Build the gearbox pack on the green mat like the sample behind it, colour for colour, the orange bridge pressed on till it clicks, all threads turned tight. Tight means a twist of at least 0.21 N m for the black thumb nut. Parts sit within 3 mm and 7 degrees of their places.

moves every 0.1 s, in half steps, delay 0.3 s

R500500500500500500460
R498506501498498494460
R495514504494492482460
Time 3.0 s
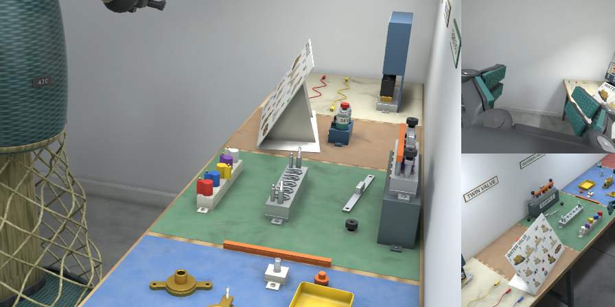C522 R438551696515507599595528484112e376493546

R491528507488484469460
R486544508481478454460
R482556509477474444468
R481560508475468438500e513474546
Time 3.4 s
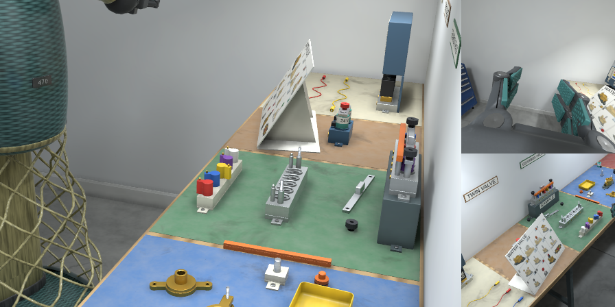C522 R437553696512509599597518487063e376493547

R481564502476464437500e514472550
R485568497476462437500e514474550
R485572491478462439500e514476547
R489572486478460439500e513478549
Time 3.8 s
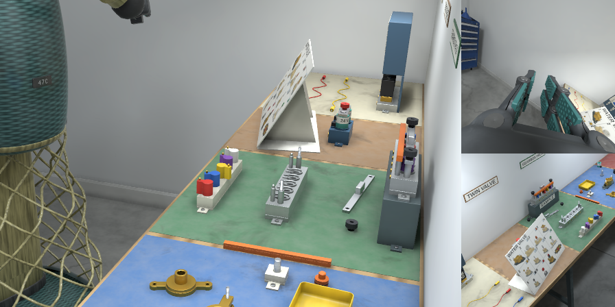C522 R433567698496526597595471512022e380489556

R492574481477456442500
R493574475477454444500
R497574470478450446500
R503572465479448448500
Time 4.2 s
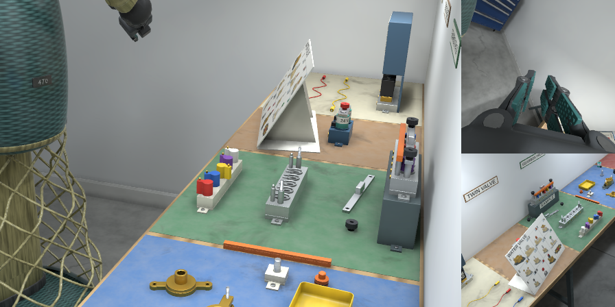C522 R431581695485543589570441540022e383486563

R506570459478448449500
R508570455479446450500
R515566450479444453500
R519564447478442456500
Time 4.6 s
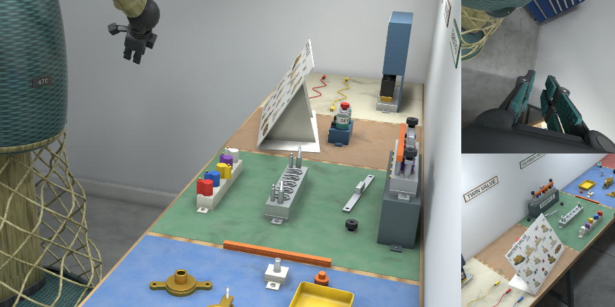C522 R431599687476566571516431570022e387482575

R524560443477440457500
R527556443476440460500
R533550441476438463500
R539546439476436463500e505486562
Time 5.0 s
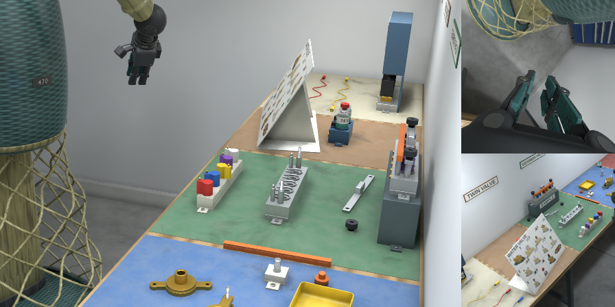C522 R435613676475584548462446575022e390480585

R545542437476436466500e505486565
R548536437474436470500
R552532439472434471500
R556528441472434474500
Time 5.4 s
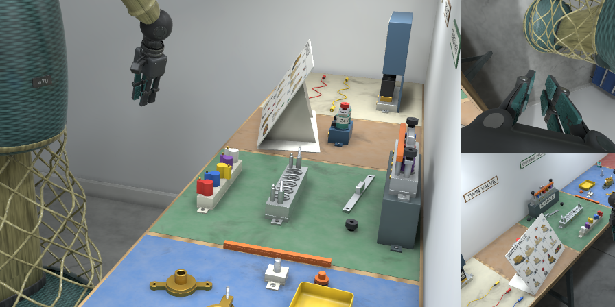C522 R443623662483596523419473553022e392478596

R558520444472434477500e512504539
R563516448472432477500e518516504
R567512453470432478500e524522489
R571508457468432479500e526524485
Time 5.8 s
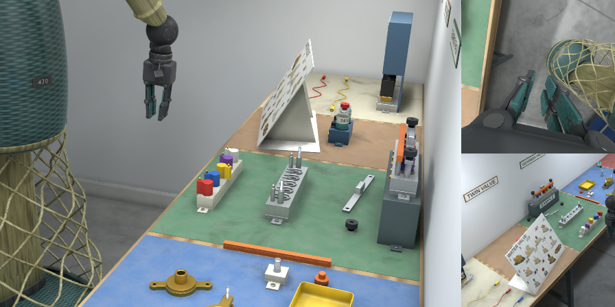C522 R454629650497600497401497510022e394478606

R574504468468434482500e523520500
R576502476466434483500e524524502
R574502488466434483500e530530489
R574502501469436483500e530532487
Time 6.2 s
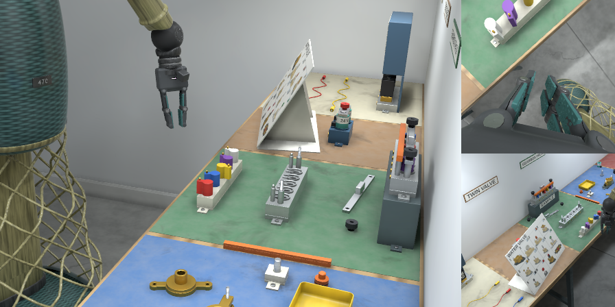C522 R467631641515597480406507465022e398482603

R565510508476444486500e532536485
R550524512480456488500e536544482
R531532511488474491500e536544477
R512532506496490495500e527538476
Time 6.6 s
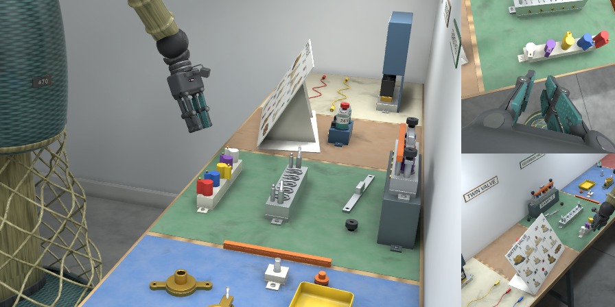C522 R484631638537588471434503425022e405489601

R502520503e515524480
hold
R498500501500500500500
hold
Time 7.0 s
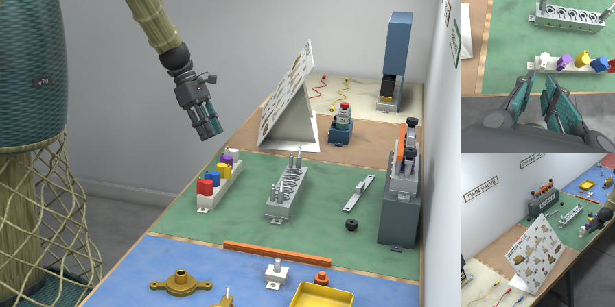C522 R489638640546584471447500415022e411497596

hold
R505510493
R511520489e511518489
R520530484502498499500e520538467
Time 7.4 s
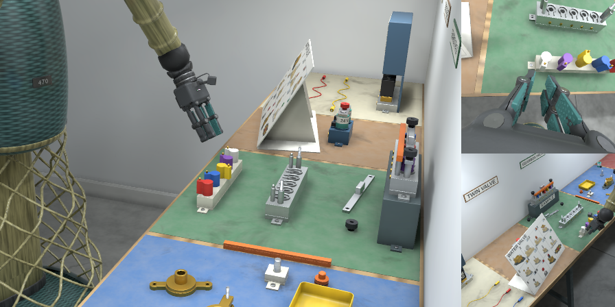C522 R489638640546584471447500415022e412499595

R524536479e523554449
R522536480e522550460
R520532484e519534482
R517522492e513520497
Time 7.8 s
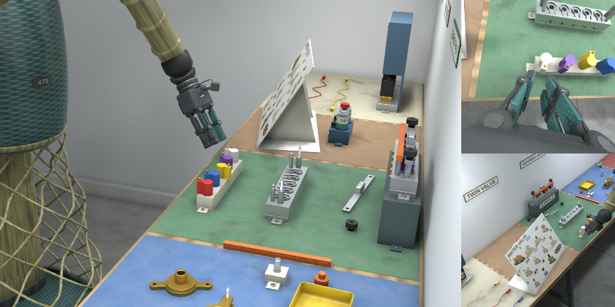C522 R493644636547584472448500415022e416506589

R510516497e510514500
R506506498
R503500498
hold
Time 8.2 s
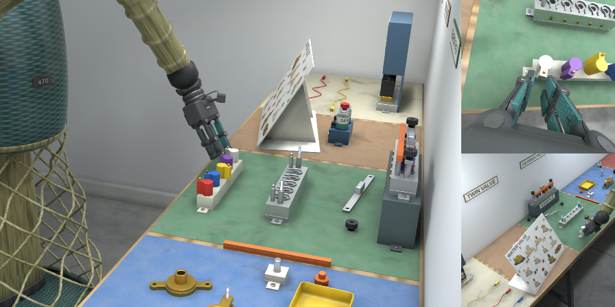C522 R496649634547584472448500415022e419512587

R498500501500500500478
hold
hold
hold
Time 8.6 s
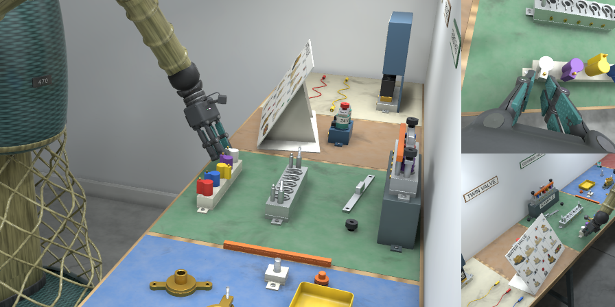C522 R497650634547584472448500415020e419512587

hold
hold
R500482500
R500462500
R500440500e472464494
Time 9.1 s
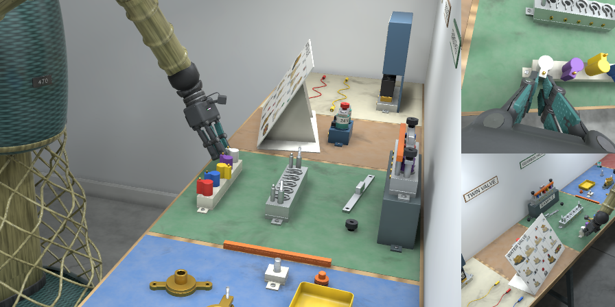C522 R497650634547584472448501415011e419512587

R503430498e467462487
R524434479500494500500e469470473
R548448460500490500500e476486463
R568472441500486500500e487510454
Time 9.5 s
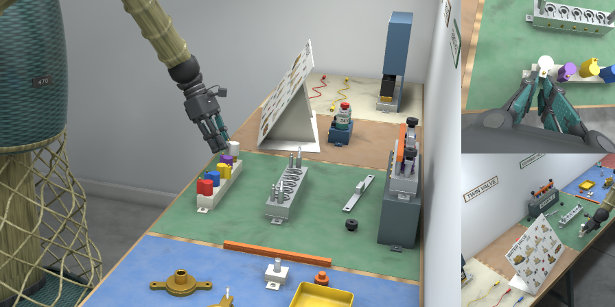C522 R497643634547584472448501415011e416507586

R578494434500482500500e499528450
R583504430500480500500e503538449
R581506429499482498500e506542452
R580506430500482497500e507544454
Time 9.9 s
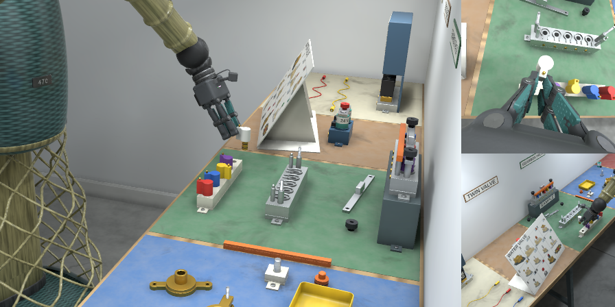C522 R508632624548584476455500411011e411506576

R576504435500482497500e508544458
R562512446499486498500e510544467
R548522460499490498500
R528524478499494498500
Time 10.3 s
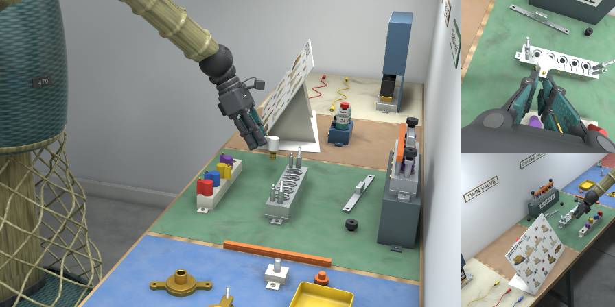C522 R523633611550585482466500406011e412513568

R511522491
R500514500
hold
hold
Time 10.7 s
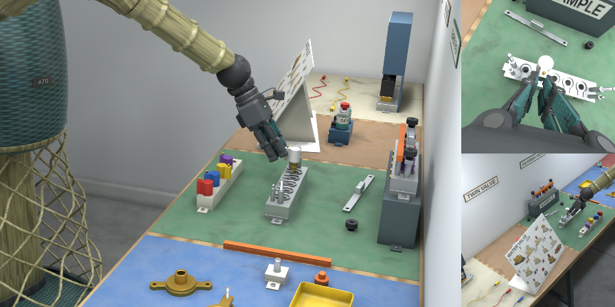C522 R534638601552584486474500403011e415522563

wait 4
R499502498502502499500
R498506497
R498508497500502500500
R499508498
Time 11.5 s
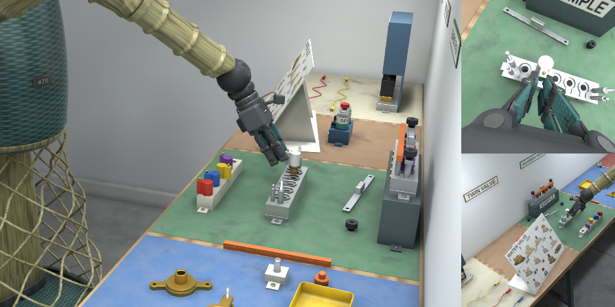C522 R534639601552584486474500403011e415523563

R500508500
R500508500
R500508500
R500508500
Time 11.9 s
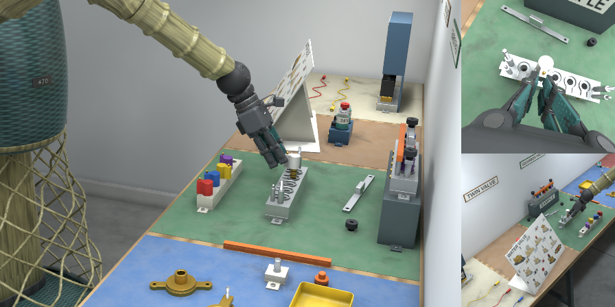C522 R533641601552584485473500404011e416524564

R500506500
hold
hold
hold
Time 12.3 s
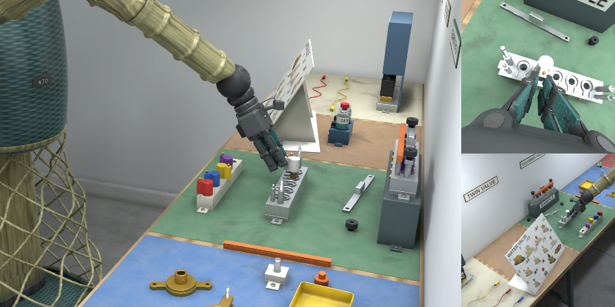C522 R533643601552584485473500404011e416524564

R498510501e503510498
R498522501e506516498
R500526500e508516501
R500518500500500500510e507510502
R500508500500500500505e503506500
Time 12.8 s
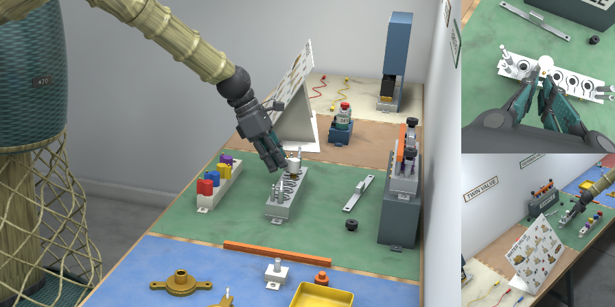C522 R533644601552584485473500404011e416525564

hold
hold
hold
hold
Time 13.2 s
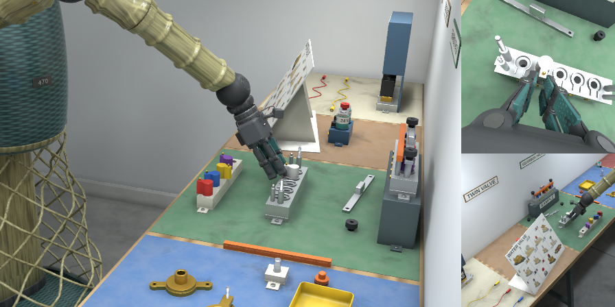C522 R533648601552584485473500404017e418528564

hold
R494484502
R488466504
R481440508499502498500e476458496
R470428513500504500506
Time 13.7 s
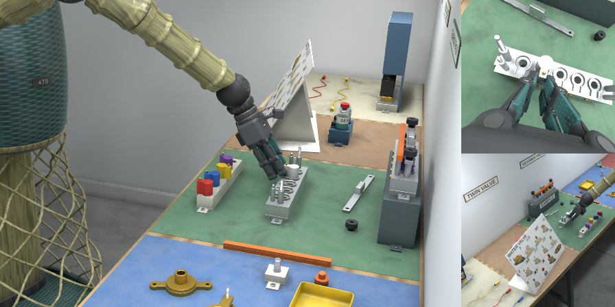C522 R533647601552584485473500404016e417527564

R447444526500514500500
R423472545500526500500e483440536
R412490556498532501500e490450546
R412498556500534503500e495456552
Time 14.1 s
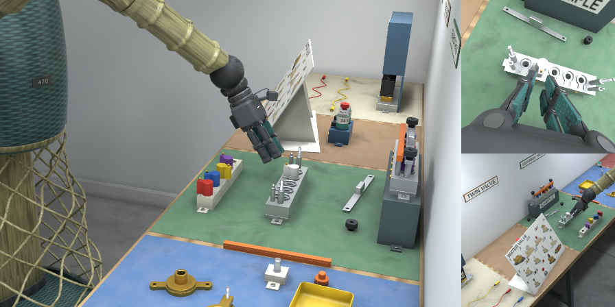C522 R528635603552584484470500405022e413519563

R409502553500534503500e498460555
R409502553498534501500e499464554
R411504555500534500500e503472556
R420512550500532500500e508482552
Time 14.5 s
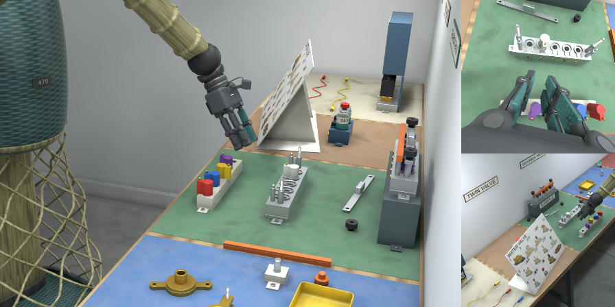C522 R507633616546584472447501415022e410505575

R451530531498524501500
R481548512500514503500
R498546501
R500534500
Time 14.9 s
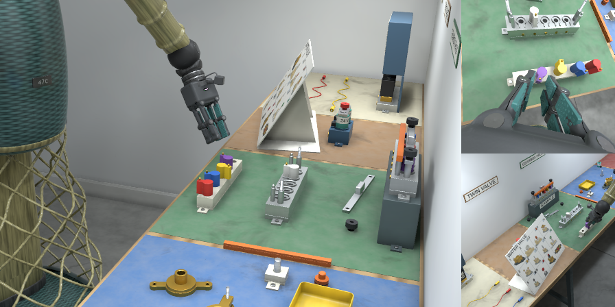C522 R492634625540584463431501428022e410501584

R498514501
hold
hold
hold
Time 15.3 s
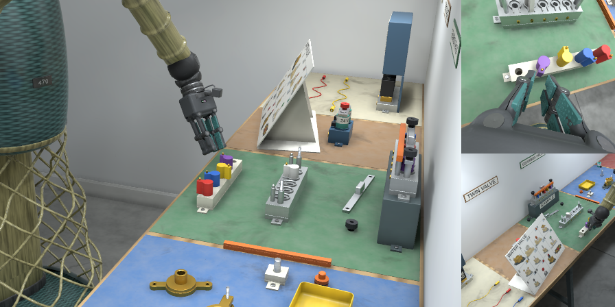C522 R492643626538584461428500430022e415505588

hold
R503508498e505510493
R507518492500502500500e511518494
R513526487e513520497
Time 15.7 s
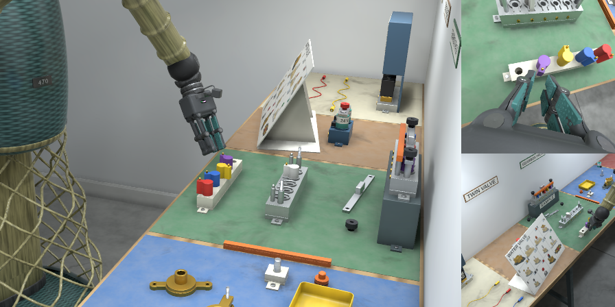C522 R492643626538584461428500430022e415505588

R515526486499502498500e514520499
R510522490
R506516495
hold
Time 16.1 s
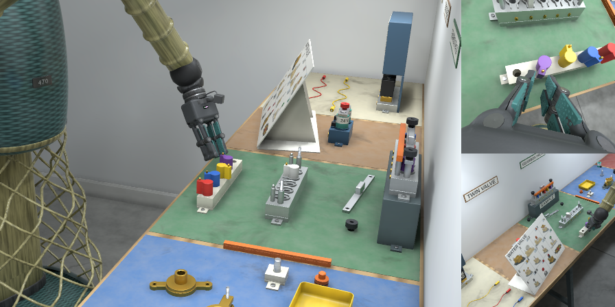C522 R494647623537584461427500431022e418509587

hold
R499498498500500500478
hold
R500500500
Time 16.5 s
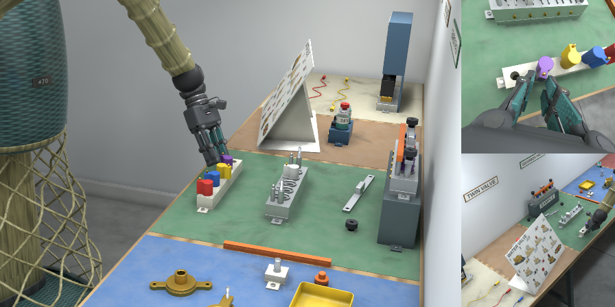C522 R495650623538584460427500431022e419511587

hold
hold
hold
R500482500
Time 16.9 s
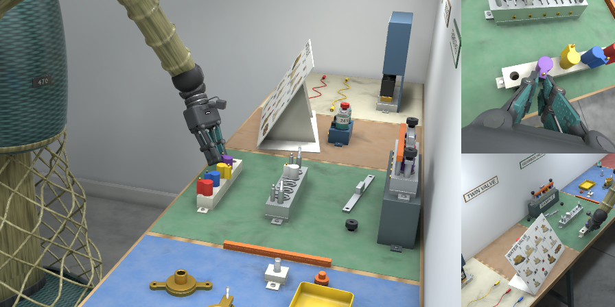C522 R495649623537584460427500431011e419511587

R500464500
R500442500e474468490
R500432497e468464485
R514432476500494500500e462466471
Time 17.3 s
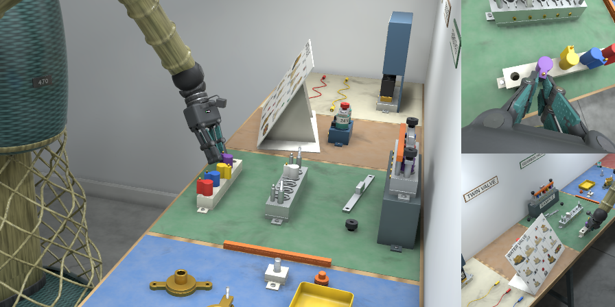C522 R495647622537584460427500431011e418510587

R529444452500486500500e464478454
R545468427500480500500e470496439
R552492414500476500500e480514432
R557504410500474500500e483524430
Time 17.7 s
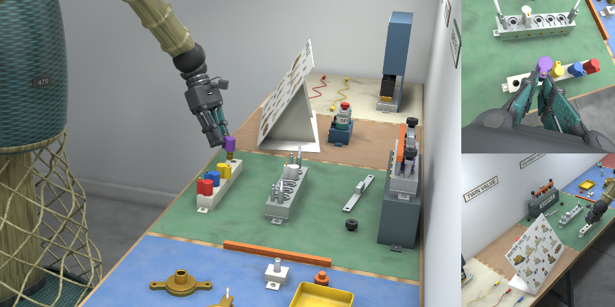C522 R498632618539584462431500428011e409502580

R557504410499472498500e483526432
R554502410499472498500e482530435
R555500408499474498500e482532435
R555502411500476500500e485536438
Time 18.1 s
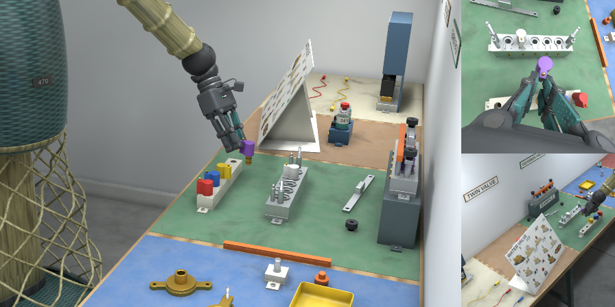C522 R509632599545584470445500416011e405506566

R552506417502476499500e487538444
R541512432500480497500e491540453
R531518448499486498500
R518522471499492498500
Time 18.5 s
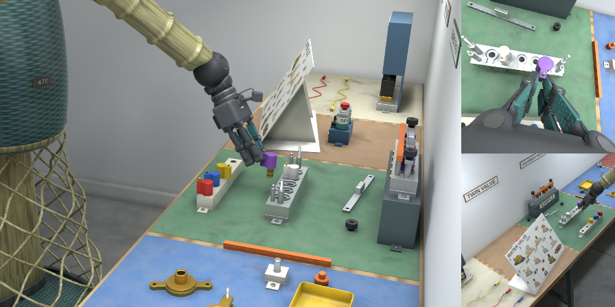C522 R519633582549585478460499408011e403512556

R508522491
R501512502
R500502503
hold
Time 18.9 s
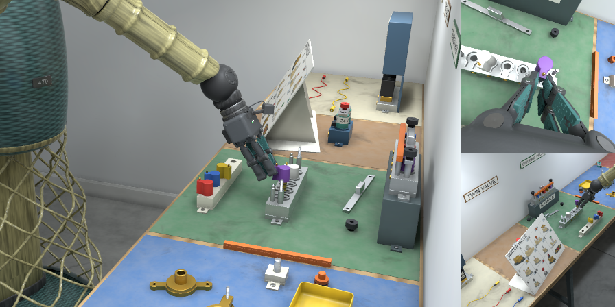C522 R525637572551584483468500405011e402519548

hold
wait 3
R499502498500496500500
R499508498
R499510498
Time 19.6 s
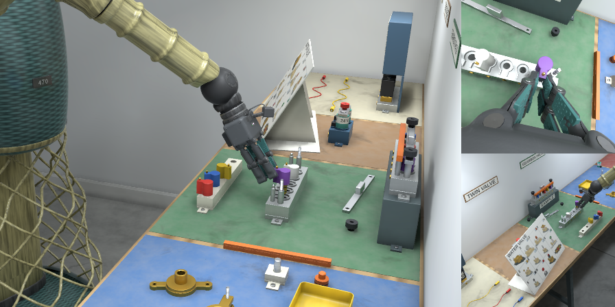C522 R525638572551584482468500405011e403520548

R501510502499498498500
R500510503
R498510501500500500500
R500508500e502510493
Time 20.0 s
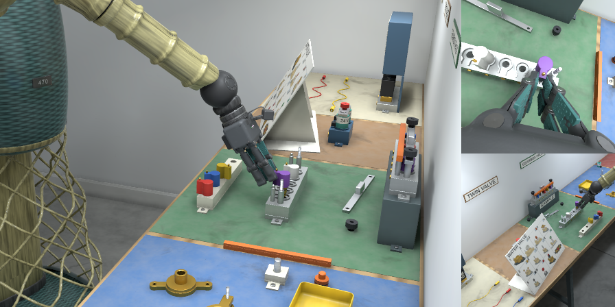C522 R525640572552584484470499404011e403521548

R500506500
hold
hold
hold
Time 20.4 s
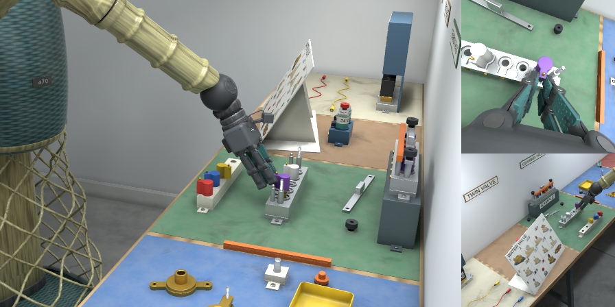C522 R525642572552584484470500404011e404523547

hold
R500512500
R500522500
R500526500
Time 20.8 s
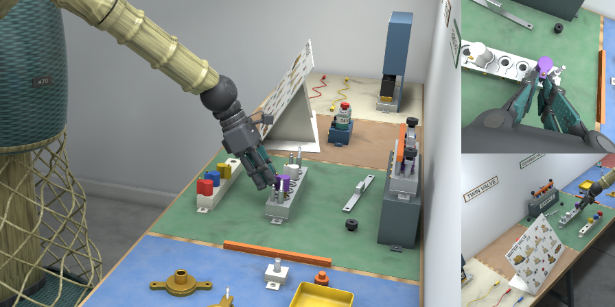C522 R525642572552584484470499404011e404523547

R500520500500500500510
R498510501500500500505
hold
R499502498
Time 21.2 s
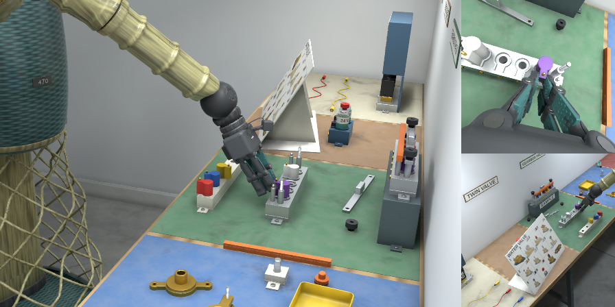C522 R525647572552584484471500404017e405525548

hold
hold
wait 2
R494484502
R487466503e482476496
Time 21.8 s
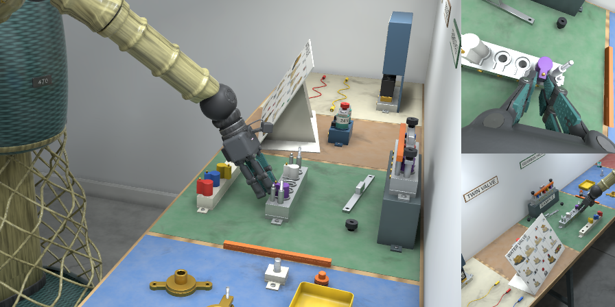C522 R525648572552584484471500404016e406525548

R478440504e469460493
R468426507500500500506e458448492
R440444511e450444488
R411472513500498500500e442450482
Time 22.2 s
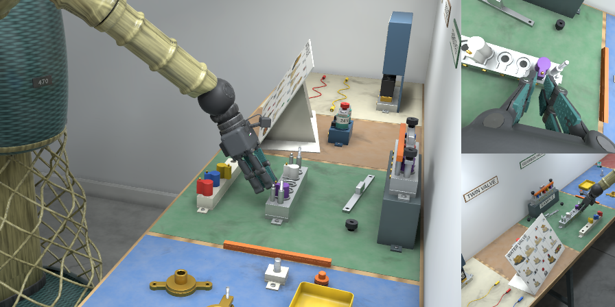C522 R523643572552584484471500404016e404523547

R397492512e440458476
R393498510500498500500e441466473
R393502513501496502500e441472470
R394504514501496502500e441478467
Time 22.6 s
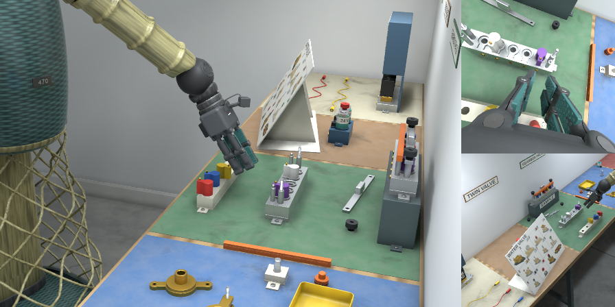C522 R506633575552584484472500404022e390509543

R397506512e444486468
R406512510500498503500e451496467
R439532507
R475548504500498500500
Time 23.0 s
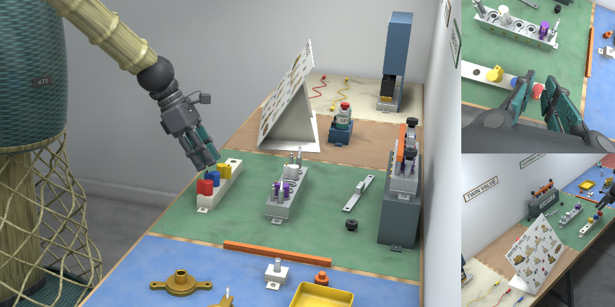C522 R486633577553583486474500404022e380505538

R497548502
R500534500
R498514501
hold
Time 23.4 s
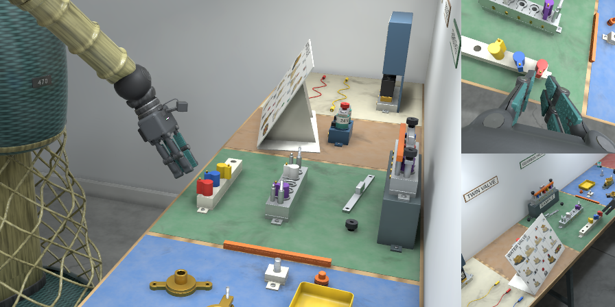C522 R475640579553584486475500403022e375508532

hold
hold
hold
R504508499501502502500
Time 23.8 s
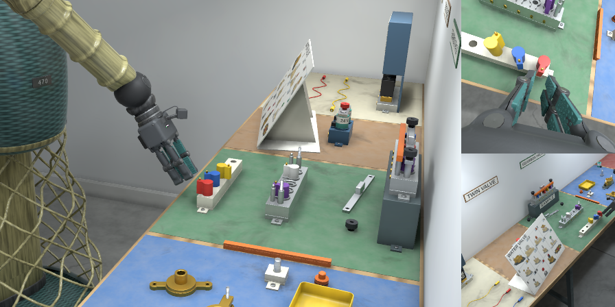C522 R475643579553584486475500403022e377512531

R512518499
R518526496500504500500
R518528496500506500500e523530497
R513524497e519528495
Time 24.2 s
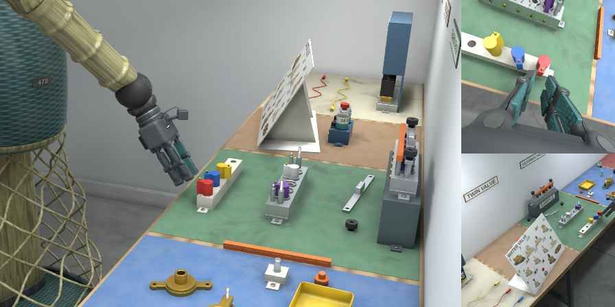C522 R476645578552584486474500403022e379513531

R509514498500502500500
R504506499
R501502502
hold
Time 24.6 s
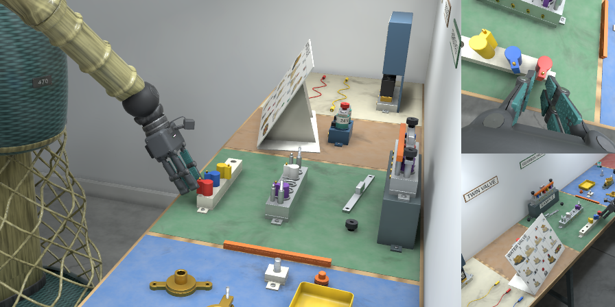C522 R479649578552584485471500404022e382517531

R498500501500500500478
hold
hold
hold
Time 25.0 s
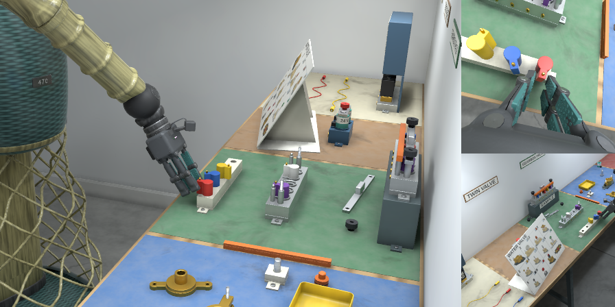C522 R480650578552584485471500404021e383518531

hold
hold
R501484502
R501466502
R500448500
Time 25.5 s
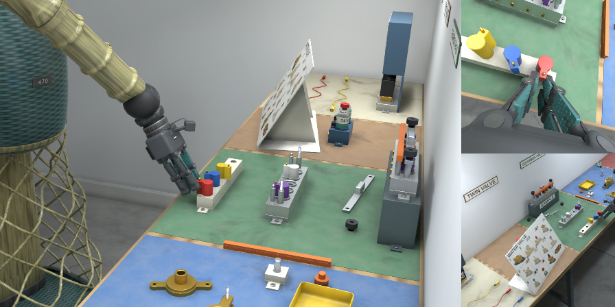C522 R479650578552584485471500404011e383518531

R501438502e475454517
R519432505e483452526
R543436512e501458537
R569462520498502501500e534482544
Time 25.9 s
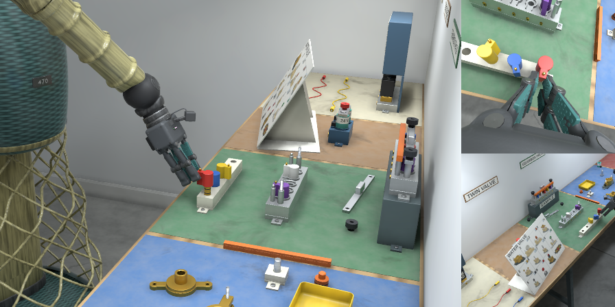C522 R480642578552584485471500404011e381512533

R588490525e560508544
R599504526e569522543
R598504525e566528539
R595502527500502497500e564532539
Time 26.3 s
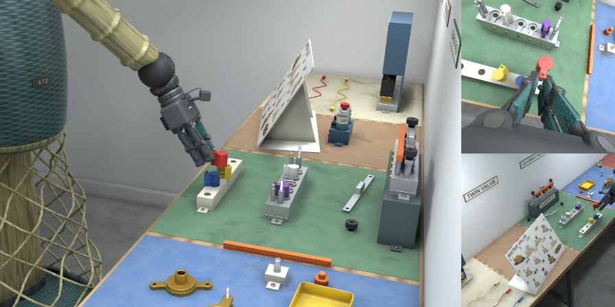C522 R493632581551585484470499404011e385505543

R595502527e562536538
R594502526500502500500e558538536
R587506523
R569514520
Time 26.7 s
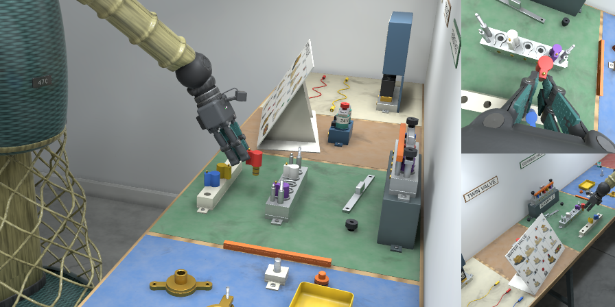C522 R514633587550585484469500405011e399512551

R548520513
R525522506
R510520503
R500512500
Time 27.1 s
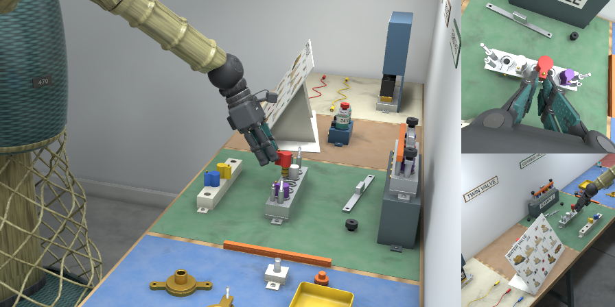C522 R529636591549585483469500405011e410520558

hold
hold
R500498500
hold
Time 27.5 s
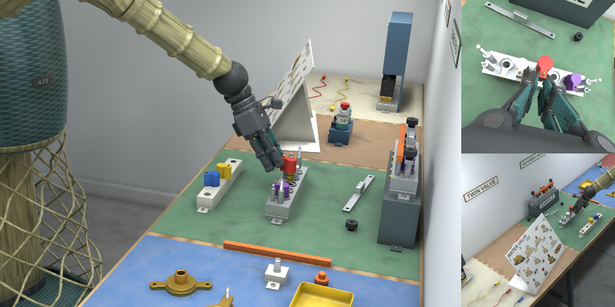C522 R530639591550585483469500405011e411521559

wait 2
R501502502
R501506502e502512493
R501508502e502512493
R500508500e502506499
R500506500e501502502
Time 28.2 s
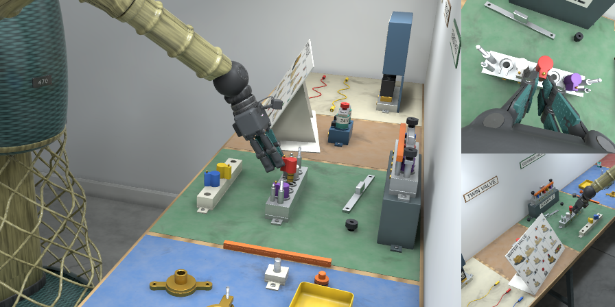C522 R531639591550585483469500405011e412522559

R498508501e503504500
R500508500e503502500
R500508500e503504500
Re500502500
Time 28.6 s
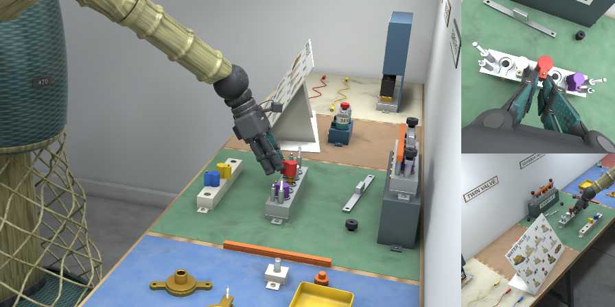C522 R531641591550585483469500405011e412524558

hold
hold
hold
R500512500
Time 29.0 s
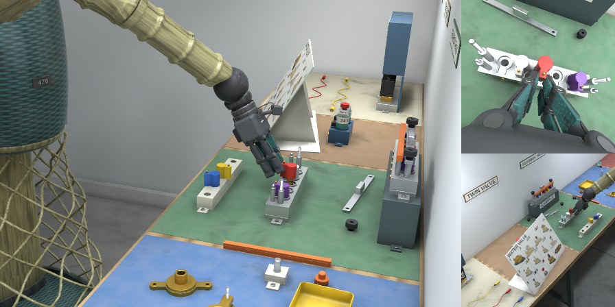C522 R531643591550585483469500405011e413525558

R500522500
R500526500
R500520500500500500510
R500510500500500500505
hold
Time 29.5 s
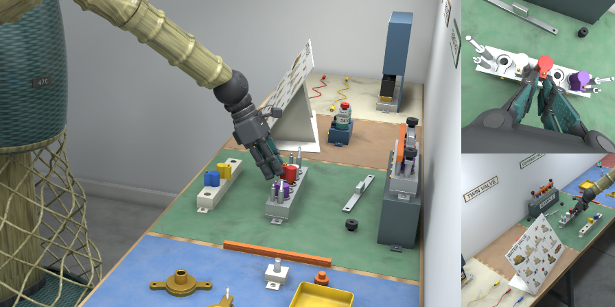C522 R531645591550585483469500405011e414526559

hold
hold
hold
R494484502
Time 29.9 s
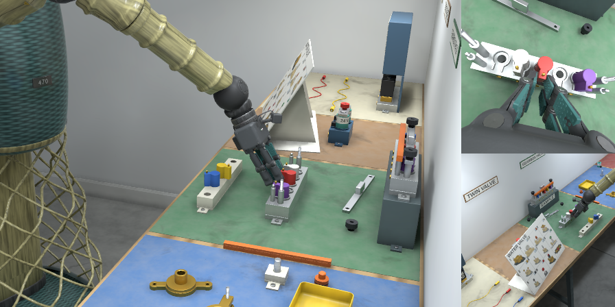C522 R531648591550585483469500405016e414527559

R488466504
R479440506500498500500e471460489
R468430505500496500506e460452481
R442446494502488499500e444450465
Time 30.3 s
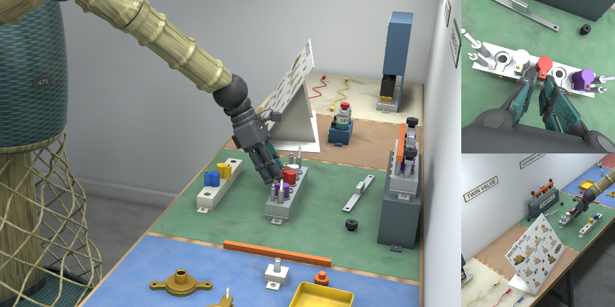C522 R530646591550585483469500405016e414526559

R413476489502478499500e432456449
R398498483500474500500e428466440
R395504483500472500500e426476438
R396508484500472500500e425482437
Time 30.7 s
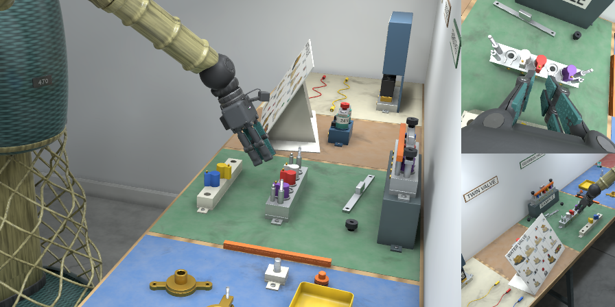C522 R518634591552585488478500403022e402514552

R396510484500470500500e424488438
R398510486502472499500e423492441
R405512486502474499500e428496447
R427524488501480502500e451510457
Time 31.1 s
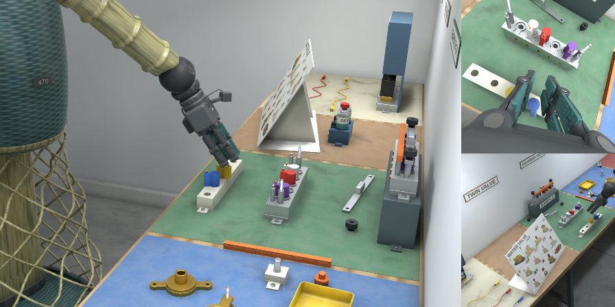C522 R496635588554584499498500400022e386510539

R451536493500486503500
R475538497
R492528499
R498514501500498500500
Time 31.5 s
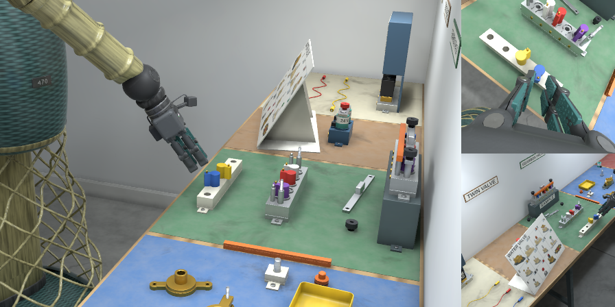C522 R481638586555584507512500401022e375510531

hold
hold
hold
hold
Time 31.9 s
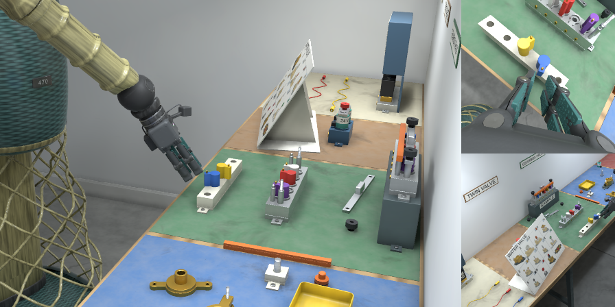C522 R479643585554584508515500401022e375515527

R507508502
R512518503
R515526503
R517526502
R514522502
R510514503
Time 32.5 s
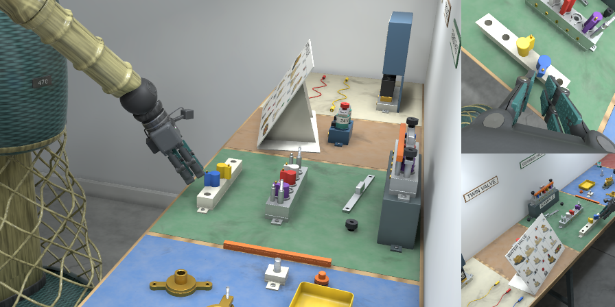C522 R480646586554584508515500401022e377516528

R504506502
R501502502
hold
R498500501500500500478
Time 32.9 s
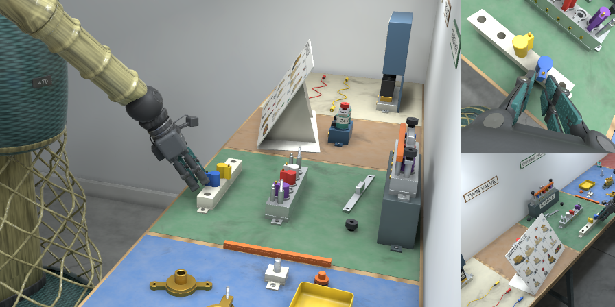C522 R483650586554584508515500401022e381521527

hold
hold
hold
hold
hold
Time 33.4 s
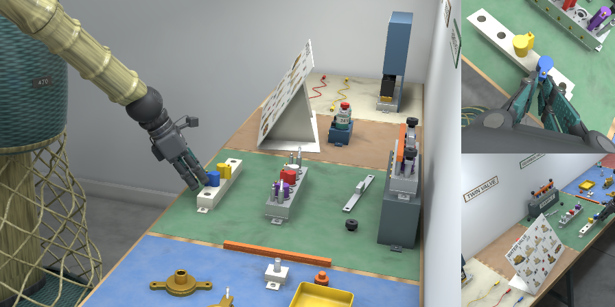C522 R483650586554584508515500401011e381521527

R501484502e495486504
R500464500e490466513
R500444500e483444524
R501430502e477432533
R509420505500504500500e482426545
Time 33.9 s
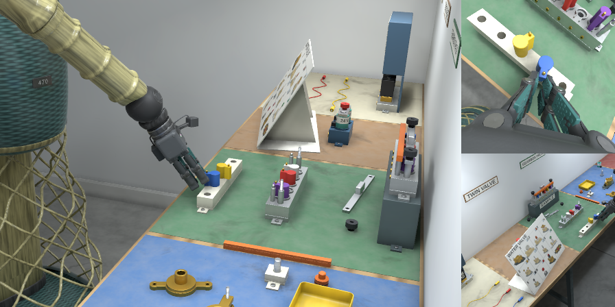C522 R483648586554584508515500401011e380518529

R523418510501508502500e491430553
R553444525501514502500e526460556
R581478538500518500500e563494558
R597498543498520501500e580514560
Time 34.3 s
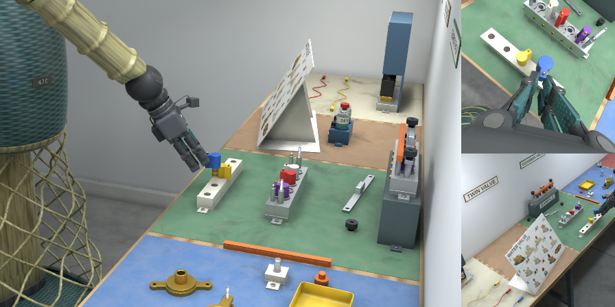C522 R484635586554584508514500401011e376506534

R599500545500520500500e581520561
R594498546500520497500e576522562
R593496544500520497500e574526562
R596500544499520498500e573530565
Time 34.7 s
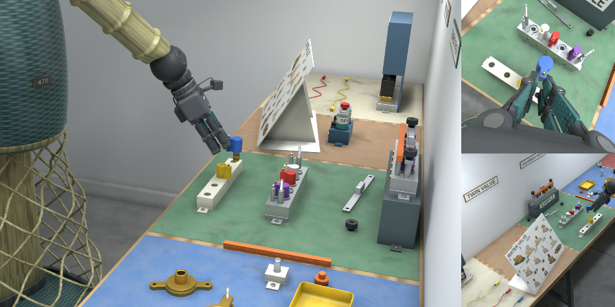C522 R499628593553585501502501400011e387502547

R597502543499520498500e570534567
R593506544499520498500e569540568
R582512537499520498500e562542563
R551530523500516497500
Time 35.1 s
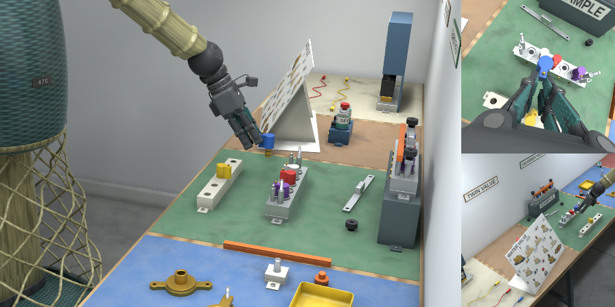C522 R522628604552585493485501401011e407510564

R523546510500510497500
R504542499
R499528498499502498500
R497514500
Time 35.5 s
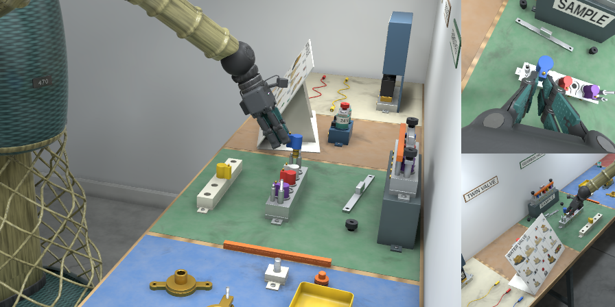C522 R536633610551585486472501404011e418518574

hold
hold
hold
hold
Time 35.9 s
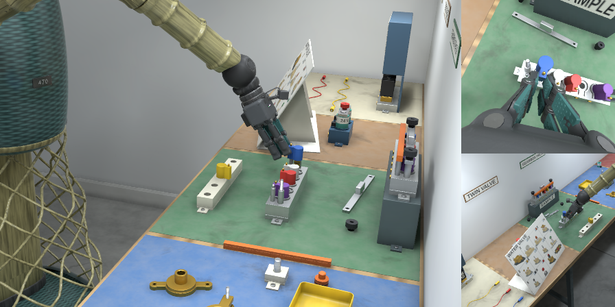C522 R536638610551585485471501404011e419519576

hold
hold
R500504500
R500506500
R501508502
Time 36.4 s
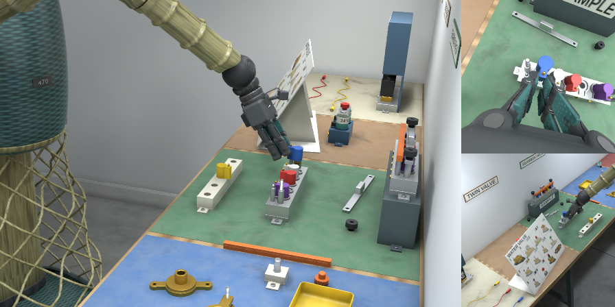C522 R536639610551585485471501404011e419519576

R500508500e503508495
R498508501
R500508500
R500508500
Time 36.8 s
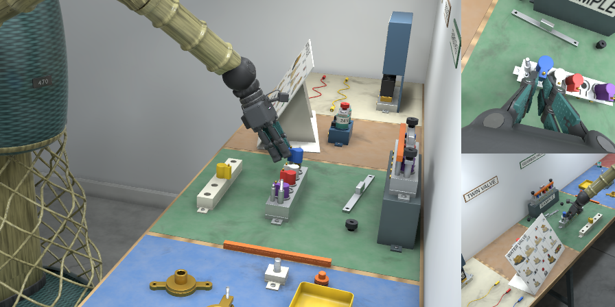C522 R536640610551585485471501404011e420521575

R500506500
R500504500
hold
hold
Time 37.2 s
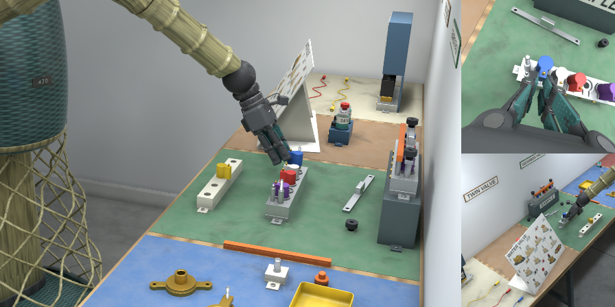C522 R536642610551585485471501404011e420522575

hold
R498510501
R498522501
R500526500
R500520500500498500510
R500510500500500500505
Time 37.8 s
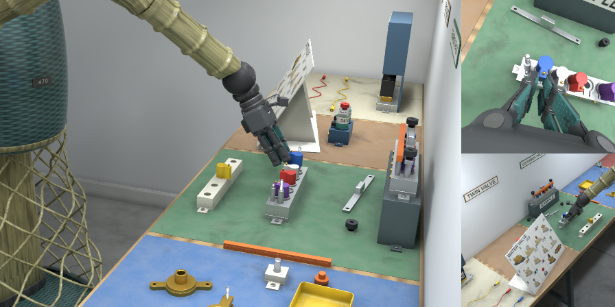C522 R536643610551585485471501404011e421522576

hold
hold
hold
hold
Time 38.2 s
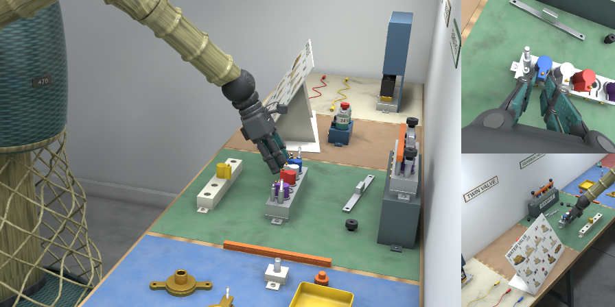C522 R536648610551585485471501404020e422524576

R494482502
R488464504e483476491
R481440505502504499500e473460488
R476432501507514499506e469454489
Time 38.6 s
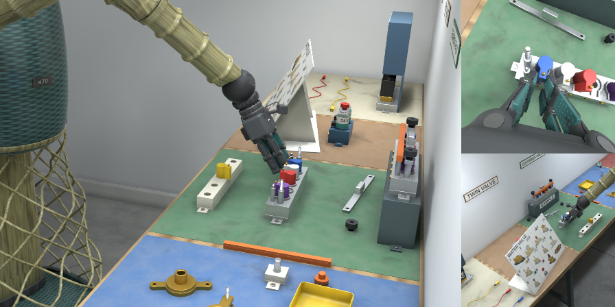C522 R536648610551585485471501404016e422524577

R475446497518536501500e477464493
R477474493527558502500e487484493
R479492489532568503500
R480498488532570503500
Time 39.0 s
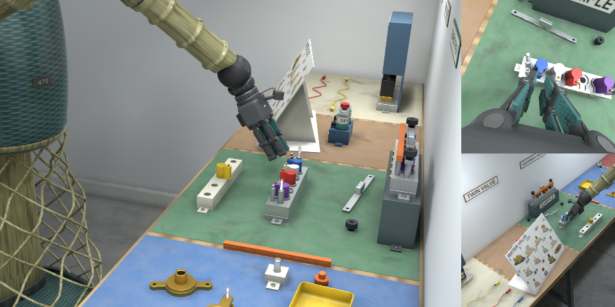C522 R533637611551585485467503406021e417516575

R480498488531570501500e495496494
R479498489531570501500e494498489
R479500489531570501500e493498491
R479500486531570501500e494496492
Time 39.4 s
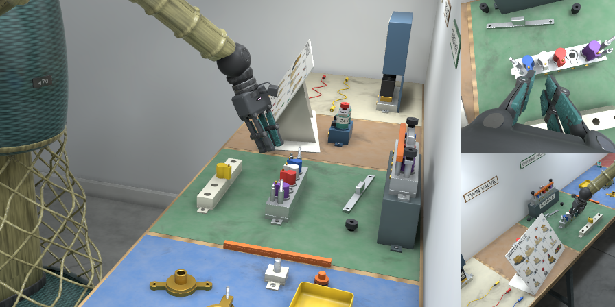C522 R527633608541590482424523439022e415514573

R480500488528570501500e493494495
R480498488527572502500e494492499
R479500489524572502500e496492501
R480500488522572503500
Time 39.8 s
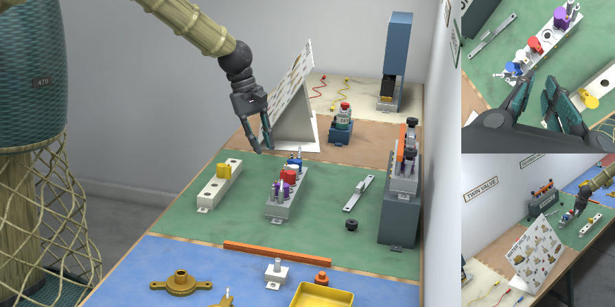C522 R523633606533593484406531484022e414513572

R479502489522574503500
R479500489520574502500
R479500489518574504500e497488512
R480498488517574505500e497492510
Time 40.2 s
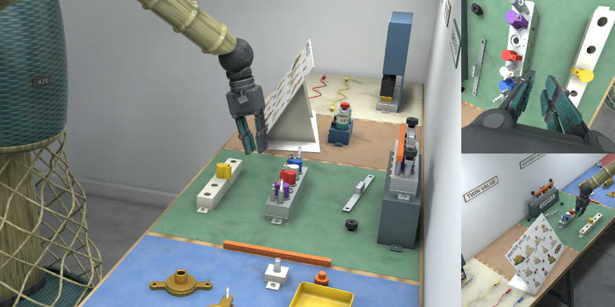C522 R519633604524596487413528540022e412511572

R480500488515574506500e499492511
R480500488513574507500e501492514
R480502490511574507500e503494513
R481504492511572507500e500494510
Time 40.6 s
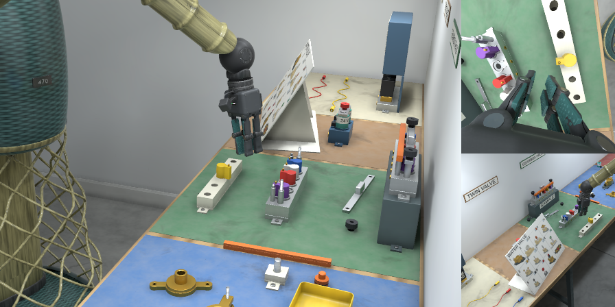C522 R514633601516598490447517583022e412508575

R481506489512568506500
R484510490512562506500
R485516491509554505500
R488522494507546505500
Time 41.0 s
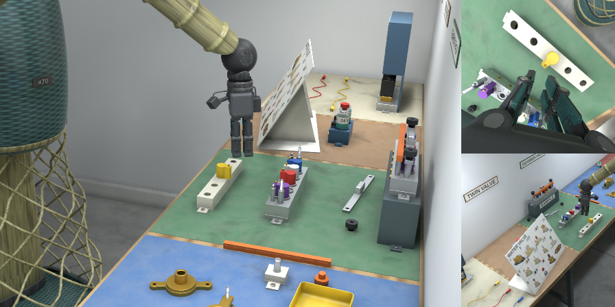C522 R510634598505600494505506600022e412506577

R492524496505530503500
R496522498503514500500
R499514498
hold
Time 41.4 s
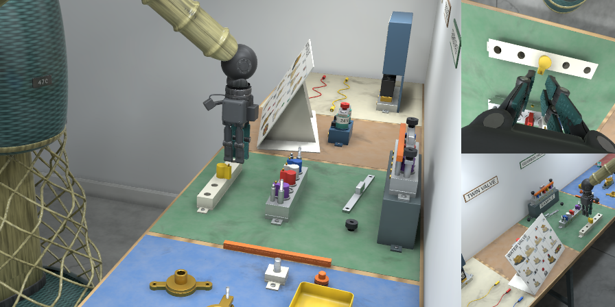C522 R507637597501600499539501592022e412507579

hold
hold
hold
R500510500
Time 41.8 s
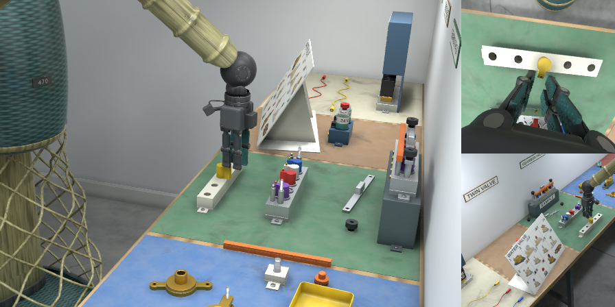C522 R507640596501600500545500589022e413508579

R500520500
R501530502
R503532500500500503500e513524495
R501526502
R502516499500500500500
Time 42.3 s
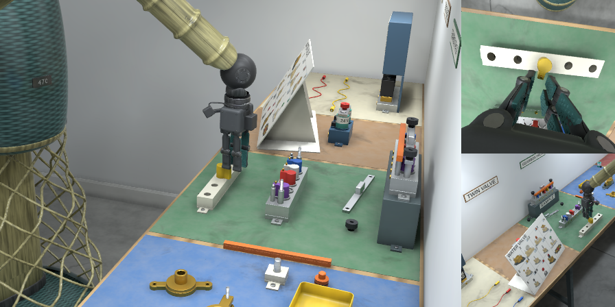C522 R507643596500600500544500590022e415510579

R500506500
hold
hold
R500500500500500500478
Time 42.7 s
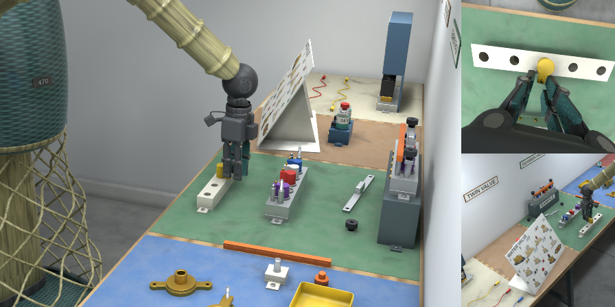C522 R507648596499600500544500590022e416513578

hold
hold
hold
hold
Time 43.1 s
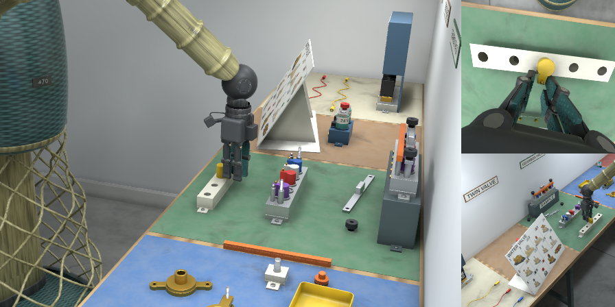C522 R507648596499600500544500590019e416513578

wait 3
R500482500
R500462500
R498438501
R498422501500496500500
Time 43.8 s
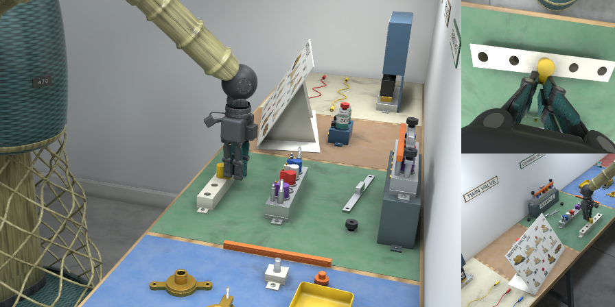C522 R507648596500600500544500590011e416513578

R500410500500476500500
R501404502501454502500e464472467
R500410500501436502500e466484456
R502422499501426502500e469494453
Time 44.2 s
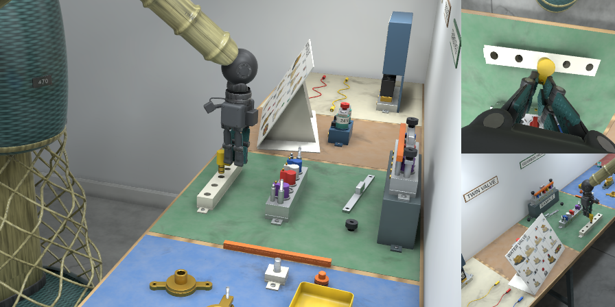C522 R507637597500600500544500590011e412506579

R503430500500422500500e475502456
R506434498500422500500
R512442493500422500500
R520452490503422500500
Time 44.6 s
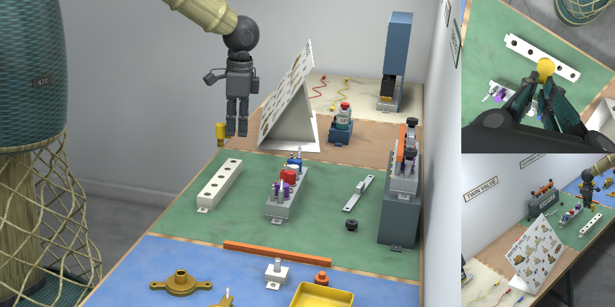C522 R507618596500600500501500600011e405502571

R529462482503422500500
R537472476500420500500e513542467
R545482470499420498500e522552473
R550492466499420498500
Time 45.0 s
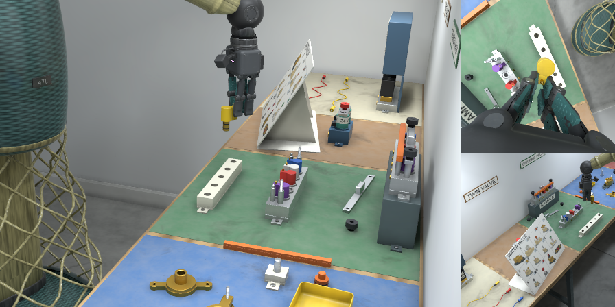C522 R509605595500600500446500584011e402504563

R551504468500420500500
R548514470500422500500
R539526475499422498500e526558487
R530534479499420498500e522556486
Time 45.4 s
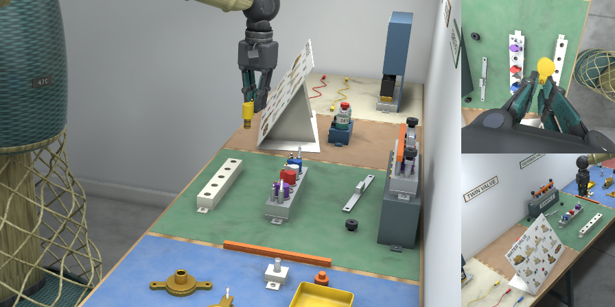C522 R519601588500600500408500540011e406515557

R522542486499420498500e517552486
R517552492500422497500e515550486
R509562495499422498500e509550483
R502566499499420498500
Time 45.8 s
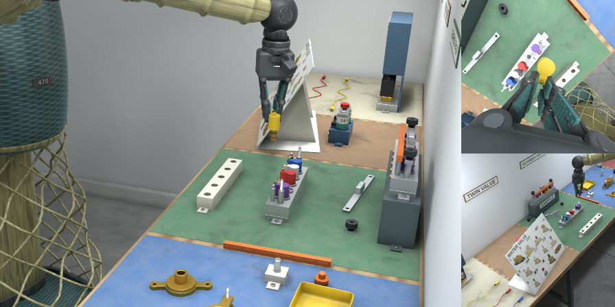C522 R528607582500600500403500475011e413530554

R500568500499422498500
R498566501500426500500
R498564501500438500500e507548487
R500560500499454498500e505544486
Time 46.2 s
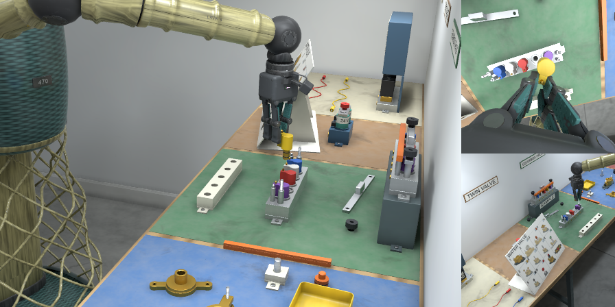C522 R529621581501600500433500425011e415540551

R500546500499474498500
R498528501500488500500
R500512503
hold
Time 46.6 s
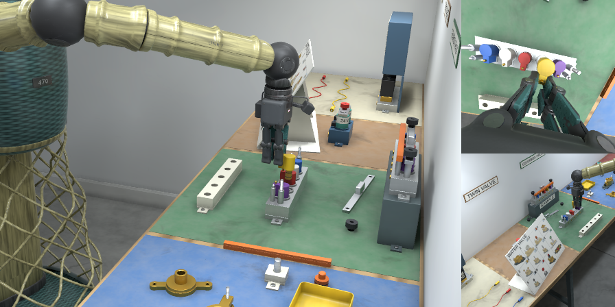C522 R529635581501600500469500405011e416549549

R500498500
hold
hold
R500498500500500497500
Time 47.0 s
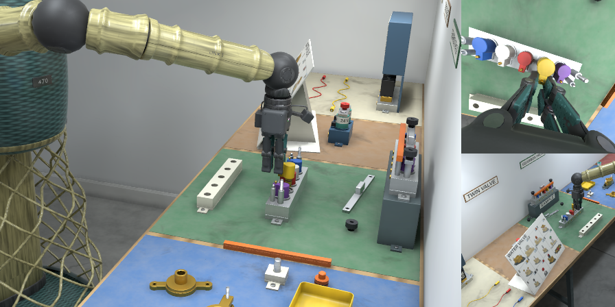C522 R529637581500600500472500404011e417550549

hold
hold
hold
R497502500
R496506498
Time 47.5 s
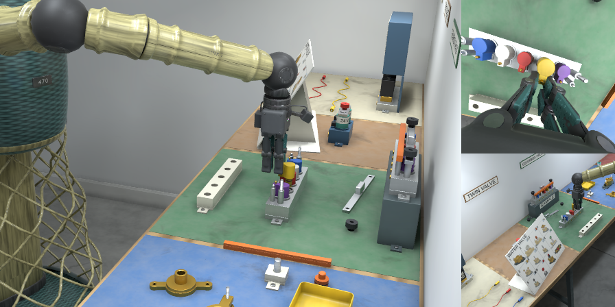C522 R529637581501600500472501404011e416550548

R496510498
R497510500
R500510500
R500508500
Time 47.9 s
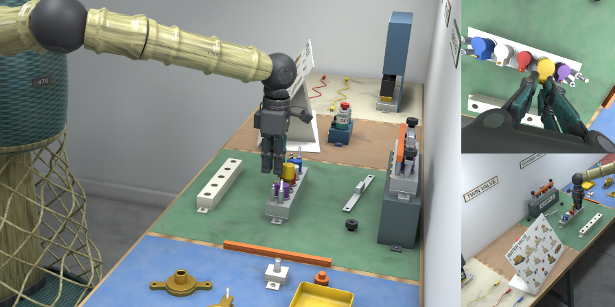C522 R529638581501600500472501404011e416551548

R500508500
R500508500
hold
hold
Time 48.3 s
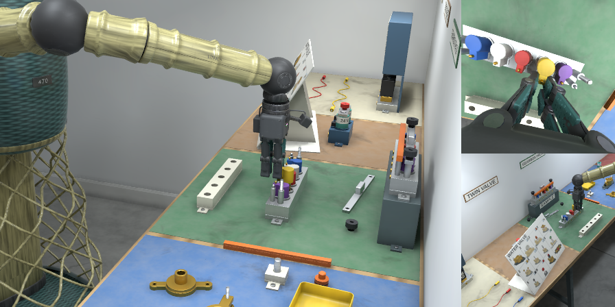C522 R529640581501600500472501404011e416551548

hold
hold
R500510500
R500522500
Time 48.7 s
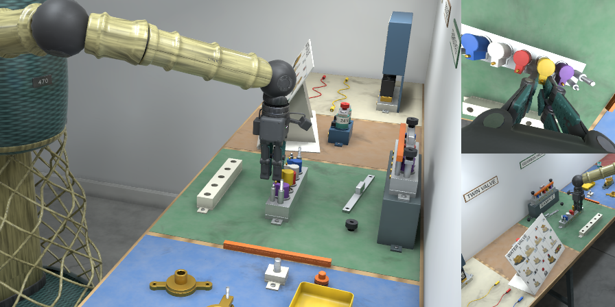C522 R529642580501600500472501404011e417552548

R500526500
R500520500500500500510
R501510502500500500505
hold
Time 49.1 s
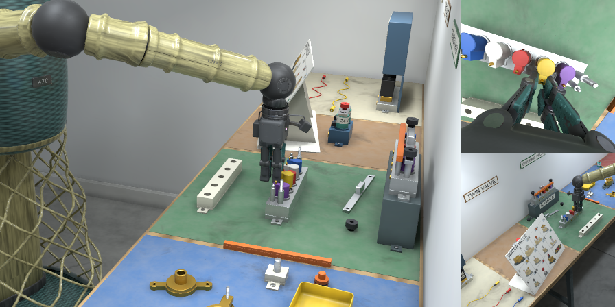C522 R529644581501600500472501404011e417553548

hold
hold
hold
R500484500
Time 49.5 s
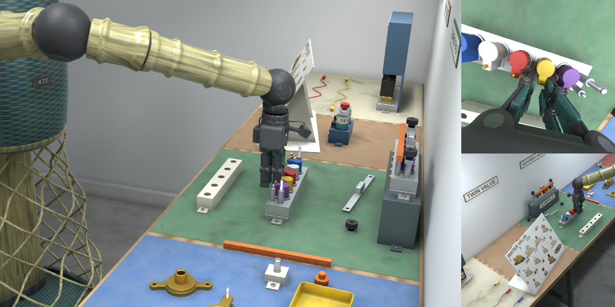C522 R529647581501600500472501404016e417554548

R500464500e496486498
R498440501e494474499
R498426501e490464500
R499426498e490464500
R500436500e492468503
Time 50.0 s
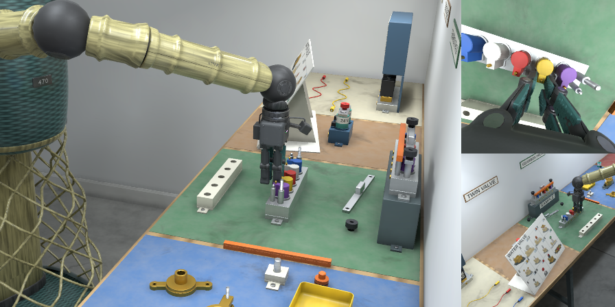C522 R529642581501600500472501404016e416551548

R500454500e494478502
R500470500
R500488500
hold
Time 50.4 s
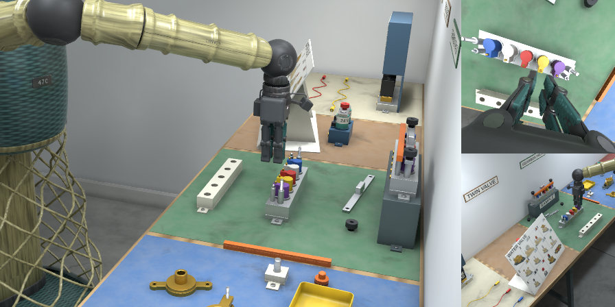C522 R529628581502600500472501404016e415545548

hold
hold
B506500504
B516500512
B528501521
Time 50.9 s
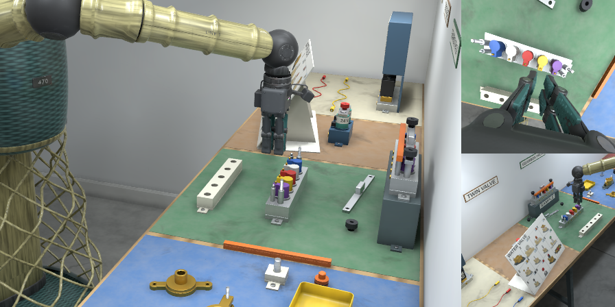C522 R529625581501600500472501404016e414544548

R506506501 B538501528
B546501533
R501500502 B551502538
B556502543
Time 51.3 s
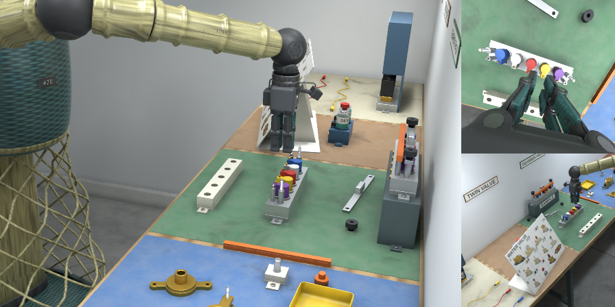C522 R537624584502600500475501403016e424544547

R502502503498498501500 B558502542
R503502500 B556502541
B552502539
B545502534
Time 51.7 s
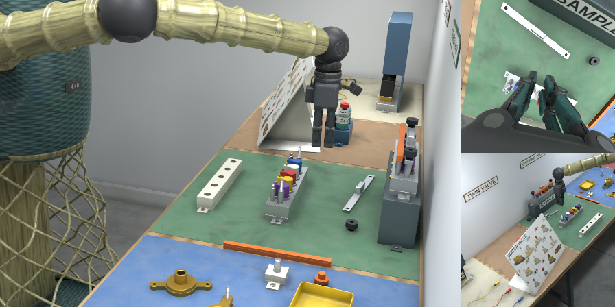C522 R568624597501600500487501401016e465543547

B537501527
R497498500 B527501518
R496496495 B516500511
R495496497
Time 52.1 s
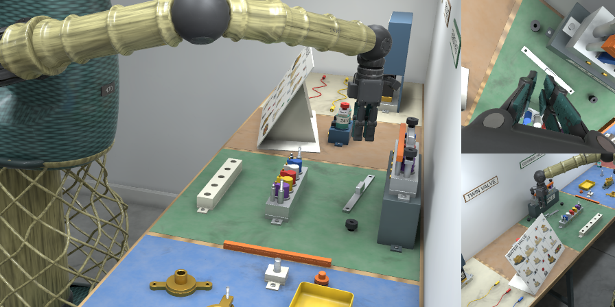C522 R593625612501600500499500400016e494544551

hold
hold
hold
hold
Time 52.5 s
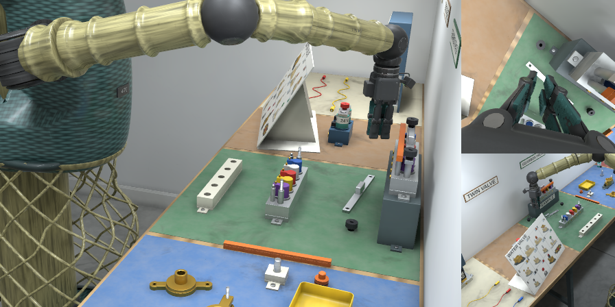C522 R599625615501600500502500400016e499544551

hold
hold
R489502486500502500518
R480506468
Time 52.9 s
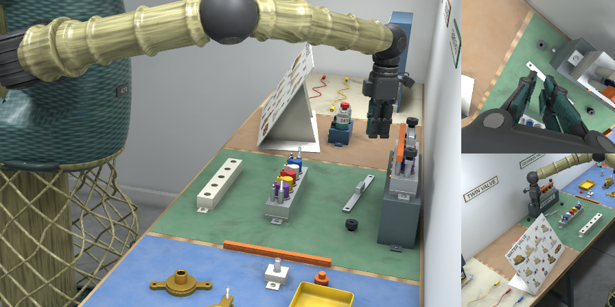C522 R599625615501600500502500400016e499543551

R466506443500504500500
R453508427500508500500e464486424
R445510416500508500500e455486413
R443512410501508502500e449488413
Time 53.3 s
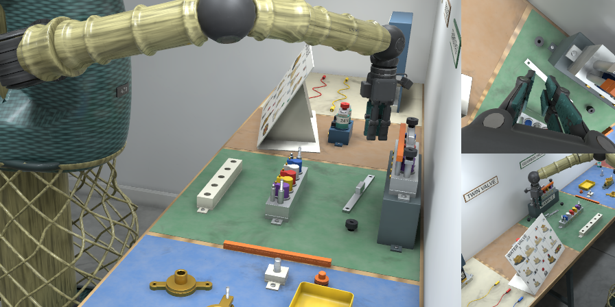C522 R596625610501600500501500400034e496541544

R441510409501508502500e448492414
R441510409500508503500e446494418
R443512410500508503500e444490425
R443512410500508500500e441490427
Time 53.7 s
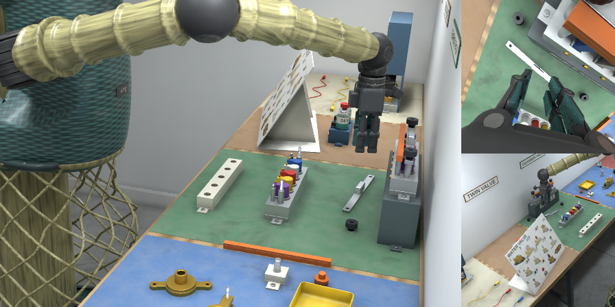C522 R584628592501600500495500400034e485539525

R443510410500508500500e438496427
R441510409500508503500e437502430
R441514409500508503500e435502434
R443512410498510501500e434500438
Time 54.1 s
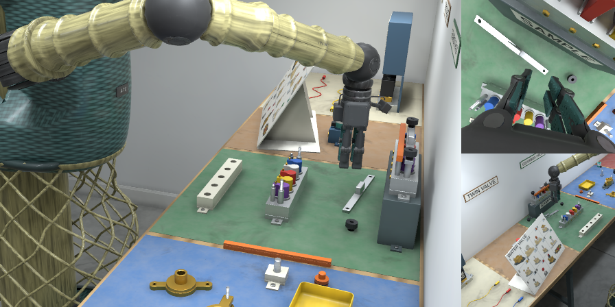C522 R571630573501600500489500401034e472537509

R443510410500510500500e430502440
R443510410500508500500e429504441
R443512410500508503500e428508444
R443512410500508503500e431508450
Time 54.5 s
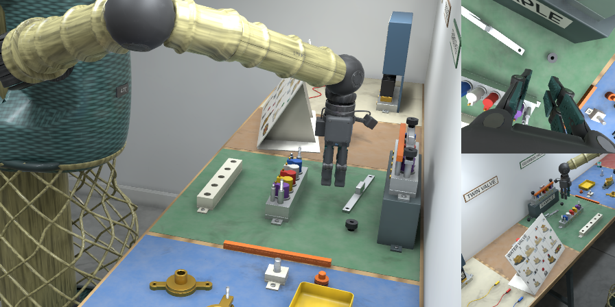C522 R560633556501600500483500401034e461537498

R444512412498508501500e427510453
R446510418500508500500e431512457
R457518435500506500500e446516466
R470526452498504501500e464516477
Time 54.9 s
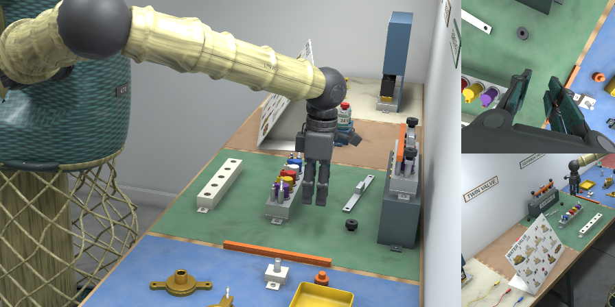C522 R547635536500600500477501403034e445539486

R485530474
R495524491
R500514500
hold
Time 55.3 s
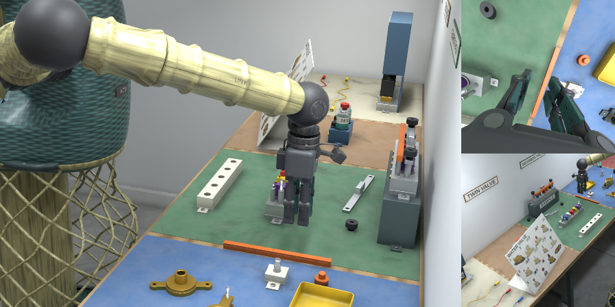C522 R537640521500600500472500404034e432543478

hold
R498498501
hold
hold
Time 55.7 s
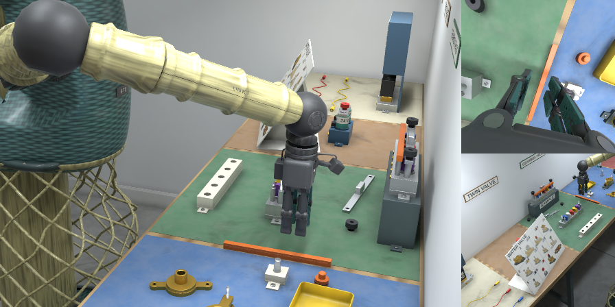C522 R537643520500600500472500404034e433543478

hold
hold
R501500502
hold
hold
R501498502
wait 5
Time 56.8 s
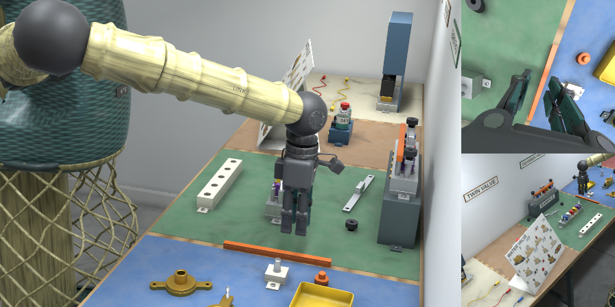C522 R537643520500600500472500404034e433543478

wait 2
R492512496
R484526492
R475540491501502502500
R471548492
R470550498e483526485
R472544504
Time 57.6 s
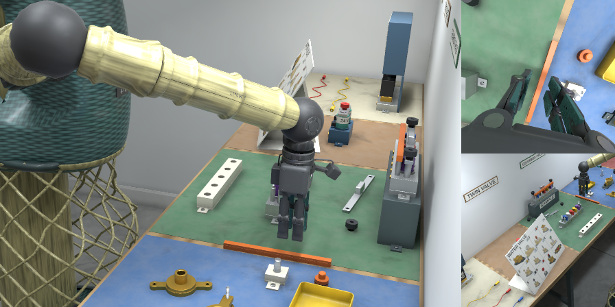C522 R535647519500600500472500404034e432544477

R480534503
R488522504
R494510502
hold
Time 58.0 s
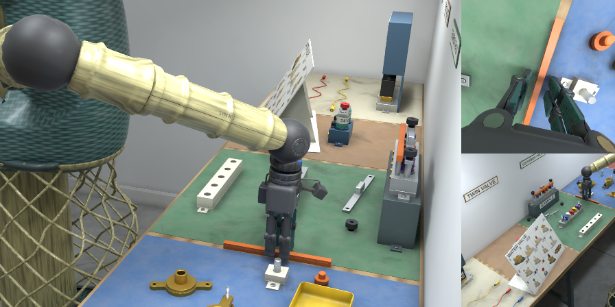C522 R528658519499600500472500404034e429549474

hold
hold
R501500502502500499466
hold
R500500500500500500500
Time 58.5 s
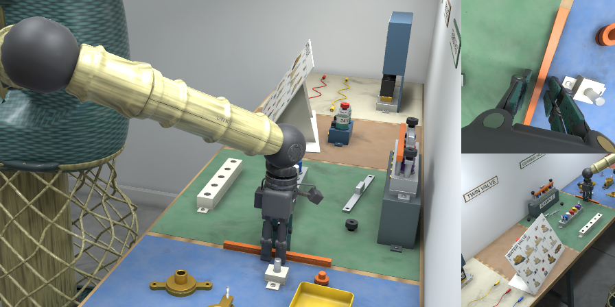C522 R528659519500600500472500404034e429549474

hold
hold
hold
R498480501
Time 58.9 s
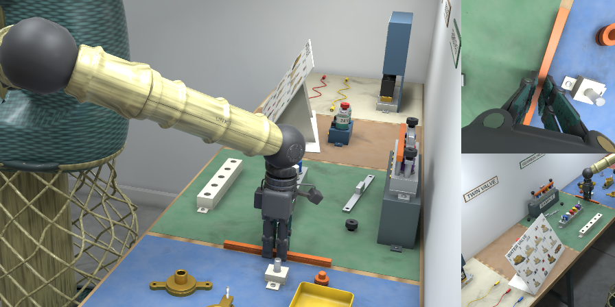C522 R528659519500600501472501404012e428550474

R498458501
R501430502e482476499
R500410503e477470500
R501398507500510500500e481460505
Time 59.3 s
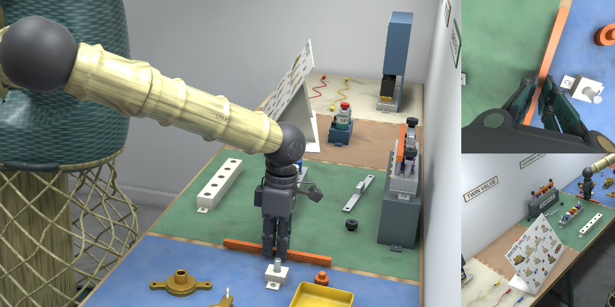C522 R528655519500600501472501404012e427547474

R501402514498526501500e486456508
R502428529500550503500e500460513
R505458542500568503500e514466517
R506480546498576501500e520468520
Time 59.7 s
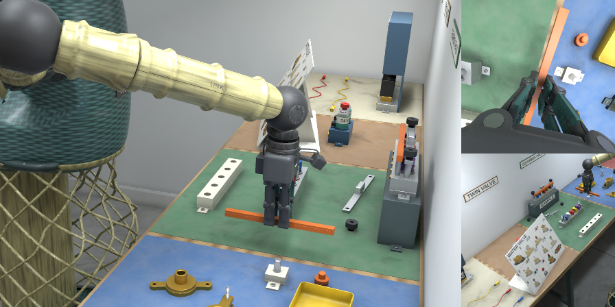C522 R528637519501600501466501406012e423542474

R503490546500578500500e522468521
R503494546500580500500e524472522
R504496548500580500500e526472523
R506498546501580502500e527474525
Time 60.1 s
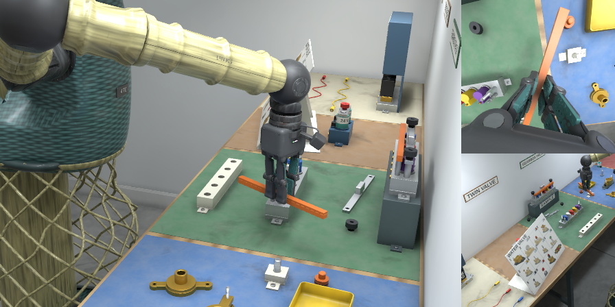C522 R529629529500600500421500439012e426533479

R505498545501578502500e525470526
R505500545500578500500e527472527
R503500546498580501500e528470529
R503498546498580501500e526468530
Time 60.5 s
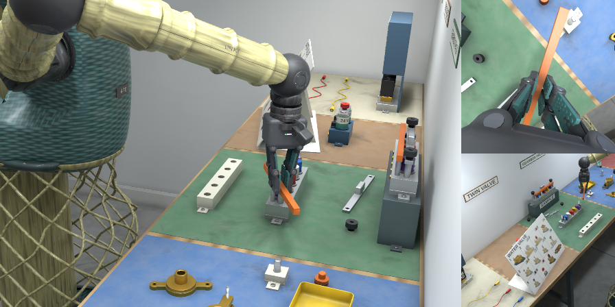C522 R530628539500600501400500493012e432527484

R505498545500580500500e526466533
R505500545500580500500e528466536
R505498545500580500500e528466539
R504498548500580500500e528464542
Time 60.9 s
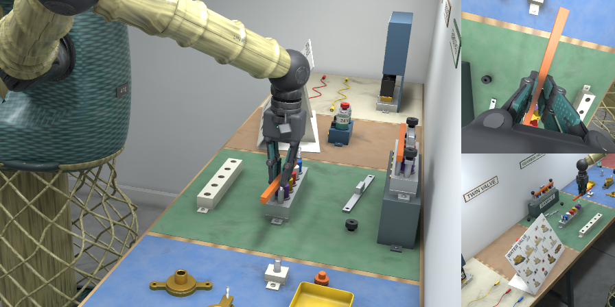C522 R531628547500600500410500544012e437522489

R503500546500578500500e527464545
R503498546500578500500e527462547
R505498545500580500500e527462550
R505498545501580502500e528462555
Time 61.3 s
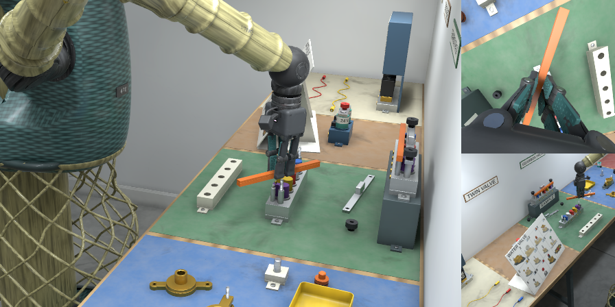C522 R532628558500600500456500590012e444512500

R505498545500578503500e527460557
R505498545498578501500e525460562
R505498545500580500500e523458566
R503498546500580500500e521458570
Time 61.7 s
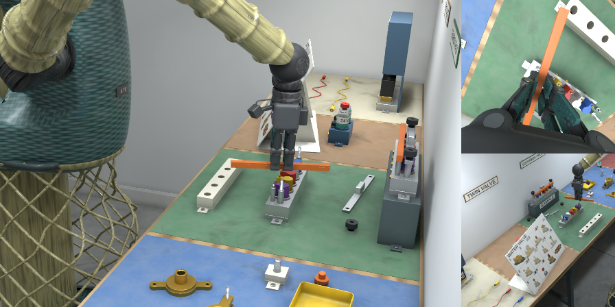C522 R533628568499600501514499599012e450503511

R503498546498580501500e521460572
R505498545498580501500e521462575
R505498545500578500500e519462579
R505498545500578500500e517462583
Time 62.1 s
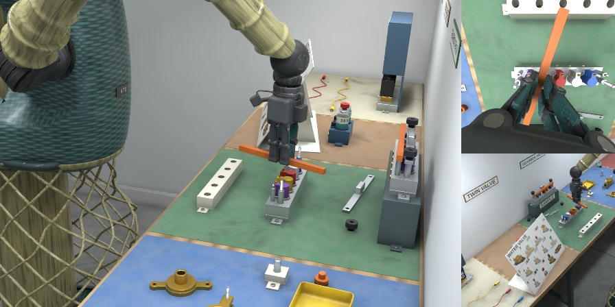C522 R534628578499600500567500575012e455494527

R503500546500578500500e517466586
R505500545497578500500e514468586
R504502540498574501500
R504506535500564500500
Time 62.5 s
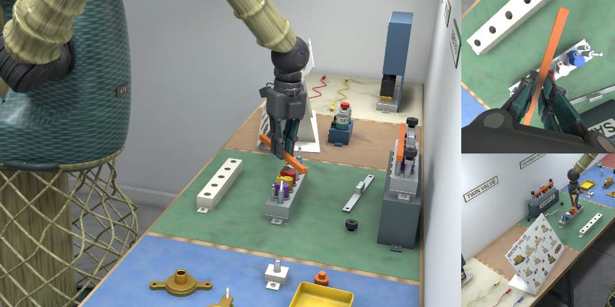C522 R535628587499600501597500525012e459486544

R502512529500550500500
R501518517500532500500
R500520510500516500500
R500514503
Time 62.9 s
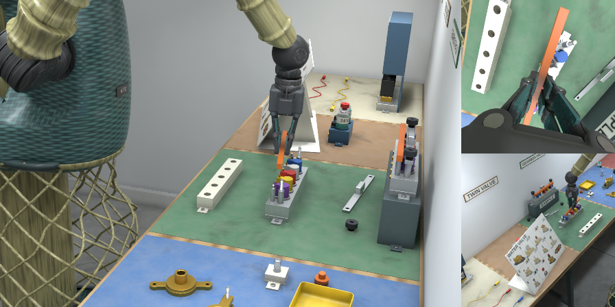C522 R536629594499600500598501482012e462483558

hold
R500498500500500500500
hold
R500500500
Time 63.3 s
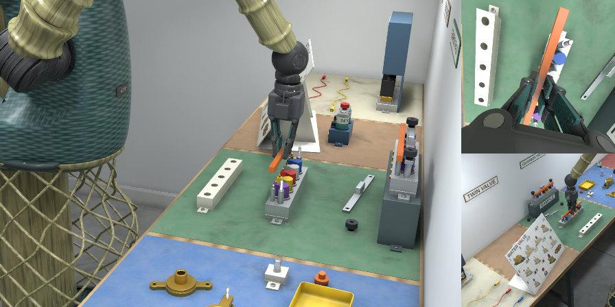C522 R536632596499600501596501471012e464483564

hold
hold
hold
hold
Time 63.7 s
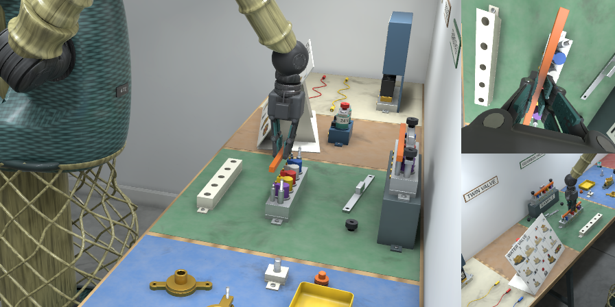C522 R536632596499600501596501471012e464483564

R501502492
R501508482e501506482
R502512470e503510475
R503516468e504512476
R503516478500498500500
R501516492499498498500
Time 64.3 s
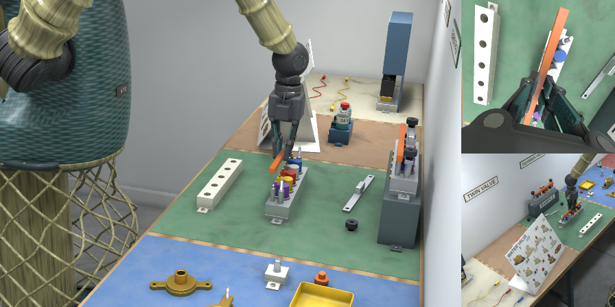C522 R536633594499600500596501471012e465484561

R502512499
R500510500
R500510500
R498510501
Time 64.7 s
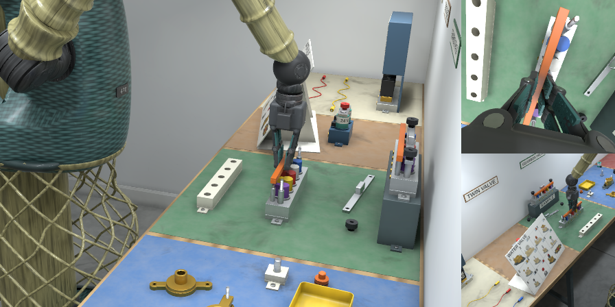C522 R536637589499600500596501472012e466486560

hold
hold
hold
hold
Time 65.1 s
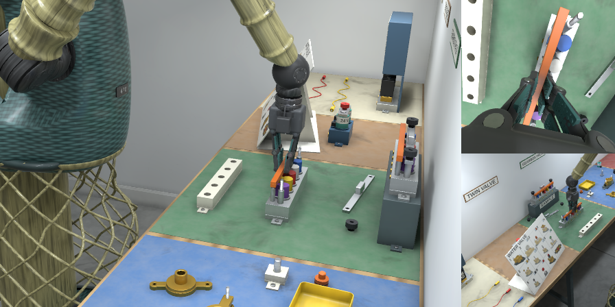C522 R536639589500600500596501472012e467487560

R500506500
R500514500
R500518500
R500524500
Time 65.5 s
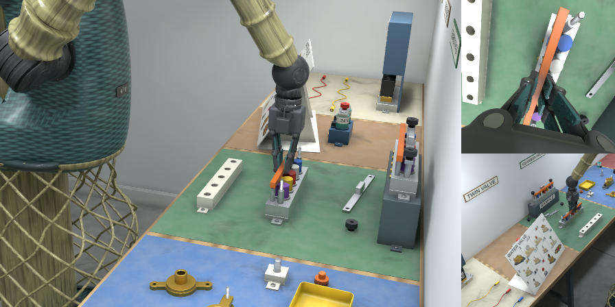C522 R536639589500600500596500472012e467487560

R500528500
R500532500
hold
hold
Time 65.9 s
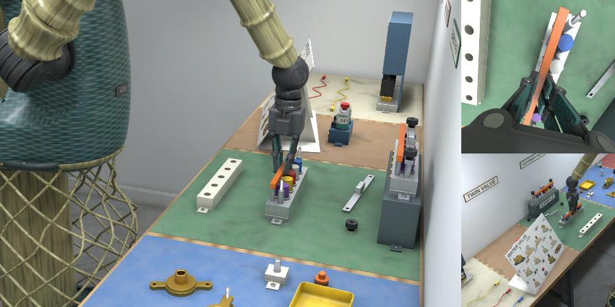C522 R536640589500600500596500472012e468487561

R500522500
R500512500
R500504500e501506489
R500500500e500504487
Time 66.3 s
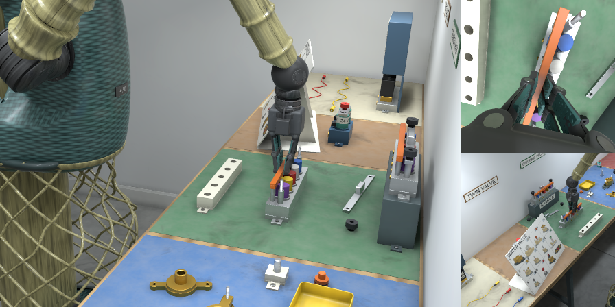C522 R536640589500600500596500472012e468487561

R501496502e499500493
R501494502e499500496
Re498500494
hold
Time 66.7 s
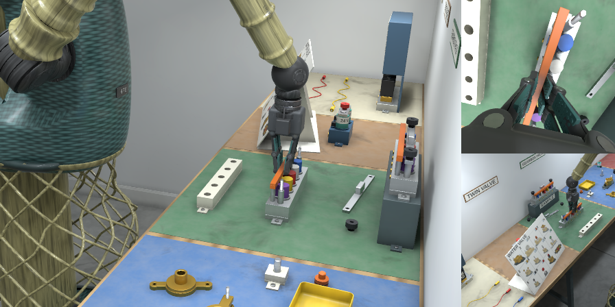C522 R536640589500600500596500472012e467487560

hold
R501496502
R500498500501500502510
hold
R500500500
hold
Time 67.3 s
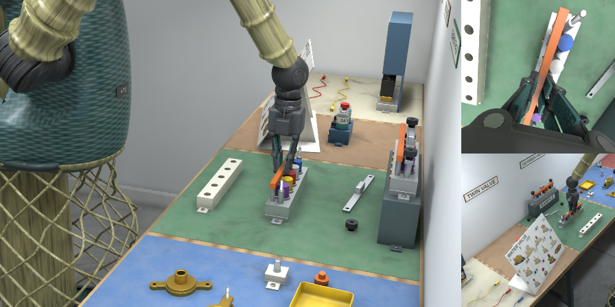C522 R536640589500600500596500472012e467487560

hold
hold
R500482500
R501464502500496500540
R510458503496474498540
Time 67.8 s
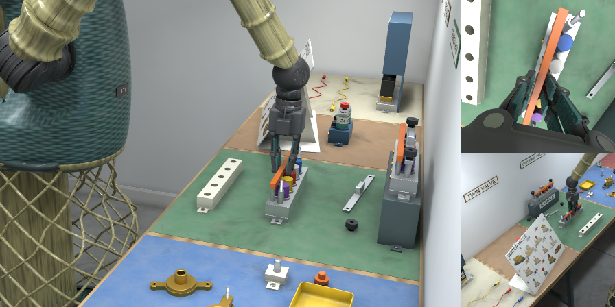C522 R536640589499600500596501472022e468488559

R519466505495450497540
R529482508492432496525e503510478
R533496507491424495500e513518475
R532502508491422495500e514522476
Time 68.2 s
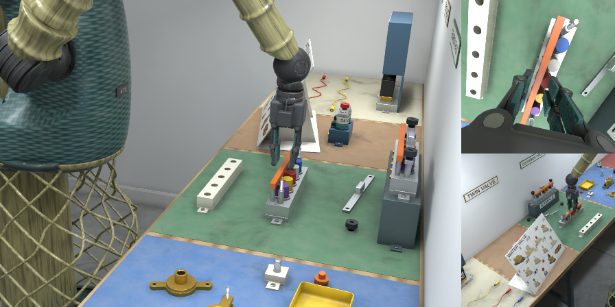C522 R537634589500600499598500479041e465485559

R532500508491422495500e513522477
R532500508489422496500e513524477
R532502508489422496500e516524478
R532502508488422497500e515524480
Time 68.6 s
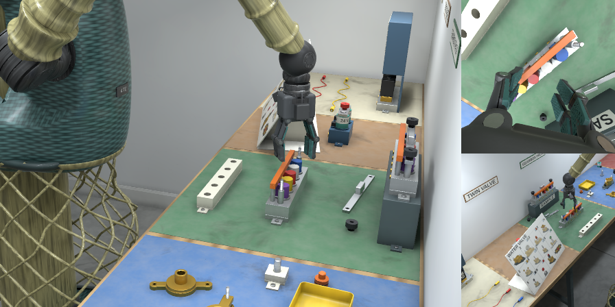C522 R545632591506600494592497539065e467489553

R532500508486422498500e516526482
R532500508484422500500e516526485
R532502508484422500500e516524488
R532502508483424501500e517522492
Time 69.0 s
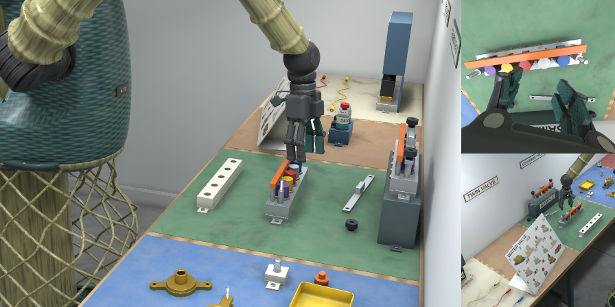C522 R552632593513599490555501584065e470495548

R532502508482424499500e516522495
R532502508480424500500e515520496
R532500508478424502500e514520499
R532500508477424503500e514518502
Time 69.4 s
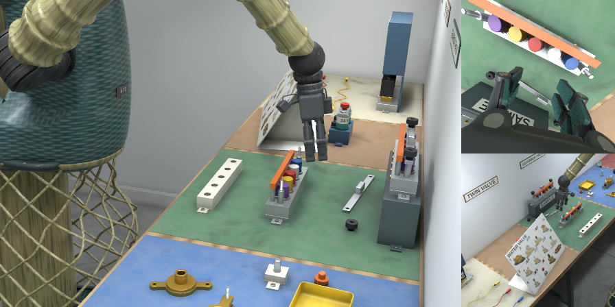C522 R559632594519597487501513599065e473500545

R533500510476424501500e515518503
R531500511474424503500e515516506
R530502509472426504500e516516508
R532502508471426505500
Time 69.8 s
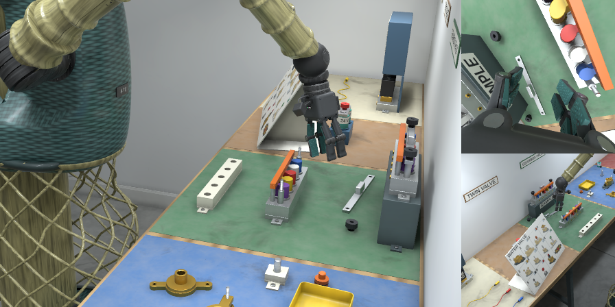C522 R565632595525596484453526585065e476503545

R533500507471426505500
R532500508469428506500e514512512
R532500508469428506500e514512512
R529504508468428507500e512510516
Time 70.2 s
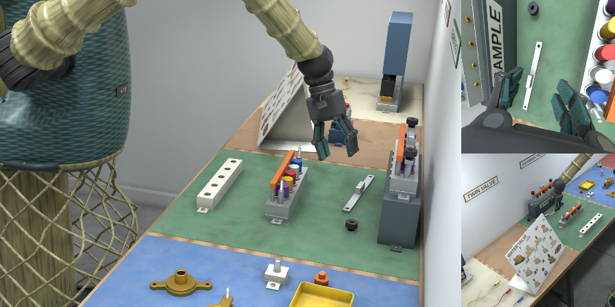C522 R573633598532593480413537533065e480507548

R528504506467428506500e511508517
R525506506467430506500e510506515
R522510506465430507500e510506515
R514518505463432508500e512506519
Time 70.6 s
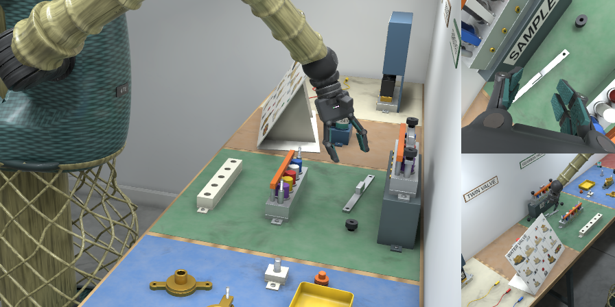C522 R578633599538590478408534483065e482509550

R508524504465436507500e510504520
R504532502469446506500e512506521
R502538499475458504500e513512520
R500536500485474504500e513514513
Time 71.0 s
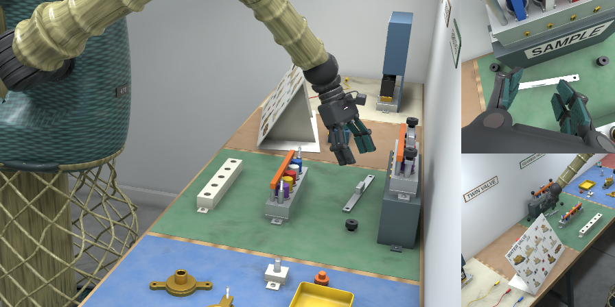C522 R583635600544586476429518432065e485511553

R500528500494490502500
R500514500
hold
R500500500500500500500
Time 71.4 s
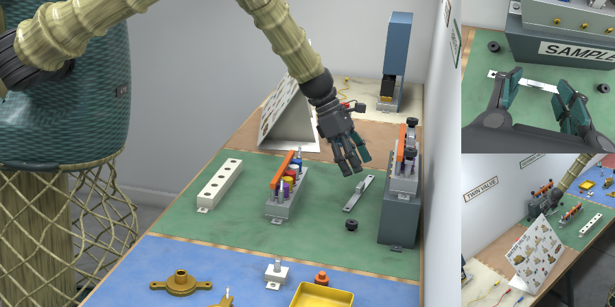C522 R584643600549584476454501411065e487513557

hold
hold
R506510498
R512522496
R517534492
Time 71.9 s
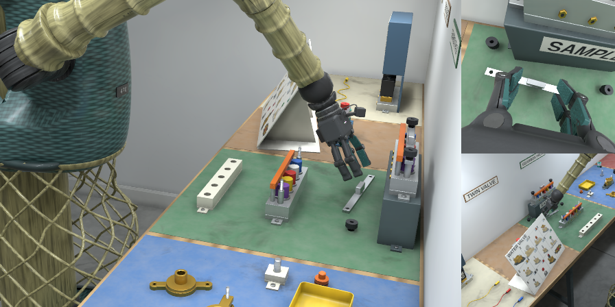C522 R584645600549584476455500411065e488514558

R519538492e517532499
R517528492e515528496
R511518494
R506508498
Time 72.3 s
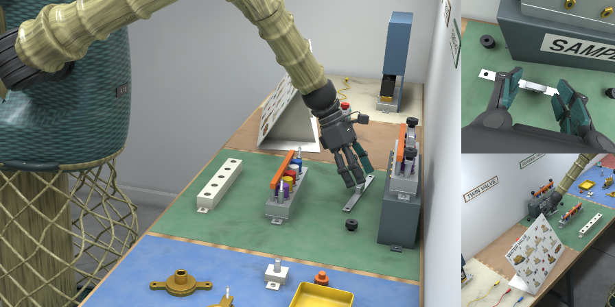C522 R587651599548584476455500411065e491519558

hold
hold
hold
hold
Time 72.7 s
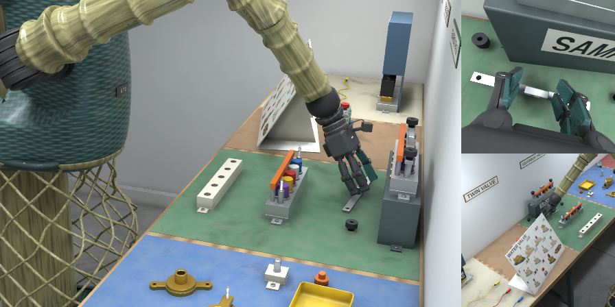C522 R589654598549584476455500411066e493522558

R498498501500500500460
R498498501500500500460
R500500500500500500460
R500500500500500500460
R500500500500500500490
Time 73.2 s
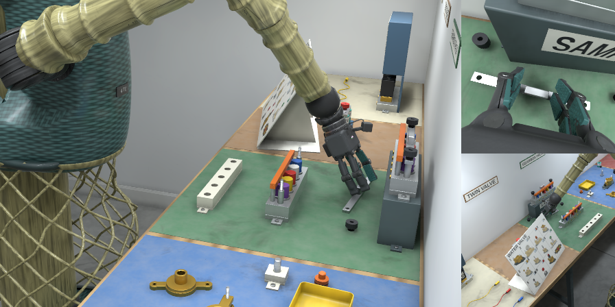C522 R588654598549584476455500411052e493522558

R500500500500500500490
R500500500500500500490
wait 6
R502500499
hold
hold
hold
R500484500
R500466500
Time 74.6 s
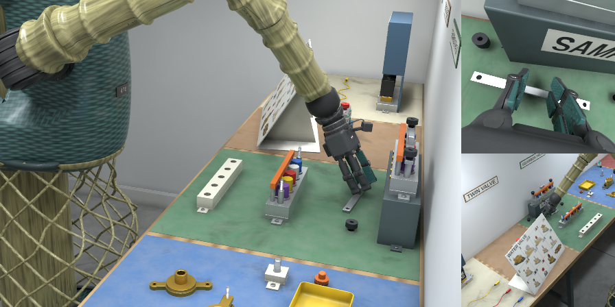C522 R589654598548584476455500411043e493521558

R498438501500498500500e477466487
R493416501e468454482
R476412496500494500500e457442478
R454422493500492500500e449438471
R429444490500492500500e446440466
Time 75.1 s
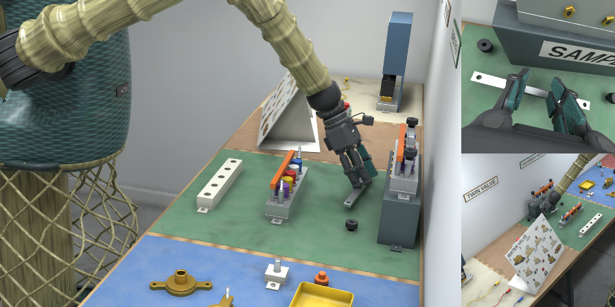C522 R589645598549584476456500410043e488515556

R411462486500492500500e444444465
R401476484500492500500e443448466
R401480484500492500500e442454464
R398480483500492503500e442458464
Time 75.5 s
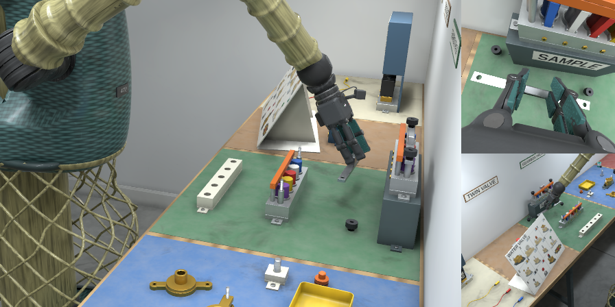C522 R577631596550584478461500408043e477502549

R399480485500494503500e442460464
R404480484501494502500e442464464
R409482485500494500500e444470465
R425490488498494501500e457480470
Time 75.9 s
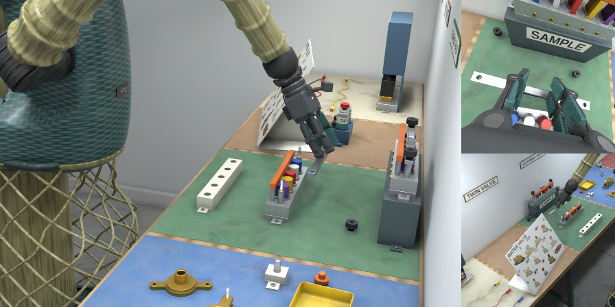C522 R559627593551584481466500406043e467494543

R441502490498496501500
R465512494
R484516500501498502500
R496512501
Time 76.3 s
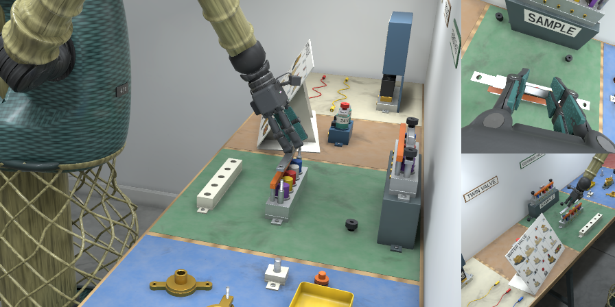C522 R539623590552584484471500404043e455488535

R500502500500500500500
hold
R498496501
hold
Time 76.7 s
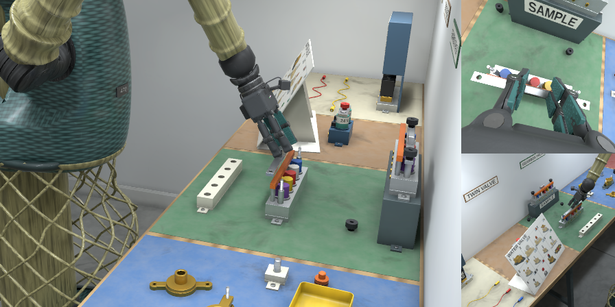C522 R535626589552584485472500404043e455489534

hold
hold
R516498498
R532500495
R532504495
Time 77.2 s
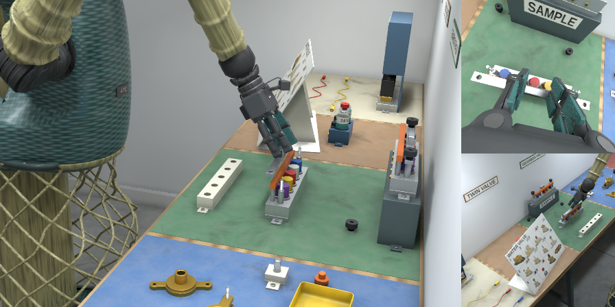C522 R535626589552584485471500404043e455489534

R523508497
R510510500
R503508500
R500508500e506510495
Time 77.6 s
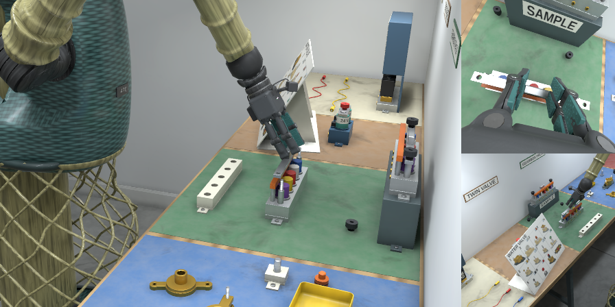C522 R541627588552584485471500404043e458490535

R498506501e506510495
R498504501
hold
hold
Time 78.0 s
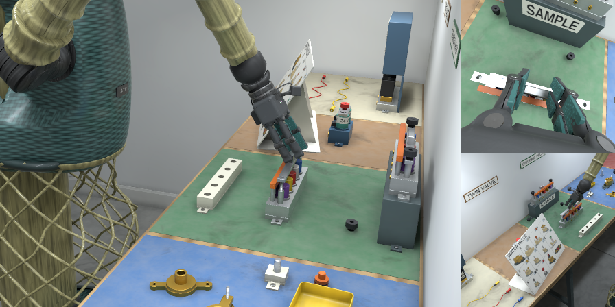C522 R542629588552584484471500404043e459492535

hold
R500508500
R500520500
R498524501
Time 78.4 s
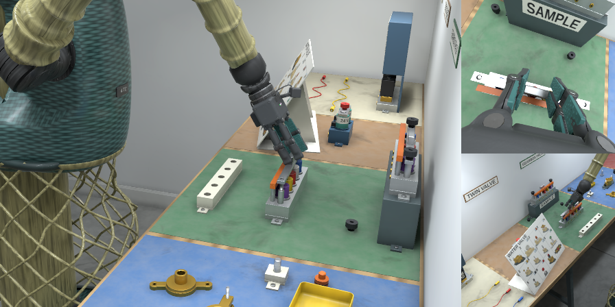C522 R542630588552584485471500404043e460493534

R498520501500500500512
R500510500
hold
hold
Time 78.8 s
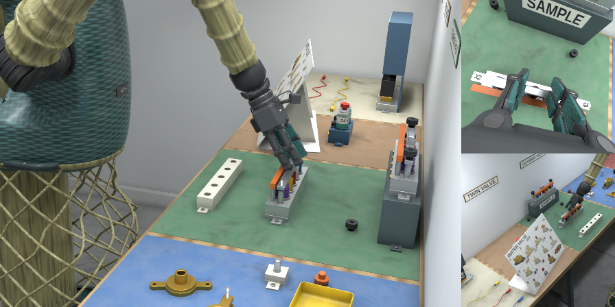C522 R542635588552584485472500404047e463496534

hold
hold
R494482502
R491462505e474474503
R491436507500504500500e460460504
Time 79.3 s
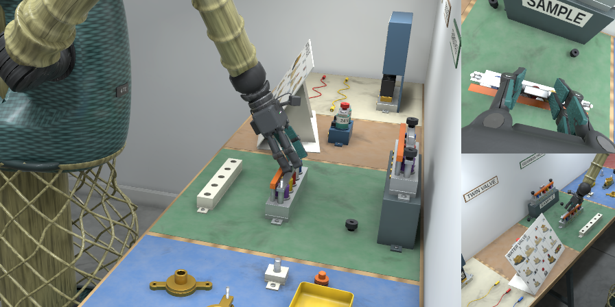C522 R542635588552584485471500404055e463496534

R497426510506510501488
R528446519517532502500
R558476526527556502500e528512519
R579498532534566501500
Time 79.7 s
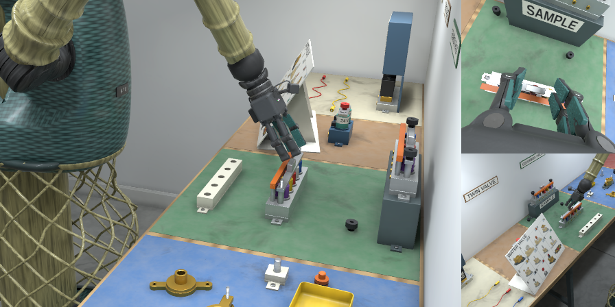C522 R541623589552584484468502405055e456489535

R580504531536568500500
R576502529534568501500e553540519
R576502532534568501500e551544516
R579504532534568501500e549544520
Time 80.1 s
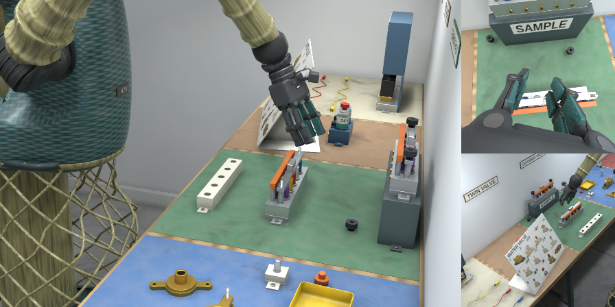C522 R553621594544588483435518426043e461491538

R579504532533568500500e548542526
R577500531530570499500e547538531
R575502530527570499500e548538539
R576504532524570502500e547540547
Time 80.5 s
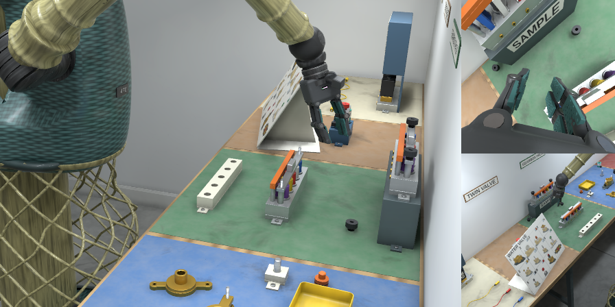C522 R570621601534593486408530474043e472501543

R577504531522570503500e549542553
R577502531521572504500e548544559
R576502532518574504500e548550561
R576502532518572504500
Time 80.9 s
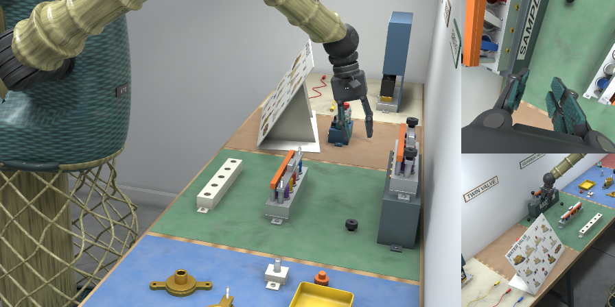C522 R588622608525596489411527537043e485512554

R577504531518572504500
R572508527517572505500
R565514528515574506500e541570565
R554526524514574505500e538574554
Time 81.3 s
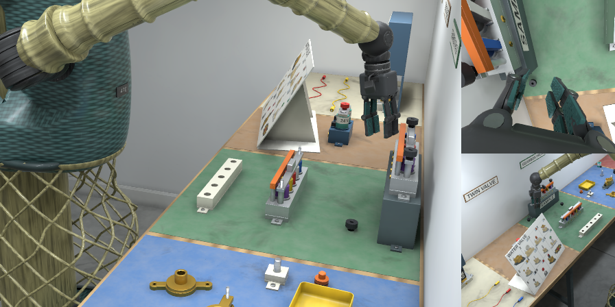C522 R603623614516598491438517577043e493520563

R542540518512574506500
R526556510511572507500
R511566504506568508500
R503568500505554506500
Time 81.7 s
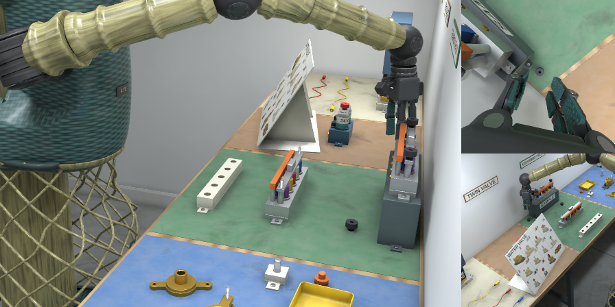C522 R617628619506600497495504600043e504540580

R498560501504536505500
R499544498501520502500
R498530501500508500500
R500514500
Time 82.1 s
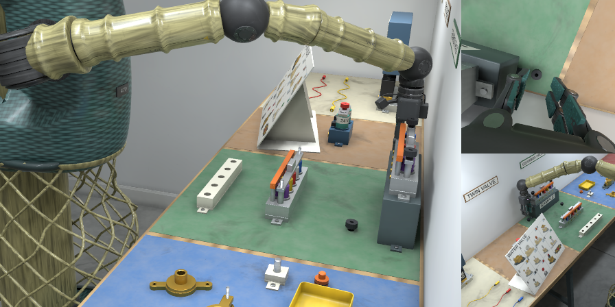C522 R618642620500600500534500594043e507551585

hold
hold
hold
hold
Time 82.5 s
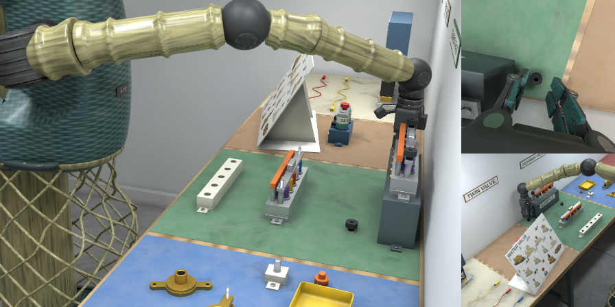C522 R618646620500600500538500593043e508553585

R500512497
R501526494
R501538494e505528493
R502540496
R500532497
R500522500
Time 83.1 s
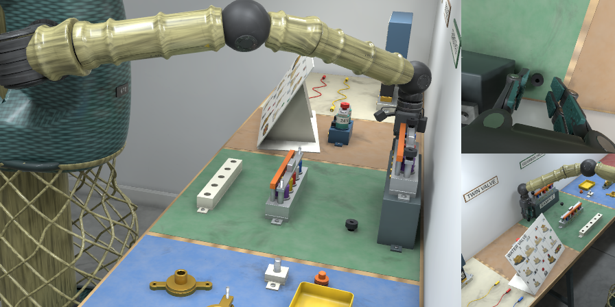C522 R618650619500600500538500593043e509557585

hold
R500502500
hold
hold
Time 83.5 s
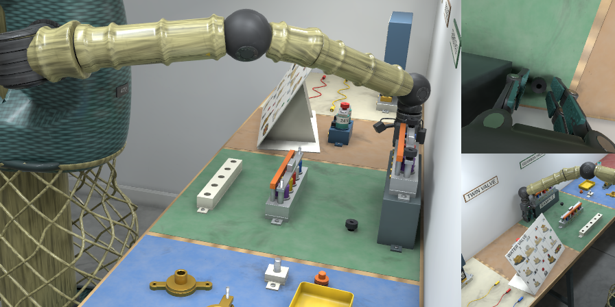C522 R618656618500600500538500593043e509560585

R498500501500500500460
R498500501500500500460
R500498500500500500460
R500498500500500500475
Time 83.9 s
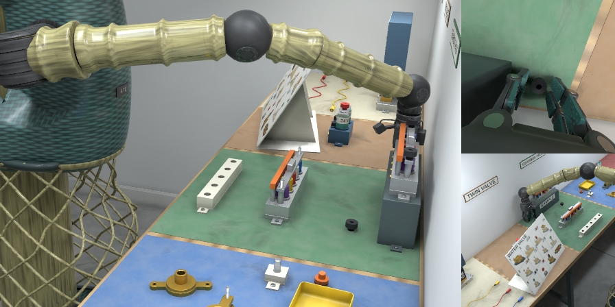C522 R618656618500600500538500593043e509560585

hold
hold
hold
R500482500
R500462500
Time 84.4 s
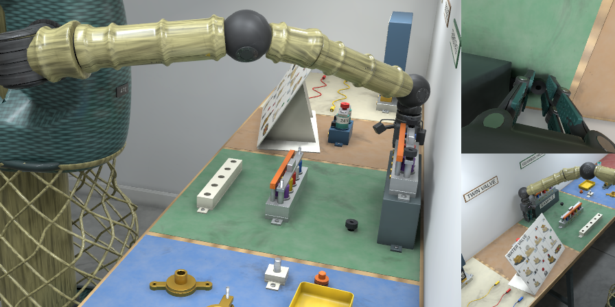C522 R618656618500600500538500593024e509560585

R499432498
R494418499500492500500
R476426496500462500500e485438468
R455450495501430502500e481438446
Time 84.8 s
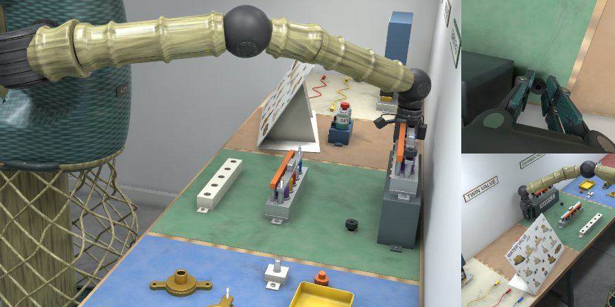C522 R618651618500600500538500593024e509558585

R447470493501414502500e478444439
R444480493501408502500e479456440
R445488495501408502500e479466440
R445490495501410502500e480474442
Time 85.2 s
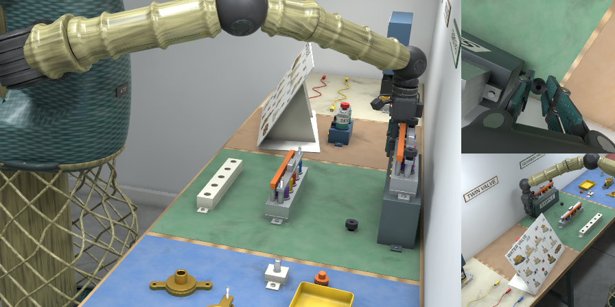C522 R611637617500600500495500600024e504541575

R444490493500410500500e480476442
R445490495500410500500e480484442
R447488493501410502500e481488444
R447490493500410503500e481492446
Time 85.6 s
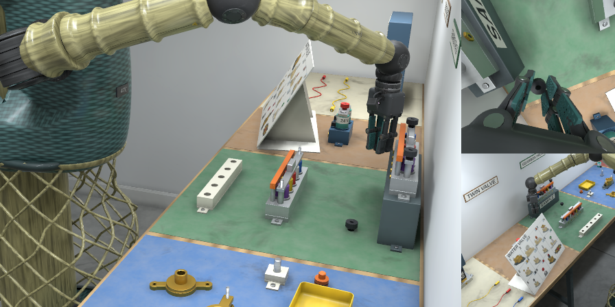C522 R599635616500600500434500575024e499535563

R447490493500410500500e481494446
R445490495500410500500e478496446
R445488495501410502500e479498448
R445490495501410502500e481502449
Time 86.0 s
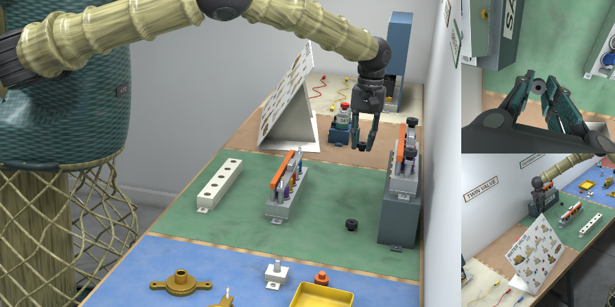C522 R587632615500600500401500517024e495532551

R447490493501410502500e479502450
R445492492498410501500e480508452
R447490493500410500500
R445490495501410502500
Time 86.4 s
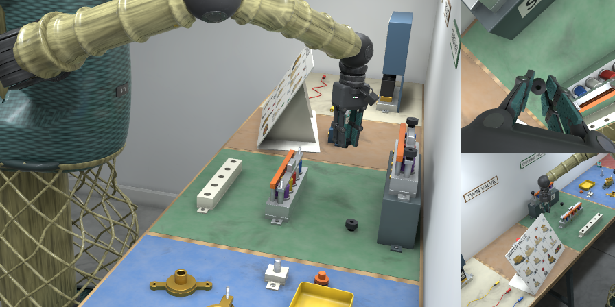C522 R576630614500600500412500452024e490532539

R445490495500412503500e480506458
R445490495498410501500e480510458
R448490495500410500500e480512458
R448490495501410502500e478510459
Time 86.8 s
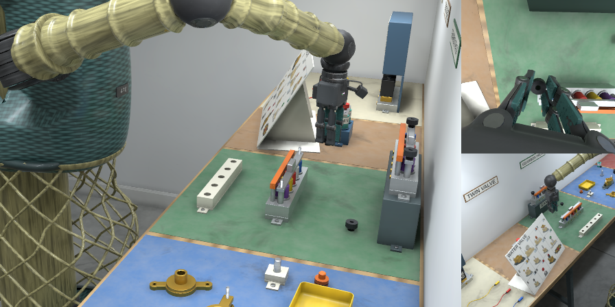C522 R564628613500600500461500408024e485533530

R447490493501412502500e479510463
R449492494501418502500e481512466
R458496495500430503500e485512471
R466502496498444501500e491510482
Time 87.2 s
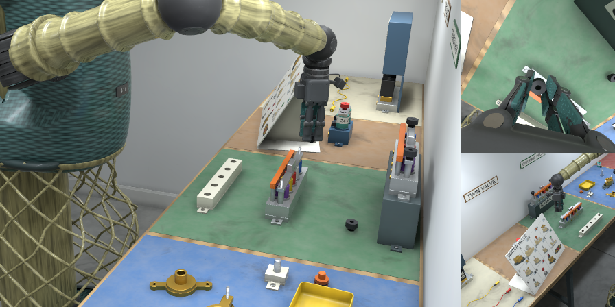C522 R554626612500600500519500402024e482534523

R479512499500464500500e496512488
R488516501500480500500e499512493
R496512501
hold
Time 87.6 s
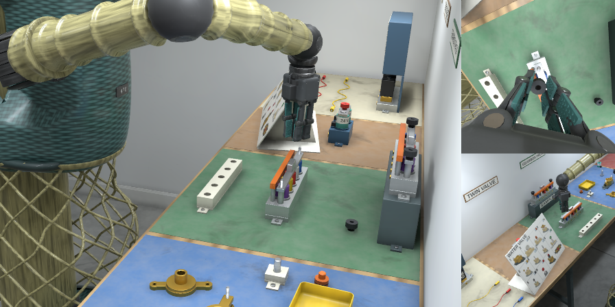C522 R545626611500600500564500423024e478537516

hold
hold
hold
hold
hold
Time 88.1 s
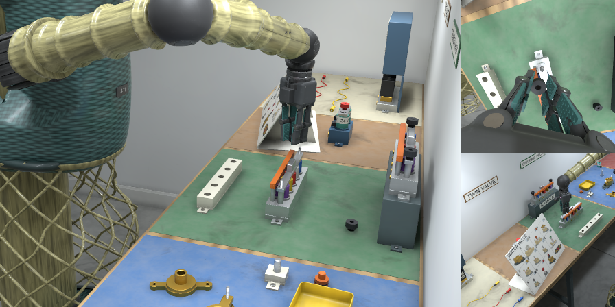C522 R544628611500600500566500425024e478538516

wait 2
R513504510
R525506519
R525512519
R515516513
R507514505
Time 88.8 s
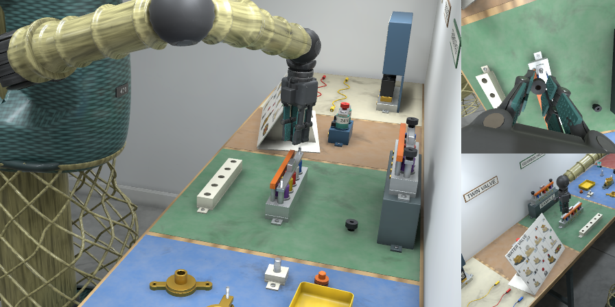C522 R546628612500600500566500425024e479538517

R501510502
R501510502
R500510503
hold
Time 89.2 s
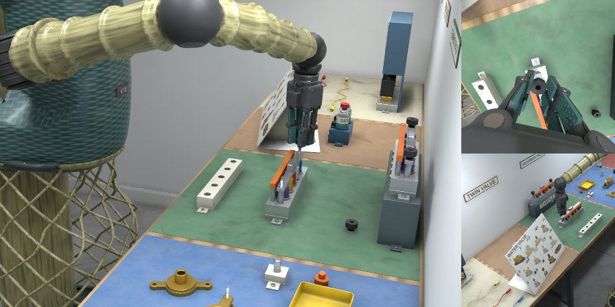C522 R549631614500600500566500425024e482540520

hold
R500498500
hold
R500500500
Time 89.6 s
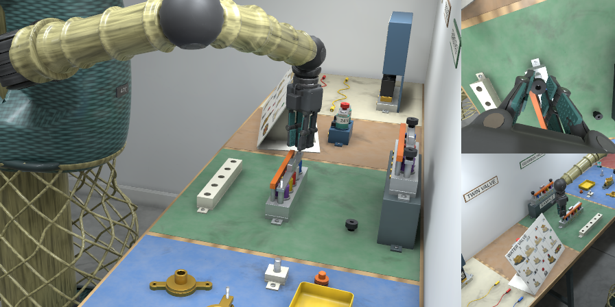C522 R549633614500600500566500425024e483540521

R500508500
R500514500500506500500e503512498
R500510500500542500500e501502502
R499504498500582500500e498482507
R499502498500602500500e497474510
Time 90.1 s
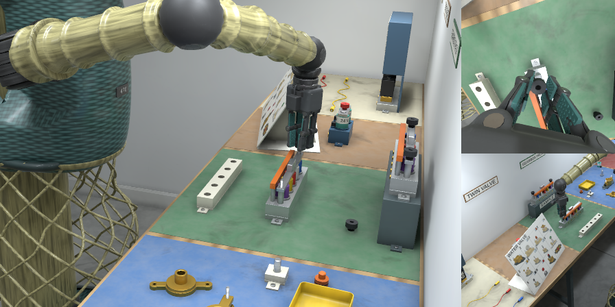C522 R549635614500600500565500424024e483542520

R499502498500608500500
R498502497500608500500e495470514
R498502497498606501500e495472514
R496502495498606501500e497470515
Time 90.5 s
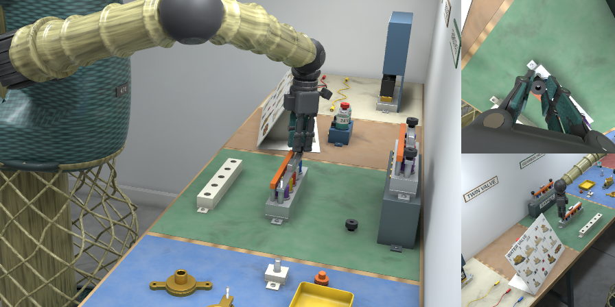C522 R549635614500600500513500401024e483538522

R495502497498608501500e496466518
R495502497498608501500
R493502498498606501500e496462524
R493502498498608501500
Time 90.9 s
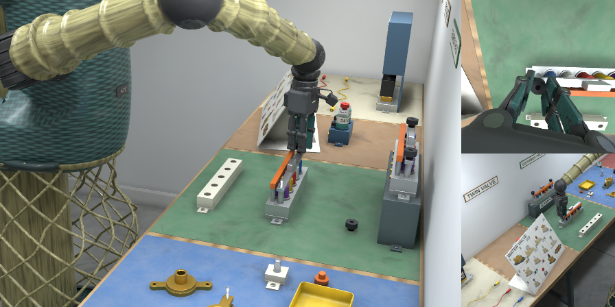C522 R549635614500600501439501421024e482532525

R493502498498610501500e495460529
R492502499497612502500
R492502499498612504500e496456536
R492502499500612503500e495456539
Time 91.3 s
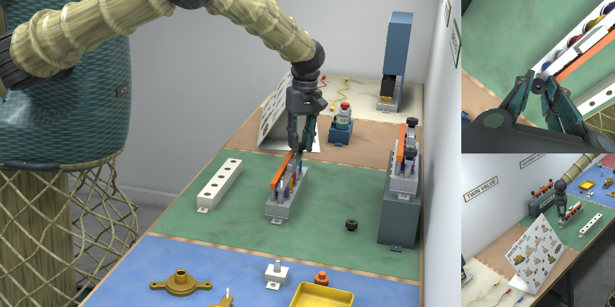C522 R549635615501600501400501497024e481522531

R490502500500612503500e495456545
R490502500498612504500e494454551
R491502502498612504500e495454555
R491502502498612504500e496456559
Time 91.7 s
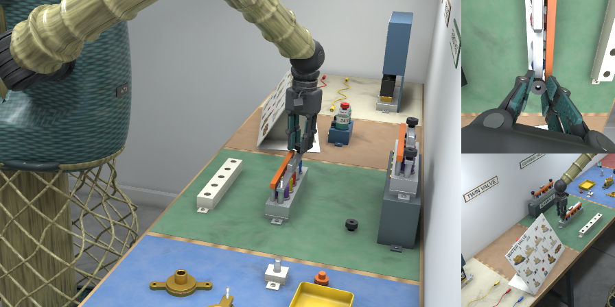C522 R549635615501600501423500564024e480514537

R492502503500612503500e494456563
R494502502500612503500e493456569
R494502502500612503500
R494502502500612503500e491460576
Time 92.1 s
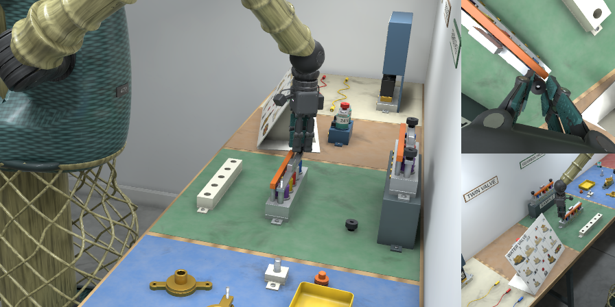C522 R549635615501600500504500600024e478502552

R497502502498612501500
R497502502498612501500e490468581
R498502501498614501500
R498502501498614501500
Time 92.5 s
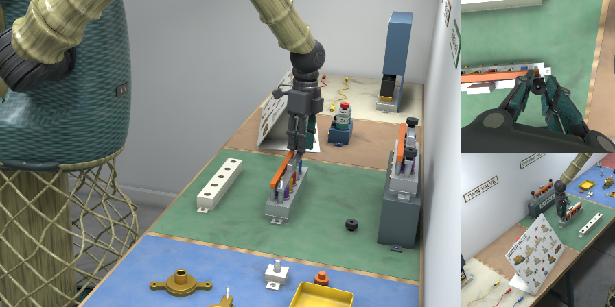C522 R549635615500600500569500573024e476495564

R500502500498612501500e488480588
R500502500498608501500
R500502497498602501500e490490579
R500502497498598501500e495494552
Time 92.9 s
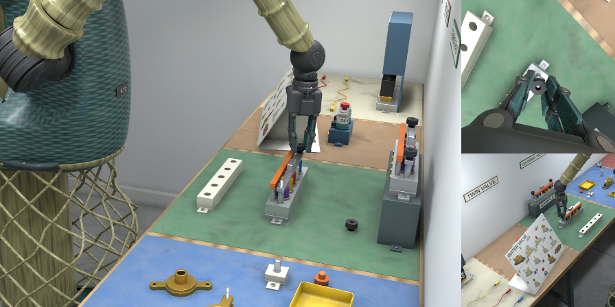C522 R549635615500600501599500488024e473488585

R500502497498596501500e499498521
R499502496498592501500e499500506
R501502494498560501500e500502500
R501502494498524501500
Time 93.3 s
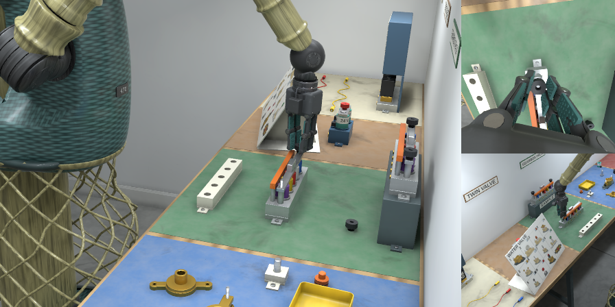C522 R549635615500600501566500425024e472486596

hold
hold
R501502494498498501514
hold
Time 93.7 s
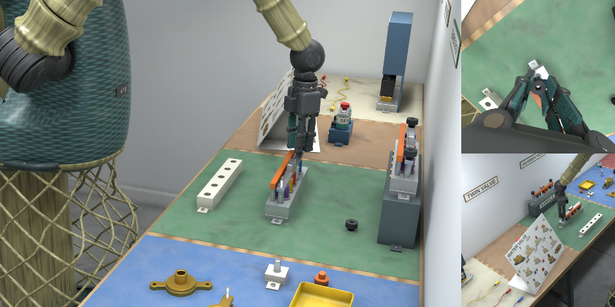C522 R549635615500600501542500409024e472486596

hold
hold
R500498503500494500500
R500498503500458500500
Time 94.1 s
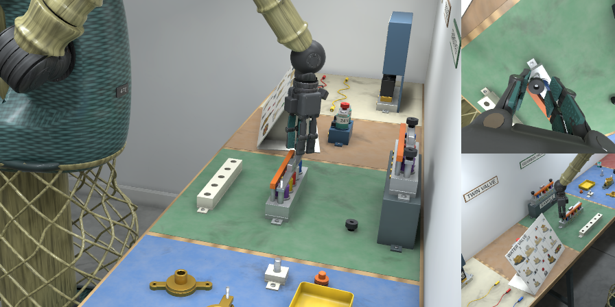C522 R549635614500600500542500409038e472486596

R498498504500414500500e509508434
R500500503500392500500
R501500502501388502500e515522409
R501500504501388502500
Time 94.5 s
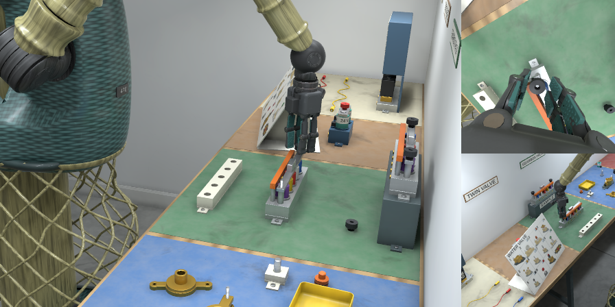C522 R549635615500600500569500427038e473487590

R500500503502388499500e512530412
R497500502502388499500
R497500502501386502500e513540416
R500500503501386502500
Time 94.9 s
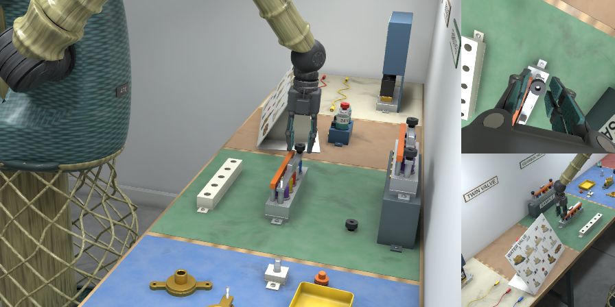C522 R549635615500600500600500492038e475491576

R500500503500388500500e512546425
R497500502500388500500
R496500501501388502500e509548434
R498500501501388502500
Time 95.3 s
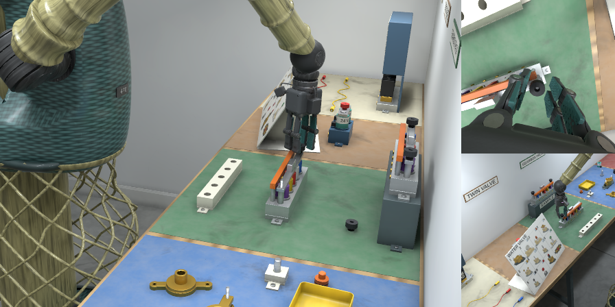C522 R549635615500600500565500576038e478501555

R498500501502388499500e508550443
R497500500502388499500
R497500500500388500500e507550451
R499500498500390500500
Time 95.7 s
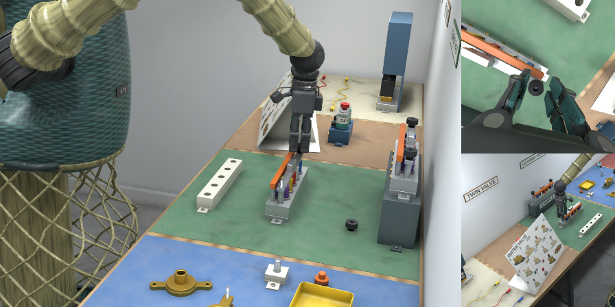C522 R548635615500600500487500599038e480511542

R500500500501392502500e506544462
R499500498501392502500
R499500498500392500500e504542469
R500500500502392499500
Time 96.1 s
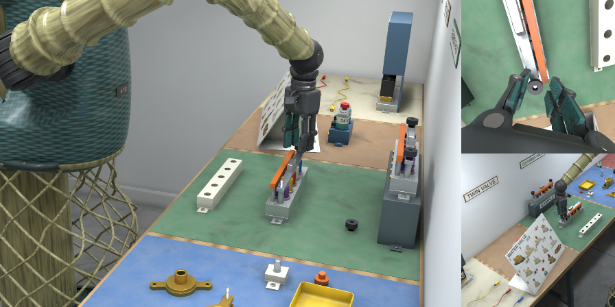C522 R548635615500600500419500559038e481521532

R500500500500392500500e503538475
R502498499500392500500
R502500499500392500500e503538478
R502500499500394500500
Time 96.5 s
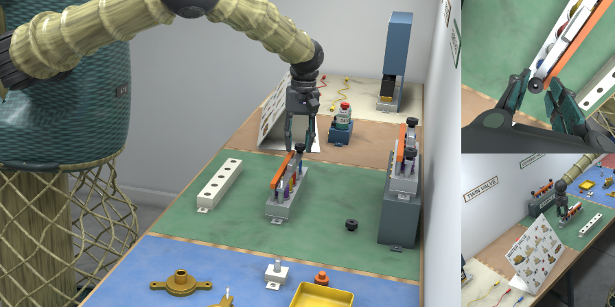C522 R548635615500600500400500492038e482527528

R500502500500394500500e504534482
R501500502501392502500
R503500500501392502500e502534483
R503500500502394499500
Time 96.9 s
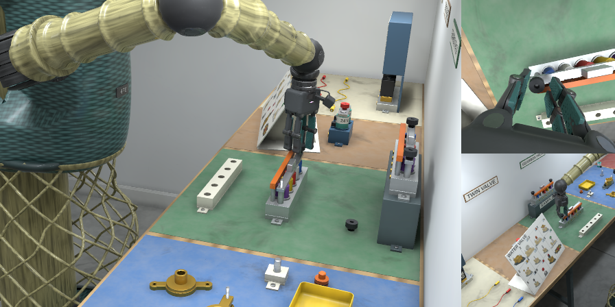C522 R548635614500600500443500417038e482536523

R500500500502396499500e501528489
R501498502500396500500
R502500503500396500500e505528493
R502500503500402500462
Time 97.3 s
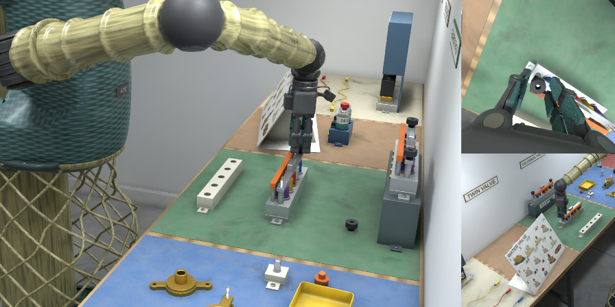C522 R549635614500600500510500400038e483541520

R501500502500436500500
R498500501500476500500
hold
R498500501500504500500
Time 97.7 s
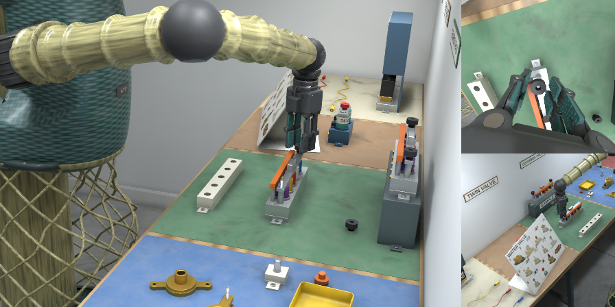C522 R549635614500600500573500431028e483546519

R498500501500540500500e500500500
R497500500500582500500
R497500500500602500500e498478507
R496500501498606501500e498478507
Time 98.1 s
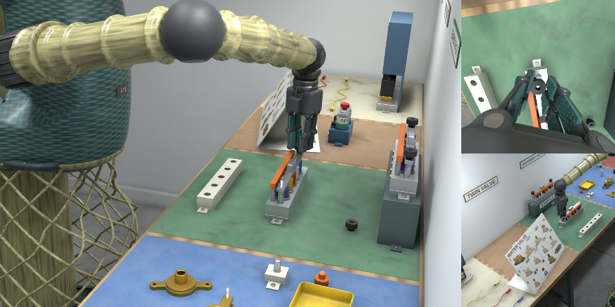C522 R549635614500600500568500427024e483546519

R494500499500608500500
R494500499500608500500e496470511
R493500501498608501500e497476510
R493500501500608503500
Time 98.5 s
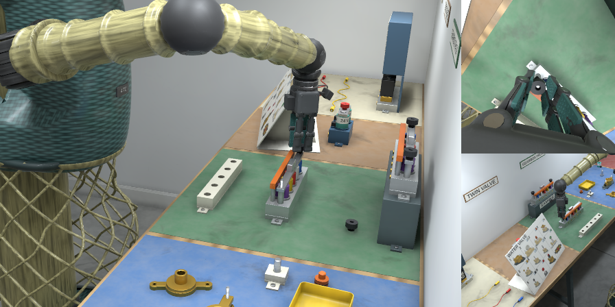C522 R549635614500600500509500400024e483543520

R491500502500608503500e498468517
R491502502498608501500e498468517
R491502502498610501500e498468520
R490502503500608503500e497464522
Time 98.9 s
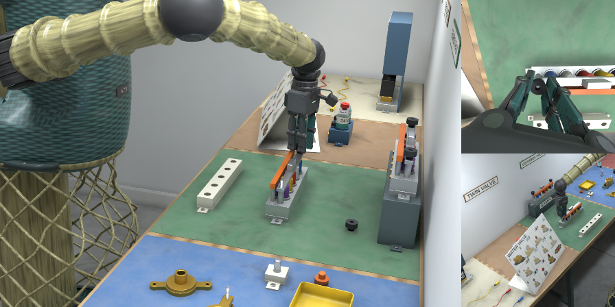C522 R549635614500600501435501424024e482537522

R491502505500608503500e498464524
R491502505500608503500e498464527
R491502505500608503500e498464527
R492502506500610503500e497462532
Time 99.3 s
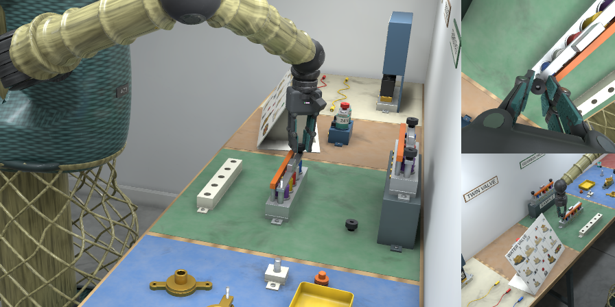C522 R549635614501600500400501502024e482528527

R492502506500612503500e497460535
R492502506500614503500e497458538
R493502508501614502500e498456542
R495502507501614502500e496456546
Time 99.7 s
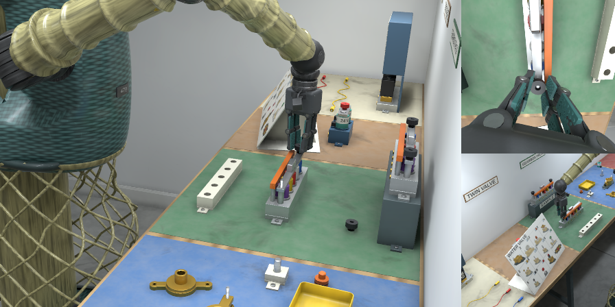C522 R549635614501600500432501574024e481519534

R495502507501614502500e494456551
R497502505501614502500e495456555
R497502505501614502500
R497504505501612502500e494456563
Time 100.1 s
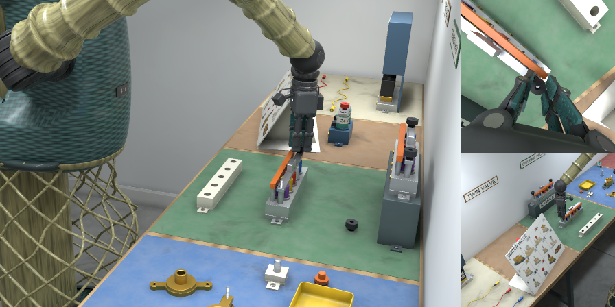C522 R549635615501600500509500600024e479509543

R498504504500614500500e492460565
R498504504500614500500
R500504503498614501500e491462576
R498504501498614501500
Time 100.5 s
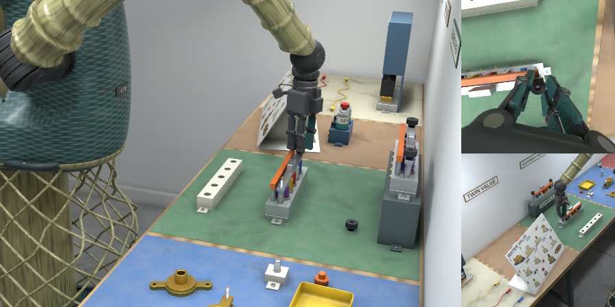C522 R549635615500600500579500561024e478499556

R498504501500614500500
R499504498498612501500e489470587
R499504498498614501500e490478584
R499504498498614501500
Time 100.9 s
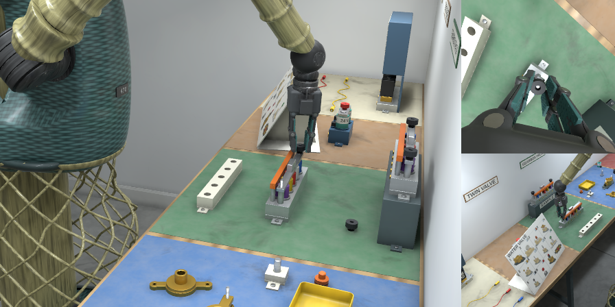C522 R549635615500600501598500482024e475491573

R498504497498600501500e489486580
R498504497498558501500
R498504497498520501500
hold
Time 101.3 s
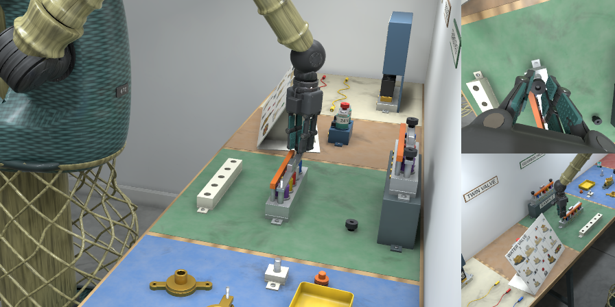C522 R549635615500600501563501422024e473488586

hold
R498504497498502501513
hold
hold
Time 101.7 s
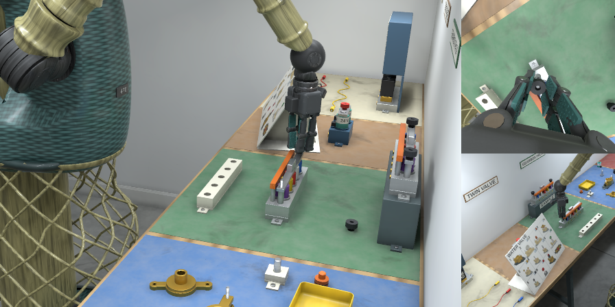C522 R549635615500600501550500413024e472487592

hold
R500500503500486500500
R501500504500444500500e507508457
R502500503500408500500
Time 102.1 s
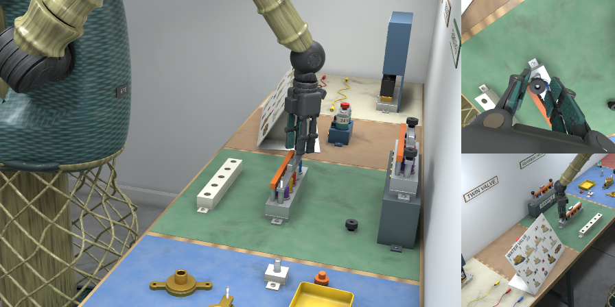C522 R549635614500600500549500413037e472487592

R503498500500392500500e513520416
R501500502501390502500
R500500503501390502500e513530413
R500500503502390499500
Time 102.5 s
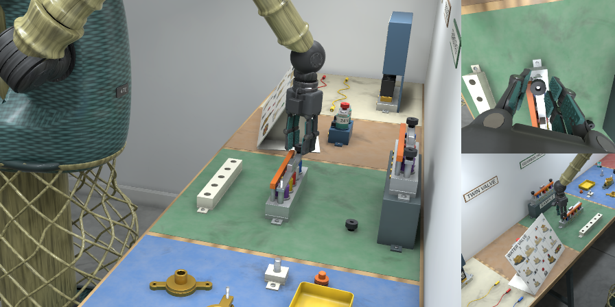C522 R549635615500600500583500445037e474488585

R500500503502390499500e511536420
R498498504501390502500
R498500501501390502500e513546426
R498500501500390500500e511546430
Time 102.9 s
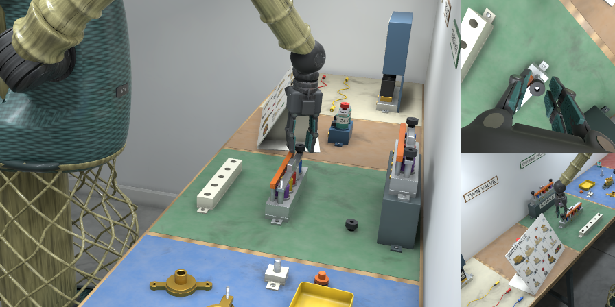C522 R549635615500600500597500523037e477494567

R497500502500390500500
R497500502500390500500e508548443
R498500501501390502500
R497500500501390502500e507550447
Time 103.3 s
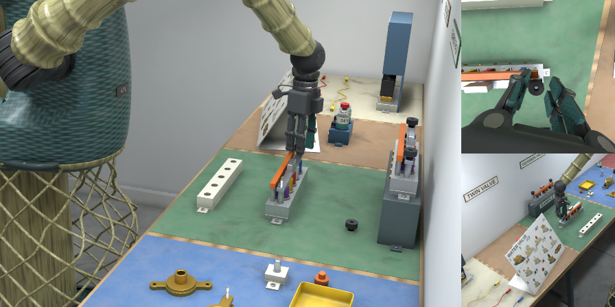C522 R549635616500600500549500587037e479504551

R497500500503390500500
R498500501502390499500e505546458
R500500500500390500500
R499502498500390500500e506544465
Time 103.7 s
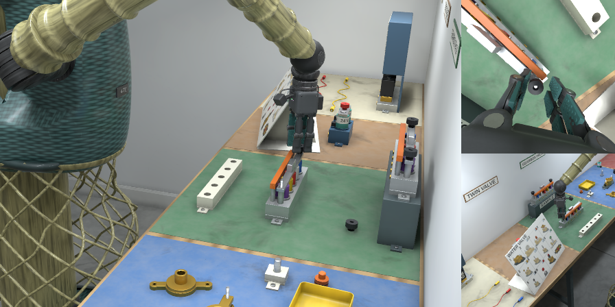C522 R549635616500600500470500595037e481514540

R499500498500392500500
R499500498500394500500e503538472
R500500500500394500500
R500500500501394502500e503540475
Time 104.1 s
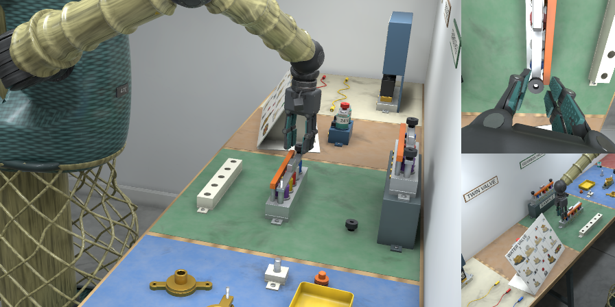C522 R548635615500600500410500544037e482523531

R502500499501396502500
R502500499502396499500e501534479
R500498500502394499500
R500500500500394500500e503532485
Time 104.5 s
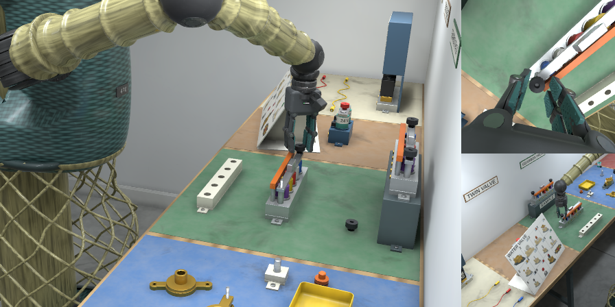C522 R548635615499600500409499459037e482533525

R503500500500396500500
R503502500500396500500e503530488
R501500502500394500500e503532488
R500500500500394500500
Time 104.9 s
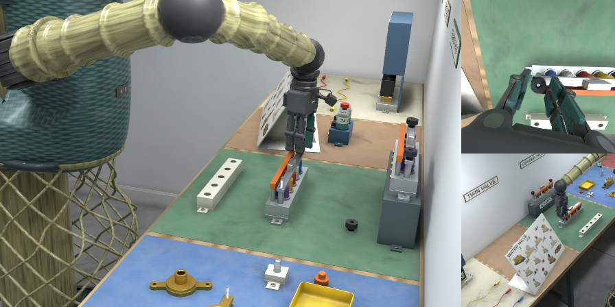C522 R549635615500600500456500410037e483538522

R501500502500396500500e501526489
R501500502500394500500
R501500502501418502462
R501500502500460500500e502508499
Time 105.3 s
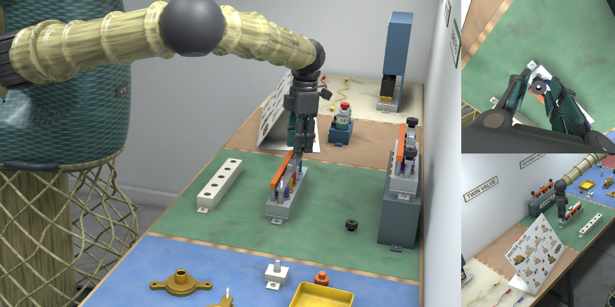C522 R549635614500600500532500405037e483544520

R500500503500490500500
hold
hold
hold
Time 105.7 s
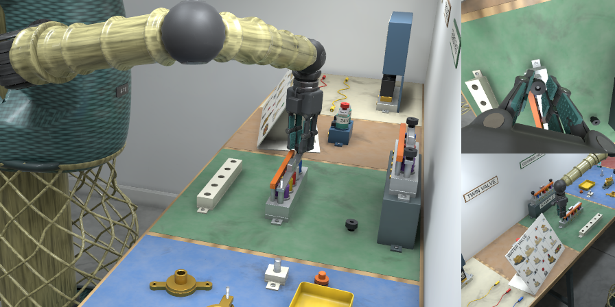C522 R549635615500600500571500430024e484548519

R498500501500524500500
R498500501500564500500e497490500
R497500500500592500500
R496500501500602500500e498478507
R496500501500604500500
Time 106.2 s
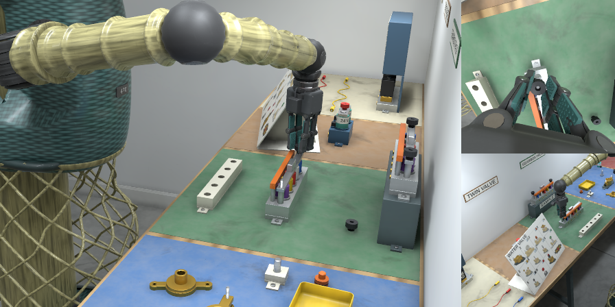C522 R549635615500600500562500421024e484546519

R494500502498604501500e497476510
R494500502498604501500
R492500503498604501500e499474511
R492500503498604501500e499474511
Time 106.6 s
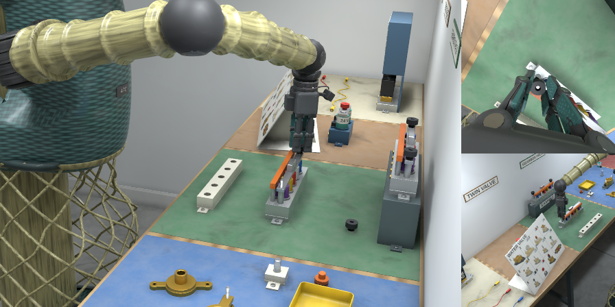C522 R549635614500600500502500400024e483542520

R492500503500608503500e498468517
R491500505500610503500e498466520
R492500506498610501500e498468520
R492500506500610503500e499466521
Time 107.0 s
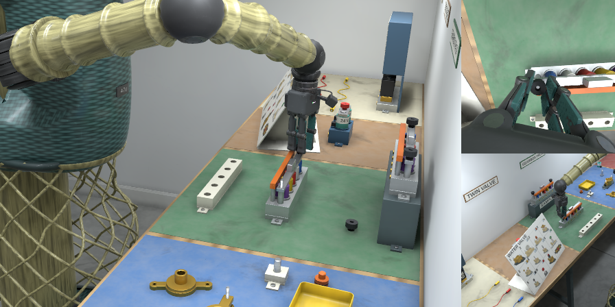C522 R549635614501600500432500426024e483537522

R491500507501608502500e498464524
R492502509501608502500e498462527
R492502509500610503500e498464530
R495502509500610503500e497462532
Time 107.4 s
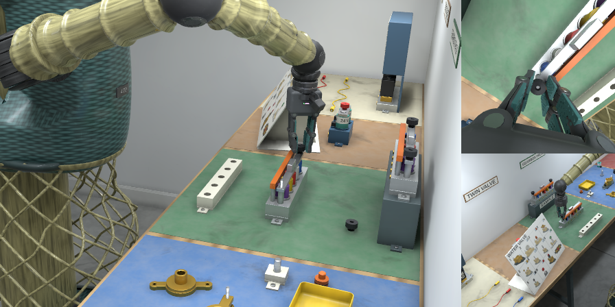C522 R549635614501600500400501508024e482528528

R495502509501610502500e497460535
R495502509501608502500e497458538
R496502511501608502500e498458542
R497502510501610502500e497460545
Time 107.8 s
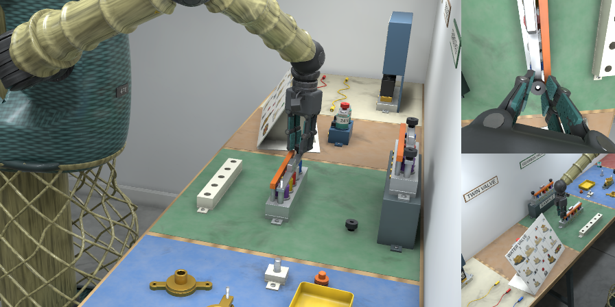C522 R549635614500600500429500571024e481521532

R497502510500610500500e495458549
R499502508500610500500e495458555
R499502508501610502500
R501502507500610500500e494456563
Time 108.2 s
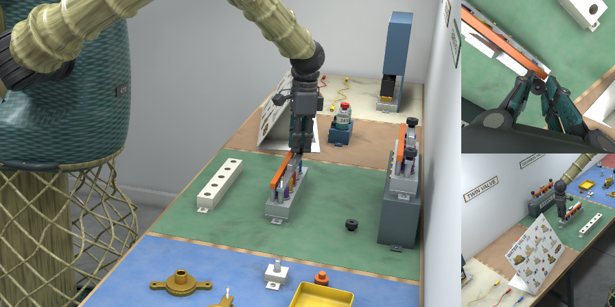C522 R549635615500600500511500599024e480510543

R501502507500608500500
R501502504500608500500e493460572
R501502504500610500500
R501504502498610501500e490464579
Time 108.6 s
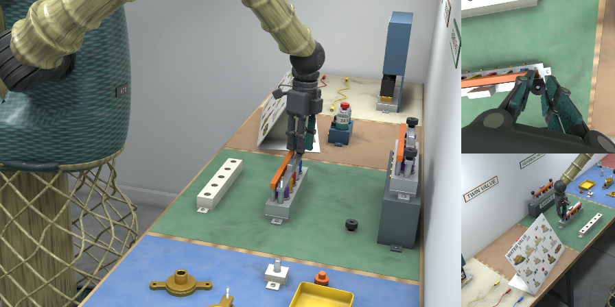C522 R549635615500600500573500568024e478502553

R501504502498610501500
R501504502498610501500e490472581
R500504500498610501500
R500504500498600501500e489480577
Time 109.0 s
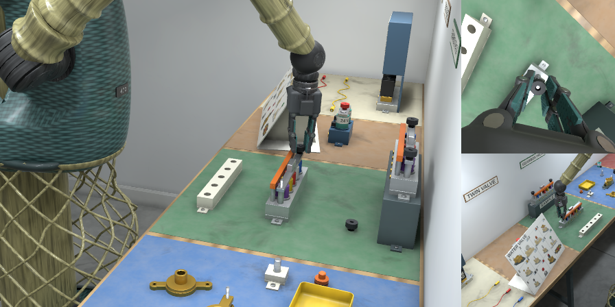C522 R549635615500600500600500496024e476494568

R500504500498560501500
R500504500498522501500
hold
hold
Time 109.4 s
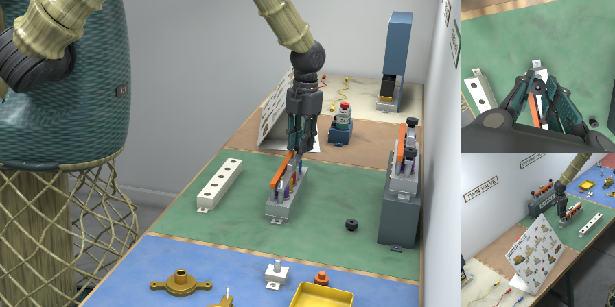C522 R549635615500600501564501423024e474488586

R499502498500500500514
hold
hold
R500500500
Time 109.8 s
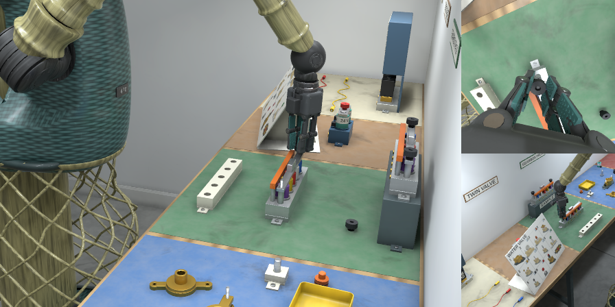C522 R549635615500600500561501421024e474488586

R501500502500490500500
R500500503500448500500e507510464
R500500503500408500500e511520433
R501500502500390500500e514526418
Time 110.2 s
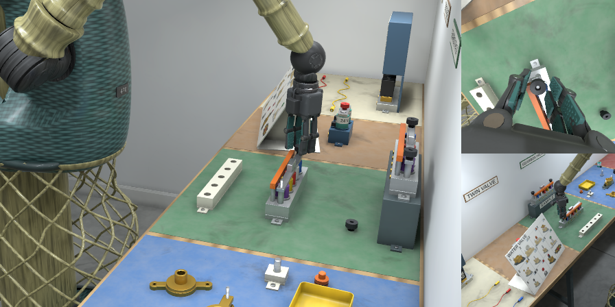C522 R549636615500600501561501421038e474488586

R501500502500388500500
R500500503500388500500e513536419
R498500504500388500500
R500500503503388500500e511544420
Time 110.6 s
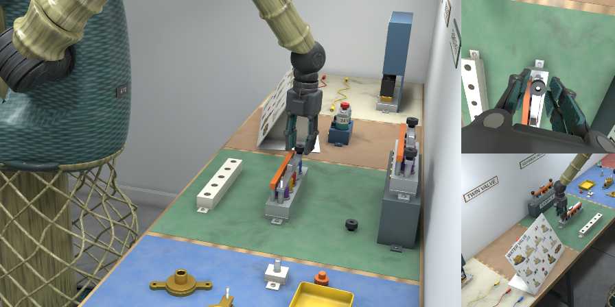C522 R549636615500600500594500466038e476492574

R500500503503388500500e512548422
R497500502500388500500
R497500502500386500500e509548437
R497500502500386500500
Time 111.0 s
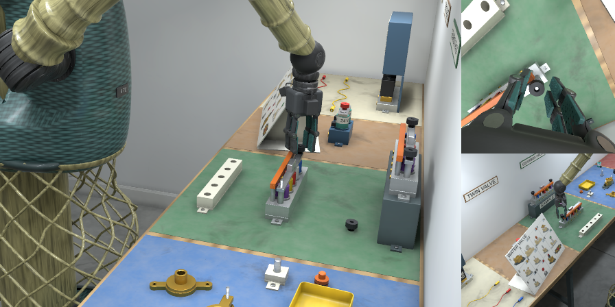C522 R549636616500600500589500546038e478500558

R499500498500388500500e508552443
R497500500501388502500
R497500500501388502500e507548454
R497500500500390500500
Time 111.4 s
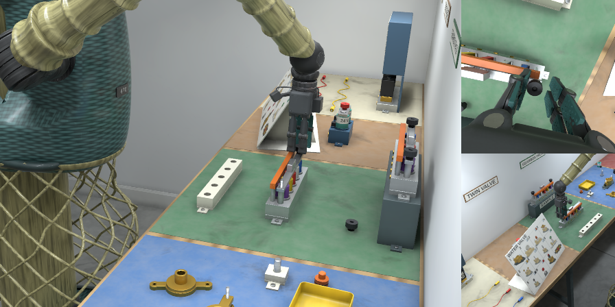C522 R549636616500600500524500597038e480510544

R497500500502392499500e504544464
R500500500502392499500
R500500497500392500500e505544468
R500500500500392500500
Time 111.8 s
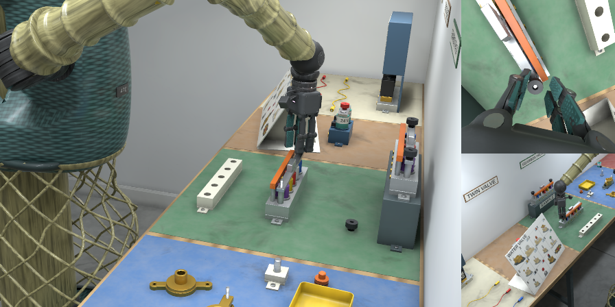C522 R548636615500600500445500584038e481519535

R500502500500394500500e503540475
R499500498500394500500
R500500497500392500500e502534480
R502500499500392500500e504538479
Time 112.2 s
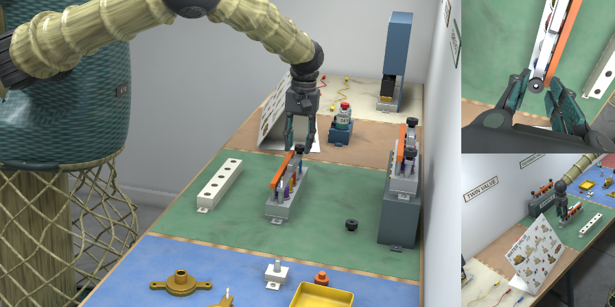C522 R548636615500600500400500509038e482530527

R503500500501392502500
R503500500501394502500e503528488
R502500499500396500500e502528486
R500500500502416499500
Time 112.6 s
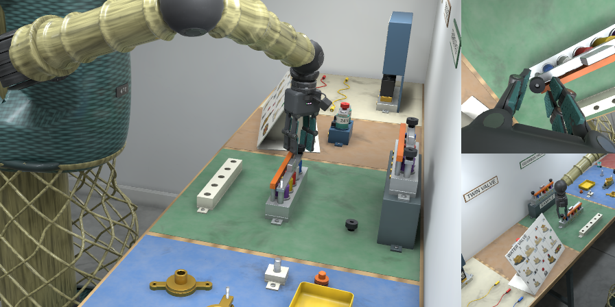C522 R548636615500600500418500443038e483536523

R500500500500456500500
R500500503500488500500
R500500503
R500500500500502500462
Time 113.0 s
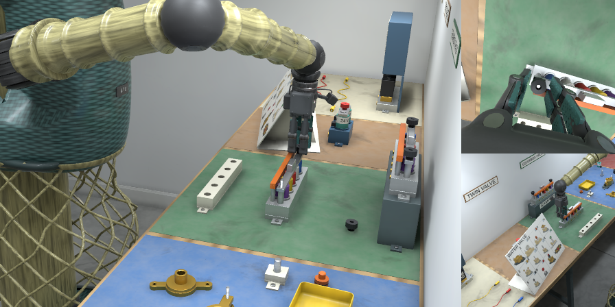C522 R549636614500600500476500403038e483542521

hold
R498498501500500500500
hold
R497498502500520500500e500500500
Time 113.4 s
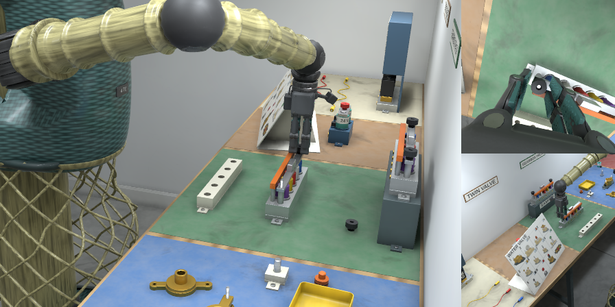C522 R549636615500600500482500402034e483542521

R497500502500560500500
R495500504500592500500e497478510
R494500502500604500500
R494500502500606500500e498472514
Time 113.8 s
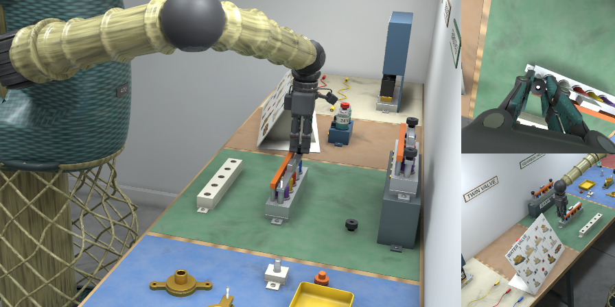C522 R549636614500600500471500404024e483540521

R494500505498608501500
R494500505498608501500e499470518
R492500506500606500500e498470520
R492500506500606500500e497466522
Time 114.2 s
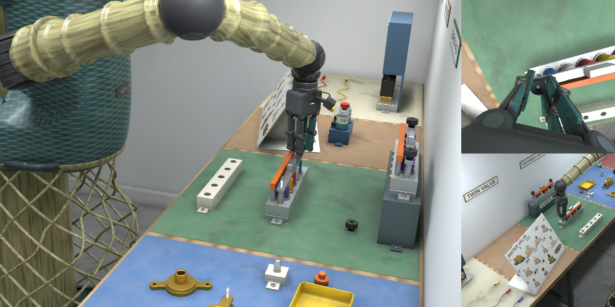C522 R549636614500600500413500450024e483534524

R492500506500606500500e498466524
R493500508498608501500e498462527
R493500508501608502500e497460532
R495500509500606500500e497458535
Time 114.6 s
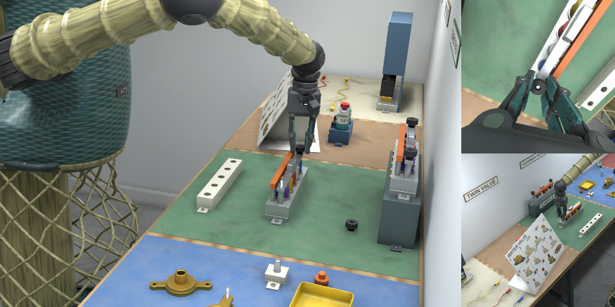C522 R549636614500600500403500526024e482527528

R495500509498606501500e498460537
R495500509501608502500e498460540
R495500509501608502500e496456544
R497502510500606500500e496456546
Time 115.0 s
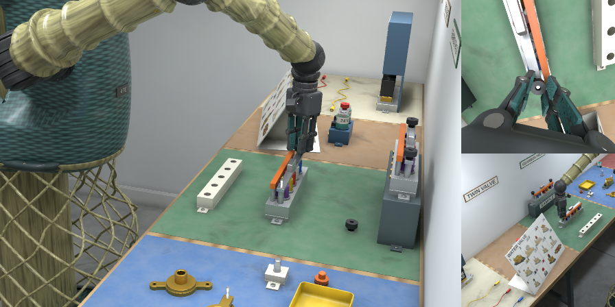C522 R549636614501600500441500581024e481521533

R497502510500606500500e497458551
R497502510500606500500e495456555
R499502508500606500500e493456559
R499502508500606500500
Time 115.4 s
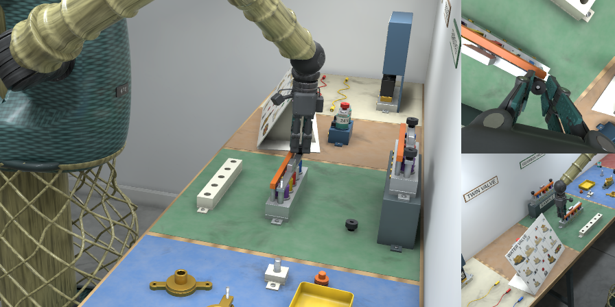C522 R549636615500600500525500597024e480510544

R501502507500608500500e493458569
R501502507500588500500
R501502507500546500500
R501502507500514500500
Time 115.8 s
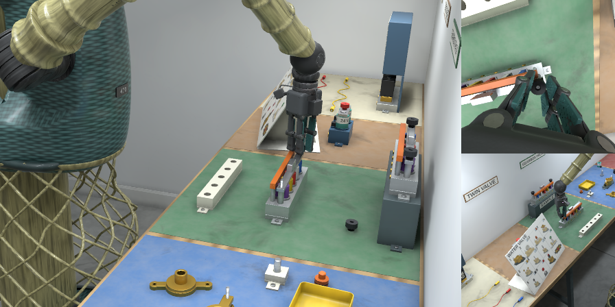C522 R549636615500600500586500552024e478500557

hold
hold
R501502507501502502518
hold
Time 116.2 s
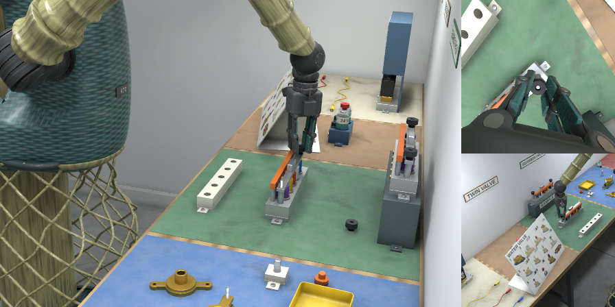C522 R549636615500600500597500524024e478498561

hold
R501500502500500500500
hold
hold
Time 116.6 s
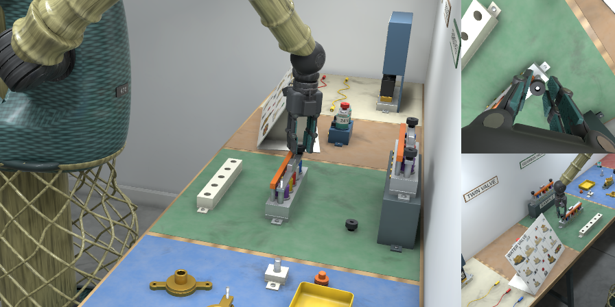C522 R549636615500600500597500523040e478498561

hold
hold
R500484500
R500468497500496500503
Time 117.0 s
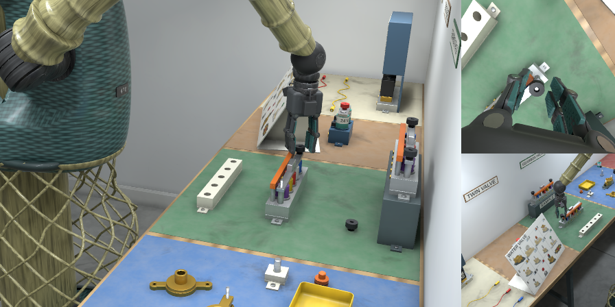C522 R550636615500600500597500523042e478498561

R507462479500478500500e484496460
R515468458500458500500e488514433
R525486437500440500500e493532417
R527500428502430499500
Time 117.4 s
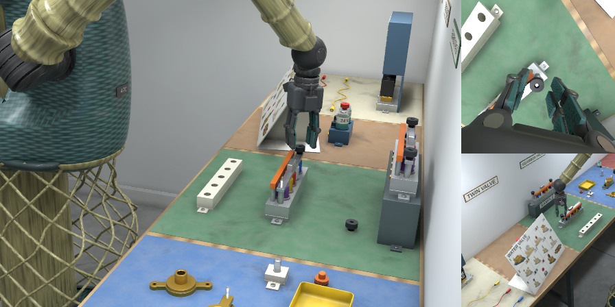C522 R550631614500600500596500530045e476497558

R527506428501426502500
R527506428500426500500e497552421
R529506427500424500500e495556422
R528506425500424500500e492554428
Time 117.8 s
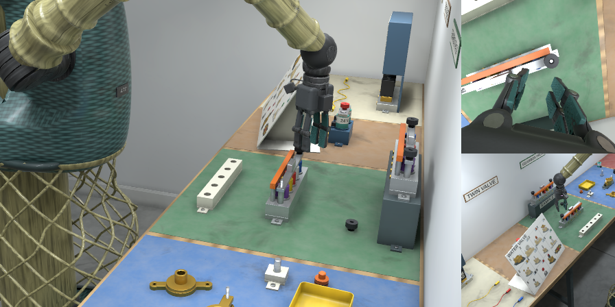C522 R555629599500600500570500571045e474505540

R529506427500424500500e491550436
R527506428500424500500e490548442
R527506428502424499500e491548446
R529506427502426499500e489548450
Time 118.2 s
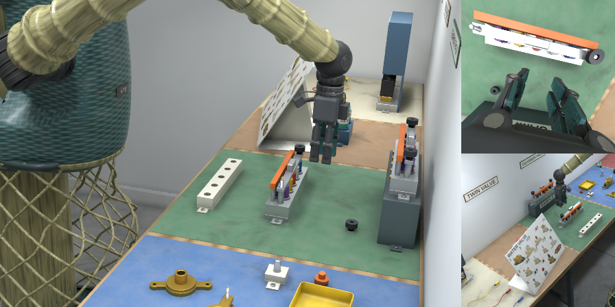C522 R560631585499600500529500596045e473514527

R529506427499426498500e490546455
R529508427499424498500e491546459
R528508432499424498500e493544465
R525512435500426500500
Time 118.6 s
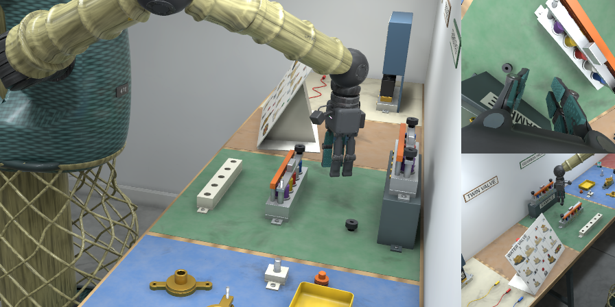C522 R566632569499600501474499596045e471525515

R521520446502428499500
R516530459502432499500
R508544478499446498500e505542486
R502552493499464498500
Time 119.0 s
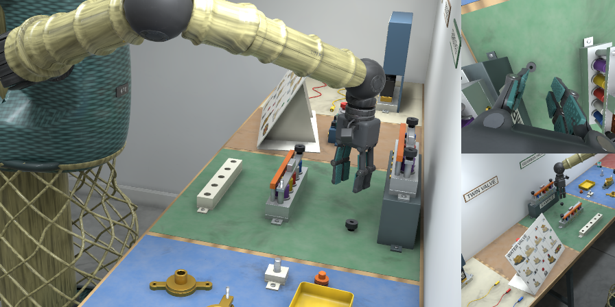C522 R572635553499600501422499563045e469536506

R500546500499482498500
R501528502
R500512503500498500500
hold
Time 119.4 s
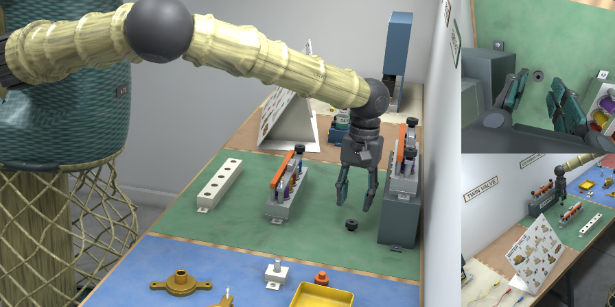C522 R573644550499600501408499539045e470543504

hold
hold
hold
hold
R498512501
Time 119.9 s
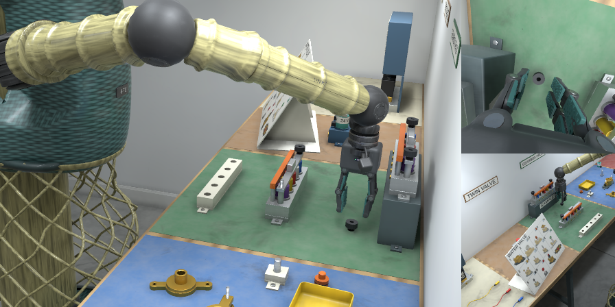C522 R574647550500600500407499537045e471545505

R498526501
R498538501500502500500
R501540502e507522499
R500534503e506522498
R501522502499500498500
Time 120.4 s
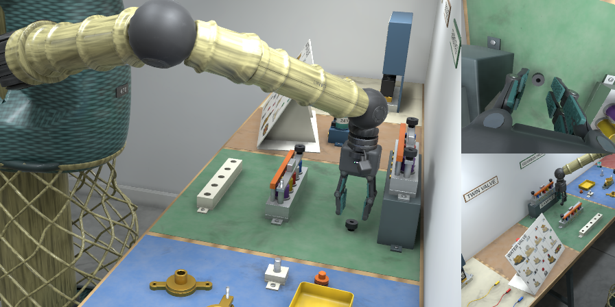C522 R573649550500600500407499537045e472546505

R500510500
R498502501
hold
hold
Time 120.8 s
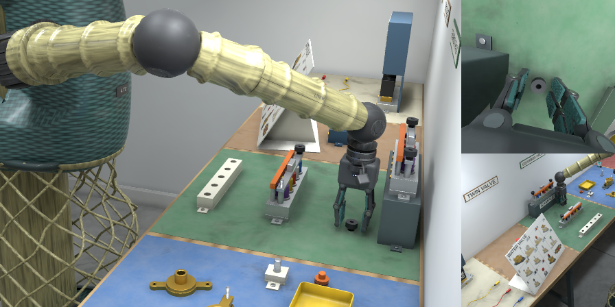C522 R573656550500600500408500538045e473549505

R500500500500500500460
R501500502500500500460
R500500503500500500460
R498498501
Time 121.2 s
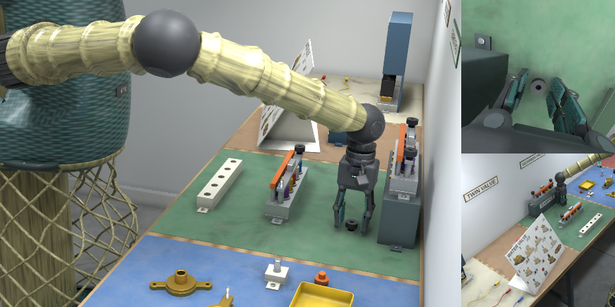C522 R573657550500600500408500538045e473550505

hold
hold
hold
hold
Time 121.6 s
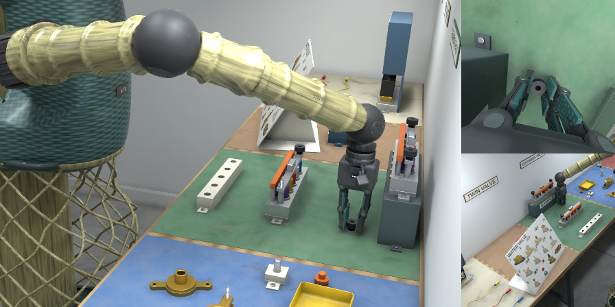C522 R573657550500600500408500538024e473549505

hold
R500482500
R500462500500494500500
R501436502500476500500e485476494
R497424502500452500500e481478489
R482430504500430500500e476480483
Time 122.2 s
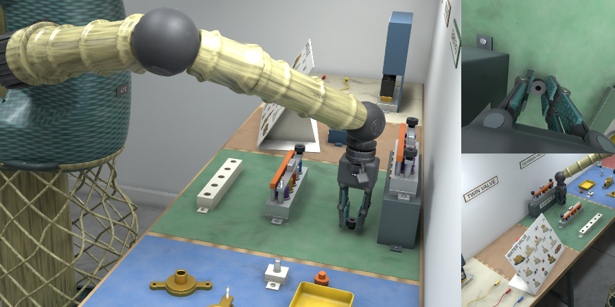C522 R573653550500600500407500537024e472547505

R467448506500416500500e470486475
R453462509500412500500e464490470
R440472511500412500500e460494465
R434478513500410500500e457494465
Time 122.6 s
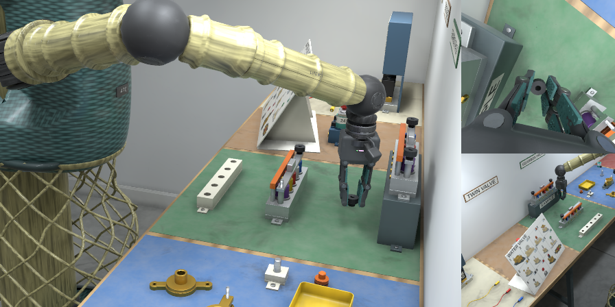C522 R571640550501600500400501498024e469544502

R431478513501410502500e457498465
R430480511500410503500e456498466
R430480514500410503500e457500468
R430480514500410500500e458504469
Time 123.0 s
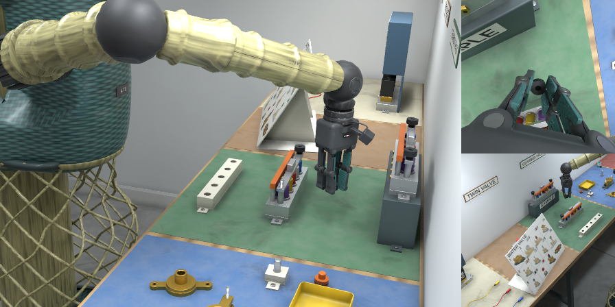C522 R558634553501600500422501437024e460542495

R430480514500410500500e455502469
R431480513501412502500e458502472
R436482512500418503500e463504476
R445488510500430503500e470504481
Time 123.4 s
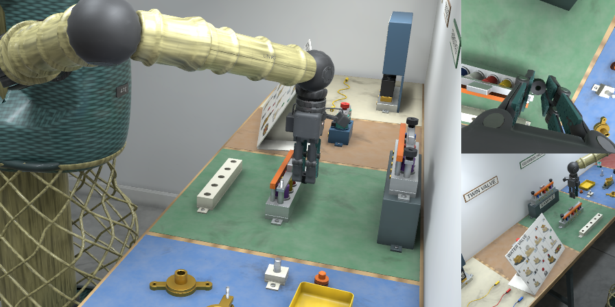C522 R541629556501600500487500401024e448542486

R456494509501442502500e475504484
R474508505501464502500e487508490
R488516504500482500500e496508495
R497514502e502508499
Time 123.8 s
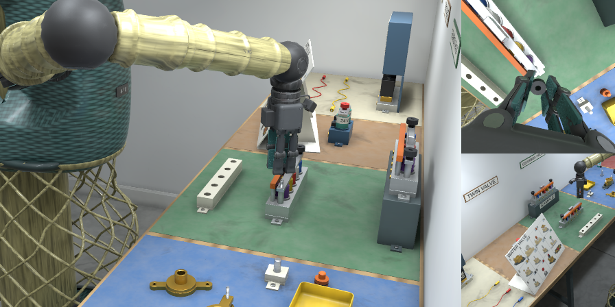C522 R530626558500600500535500406024e442542483

hold
hold
hold
hold
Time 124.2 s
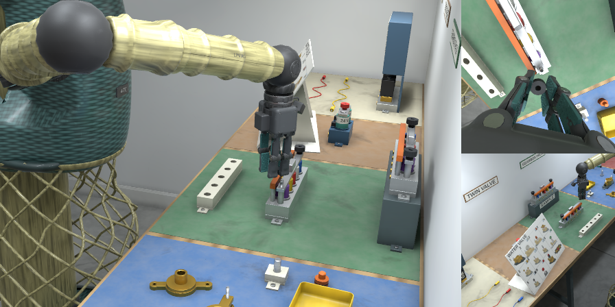C522 R528629559500600500547500411024e440544481

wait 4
R515502509
R525504516
R526508517
R519512511
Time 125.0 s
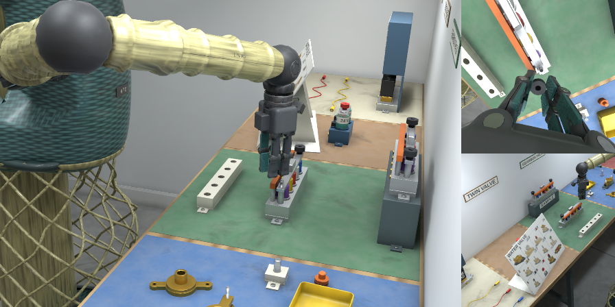C522 R528629559500600500546500411024e441544482

R509512505
R501512502
R500510500
R500508500
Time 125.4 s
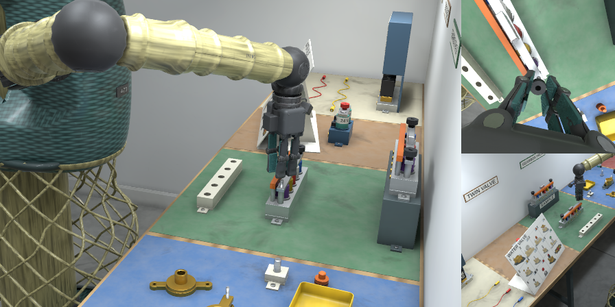C522 R533631562500600500546500411024e446544484

R500506500
hold
hold
hold
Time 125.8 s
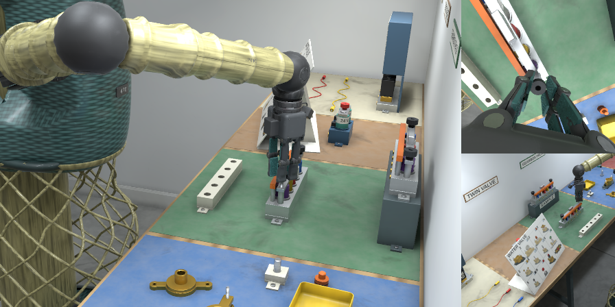C522 R533633561500600500546500411024e446545484

R500498503
hold
R500498503
hold
R500498503
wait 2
R500506503
R500512503500506500500e504510499
R500512503501544502500e503506500
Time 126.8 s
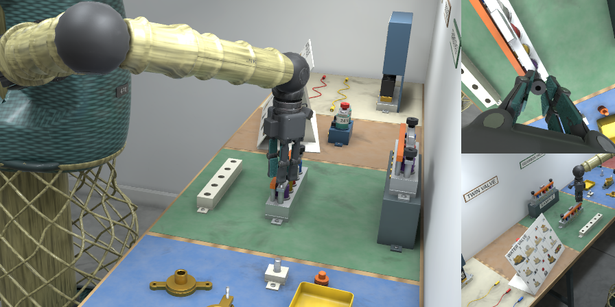C522 R533633562500600500546500411024e446544484

R498506501501584502500e498492501
R498504501500602500500e501490504
R497500502500606500500
R496500501500608500500e498482504
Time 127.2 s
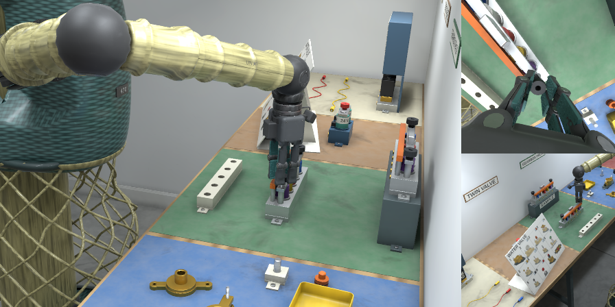C522 R533635561500600500517500401024e447545485

R496500501500608500500
R494498502500606500500e499484506
R494498502500606500500
R491498502501606502500e498482507
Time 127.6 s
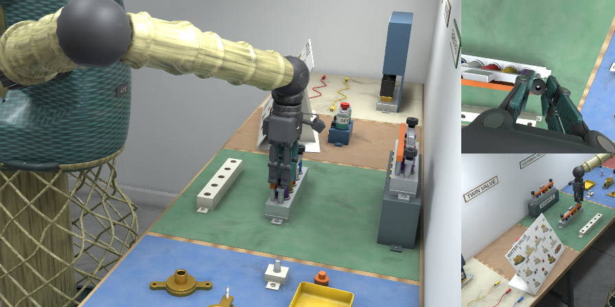C522 R533635561500600500442500419024e447540486

R491498502501608502500e498482507
R490498503501608502500e499480508
R491498505501608502500e500476510
R489498506500606503500e501474512
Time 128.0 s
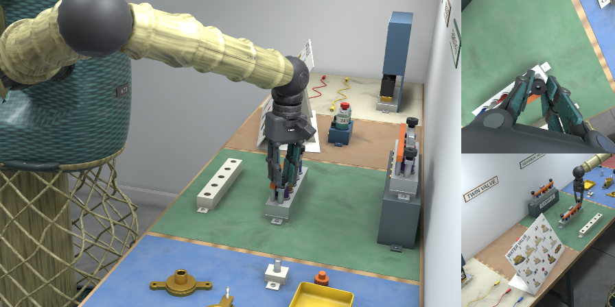C522 R533635562501600500401501484024e447537488

R489498506500606503500e500476510
R489498506500606503500e503476513
R489498509500608503500e504474515
R489498509501608502500e502472516
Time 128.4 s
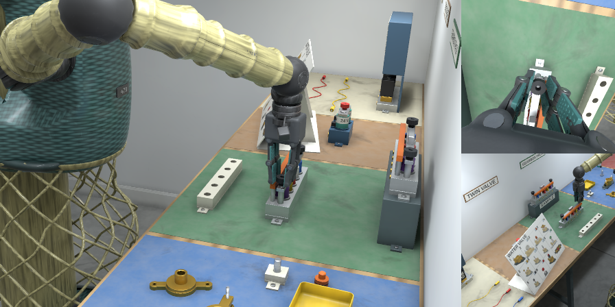C522 R533635562501600500414501551024e447533489

R489498509501606502500e504470518
R490498510502606503500e506470521
R490498510502606503500e504468522
R493498511502606503500e504470522
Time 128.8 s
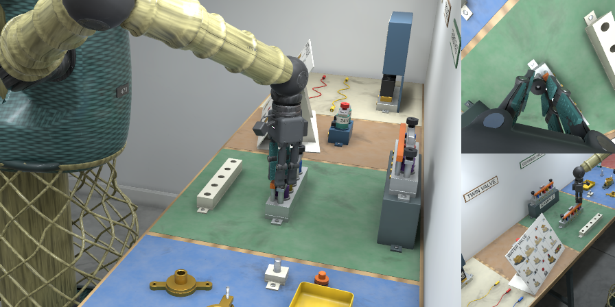C522 R533635562502600499476501597024e447527492

R493498511502606503500e504472522
R493498511504608502500e506470523
R496498511503608500500e505466526
R496498511503606500500e506464531
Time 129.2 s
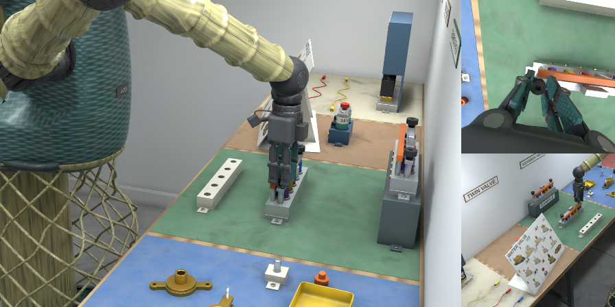C522 R533635562501600499552500586024e449520497

R497498510503606500500e506464533
R497498510503606500500e506460536
R498498507500606500500e506460541
R498498507500608500500
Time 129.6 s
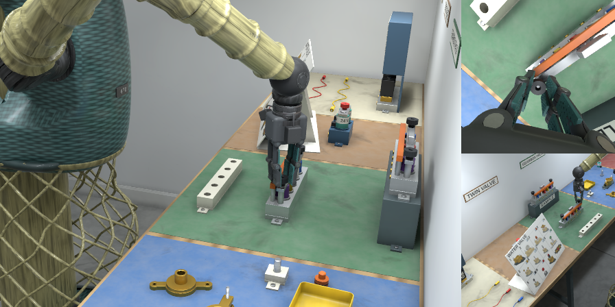C522 R533635562500600499599500513024e450511505

R499498506502600499500e507458545
R499498506500564500500
hold
hold
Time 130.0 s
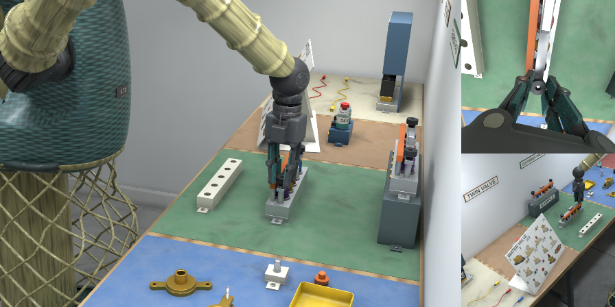C522 R533635562500600500585500448024e451504512

hold
R499498506500500500514
hold
hold
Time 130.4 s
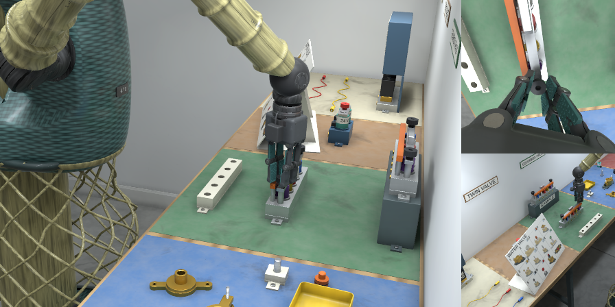C522 R533635562500600499574500432024e452500516

hold
R500500500503474500500
R499500498501432502500e491534459
R499500498500404500500
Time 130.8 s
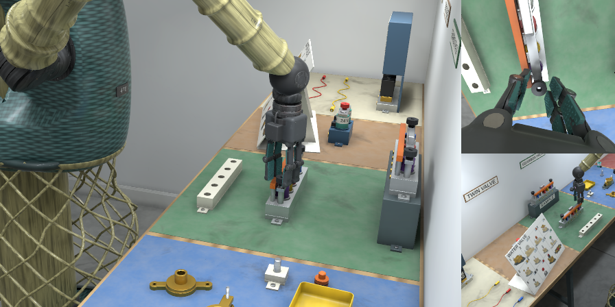C522 R533635562500600499573500432038e453500517

R500500500500394500500e490546452
R500498503500392500500
R500500503500392500500e494544459
R498500504502392499500
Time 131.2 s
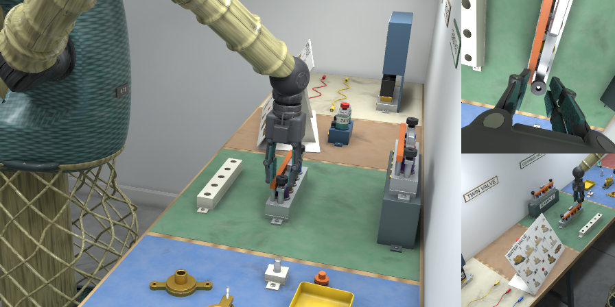C522 R533635562500600500599500488038e451508508

R500500503502392499500e494542467
R498500501500392500500e495540468
R498500501500392500500
R498500501500392500500e497534477
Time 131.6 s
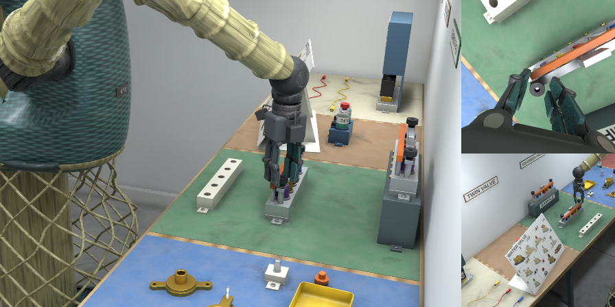C522 R533635562500600500584500555038e450515502

R497500502500392500500
R498500501500394500500e496534478
R498500501500394500500
R500500500500392500500e495530481
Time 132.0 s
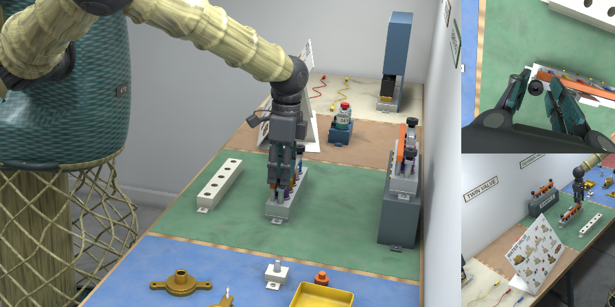C522 R532635563500600500509500600038e448524495

R499500498500392500500
R499500498500394500500e495528484
R497498500500396500500
R500500500502396499500e496526485
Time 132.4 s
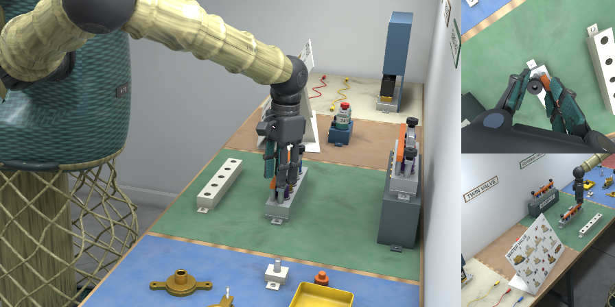C522 R532635563500600500443500582038e448529492

R502498499502396499500
R500500500500398500500e499524488
R500500500500398500500
R500500500500398500500e498522491
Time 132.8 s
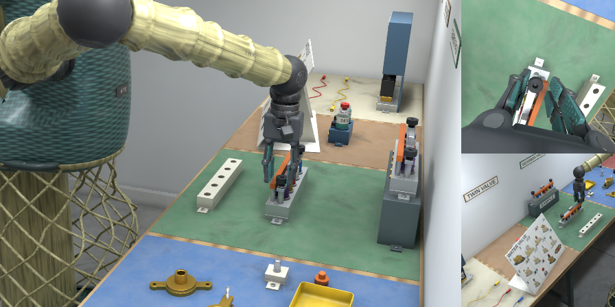C522 R532635562500600500400500509038e447535488

R502500499500396500500
R502500499500398500500e498520491
R503500500500398500500
R501500502500396500500e499520493
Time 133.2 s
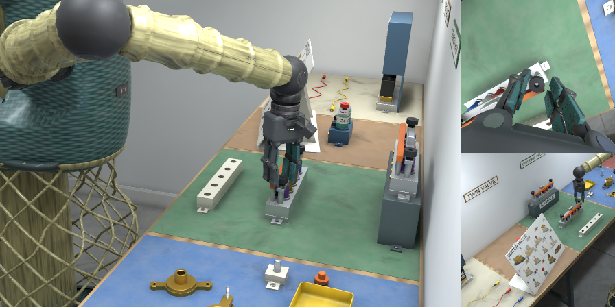C522 R532635562500600500416500446038e446539487

R501498502502396499500
R501500502502398499500e501520494
R503500500500398500500
R501500502500400500500e501516494
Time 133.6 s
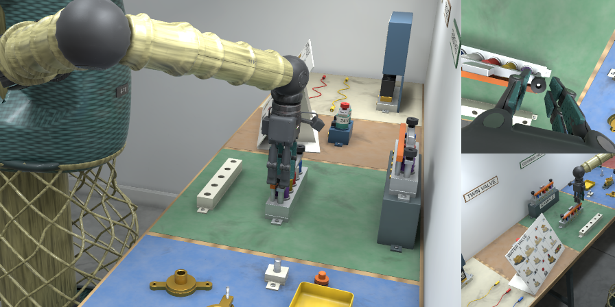C522 R533635562500600500486500401038e446544485

R501498502500432500500
R500500500500472500500
hold
R498500501500500500462
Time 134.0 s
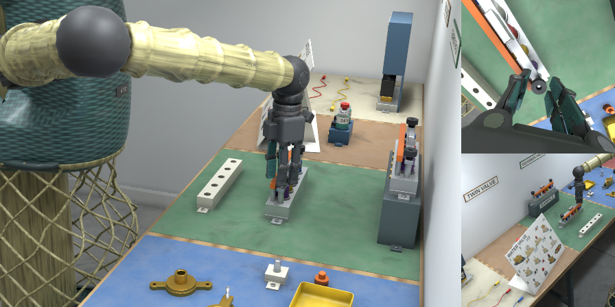C522 R533635562500600500547500412038e447546484

hold
hold
R498500504
R498500504500504500500
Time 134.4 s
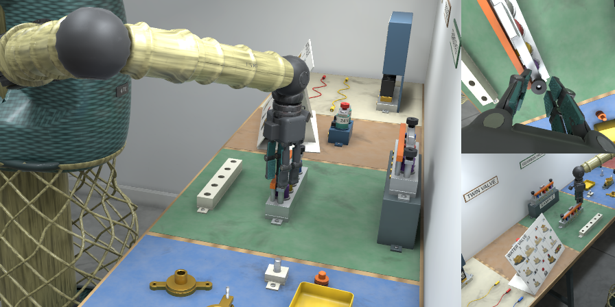C522 R533635561500600500552500415024e446546484

R498500504500536500500
R497500502500576500500e498492501
R497500502500600500500
R496500501500608500500e498486504
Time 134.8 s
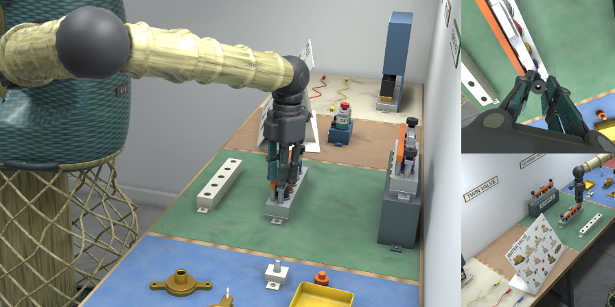C522 R533635561500600500549500413024e446546484

R494500502500608500500
R494500502500606500500e499486506
R494500502501606502500
R492500503501606502500e501482507
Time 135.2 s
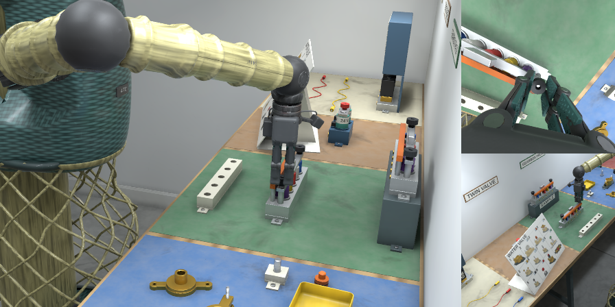C522 R533635561500600500479500402024e446544485

R492500503500608503500e502484506
R491500505501608502500e501482507
R491500505501608502500e502480509
R491500505500608503500e502480509
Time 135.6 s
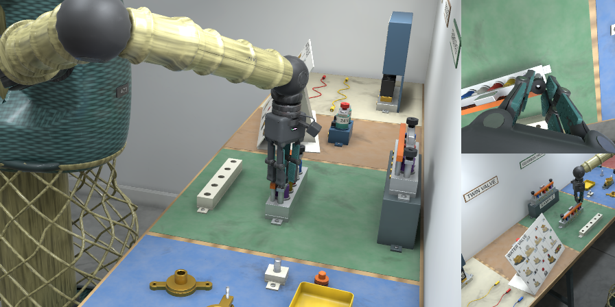C522 R533635562501600500417501444024e446540486

R489500506501608502500e500478510
R491500507501608502500e501478512
R491500507501608502500e505480513
R491500507502610503500e504474515
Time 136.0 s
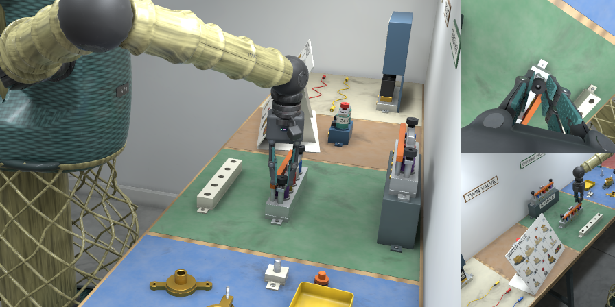C522 R533635562501600500404501529024e447534489

R491500507502610503500e504474515
R492502509502608503500e505476516
R492502509502608503500e506474518
R492502509502608503500e508474519
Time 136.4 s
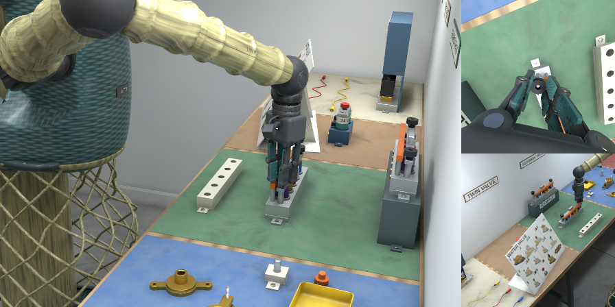C522 R533635562501600500454501589024e447529491

R495502509502608503500e506472521
R495502509502608503500e507472522
R496502508501608502500e506468523
R496502508501608502500e507468525
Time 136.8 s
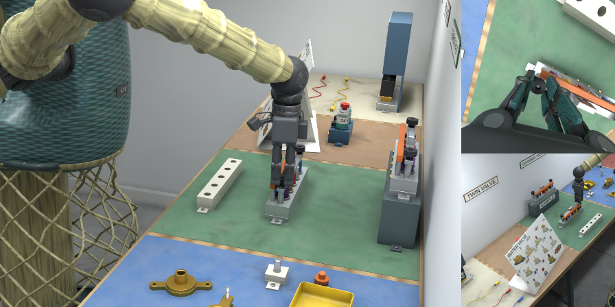C522 R533635562501600500531500595024e448523496

R496502508501608502500e507468528
R498502507501608502500e506464531
R498502507501610502500e507462532
R498502504501610502500
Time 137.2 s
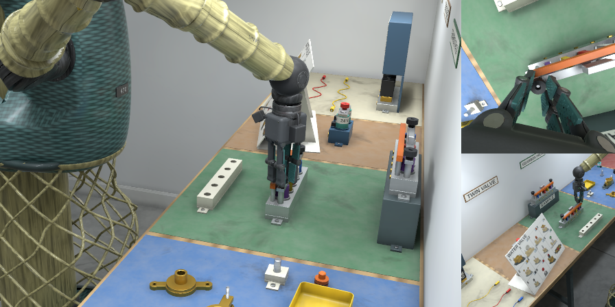C522 R533635562501600499589500545024e449515501

R498502504501608502500e506458541
R498502504501606502500e508460542
R498502504500576500500
R498502504500536500500
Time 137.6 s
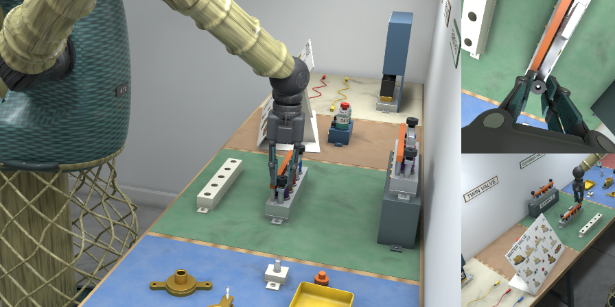C522 R533635562500600500595500468024e451507509

hold
hold
R498502504501500502514
Re499508493
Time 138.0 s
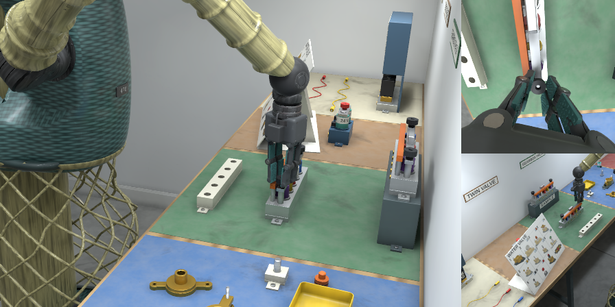C522 R533635562500600500578499438024e452502514

hold
hold
R500498500
R501498502500468500500
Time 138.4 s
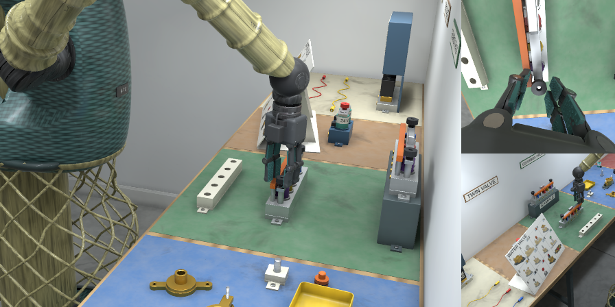C522 R533635562500600500578500438038e452503513

R502500503500426500500e497532467
R501500502500402500500e494544457
R498502501500394500500e494544457
R498500504502392499500
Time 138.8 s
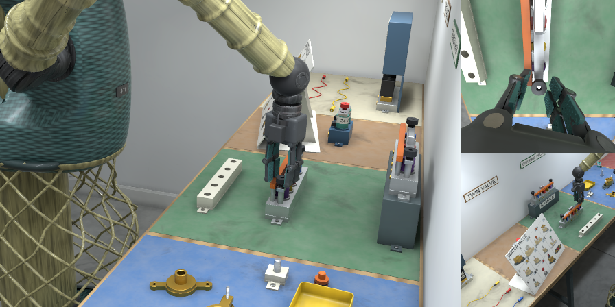C522 R533635562500600500592500460038e451506510

R499500506502392499500e493540465
R500500503500394500500e495542468
R500500500500394500500
R498500501500394500500e496538472
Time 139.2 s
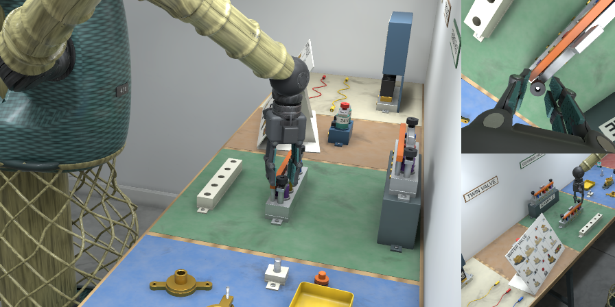C522 R533635563500600500593500537038e450515502

R498500504500394500500
R497500502500394500500e496532478
R498500501502394499500
R497500500500392500500e493530478
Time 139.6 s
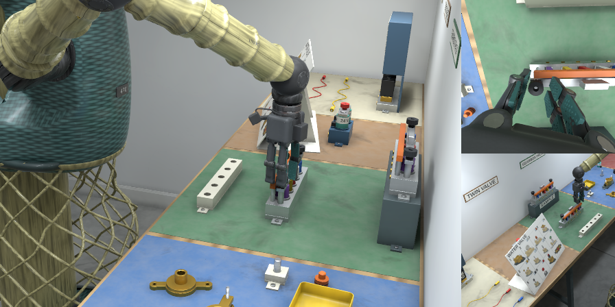C522 R533635563500600500549500587038e449521497

R500498500500392500500
R500500500500394500500e496530482
R500500500500394500500
R497500500500394500500e495526484
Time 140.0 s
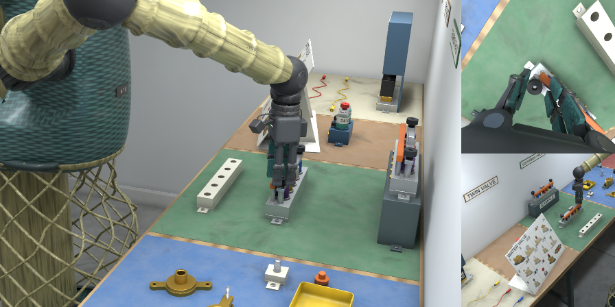C522 R532635563500600500462500593038e448529492

R499500498502394499500
R499500498500394500500e496526485
R500500500500392500500
R500500500500392500500e497522490
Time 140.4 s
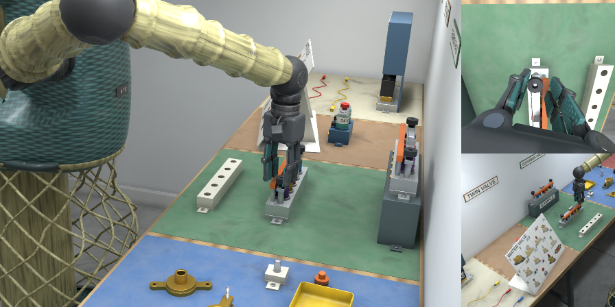C522 R532635563500600500412500548038e448533490

R502500499500394500500
R502500499500394500500e497522490
R502498499502394499500
R500500500500394500500e498520491
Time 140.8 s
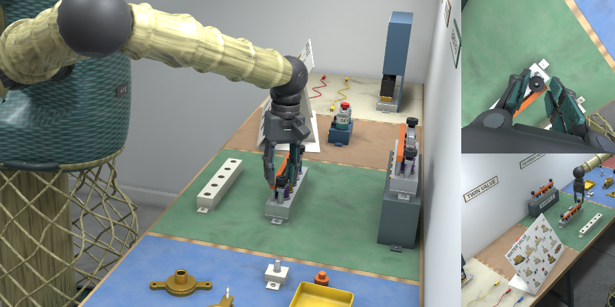C522 R532635562500600500408500461038e447539487

R501500502500396500500
R503500500500398500500e501518494
R503500500500396500500
R501500502500394500500e501518494
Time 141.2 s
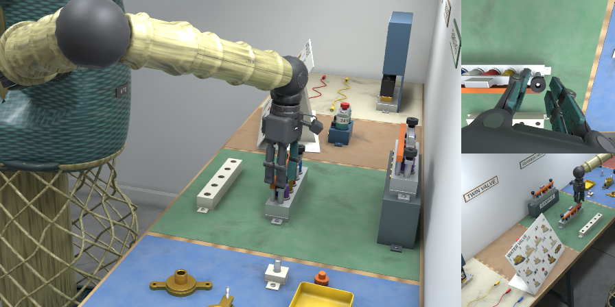C522 R532635562500600500453500412038e446542485

R501500502502394499500
R501500502502420499500
R501500502500464500500e500508497
R500500503500492500500
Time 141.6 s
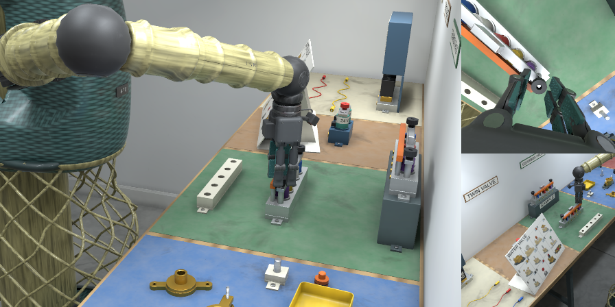C522 R533635562500600500538500407038e447546484

R500500500500500500462
hold
hold
hold
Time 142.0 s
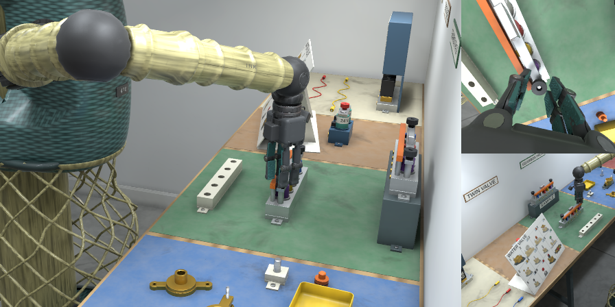C522 R533635562500600500552500415037e447547484

hold
R498500504500528500500
R497500502500570500500e501490504
R497500502500598500500
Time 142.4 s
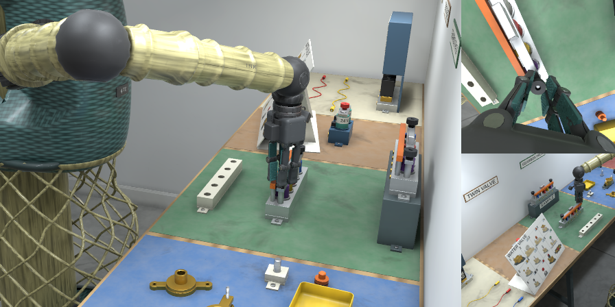C522 R533635561500600500552500415024e446547484

R494500502501606502500e499484506
R494500502501606502500e501488504
R492500503500606503500e501488504
R492500503500604503500e502486506
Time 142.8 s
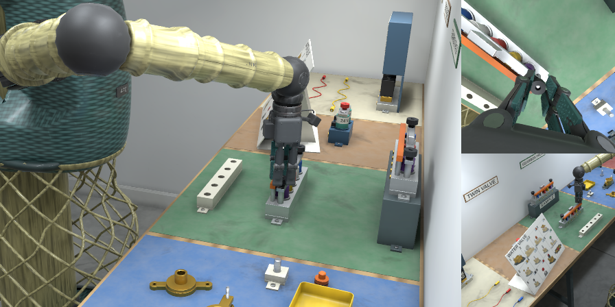C522 R533635561501600500493500400024e446544485

R492500503500604503500e499482506
R492500506501604502500e502480509
R492500506500606503500e502478509
R492500506500608503500e503484508
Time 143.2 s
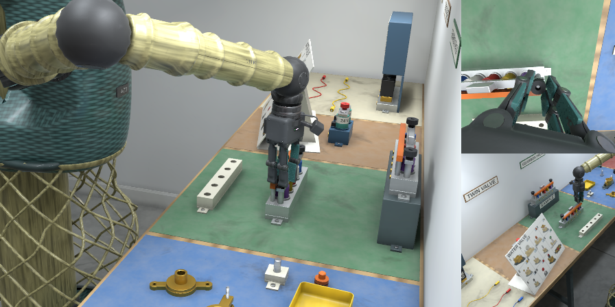C522 R533635561501600500426501433024e446541486

R491500507501608502500e502482509
R491500507501608502500e503478510
R491500507501608502500e503474513
R492500509501608502500e504478512
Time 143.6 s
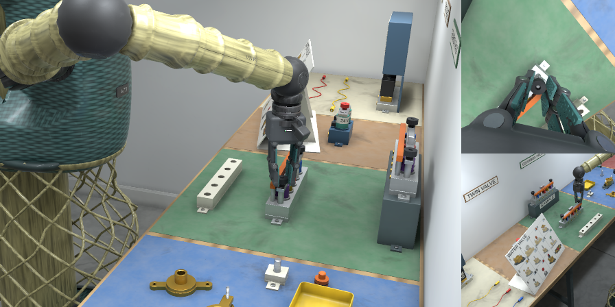C522 R533635562501600500400501505024e447537488

R492500509501608502500e505480513
R493500511502608503500e504476515
R493500511501608502500e504474515
R493500511501608502500e504474515
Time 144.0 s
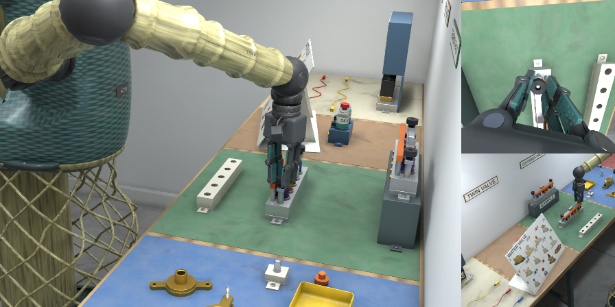C522 R533635562501600499426501567024e447533489

R495500509503608500500e504472518
R496500511503608500500e505472519
R496500511501608502500e505472519
R497500510501608502500e506472521
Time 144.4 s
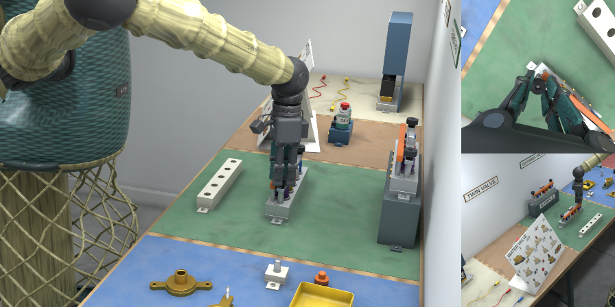C522 R533635562501600499496501600024e448528493

R497502510503608500500e506468523
R499502508503610500500e505464526
R499502508503608500500e507468528
R498502507503608500500
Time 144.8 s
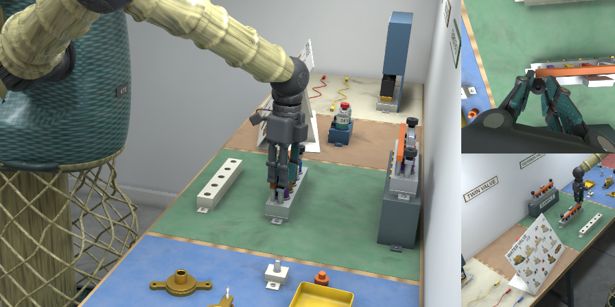C522 R533635562501600499575500566024e449519498

R499502506503608500500e506462533
R499502506500608500500e507464535
R498502504500608500500
R498502504500590500500e506464536
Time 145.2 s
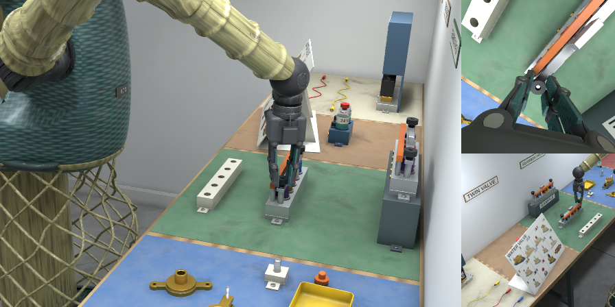C522 R533635562500600500600500503024e450513503

R498502504500548500500
hold
hold
R498502504500502500514
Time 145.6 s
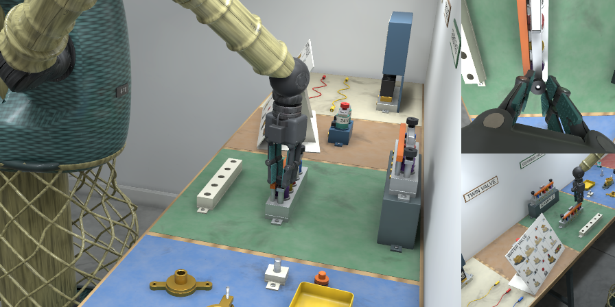C522 R533635562500600500579500439024e451505511

hold
hold
hold
R500500500500494500500
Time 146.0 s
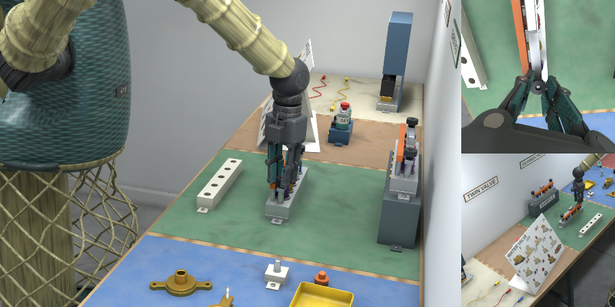C522 R533635562500600500578500438030e452504512

R501498502500460500500
R502498503500420500500e494536464
R500500503500398500500
R500502500501394502500e495544458
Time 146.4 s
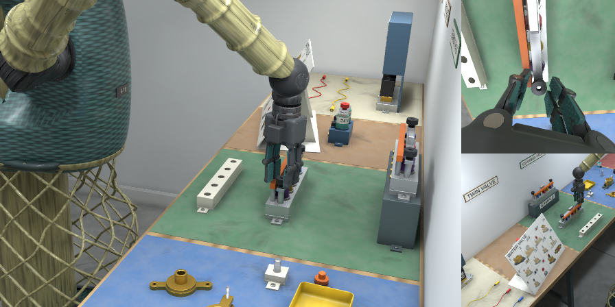C522 R533636562500600500581500442038e452505512

R500500503501394502500e495544461
R501500504500394500500
R500500503502394499500e493534472
R498498504502392499500e494538469
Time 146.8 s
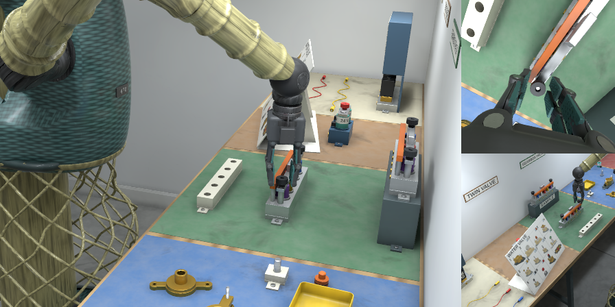C522 R533635563500600500598500521038e450515502

R497500500500392500500e493538472
R498502501500394500500e494532477
R498500501500394500500e497532480
R497498502500394500500
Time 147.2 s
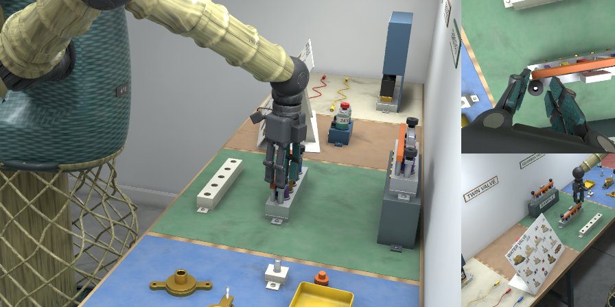C522 R533635563500600500561500579038e449520498

R498500501500394500500e496528482
R498500501500394500500
R500500500500394500500e498530484
R498500501500392500500
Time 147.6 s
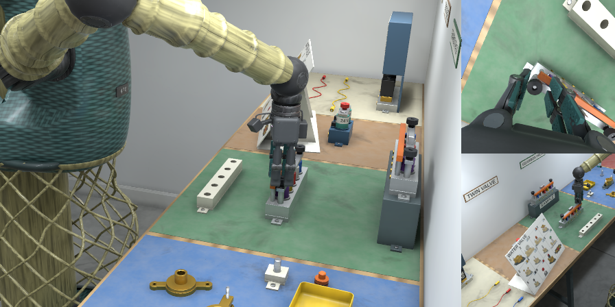C522 R532635563500600500478500597038e448529492

R499500498502392499500e495530484
R499500498502394499500
R499500498500394500500e496522488
R500500500500392500500
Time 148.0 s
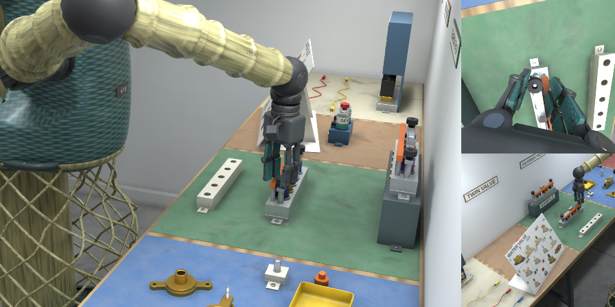C522 R532635563500600500420500561038e448533490

R503500500500394500500e499526488
R502500499500394500500
R502500499500396500500e498520491
R500500500500398500500
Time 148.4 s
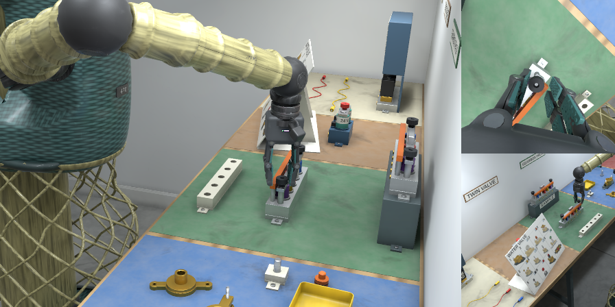C522 R532635562500600500403500476038e447539487

R500500500500398500500e499520493
R503498500502398499500
R503500500502398499500e497516492
R501500502500398500500
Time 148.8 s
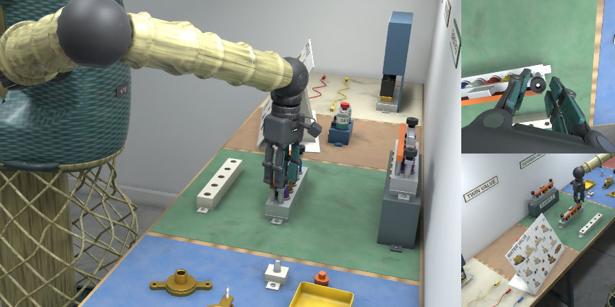C522 R532636562500600500439500421038e447542486

R501500502500398500500e502516496
R501498502500396500500e501520494
R501500502500422500500
R500500500500462500500
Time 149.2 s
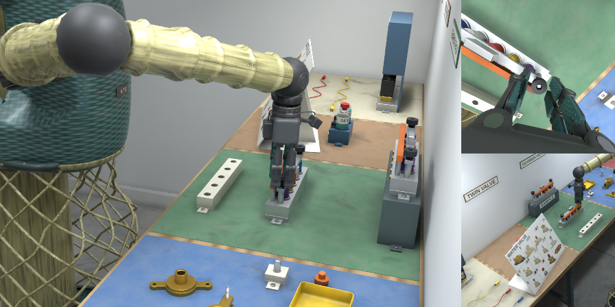C522 R533635562500600500519500402038e447546484

hold
R500500503500500500462
hold
R500500500
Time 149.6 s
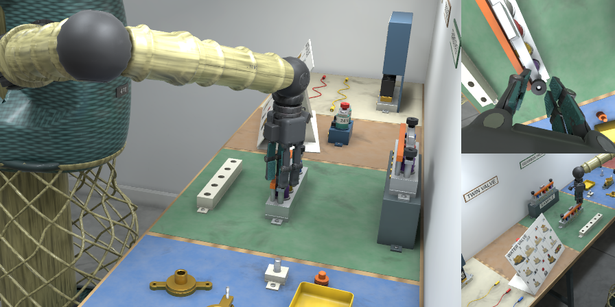C522 R533636562500600500553500415038e447547484

hold
hold
R498500504500528500500
R497500502500570500500e498492501
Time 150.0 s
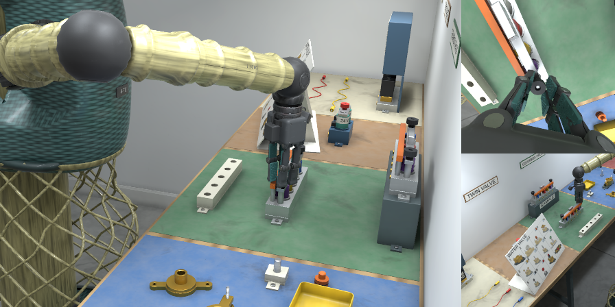C522 R533636561500600500552500415024e447547484

R495500504500598500500
R495500504500604500500e500488503
R495500504500604500500
R494500505501604502500e501490504
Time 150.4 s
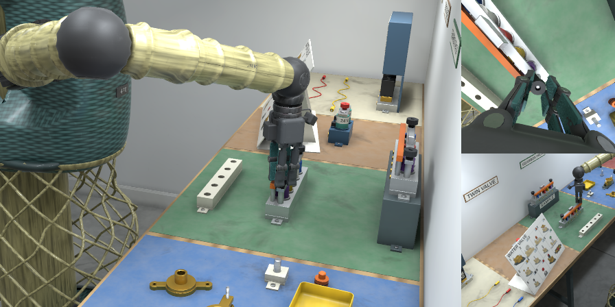C522 R533636561500600500513500401024e447545484

R494500505501604502500e498486504
R492500506501602502500e498484504
R492500506501602502500e499482506
R492500506501606502500e501482507
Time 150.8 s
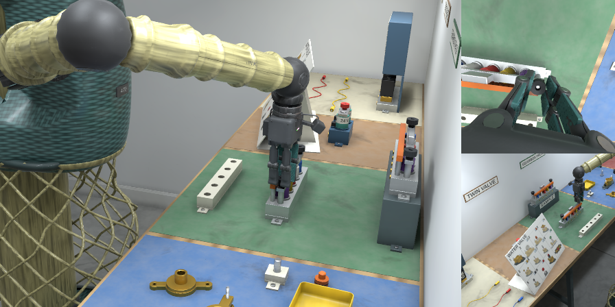C522 R533636561501600500441500419024e447542485

R491500507501608502500e501484507
R492500509501608502500e501482507
R492500509501608502500e502480509
R492500509501608502500e503480510
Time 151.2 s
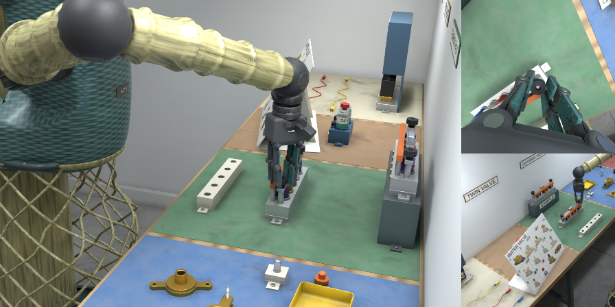C522 R533636561501600500404500473024e447539487

R493500511501608502500e503480510
R493500511501608502500e504478512
R493500511501608502500e507478515
R494500512501608502500e504474515
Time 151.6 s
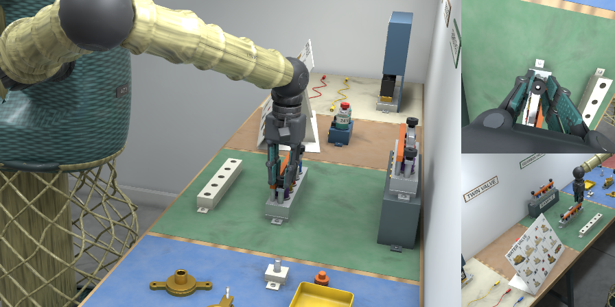C522 R533636561501600500413501549024e447535488

R494500512501610502500e505474516
R496500511501610502500e505474516
R496500511501608502500e505472519
R497500510501608502500e506472521
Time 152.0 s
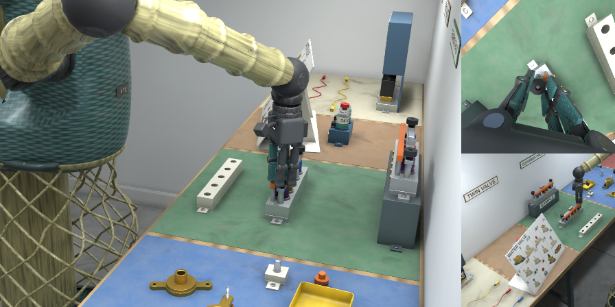C522 R533636562500600500474501597024e448530491

R497502510500608500500e506470521
R497502510500608500500e507468522
R499502508501608502500e507466525
R499502508503608500500e507466528
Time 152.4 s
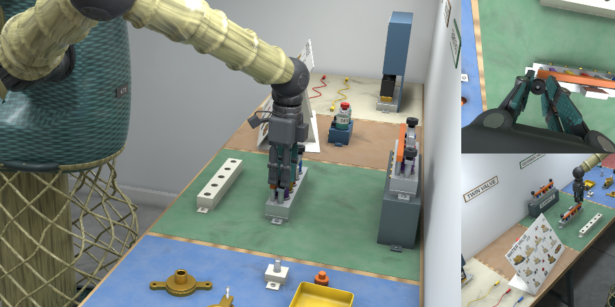C522 R533636562500600499559500581024e449522496

R501502507503608500500e505466529
R499502506500608500500e506464531
R499502506500610500500
R499502506500610500500e508458539
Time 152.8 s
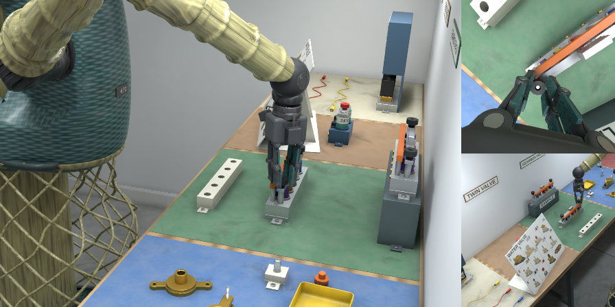C522 R533636562500600500599500515024e450515502

R498502504500592500500
R498502504500550500500
R498502504500518500500
hold
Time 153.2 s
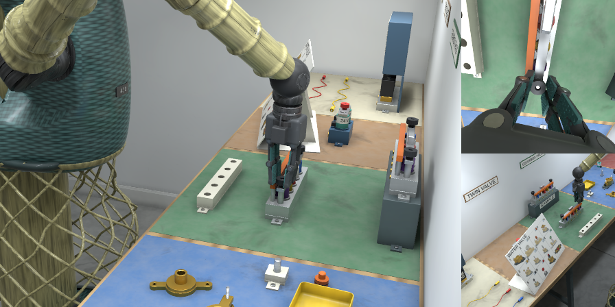C522 R533636562500600500586500449024e451508508

hold
R498502504500500500514
hold
hold
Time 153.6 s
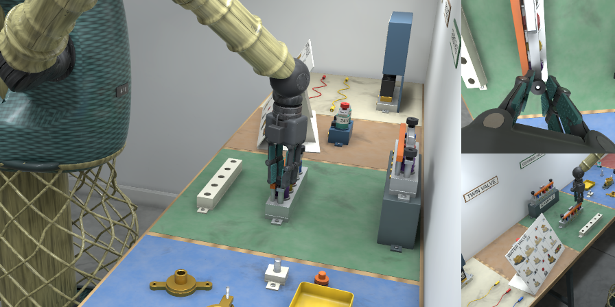C522 R533636562500600500578500438024e452505511

hold
R501500502500482500500e497512487
R501498502500440500500
R501500502500404500500e494540459
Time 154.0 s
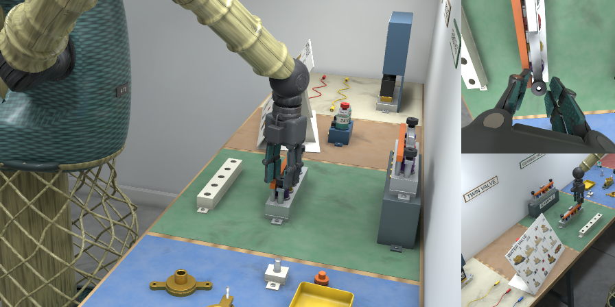C522 R533636562500600500578500438038e452505511

R500500503500388500500
R500500503500388500500e495548461
R501500504500390500500
R500500503501392502500e494540469
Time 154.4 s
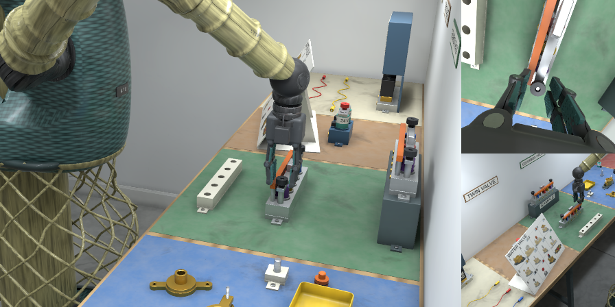C522 R533636562500600500598500483038e451510506

R498500501501392502500
R498500501500394500500e495534474
R497500502502392499500
R497500502502392499500e496534478
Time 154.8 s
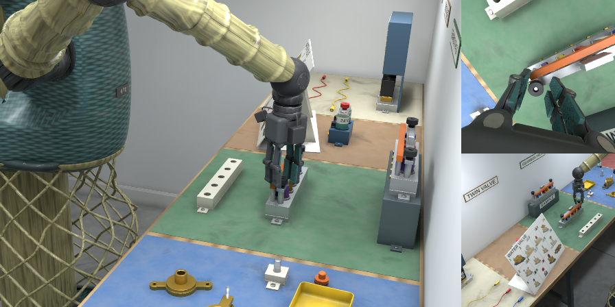C522 R533636563500600500574500567038e450521498

R498500501500392500500
R498500501500392500500e496530482
R498500501500394500500
R497500500500396500500e495528484
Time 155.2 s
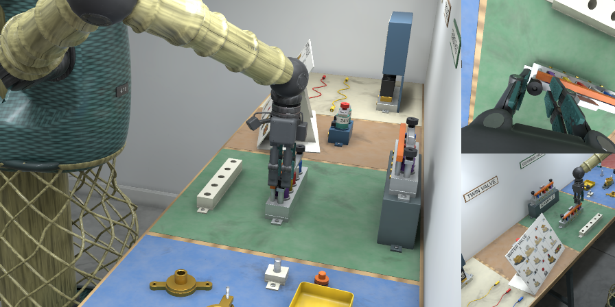C522 R533636563500600500513500599038e449526494

R498500501500428500500
R501500502500470500500
hold
R501500502500500500462
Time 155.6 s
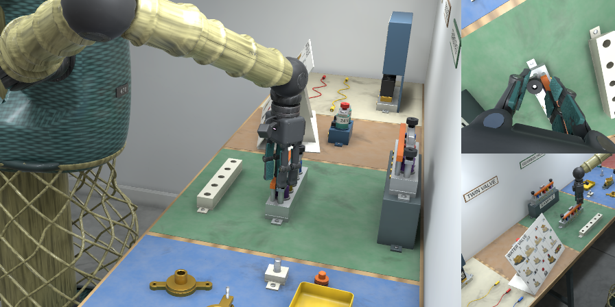C522 R532636563500600500438500579038e448533490

hold
R497500502
hold
R493500511501504502500
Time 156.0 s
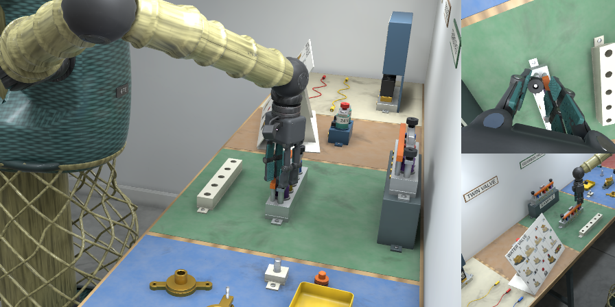C522 R533636562500600499436500577029e448533490

R493500511501536502500e501494502
R493500511501576502500e501482507
R494500512501600502500e504480512
R494500512501606502500e504476515
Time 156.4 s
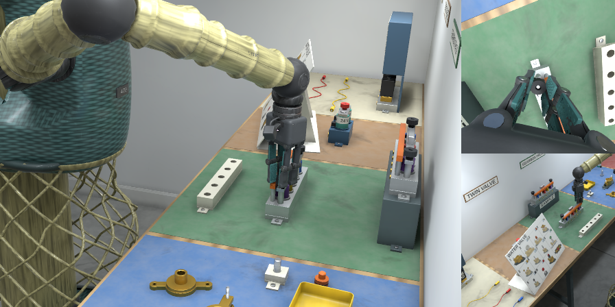C522 R533636562500600499444501583024e448532490

R496500511503608500500e504472518
R497500512500608500500e505470519
R497500512500608500500e505472519
R499500511503608500500e504468522
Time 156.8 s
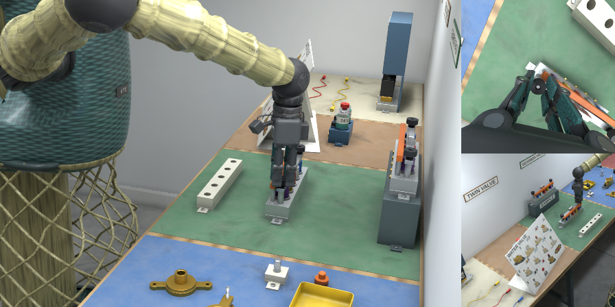C522 R533636562500600499506501600024e449528493

R499500511503608500500e506468523
R499500511503610500500e504466525
R500500510502592499500e504472522
R500500510502550499500
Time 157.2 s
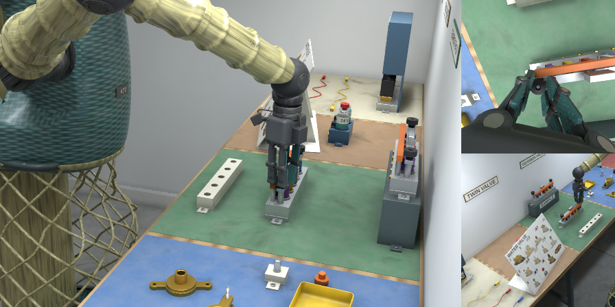C522 R533636562500600499581500558024e450520498

hold
hold
R501500507503544500500
R499500506502580499500e502474522
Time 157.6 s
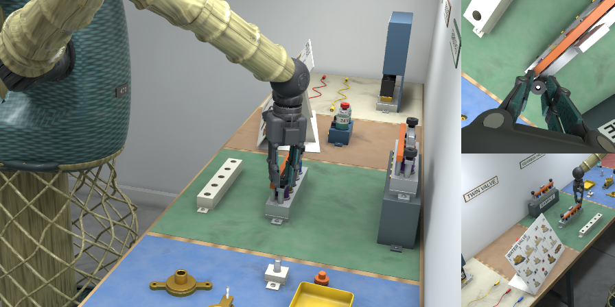C522 R533636562500600499598500520024e450516501

R499500506502562499500
hold
hold
hold
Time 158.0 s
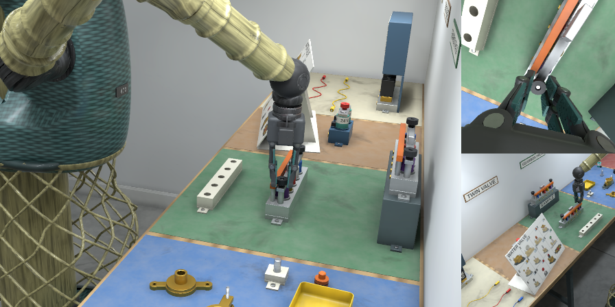C522 R533636562500600499599500487024e450513503

R501500504500504500518
hold
hold
R498500501
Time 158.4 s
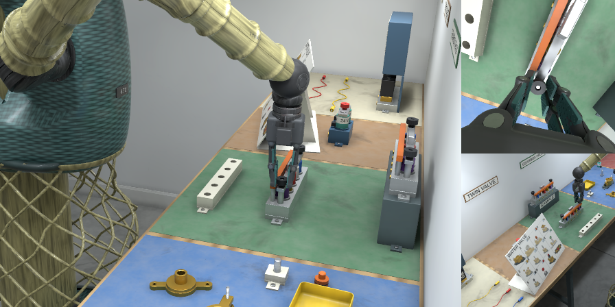C522 R533636562500600500599500483027e451512504

hold
hold
hold
hold
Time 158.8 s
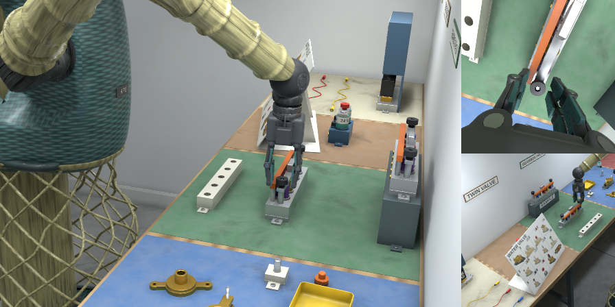C522 R533636562500600500598500482042e451512504

hold
R500500500
hold
R500500500
hold
R500500500
R500496500
R500482500
R501468504500496500500
R505462519500474500500e495496497
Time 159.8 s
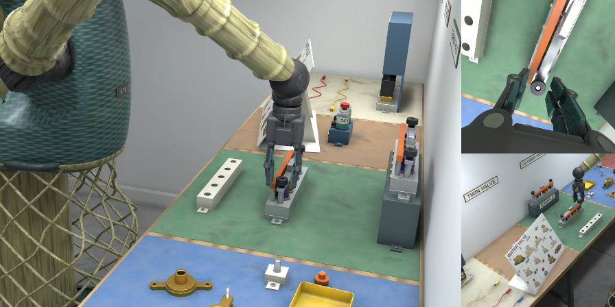C522 R533636562500600500598500482042e451512504

R510466538500448500500e509508498
R515482552501426502500e524518504
R517494560501414502500e534526511
R518500565500410500500e540530512
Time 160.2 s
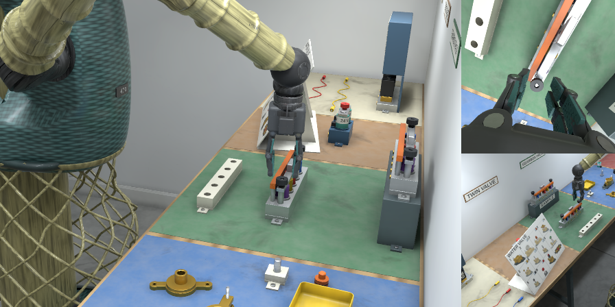C522 R534629566500600500600500501042e450511504

R518500565500410500500e540526515
R516500563502410499500e541528516
R516500563502410499500e539530518
R516500563500410500500e540530519
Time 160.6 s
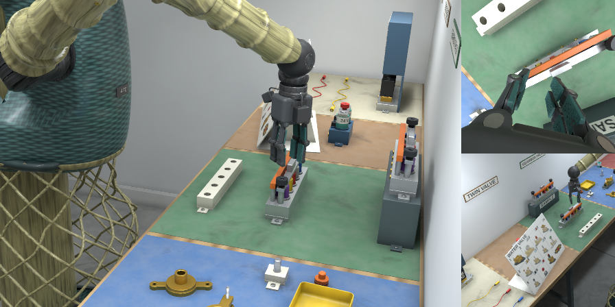C522 R538628577500600500584500555042e456515506

R516500563500410500500e540530522
R518500562502410499500e541532524
R516500563503410500500e540530525
R516502563501410502500e541528529
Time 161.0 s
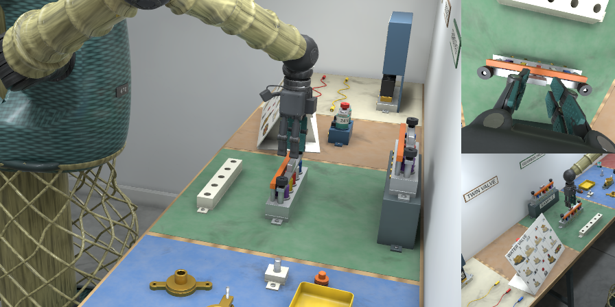C522 R542628592500600500523500597042e467523512

R518500562500412500500e539528530
R515500562502414499500e537530527
R514504557502418499500e535528528
R509522541500440500500e531530524
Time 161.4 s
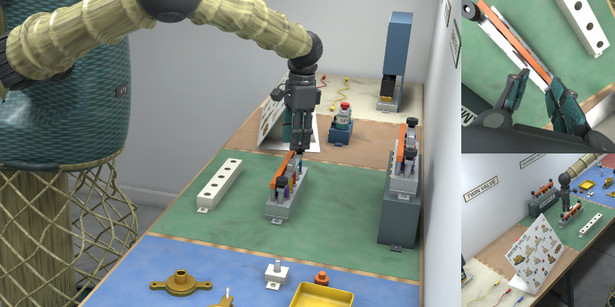C522 R546628606499600500458500591042e475529518

R507538525500464500500
R503538510502484499500
R500528503
hold
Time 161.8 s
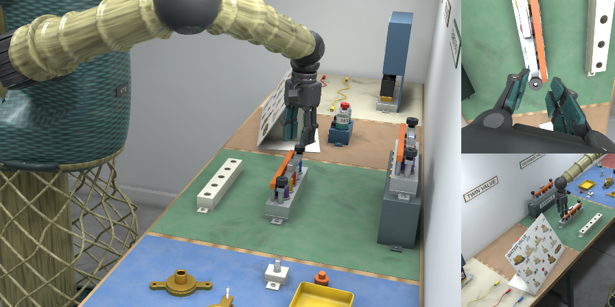C522 R548631614499600499424500565042e481534522

R500504500
hold
R500500500
R500498500500500500460
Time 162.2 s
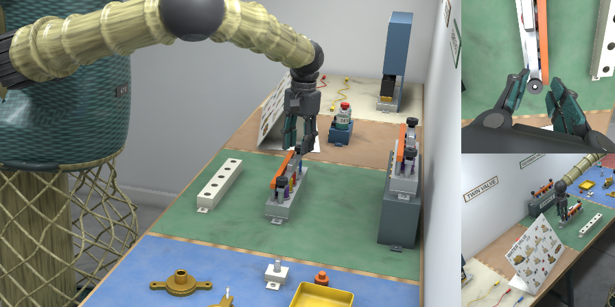C522 R548636615500600500421500562042e483537523

R500498500500500500460
R500500500500500500460
R492500506
R492500506500506500500
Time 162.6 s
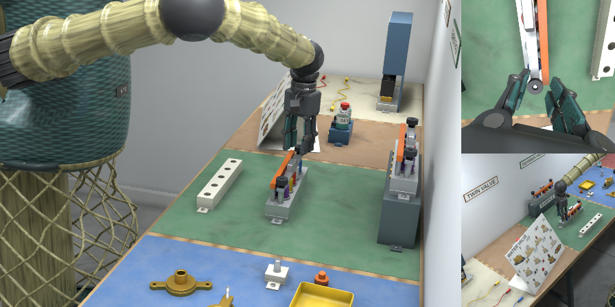C522 R549636614500600500421500562026e483537523

R493500508498540501500e501490507
R493500508500580503500e501482514
R493500508501600502500e500476516
R495500509500602500500e500470520
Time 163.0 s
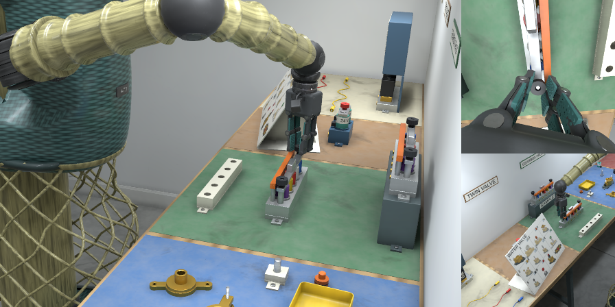C522 R549636614500600500425500566024e483537523

R495500509500602500500e500468523
R496500508500604500500e498466524
R496500508501604502500e498466527
R498500507501604502500e498464530
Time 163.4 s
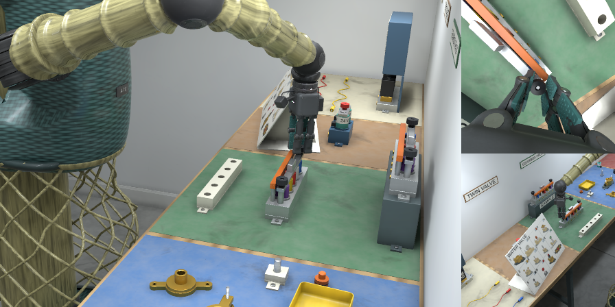C522 R549636614500600500485500599024e483532526

R498500507501606502500e498464530
R498500507500600500500
R498500507500566500500e500476523
hold
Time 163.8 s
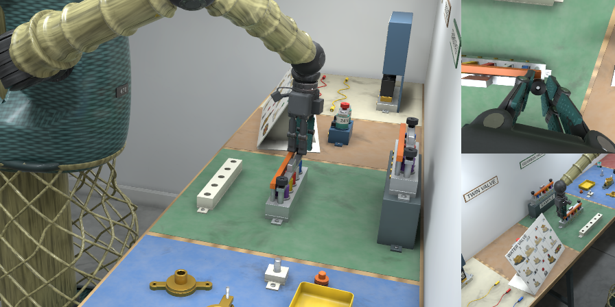C522 R549636614500600500563500577025e482522532

R498500507501510502500
hold
R498500507501506502518
hold
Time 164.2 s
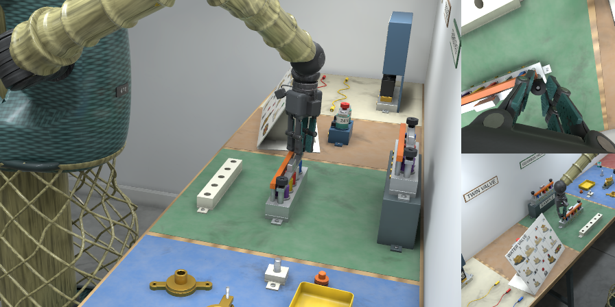C522 R549636614500600500581500558024e482519535

hold
hold
hold
hold
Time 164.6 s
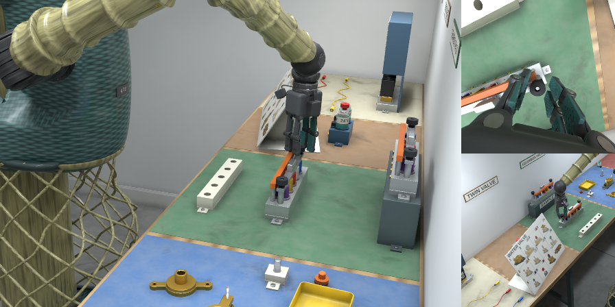C522 R549636615500600500582500557042e482520535

hold
R500482503
R496464501499500498540
R483446498500500490540e466460486
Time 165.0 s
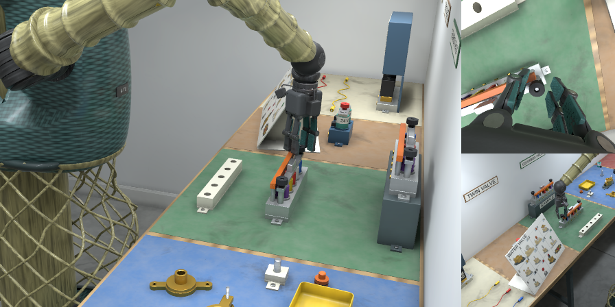C522 R549636615500600500583500556042e482520535

R465436494502500480540e444442470
R444430490505500468540e419422464
R430430489506500462527e402410465
R426436489508500461500e398414473
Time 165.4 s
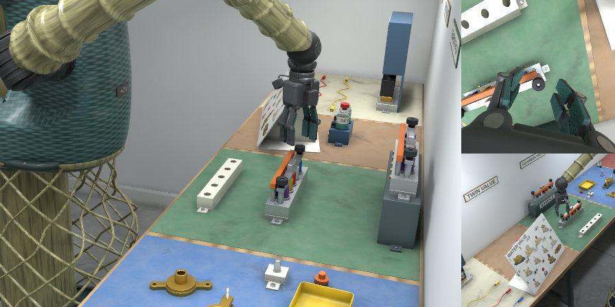C522 R546626615507600501583494556084e475511532

R433440492506500462500e402424478
R443450492504500469500e416442484
R454458493503500475500e433458486
R469472496502500483500
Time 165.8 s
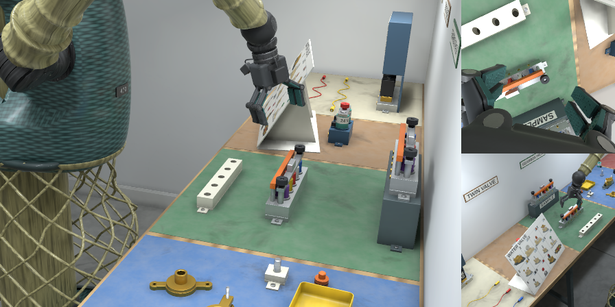C522 R531612613535593505577468555111e453493526

R480482498501500489500
hold
R498498501
hold
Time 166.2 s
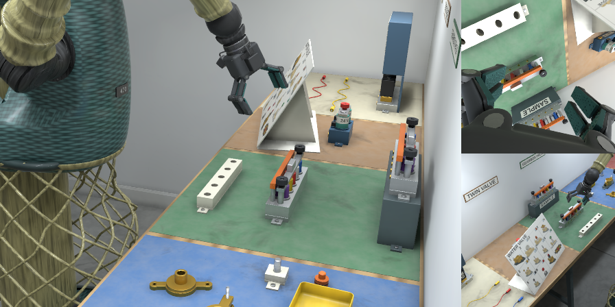C522 R523605612549587507571456555111e442486524

R500500500
hold
hold
hold
hold
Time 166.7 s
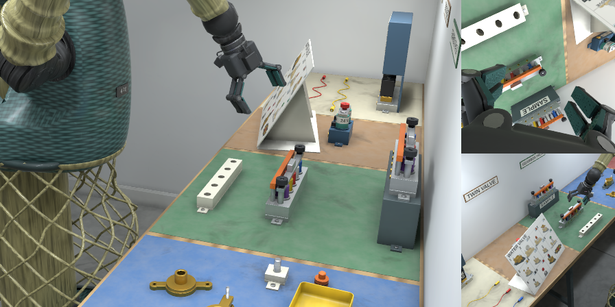C522 R523605612549587507571455555111e442486524

hold
hold
hold
hold
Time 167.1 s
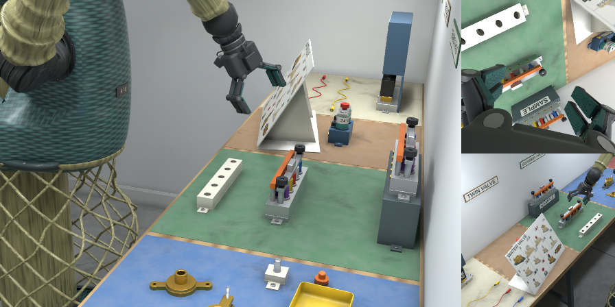C522 R523605612549587507571456555111e442486524

hold
hold
hold
hold
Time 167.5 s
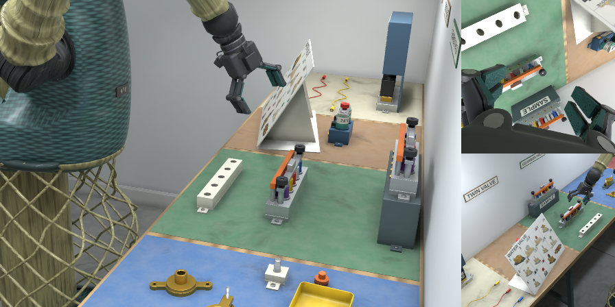C522 R523605612549587507571456555111e442486524

done
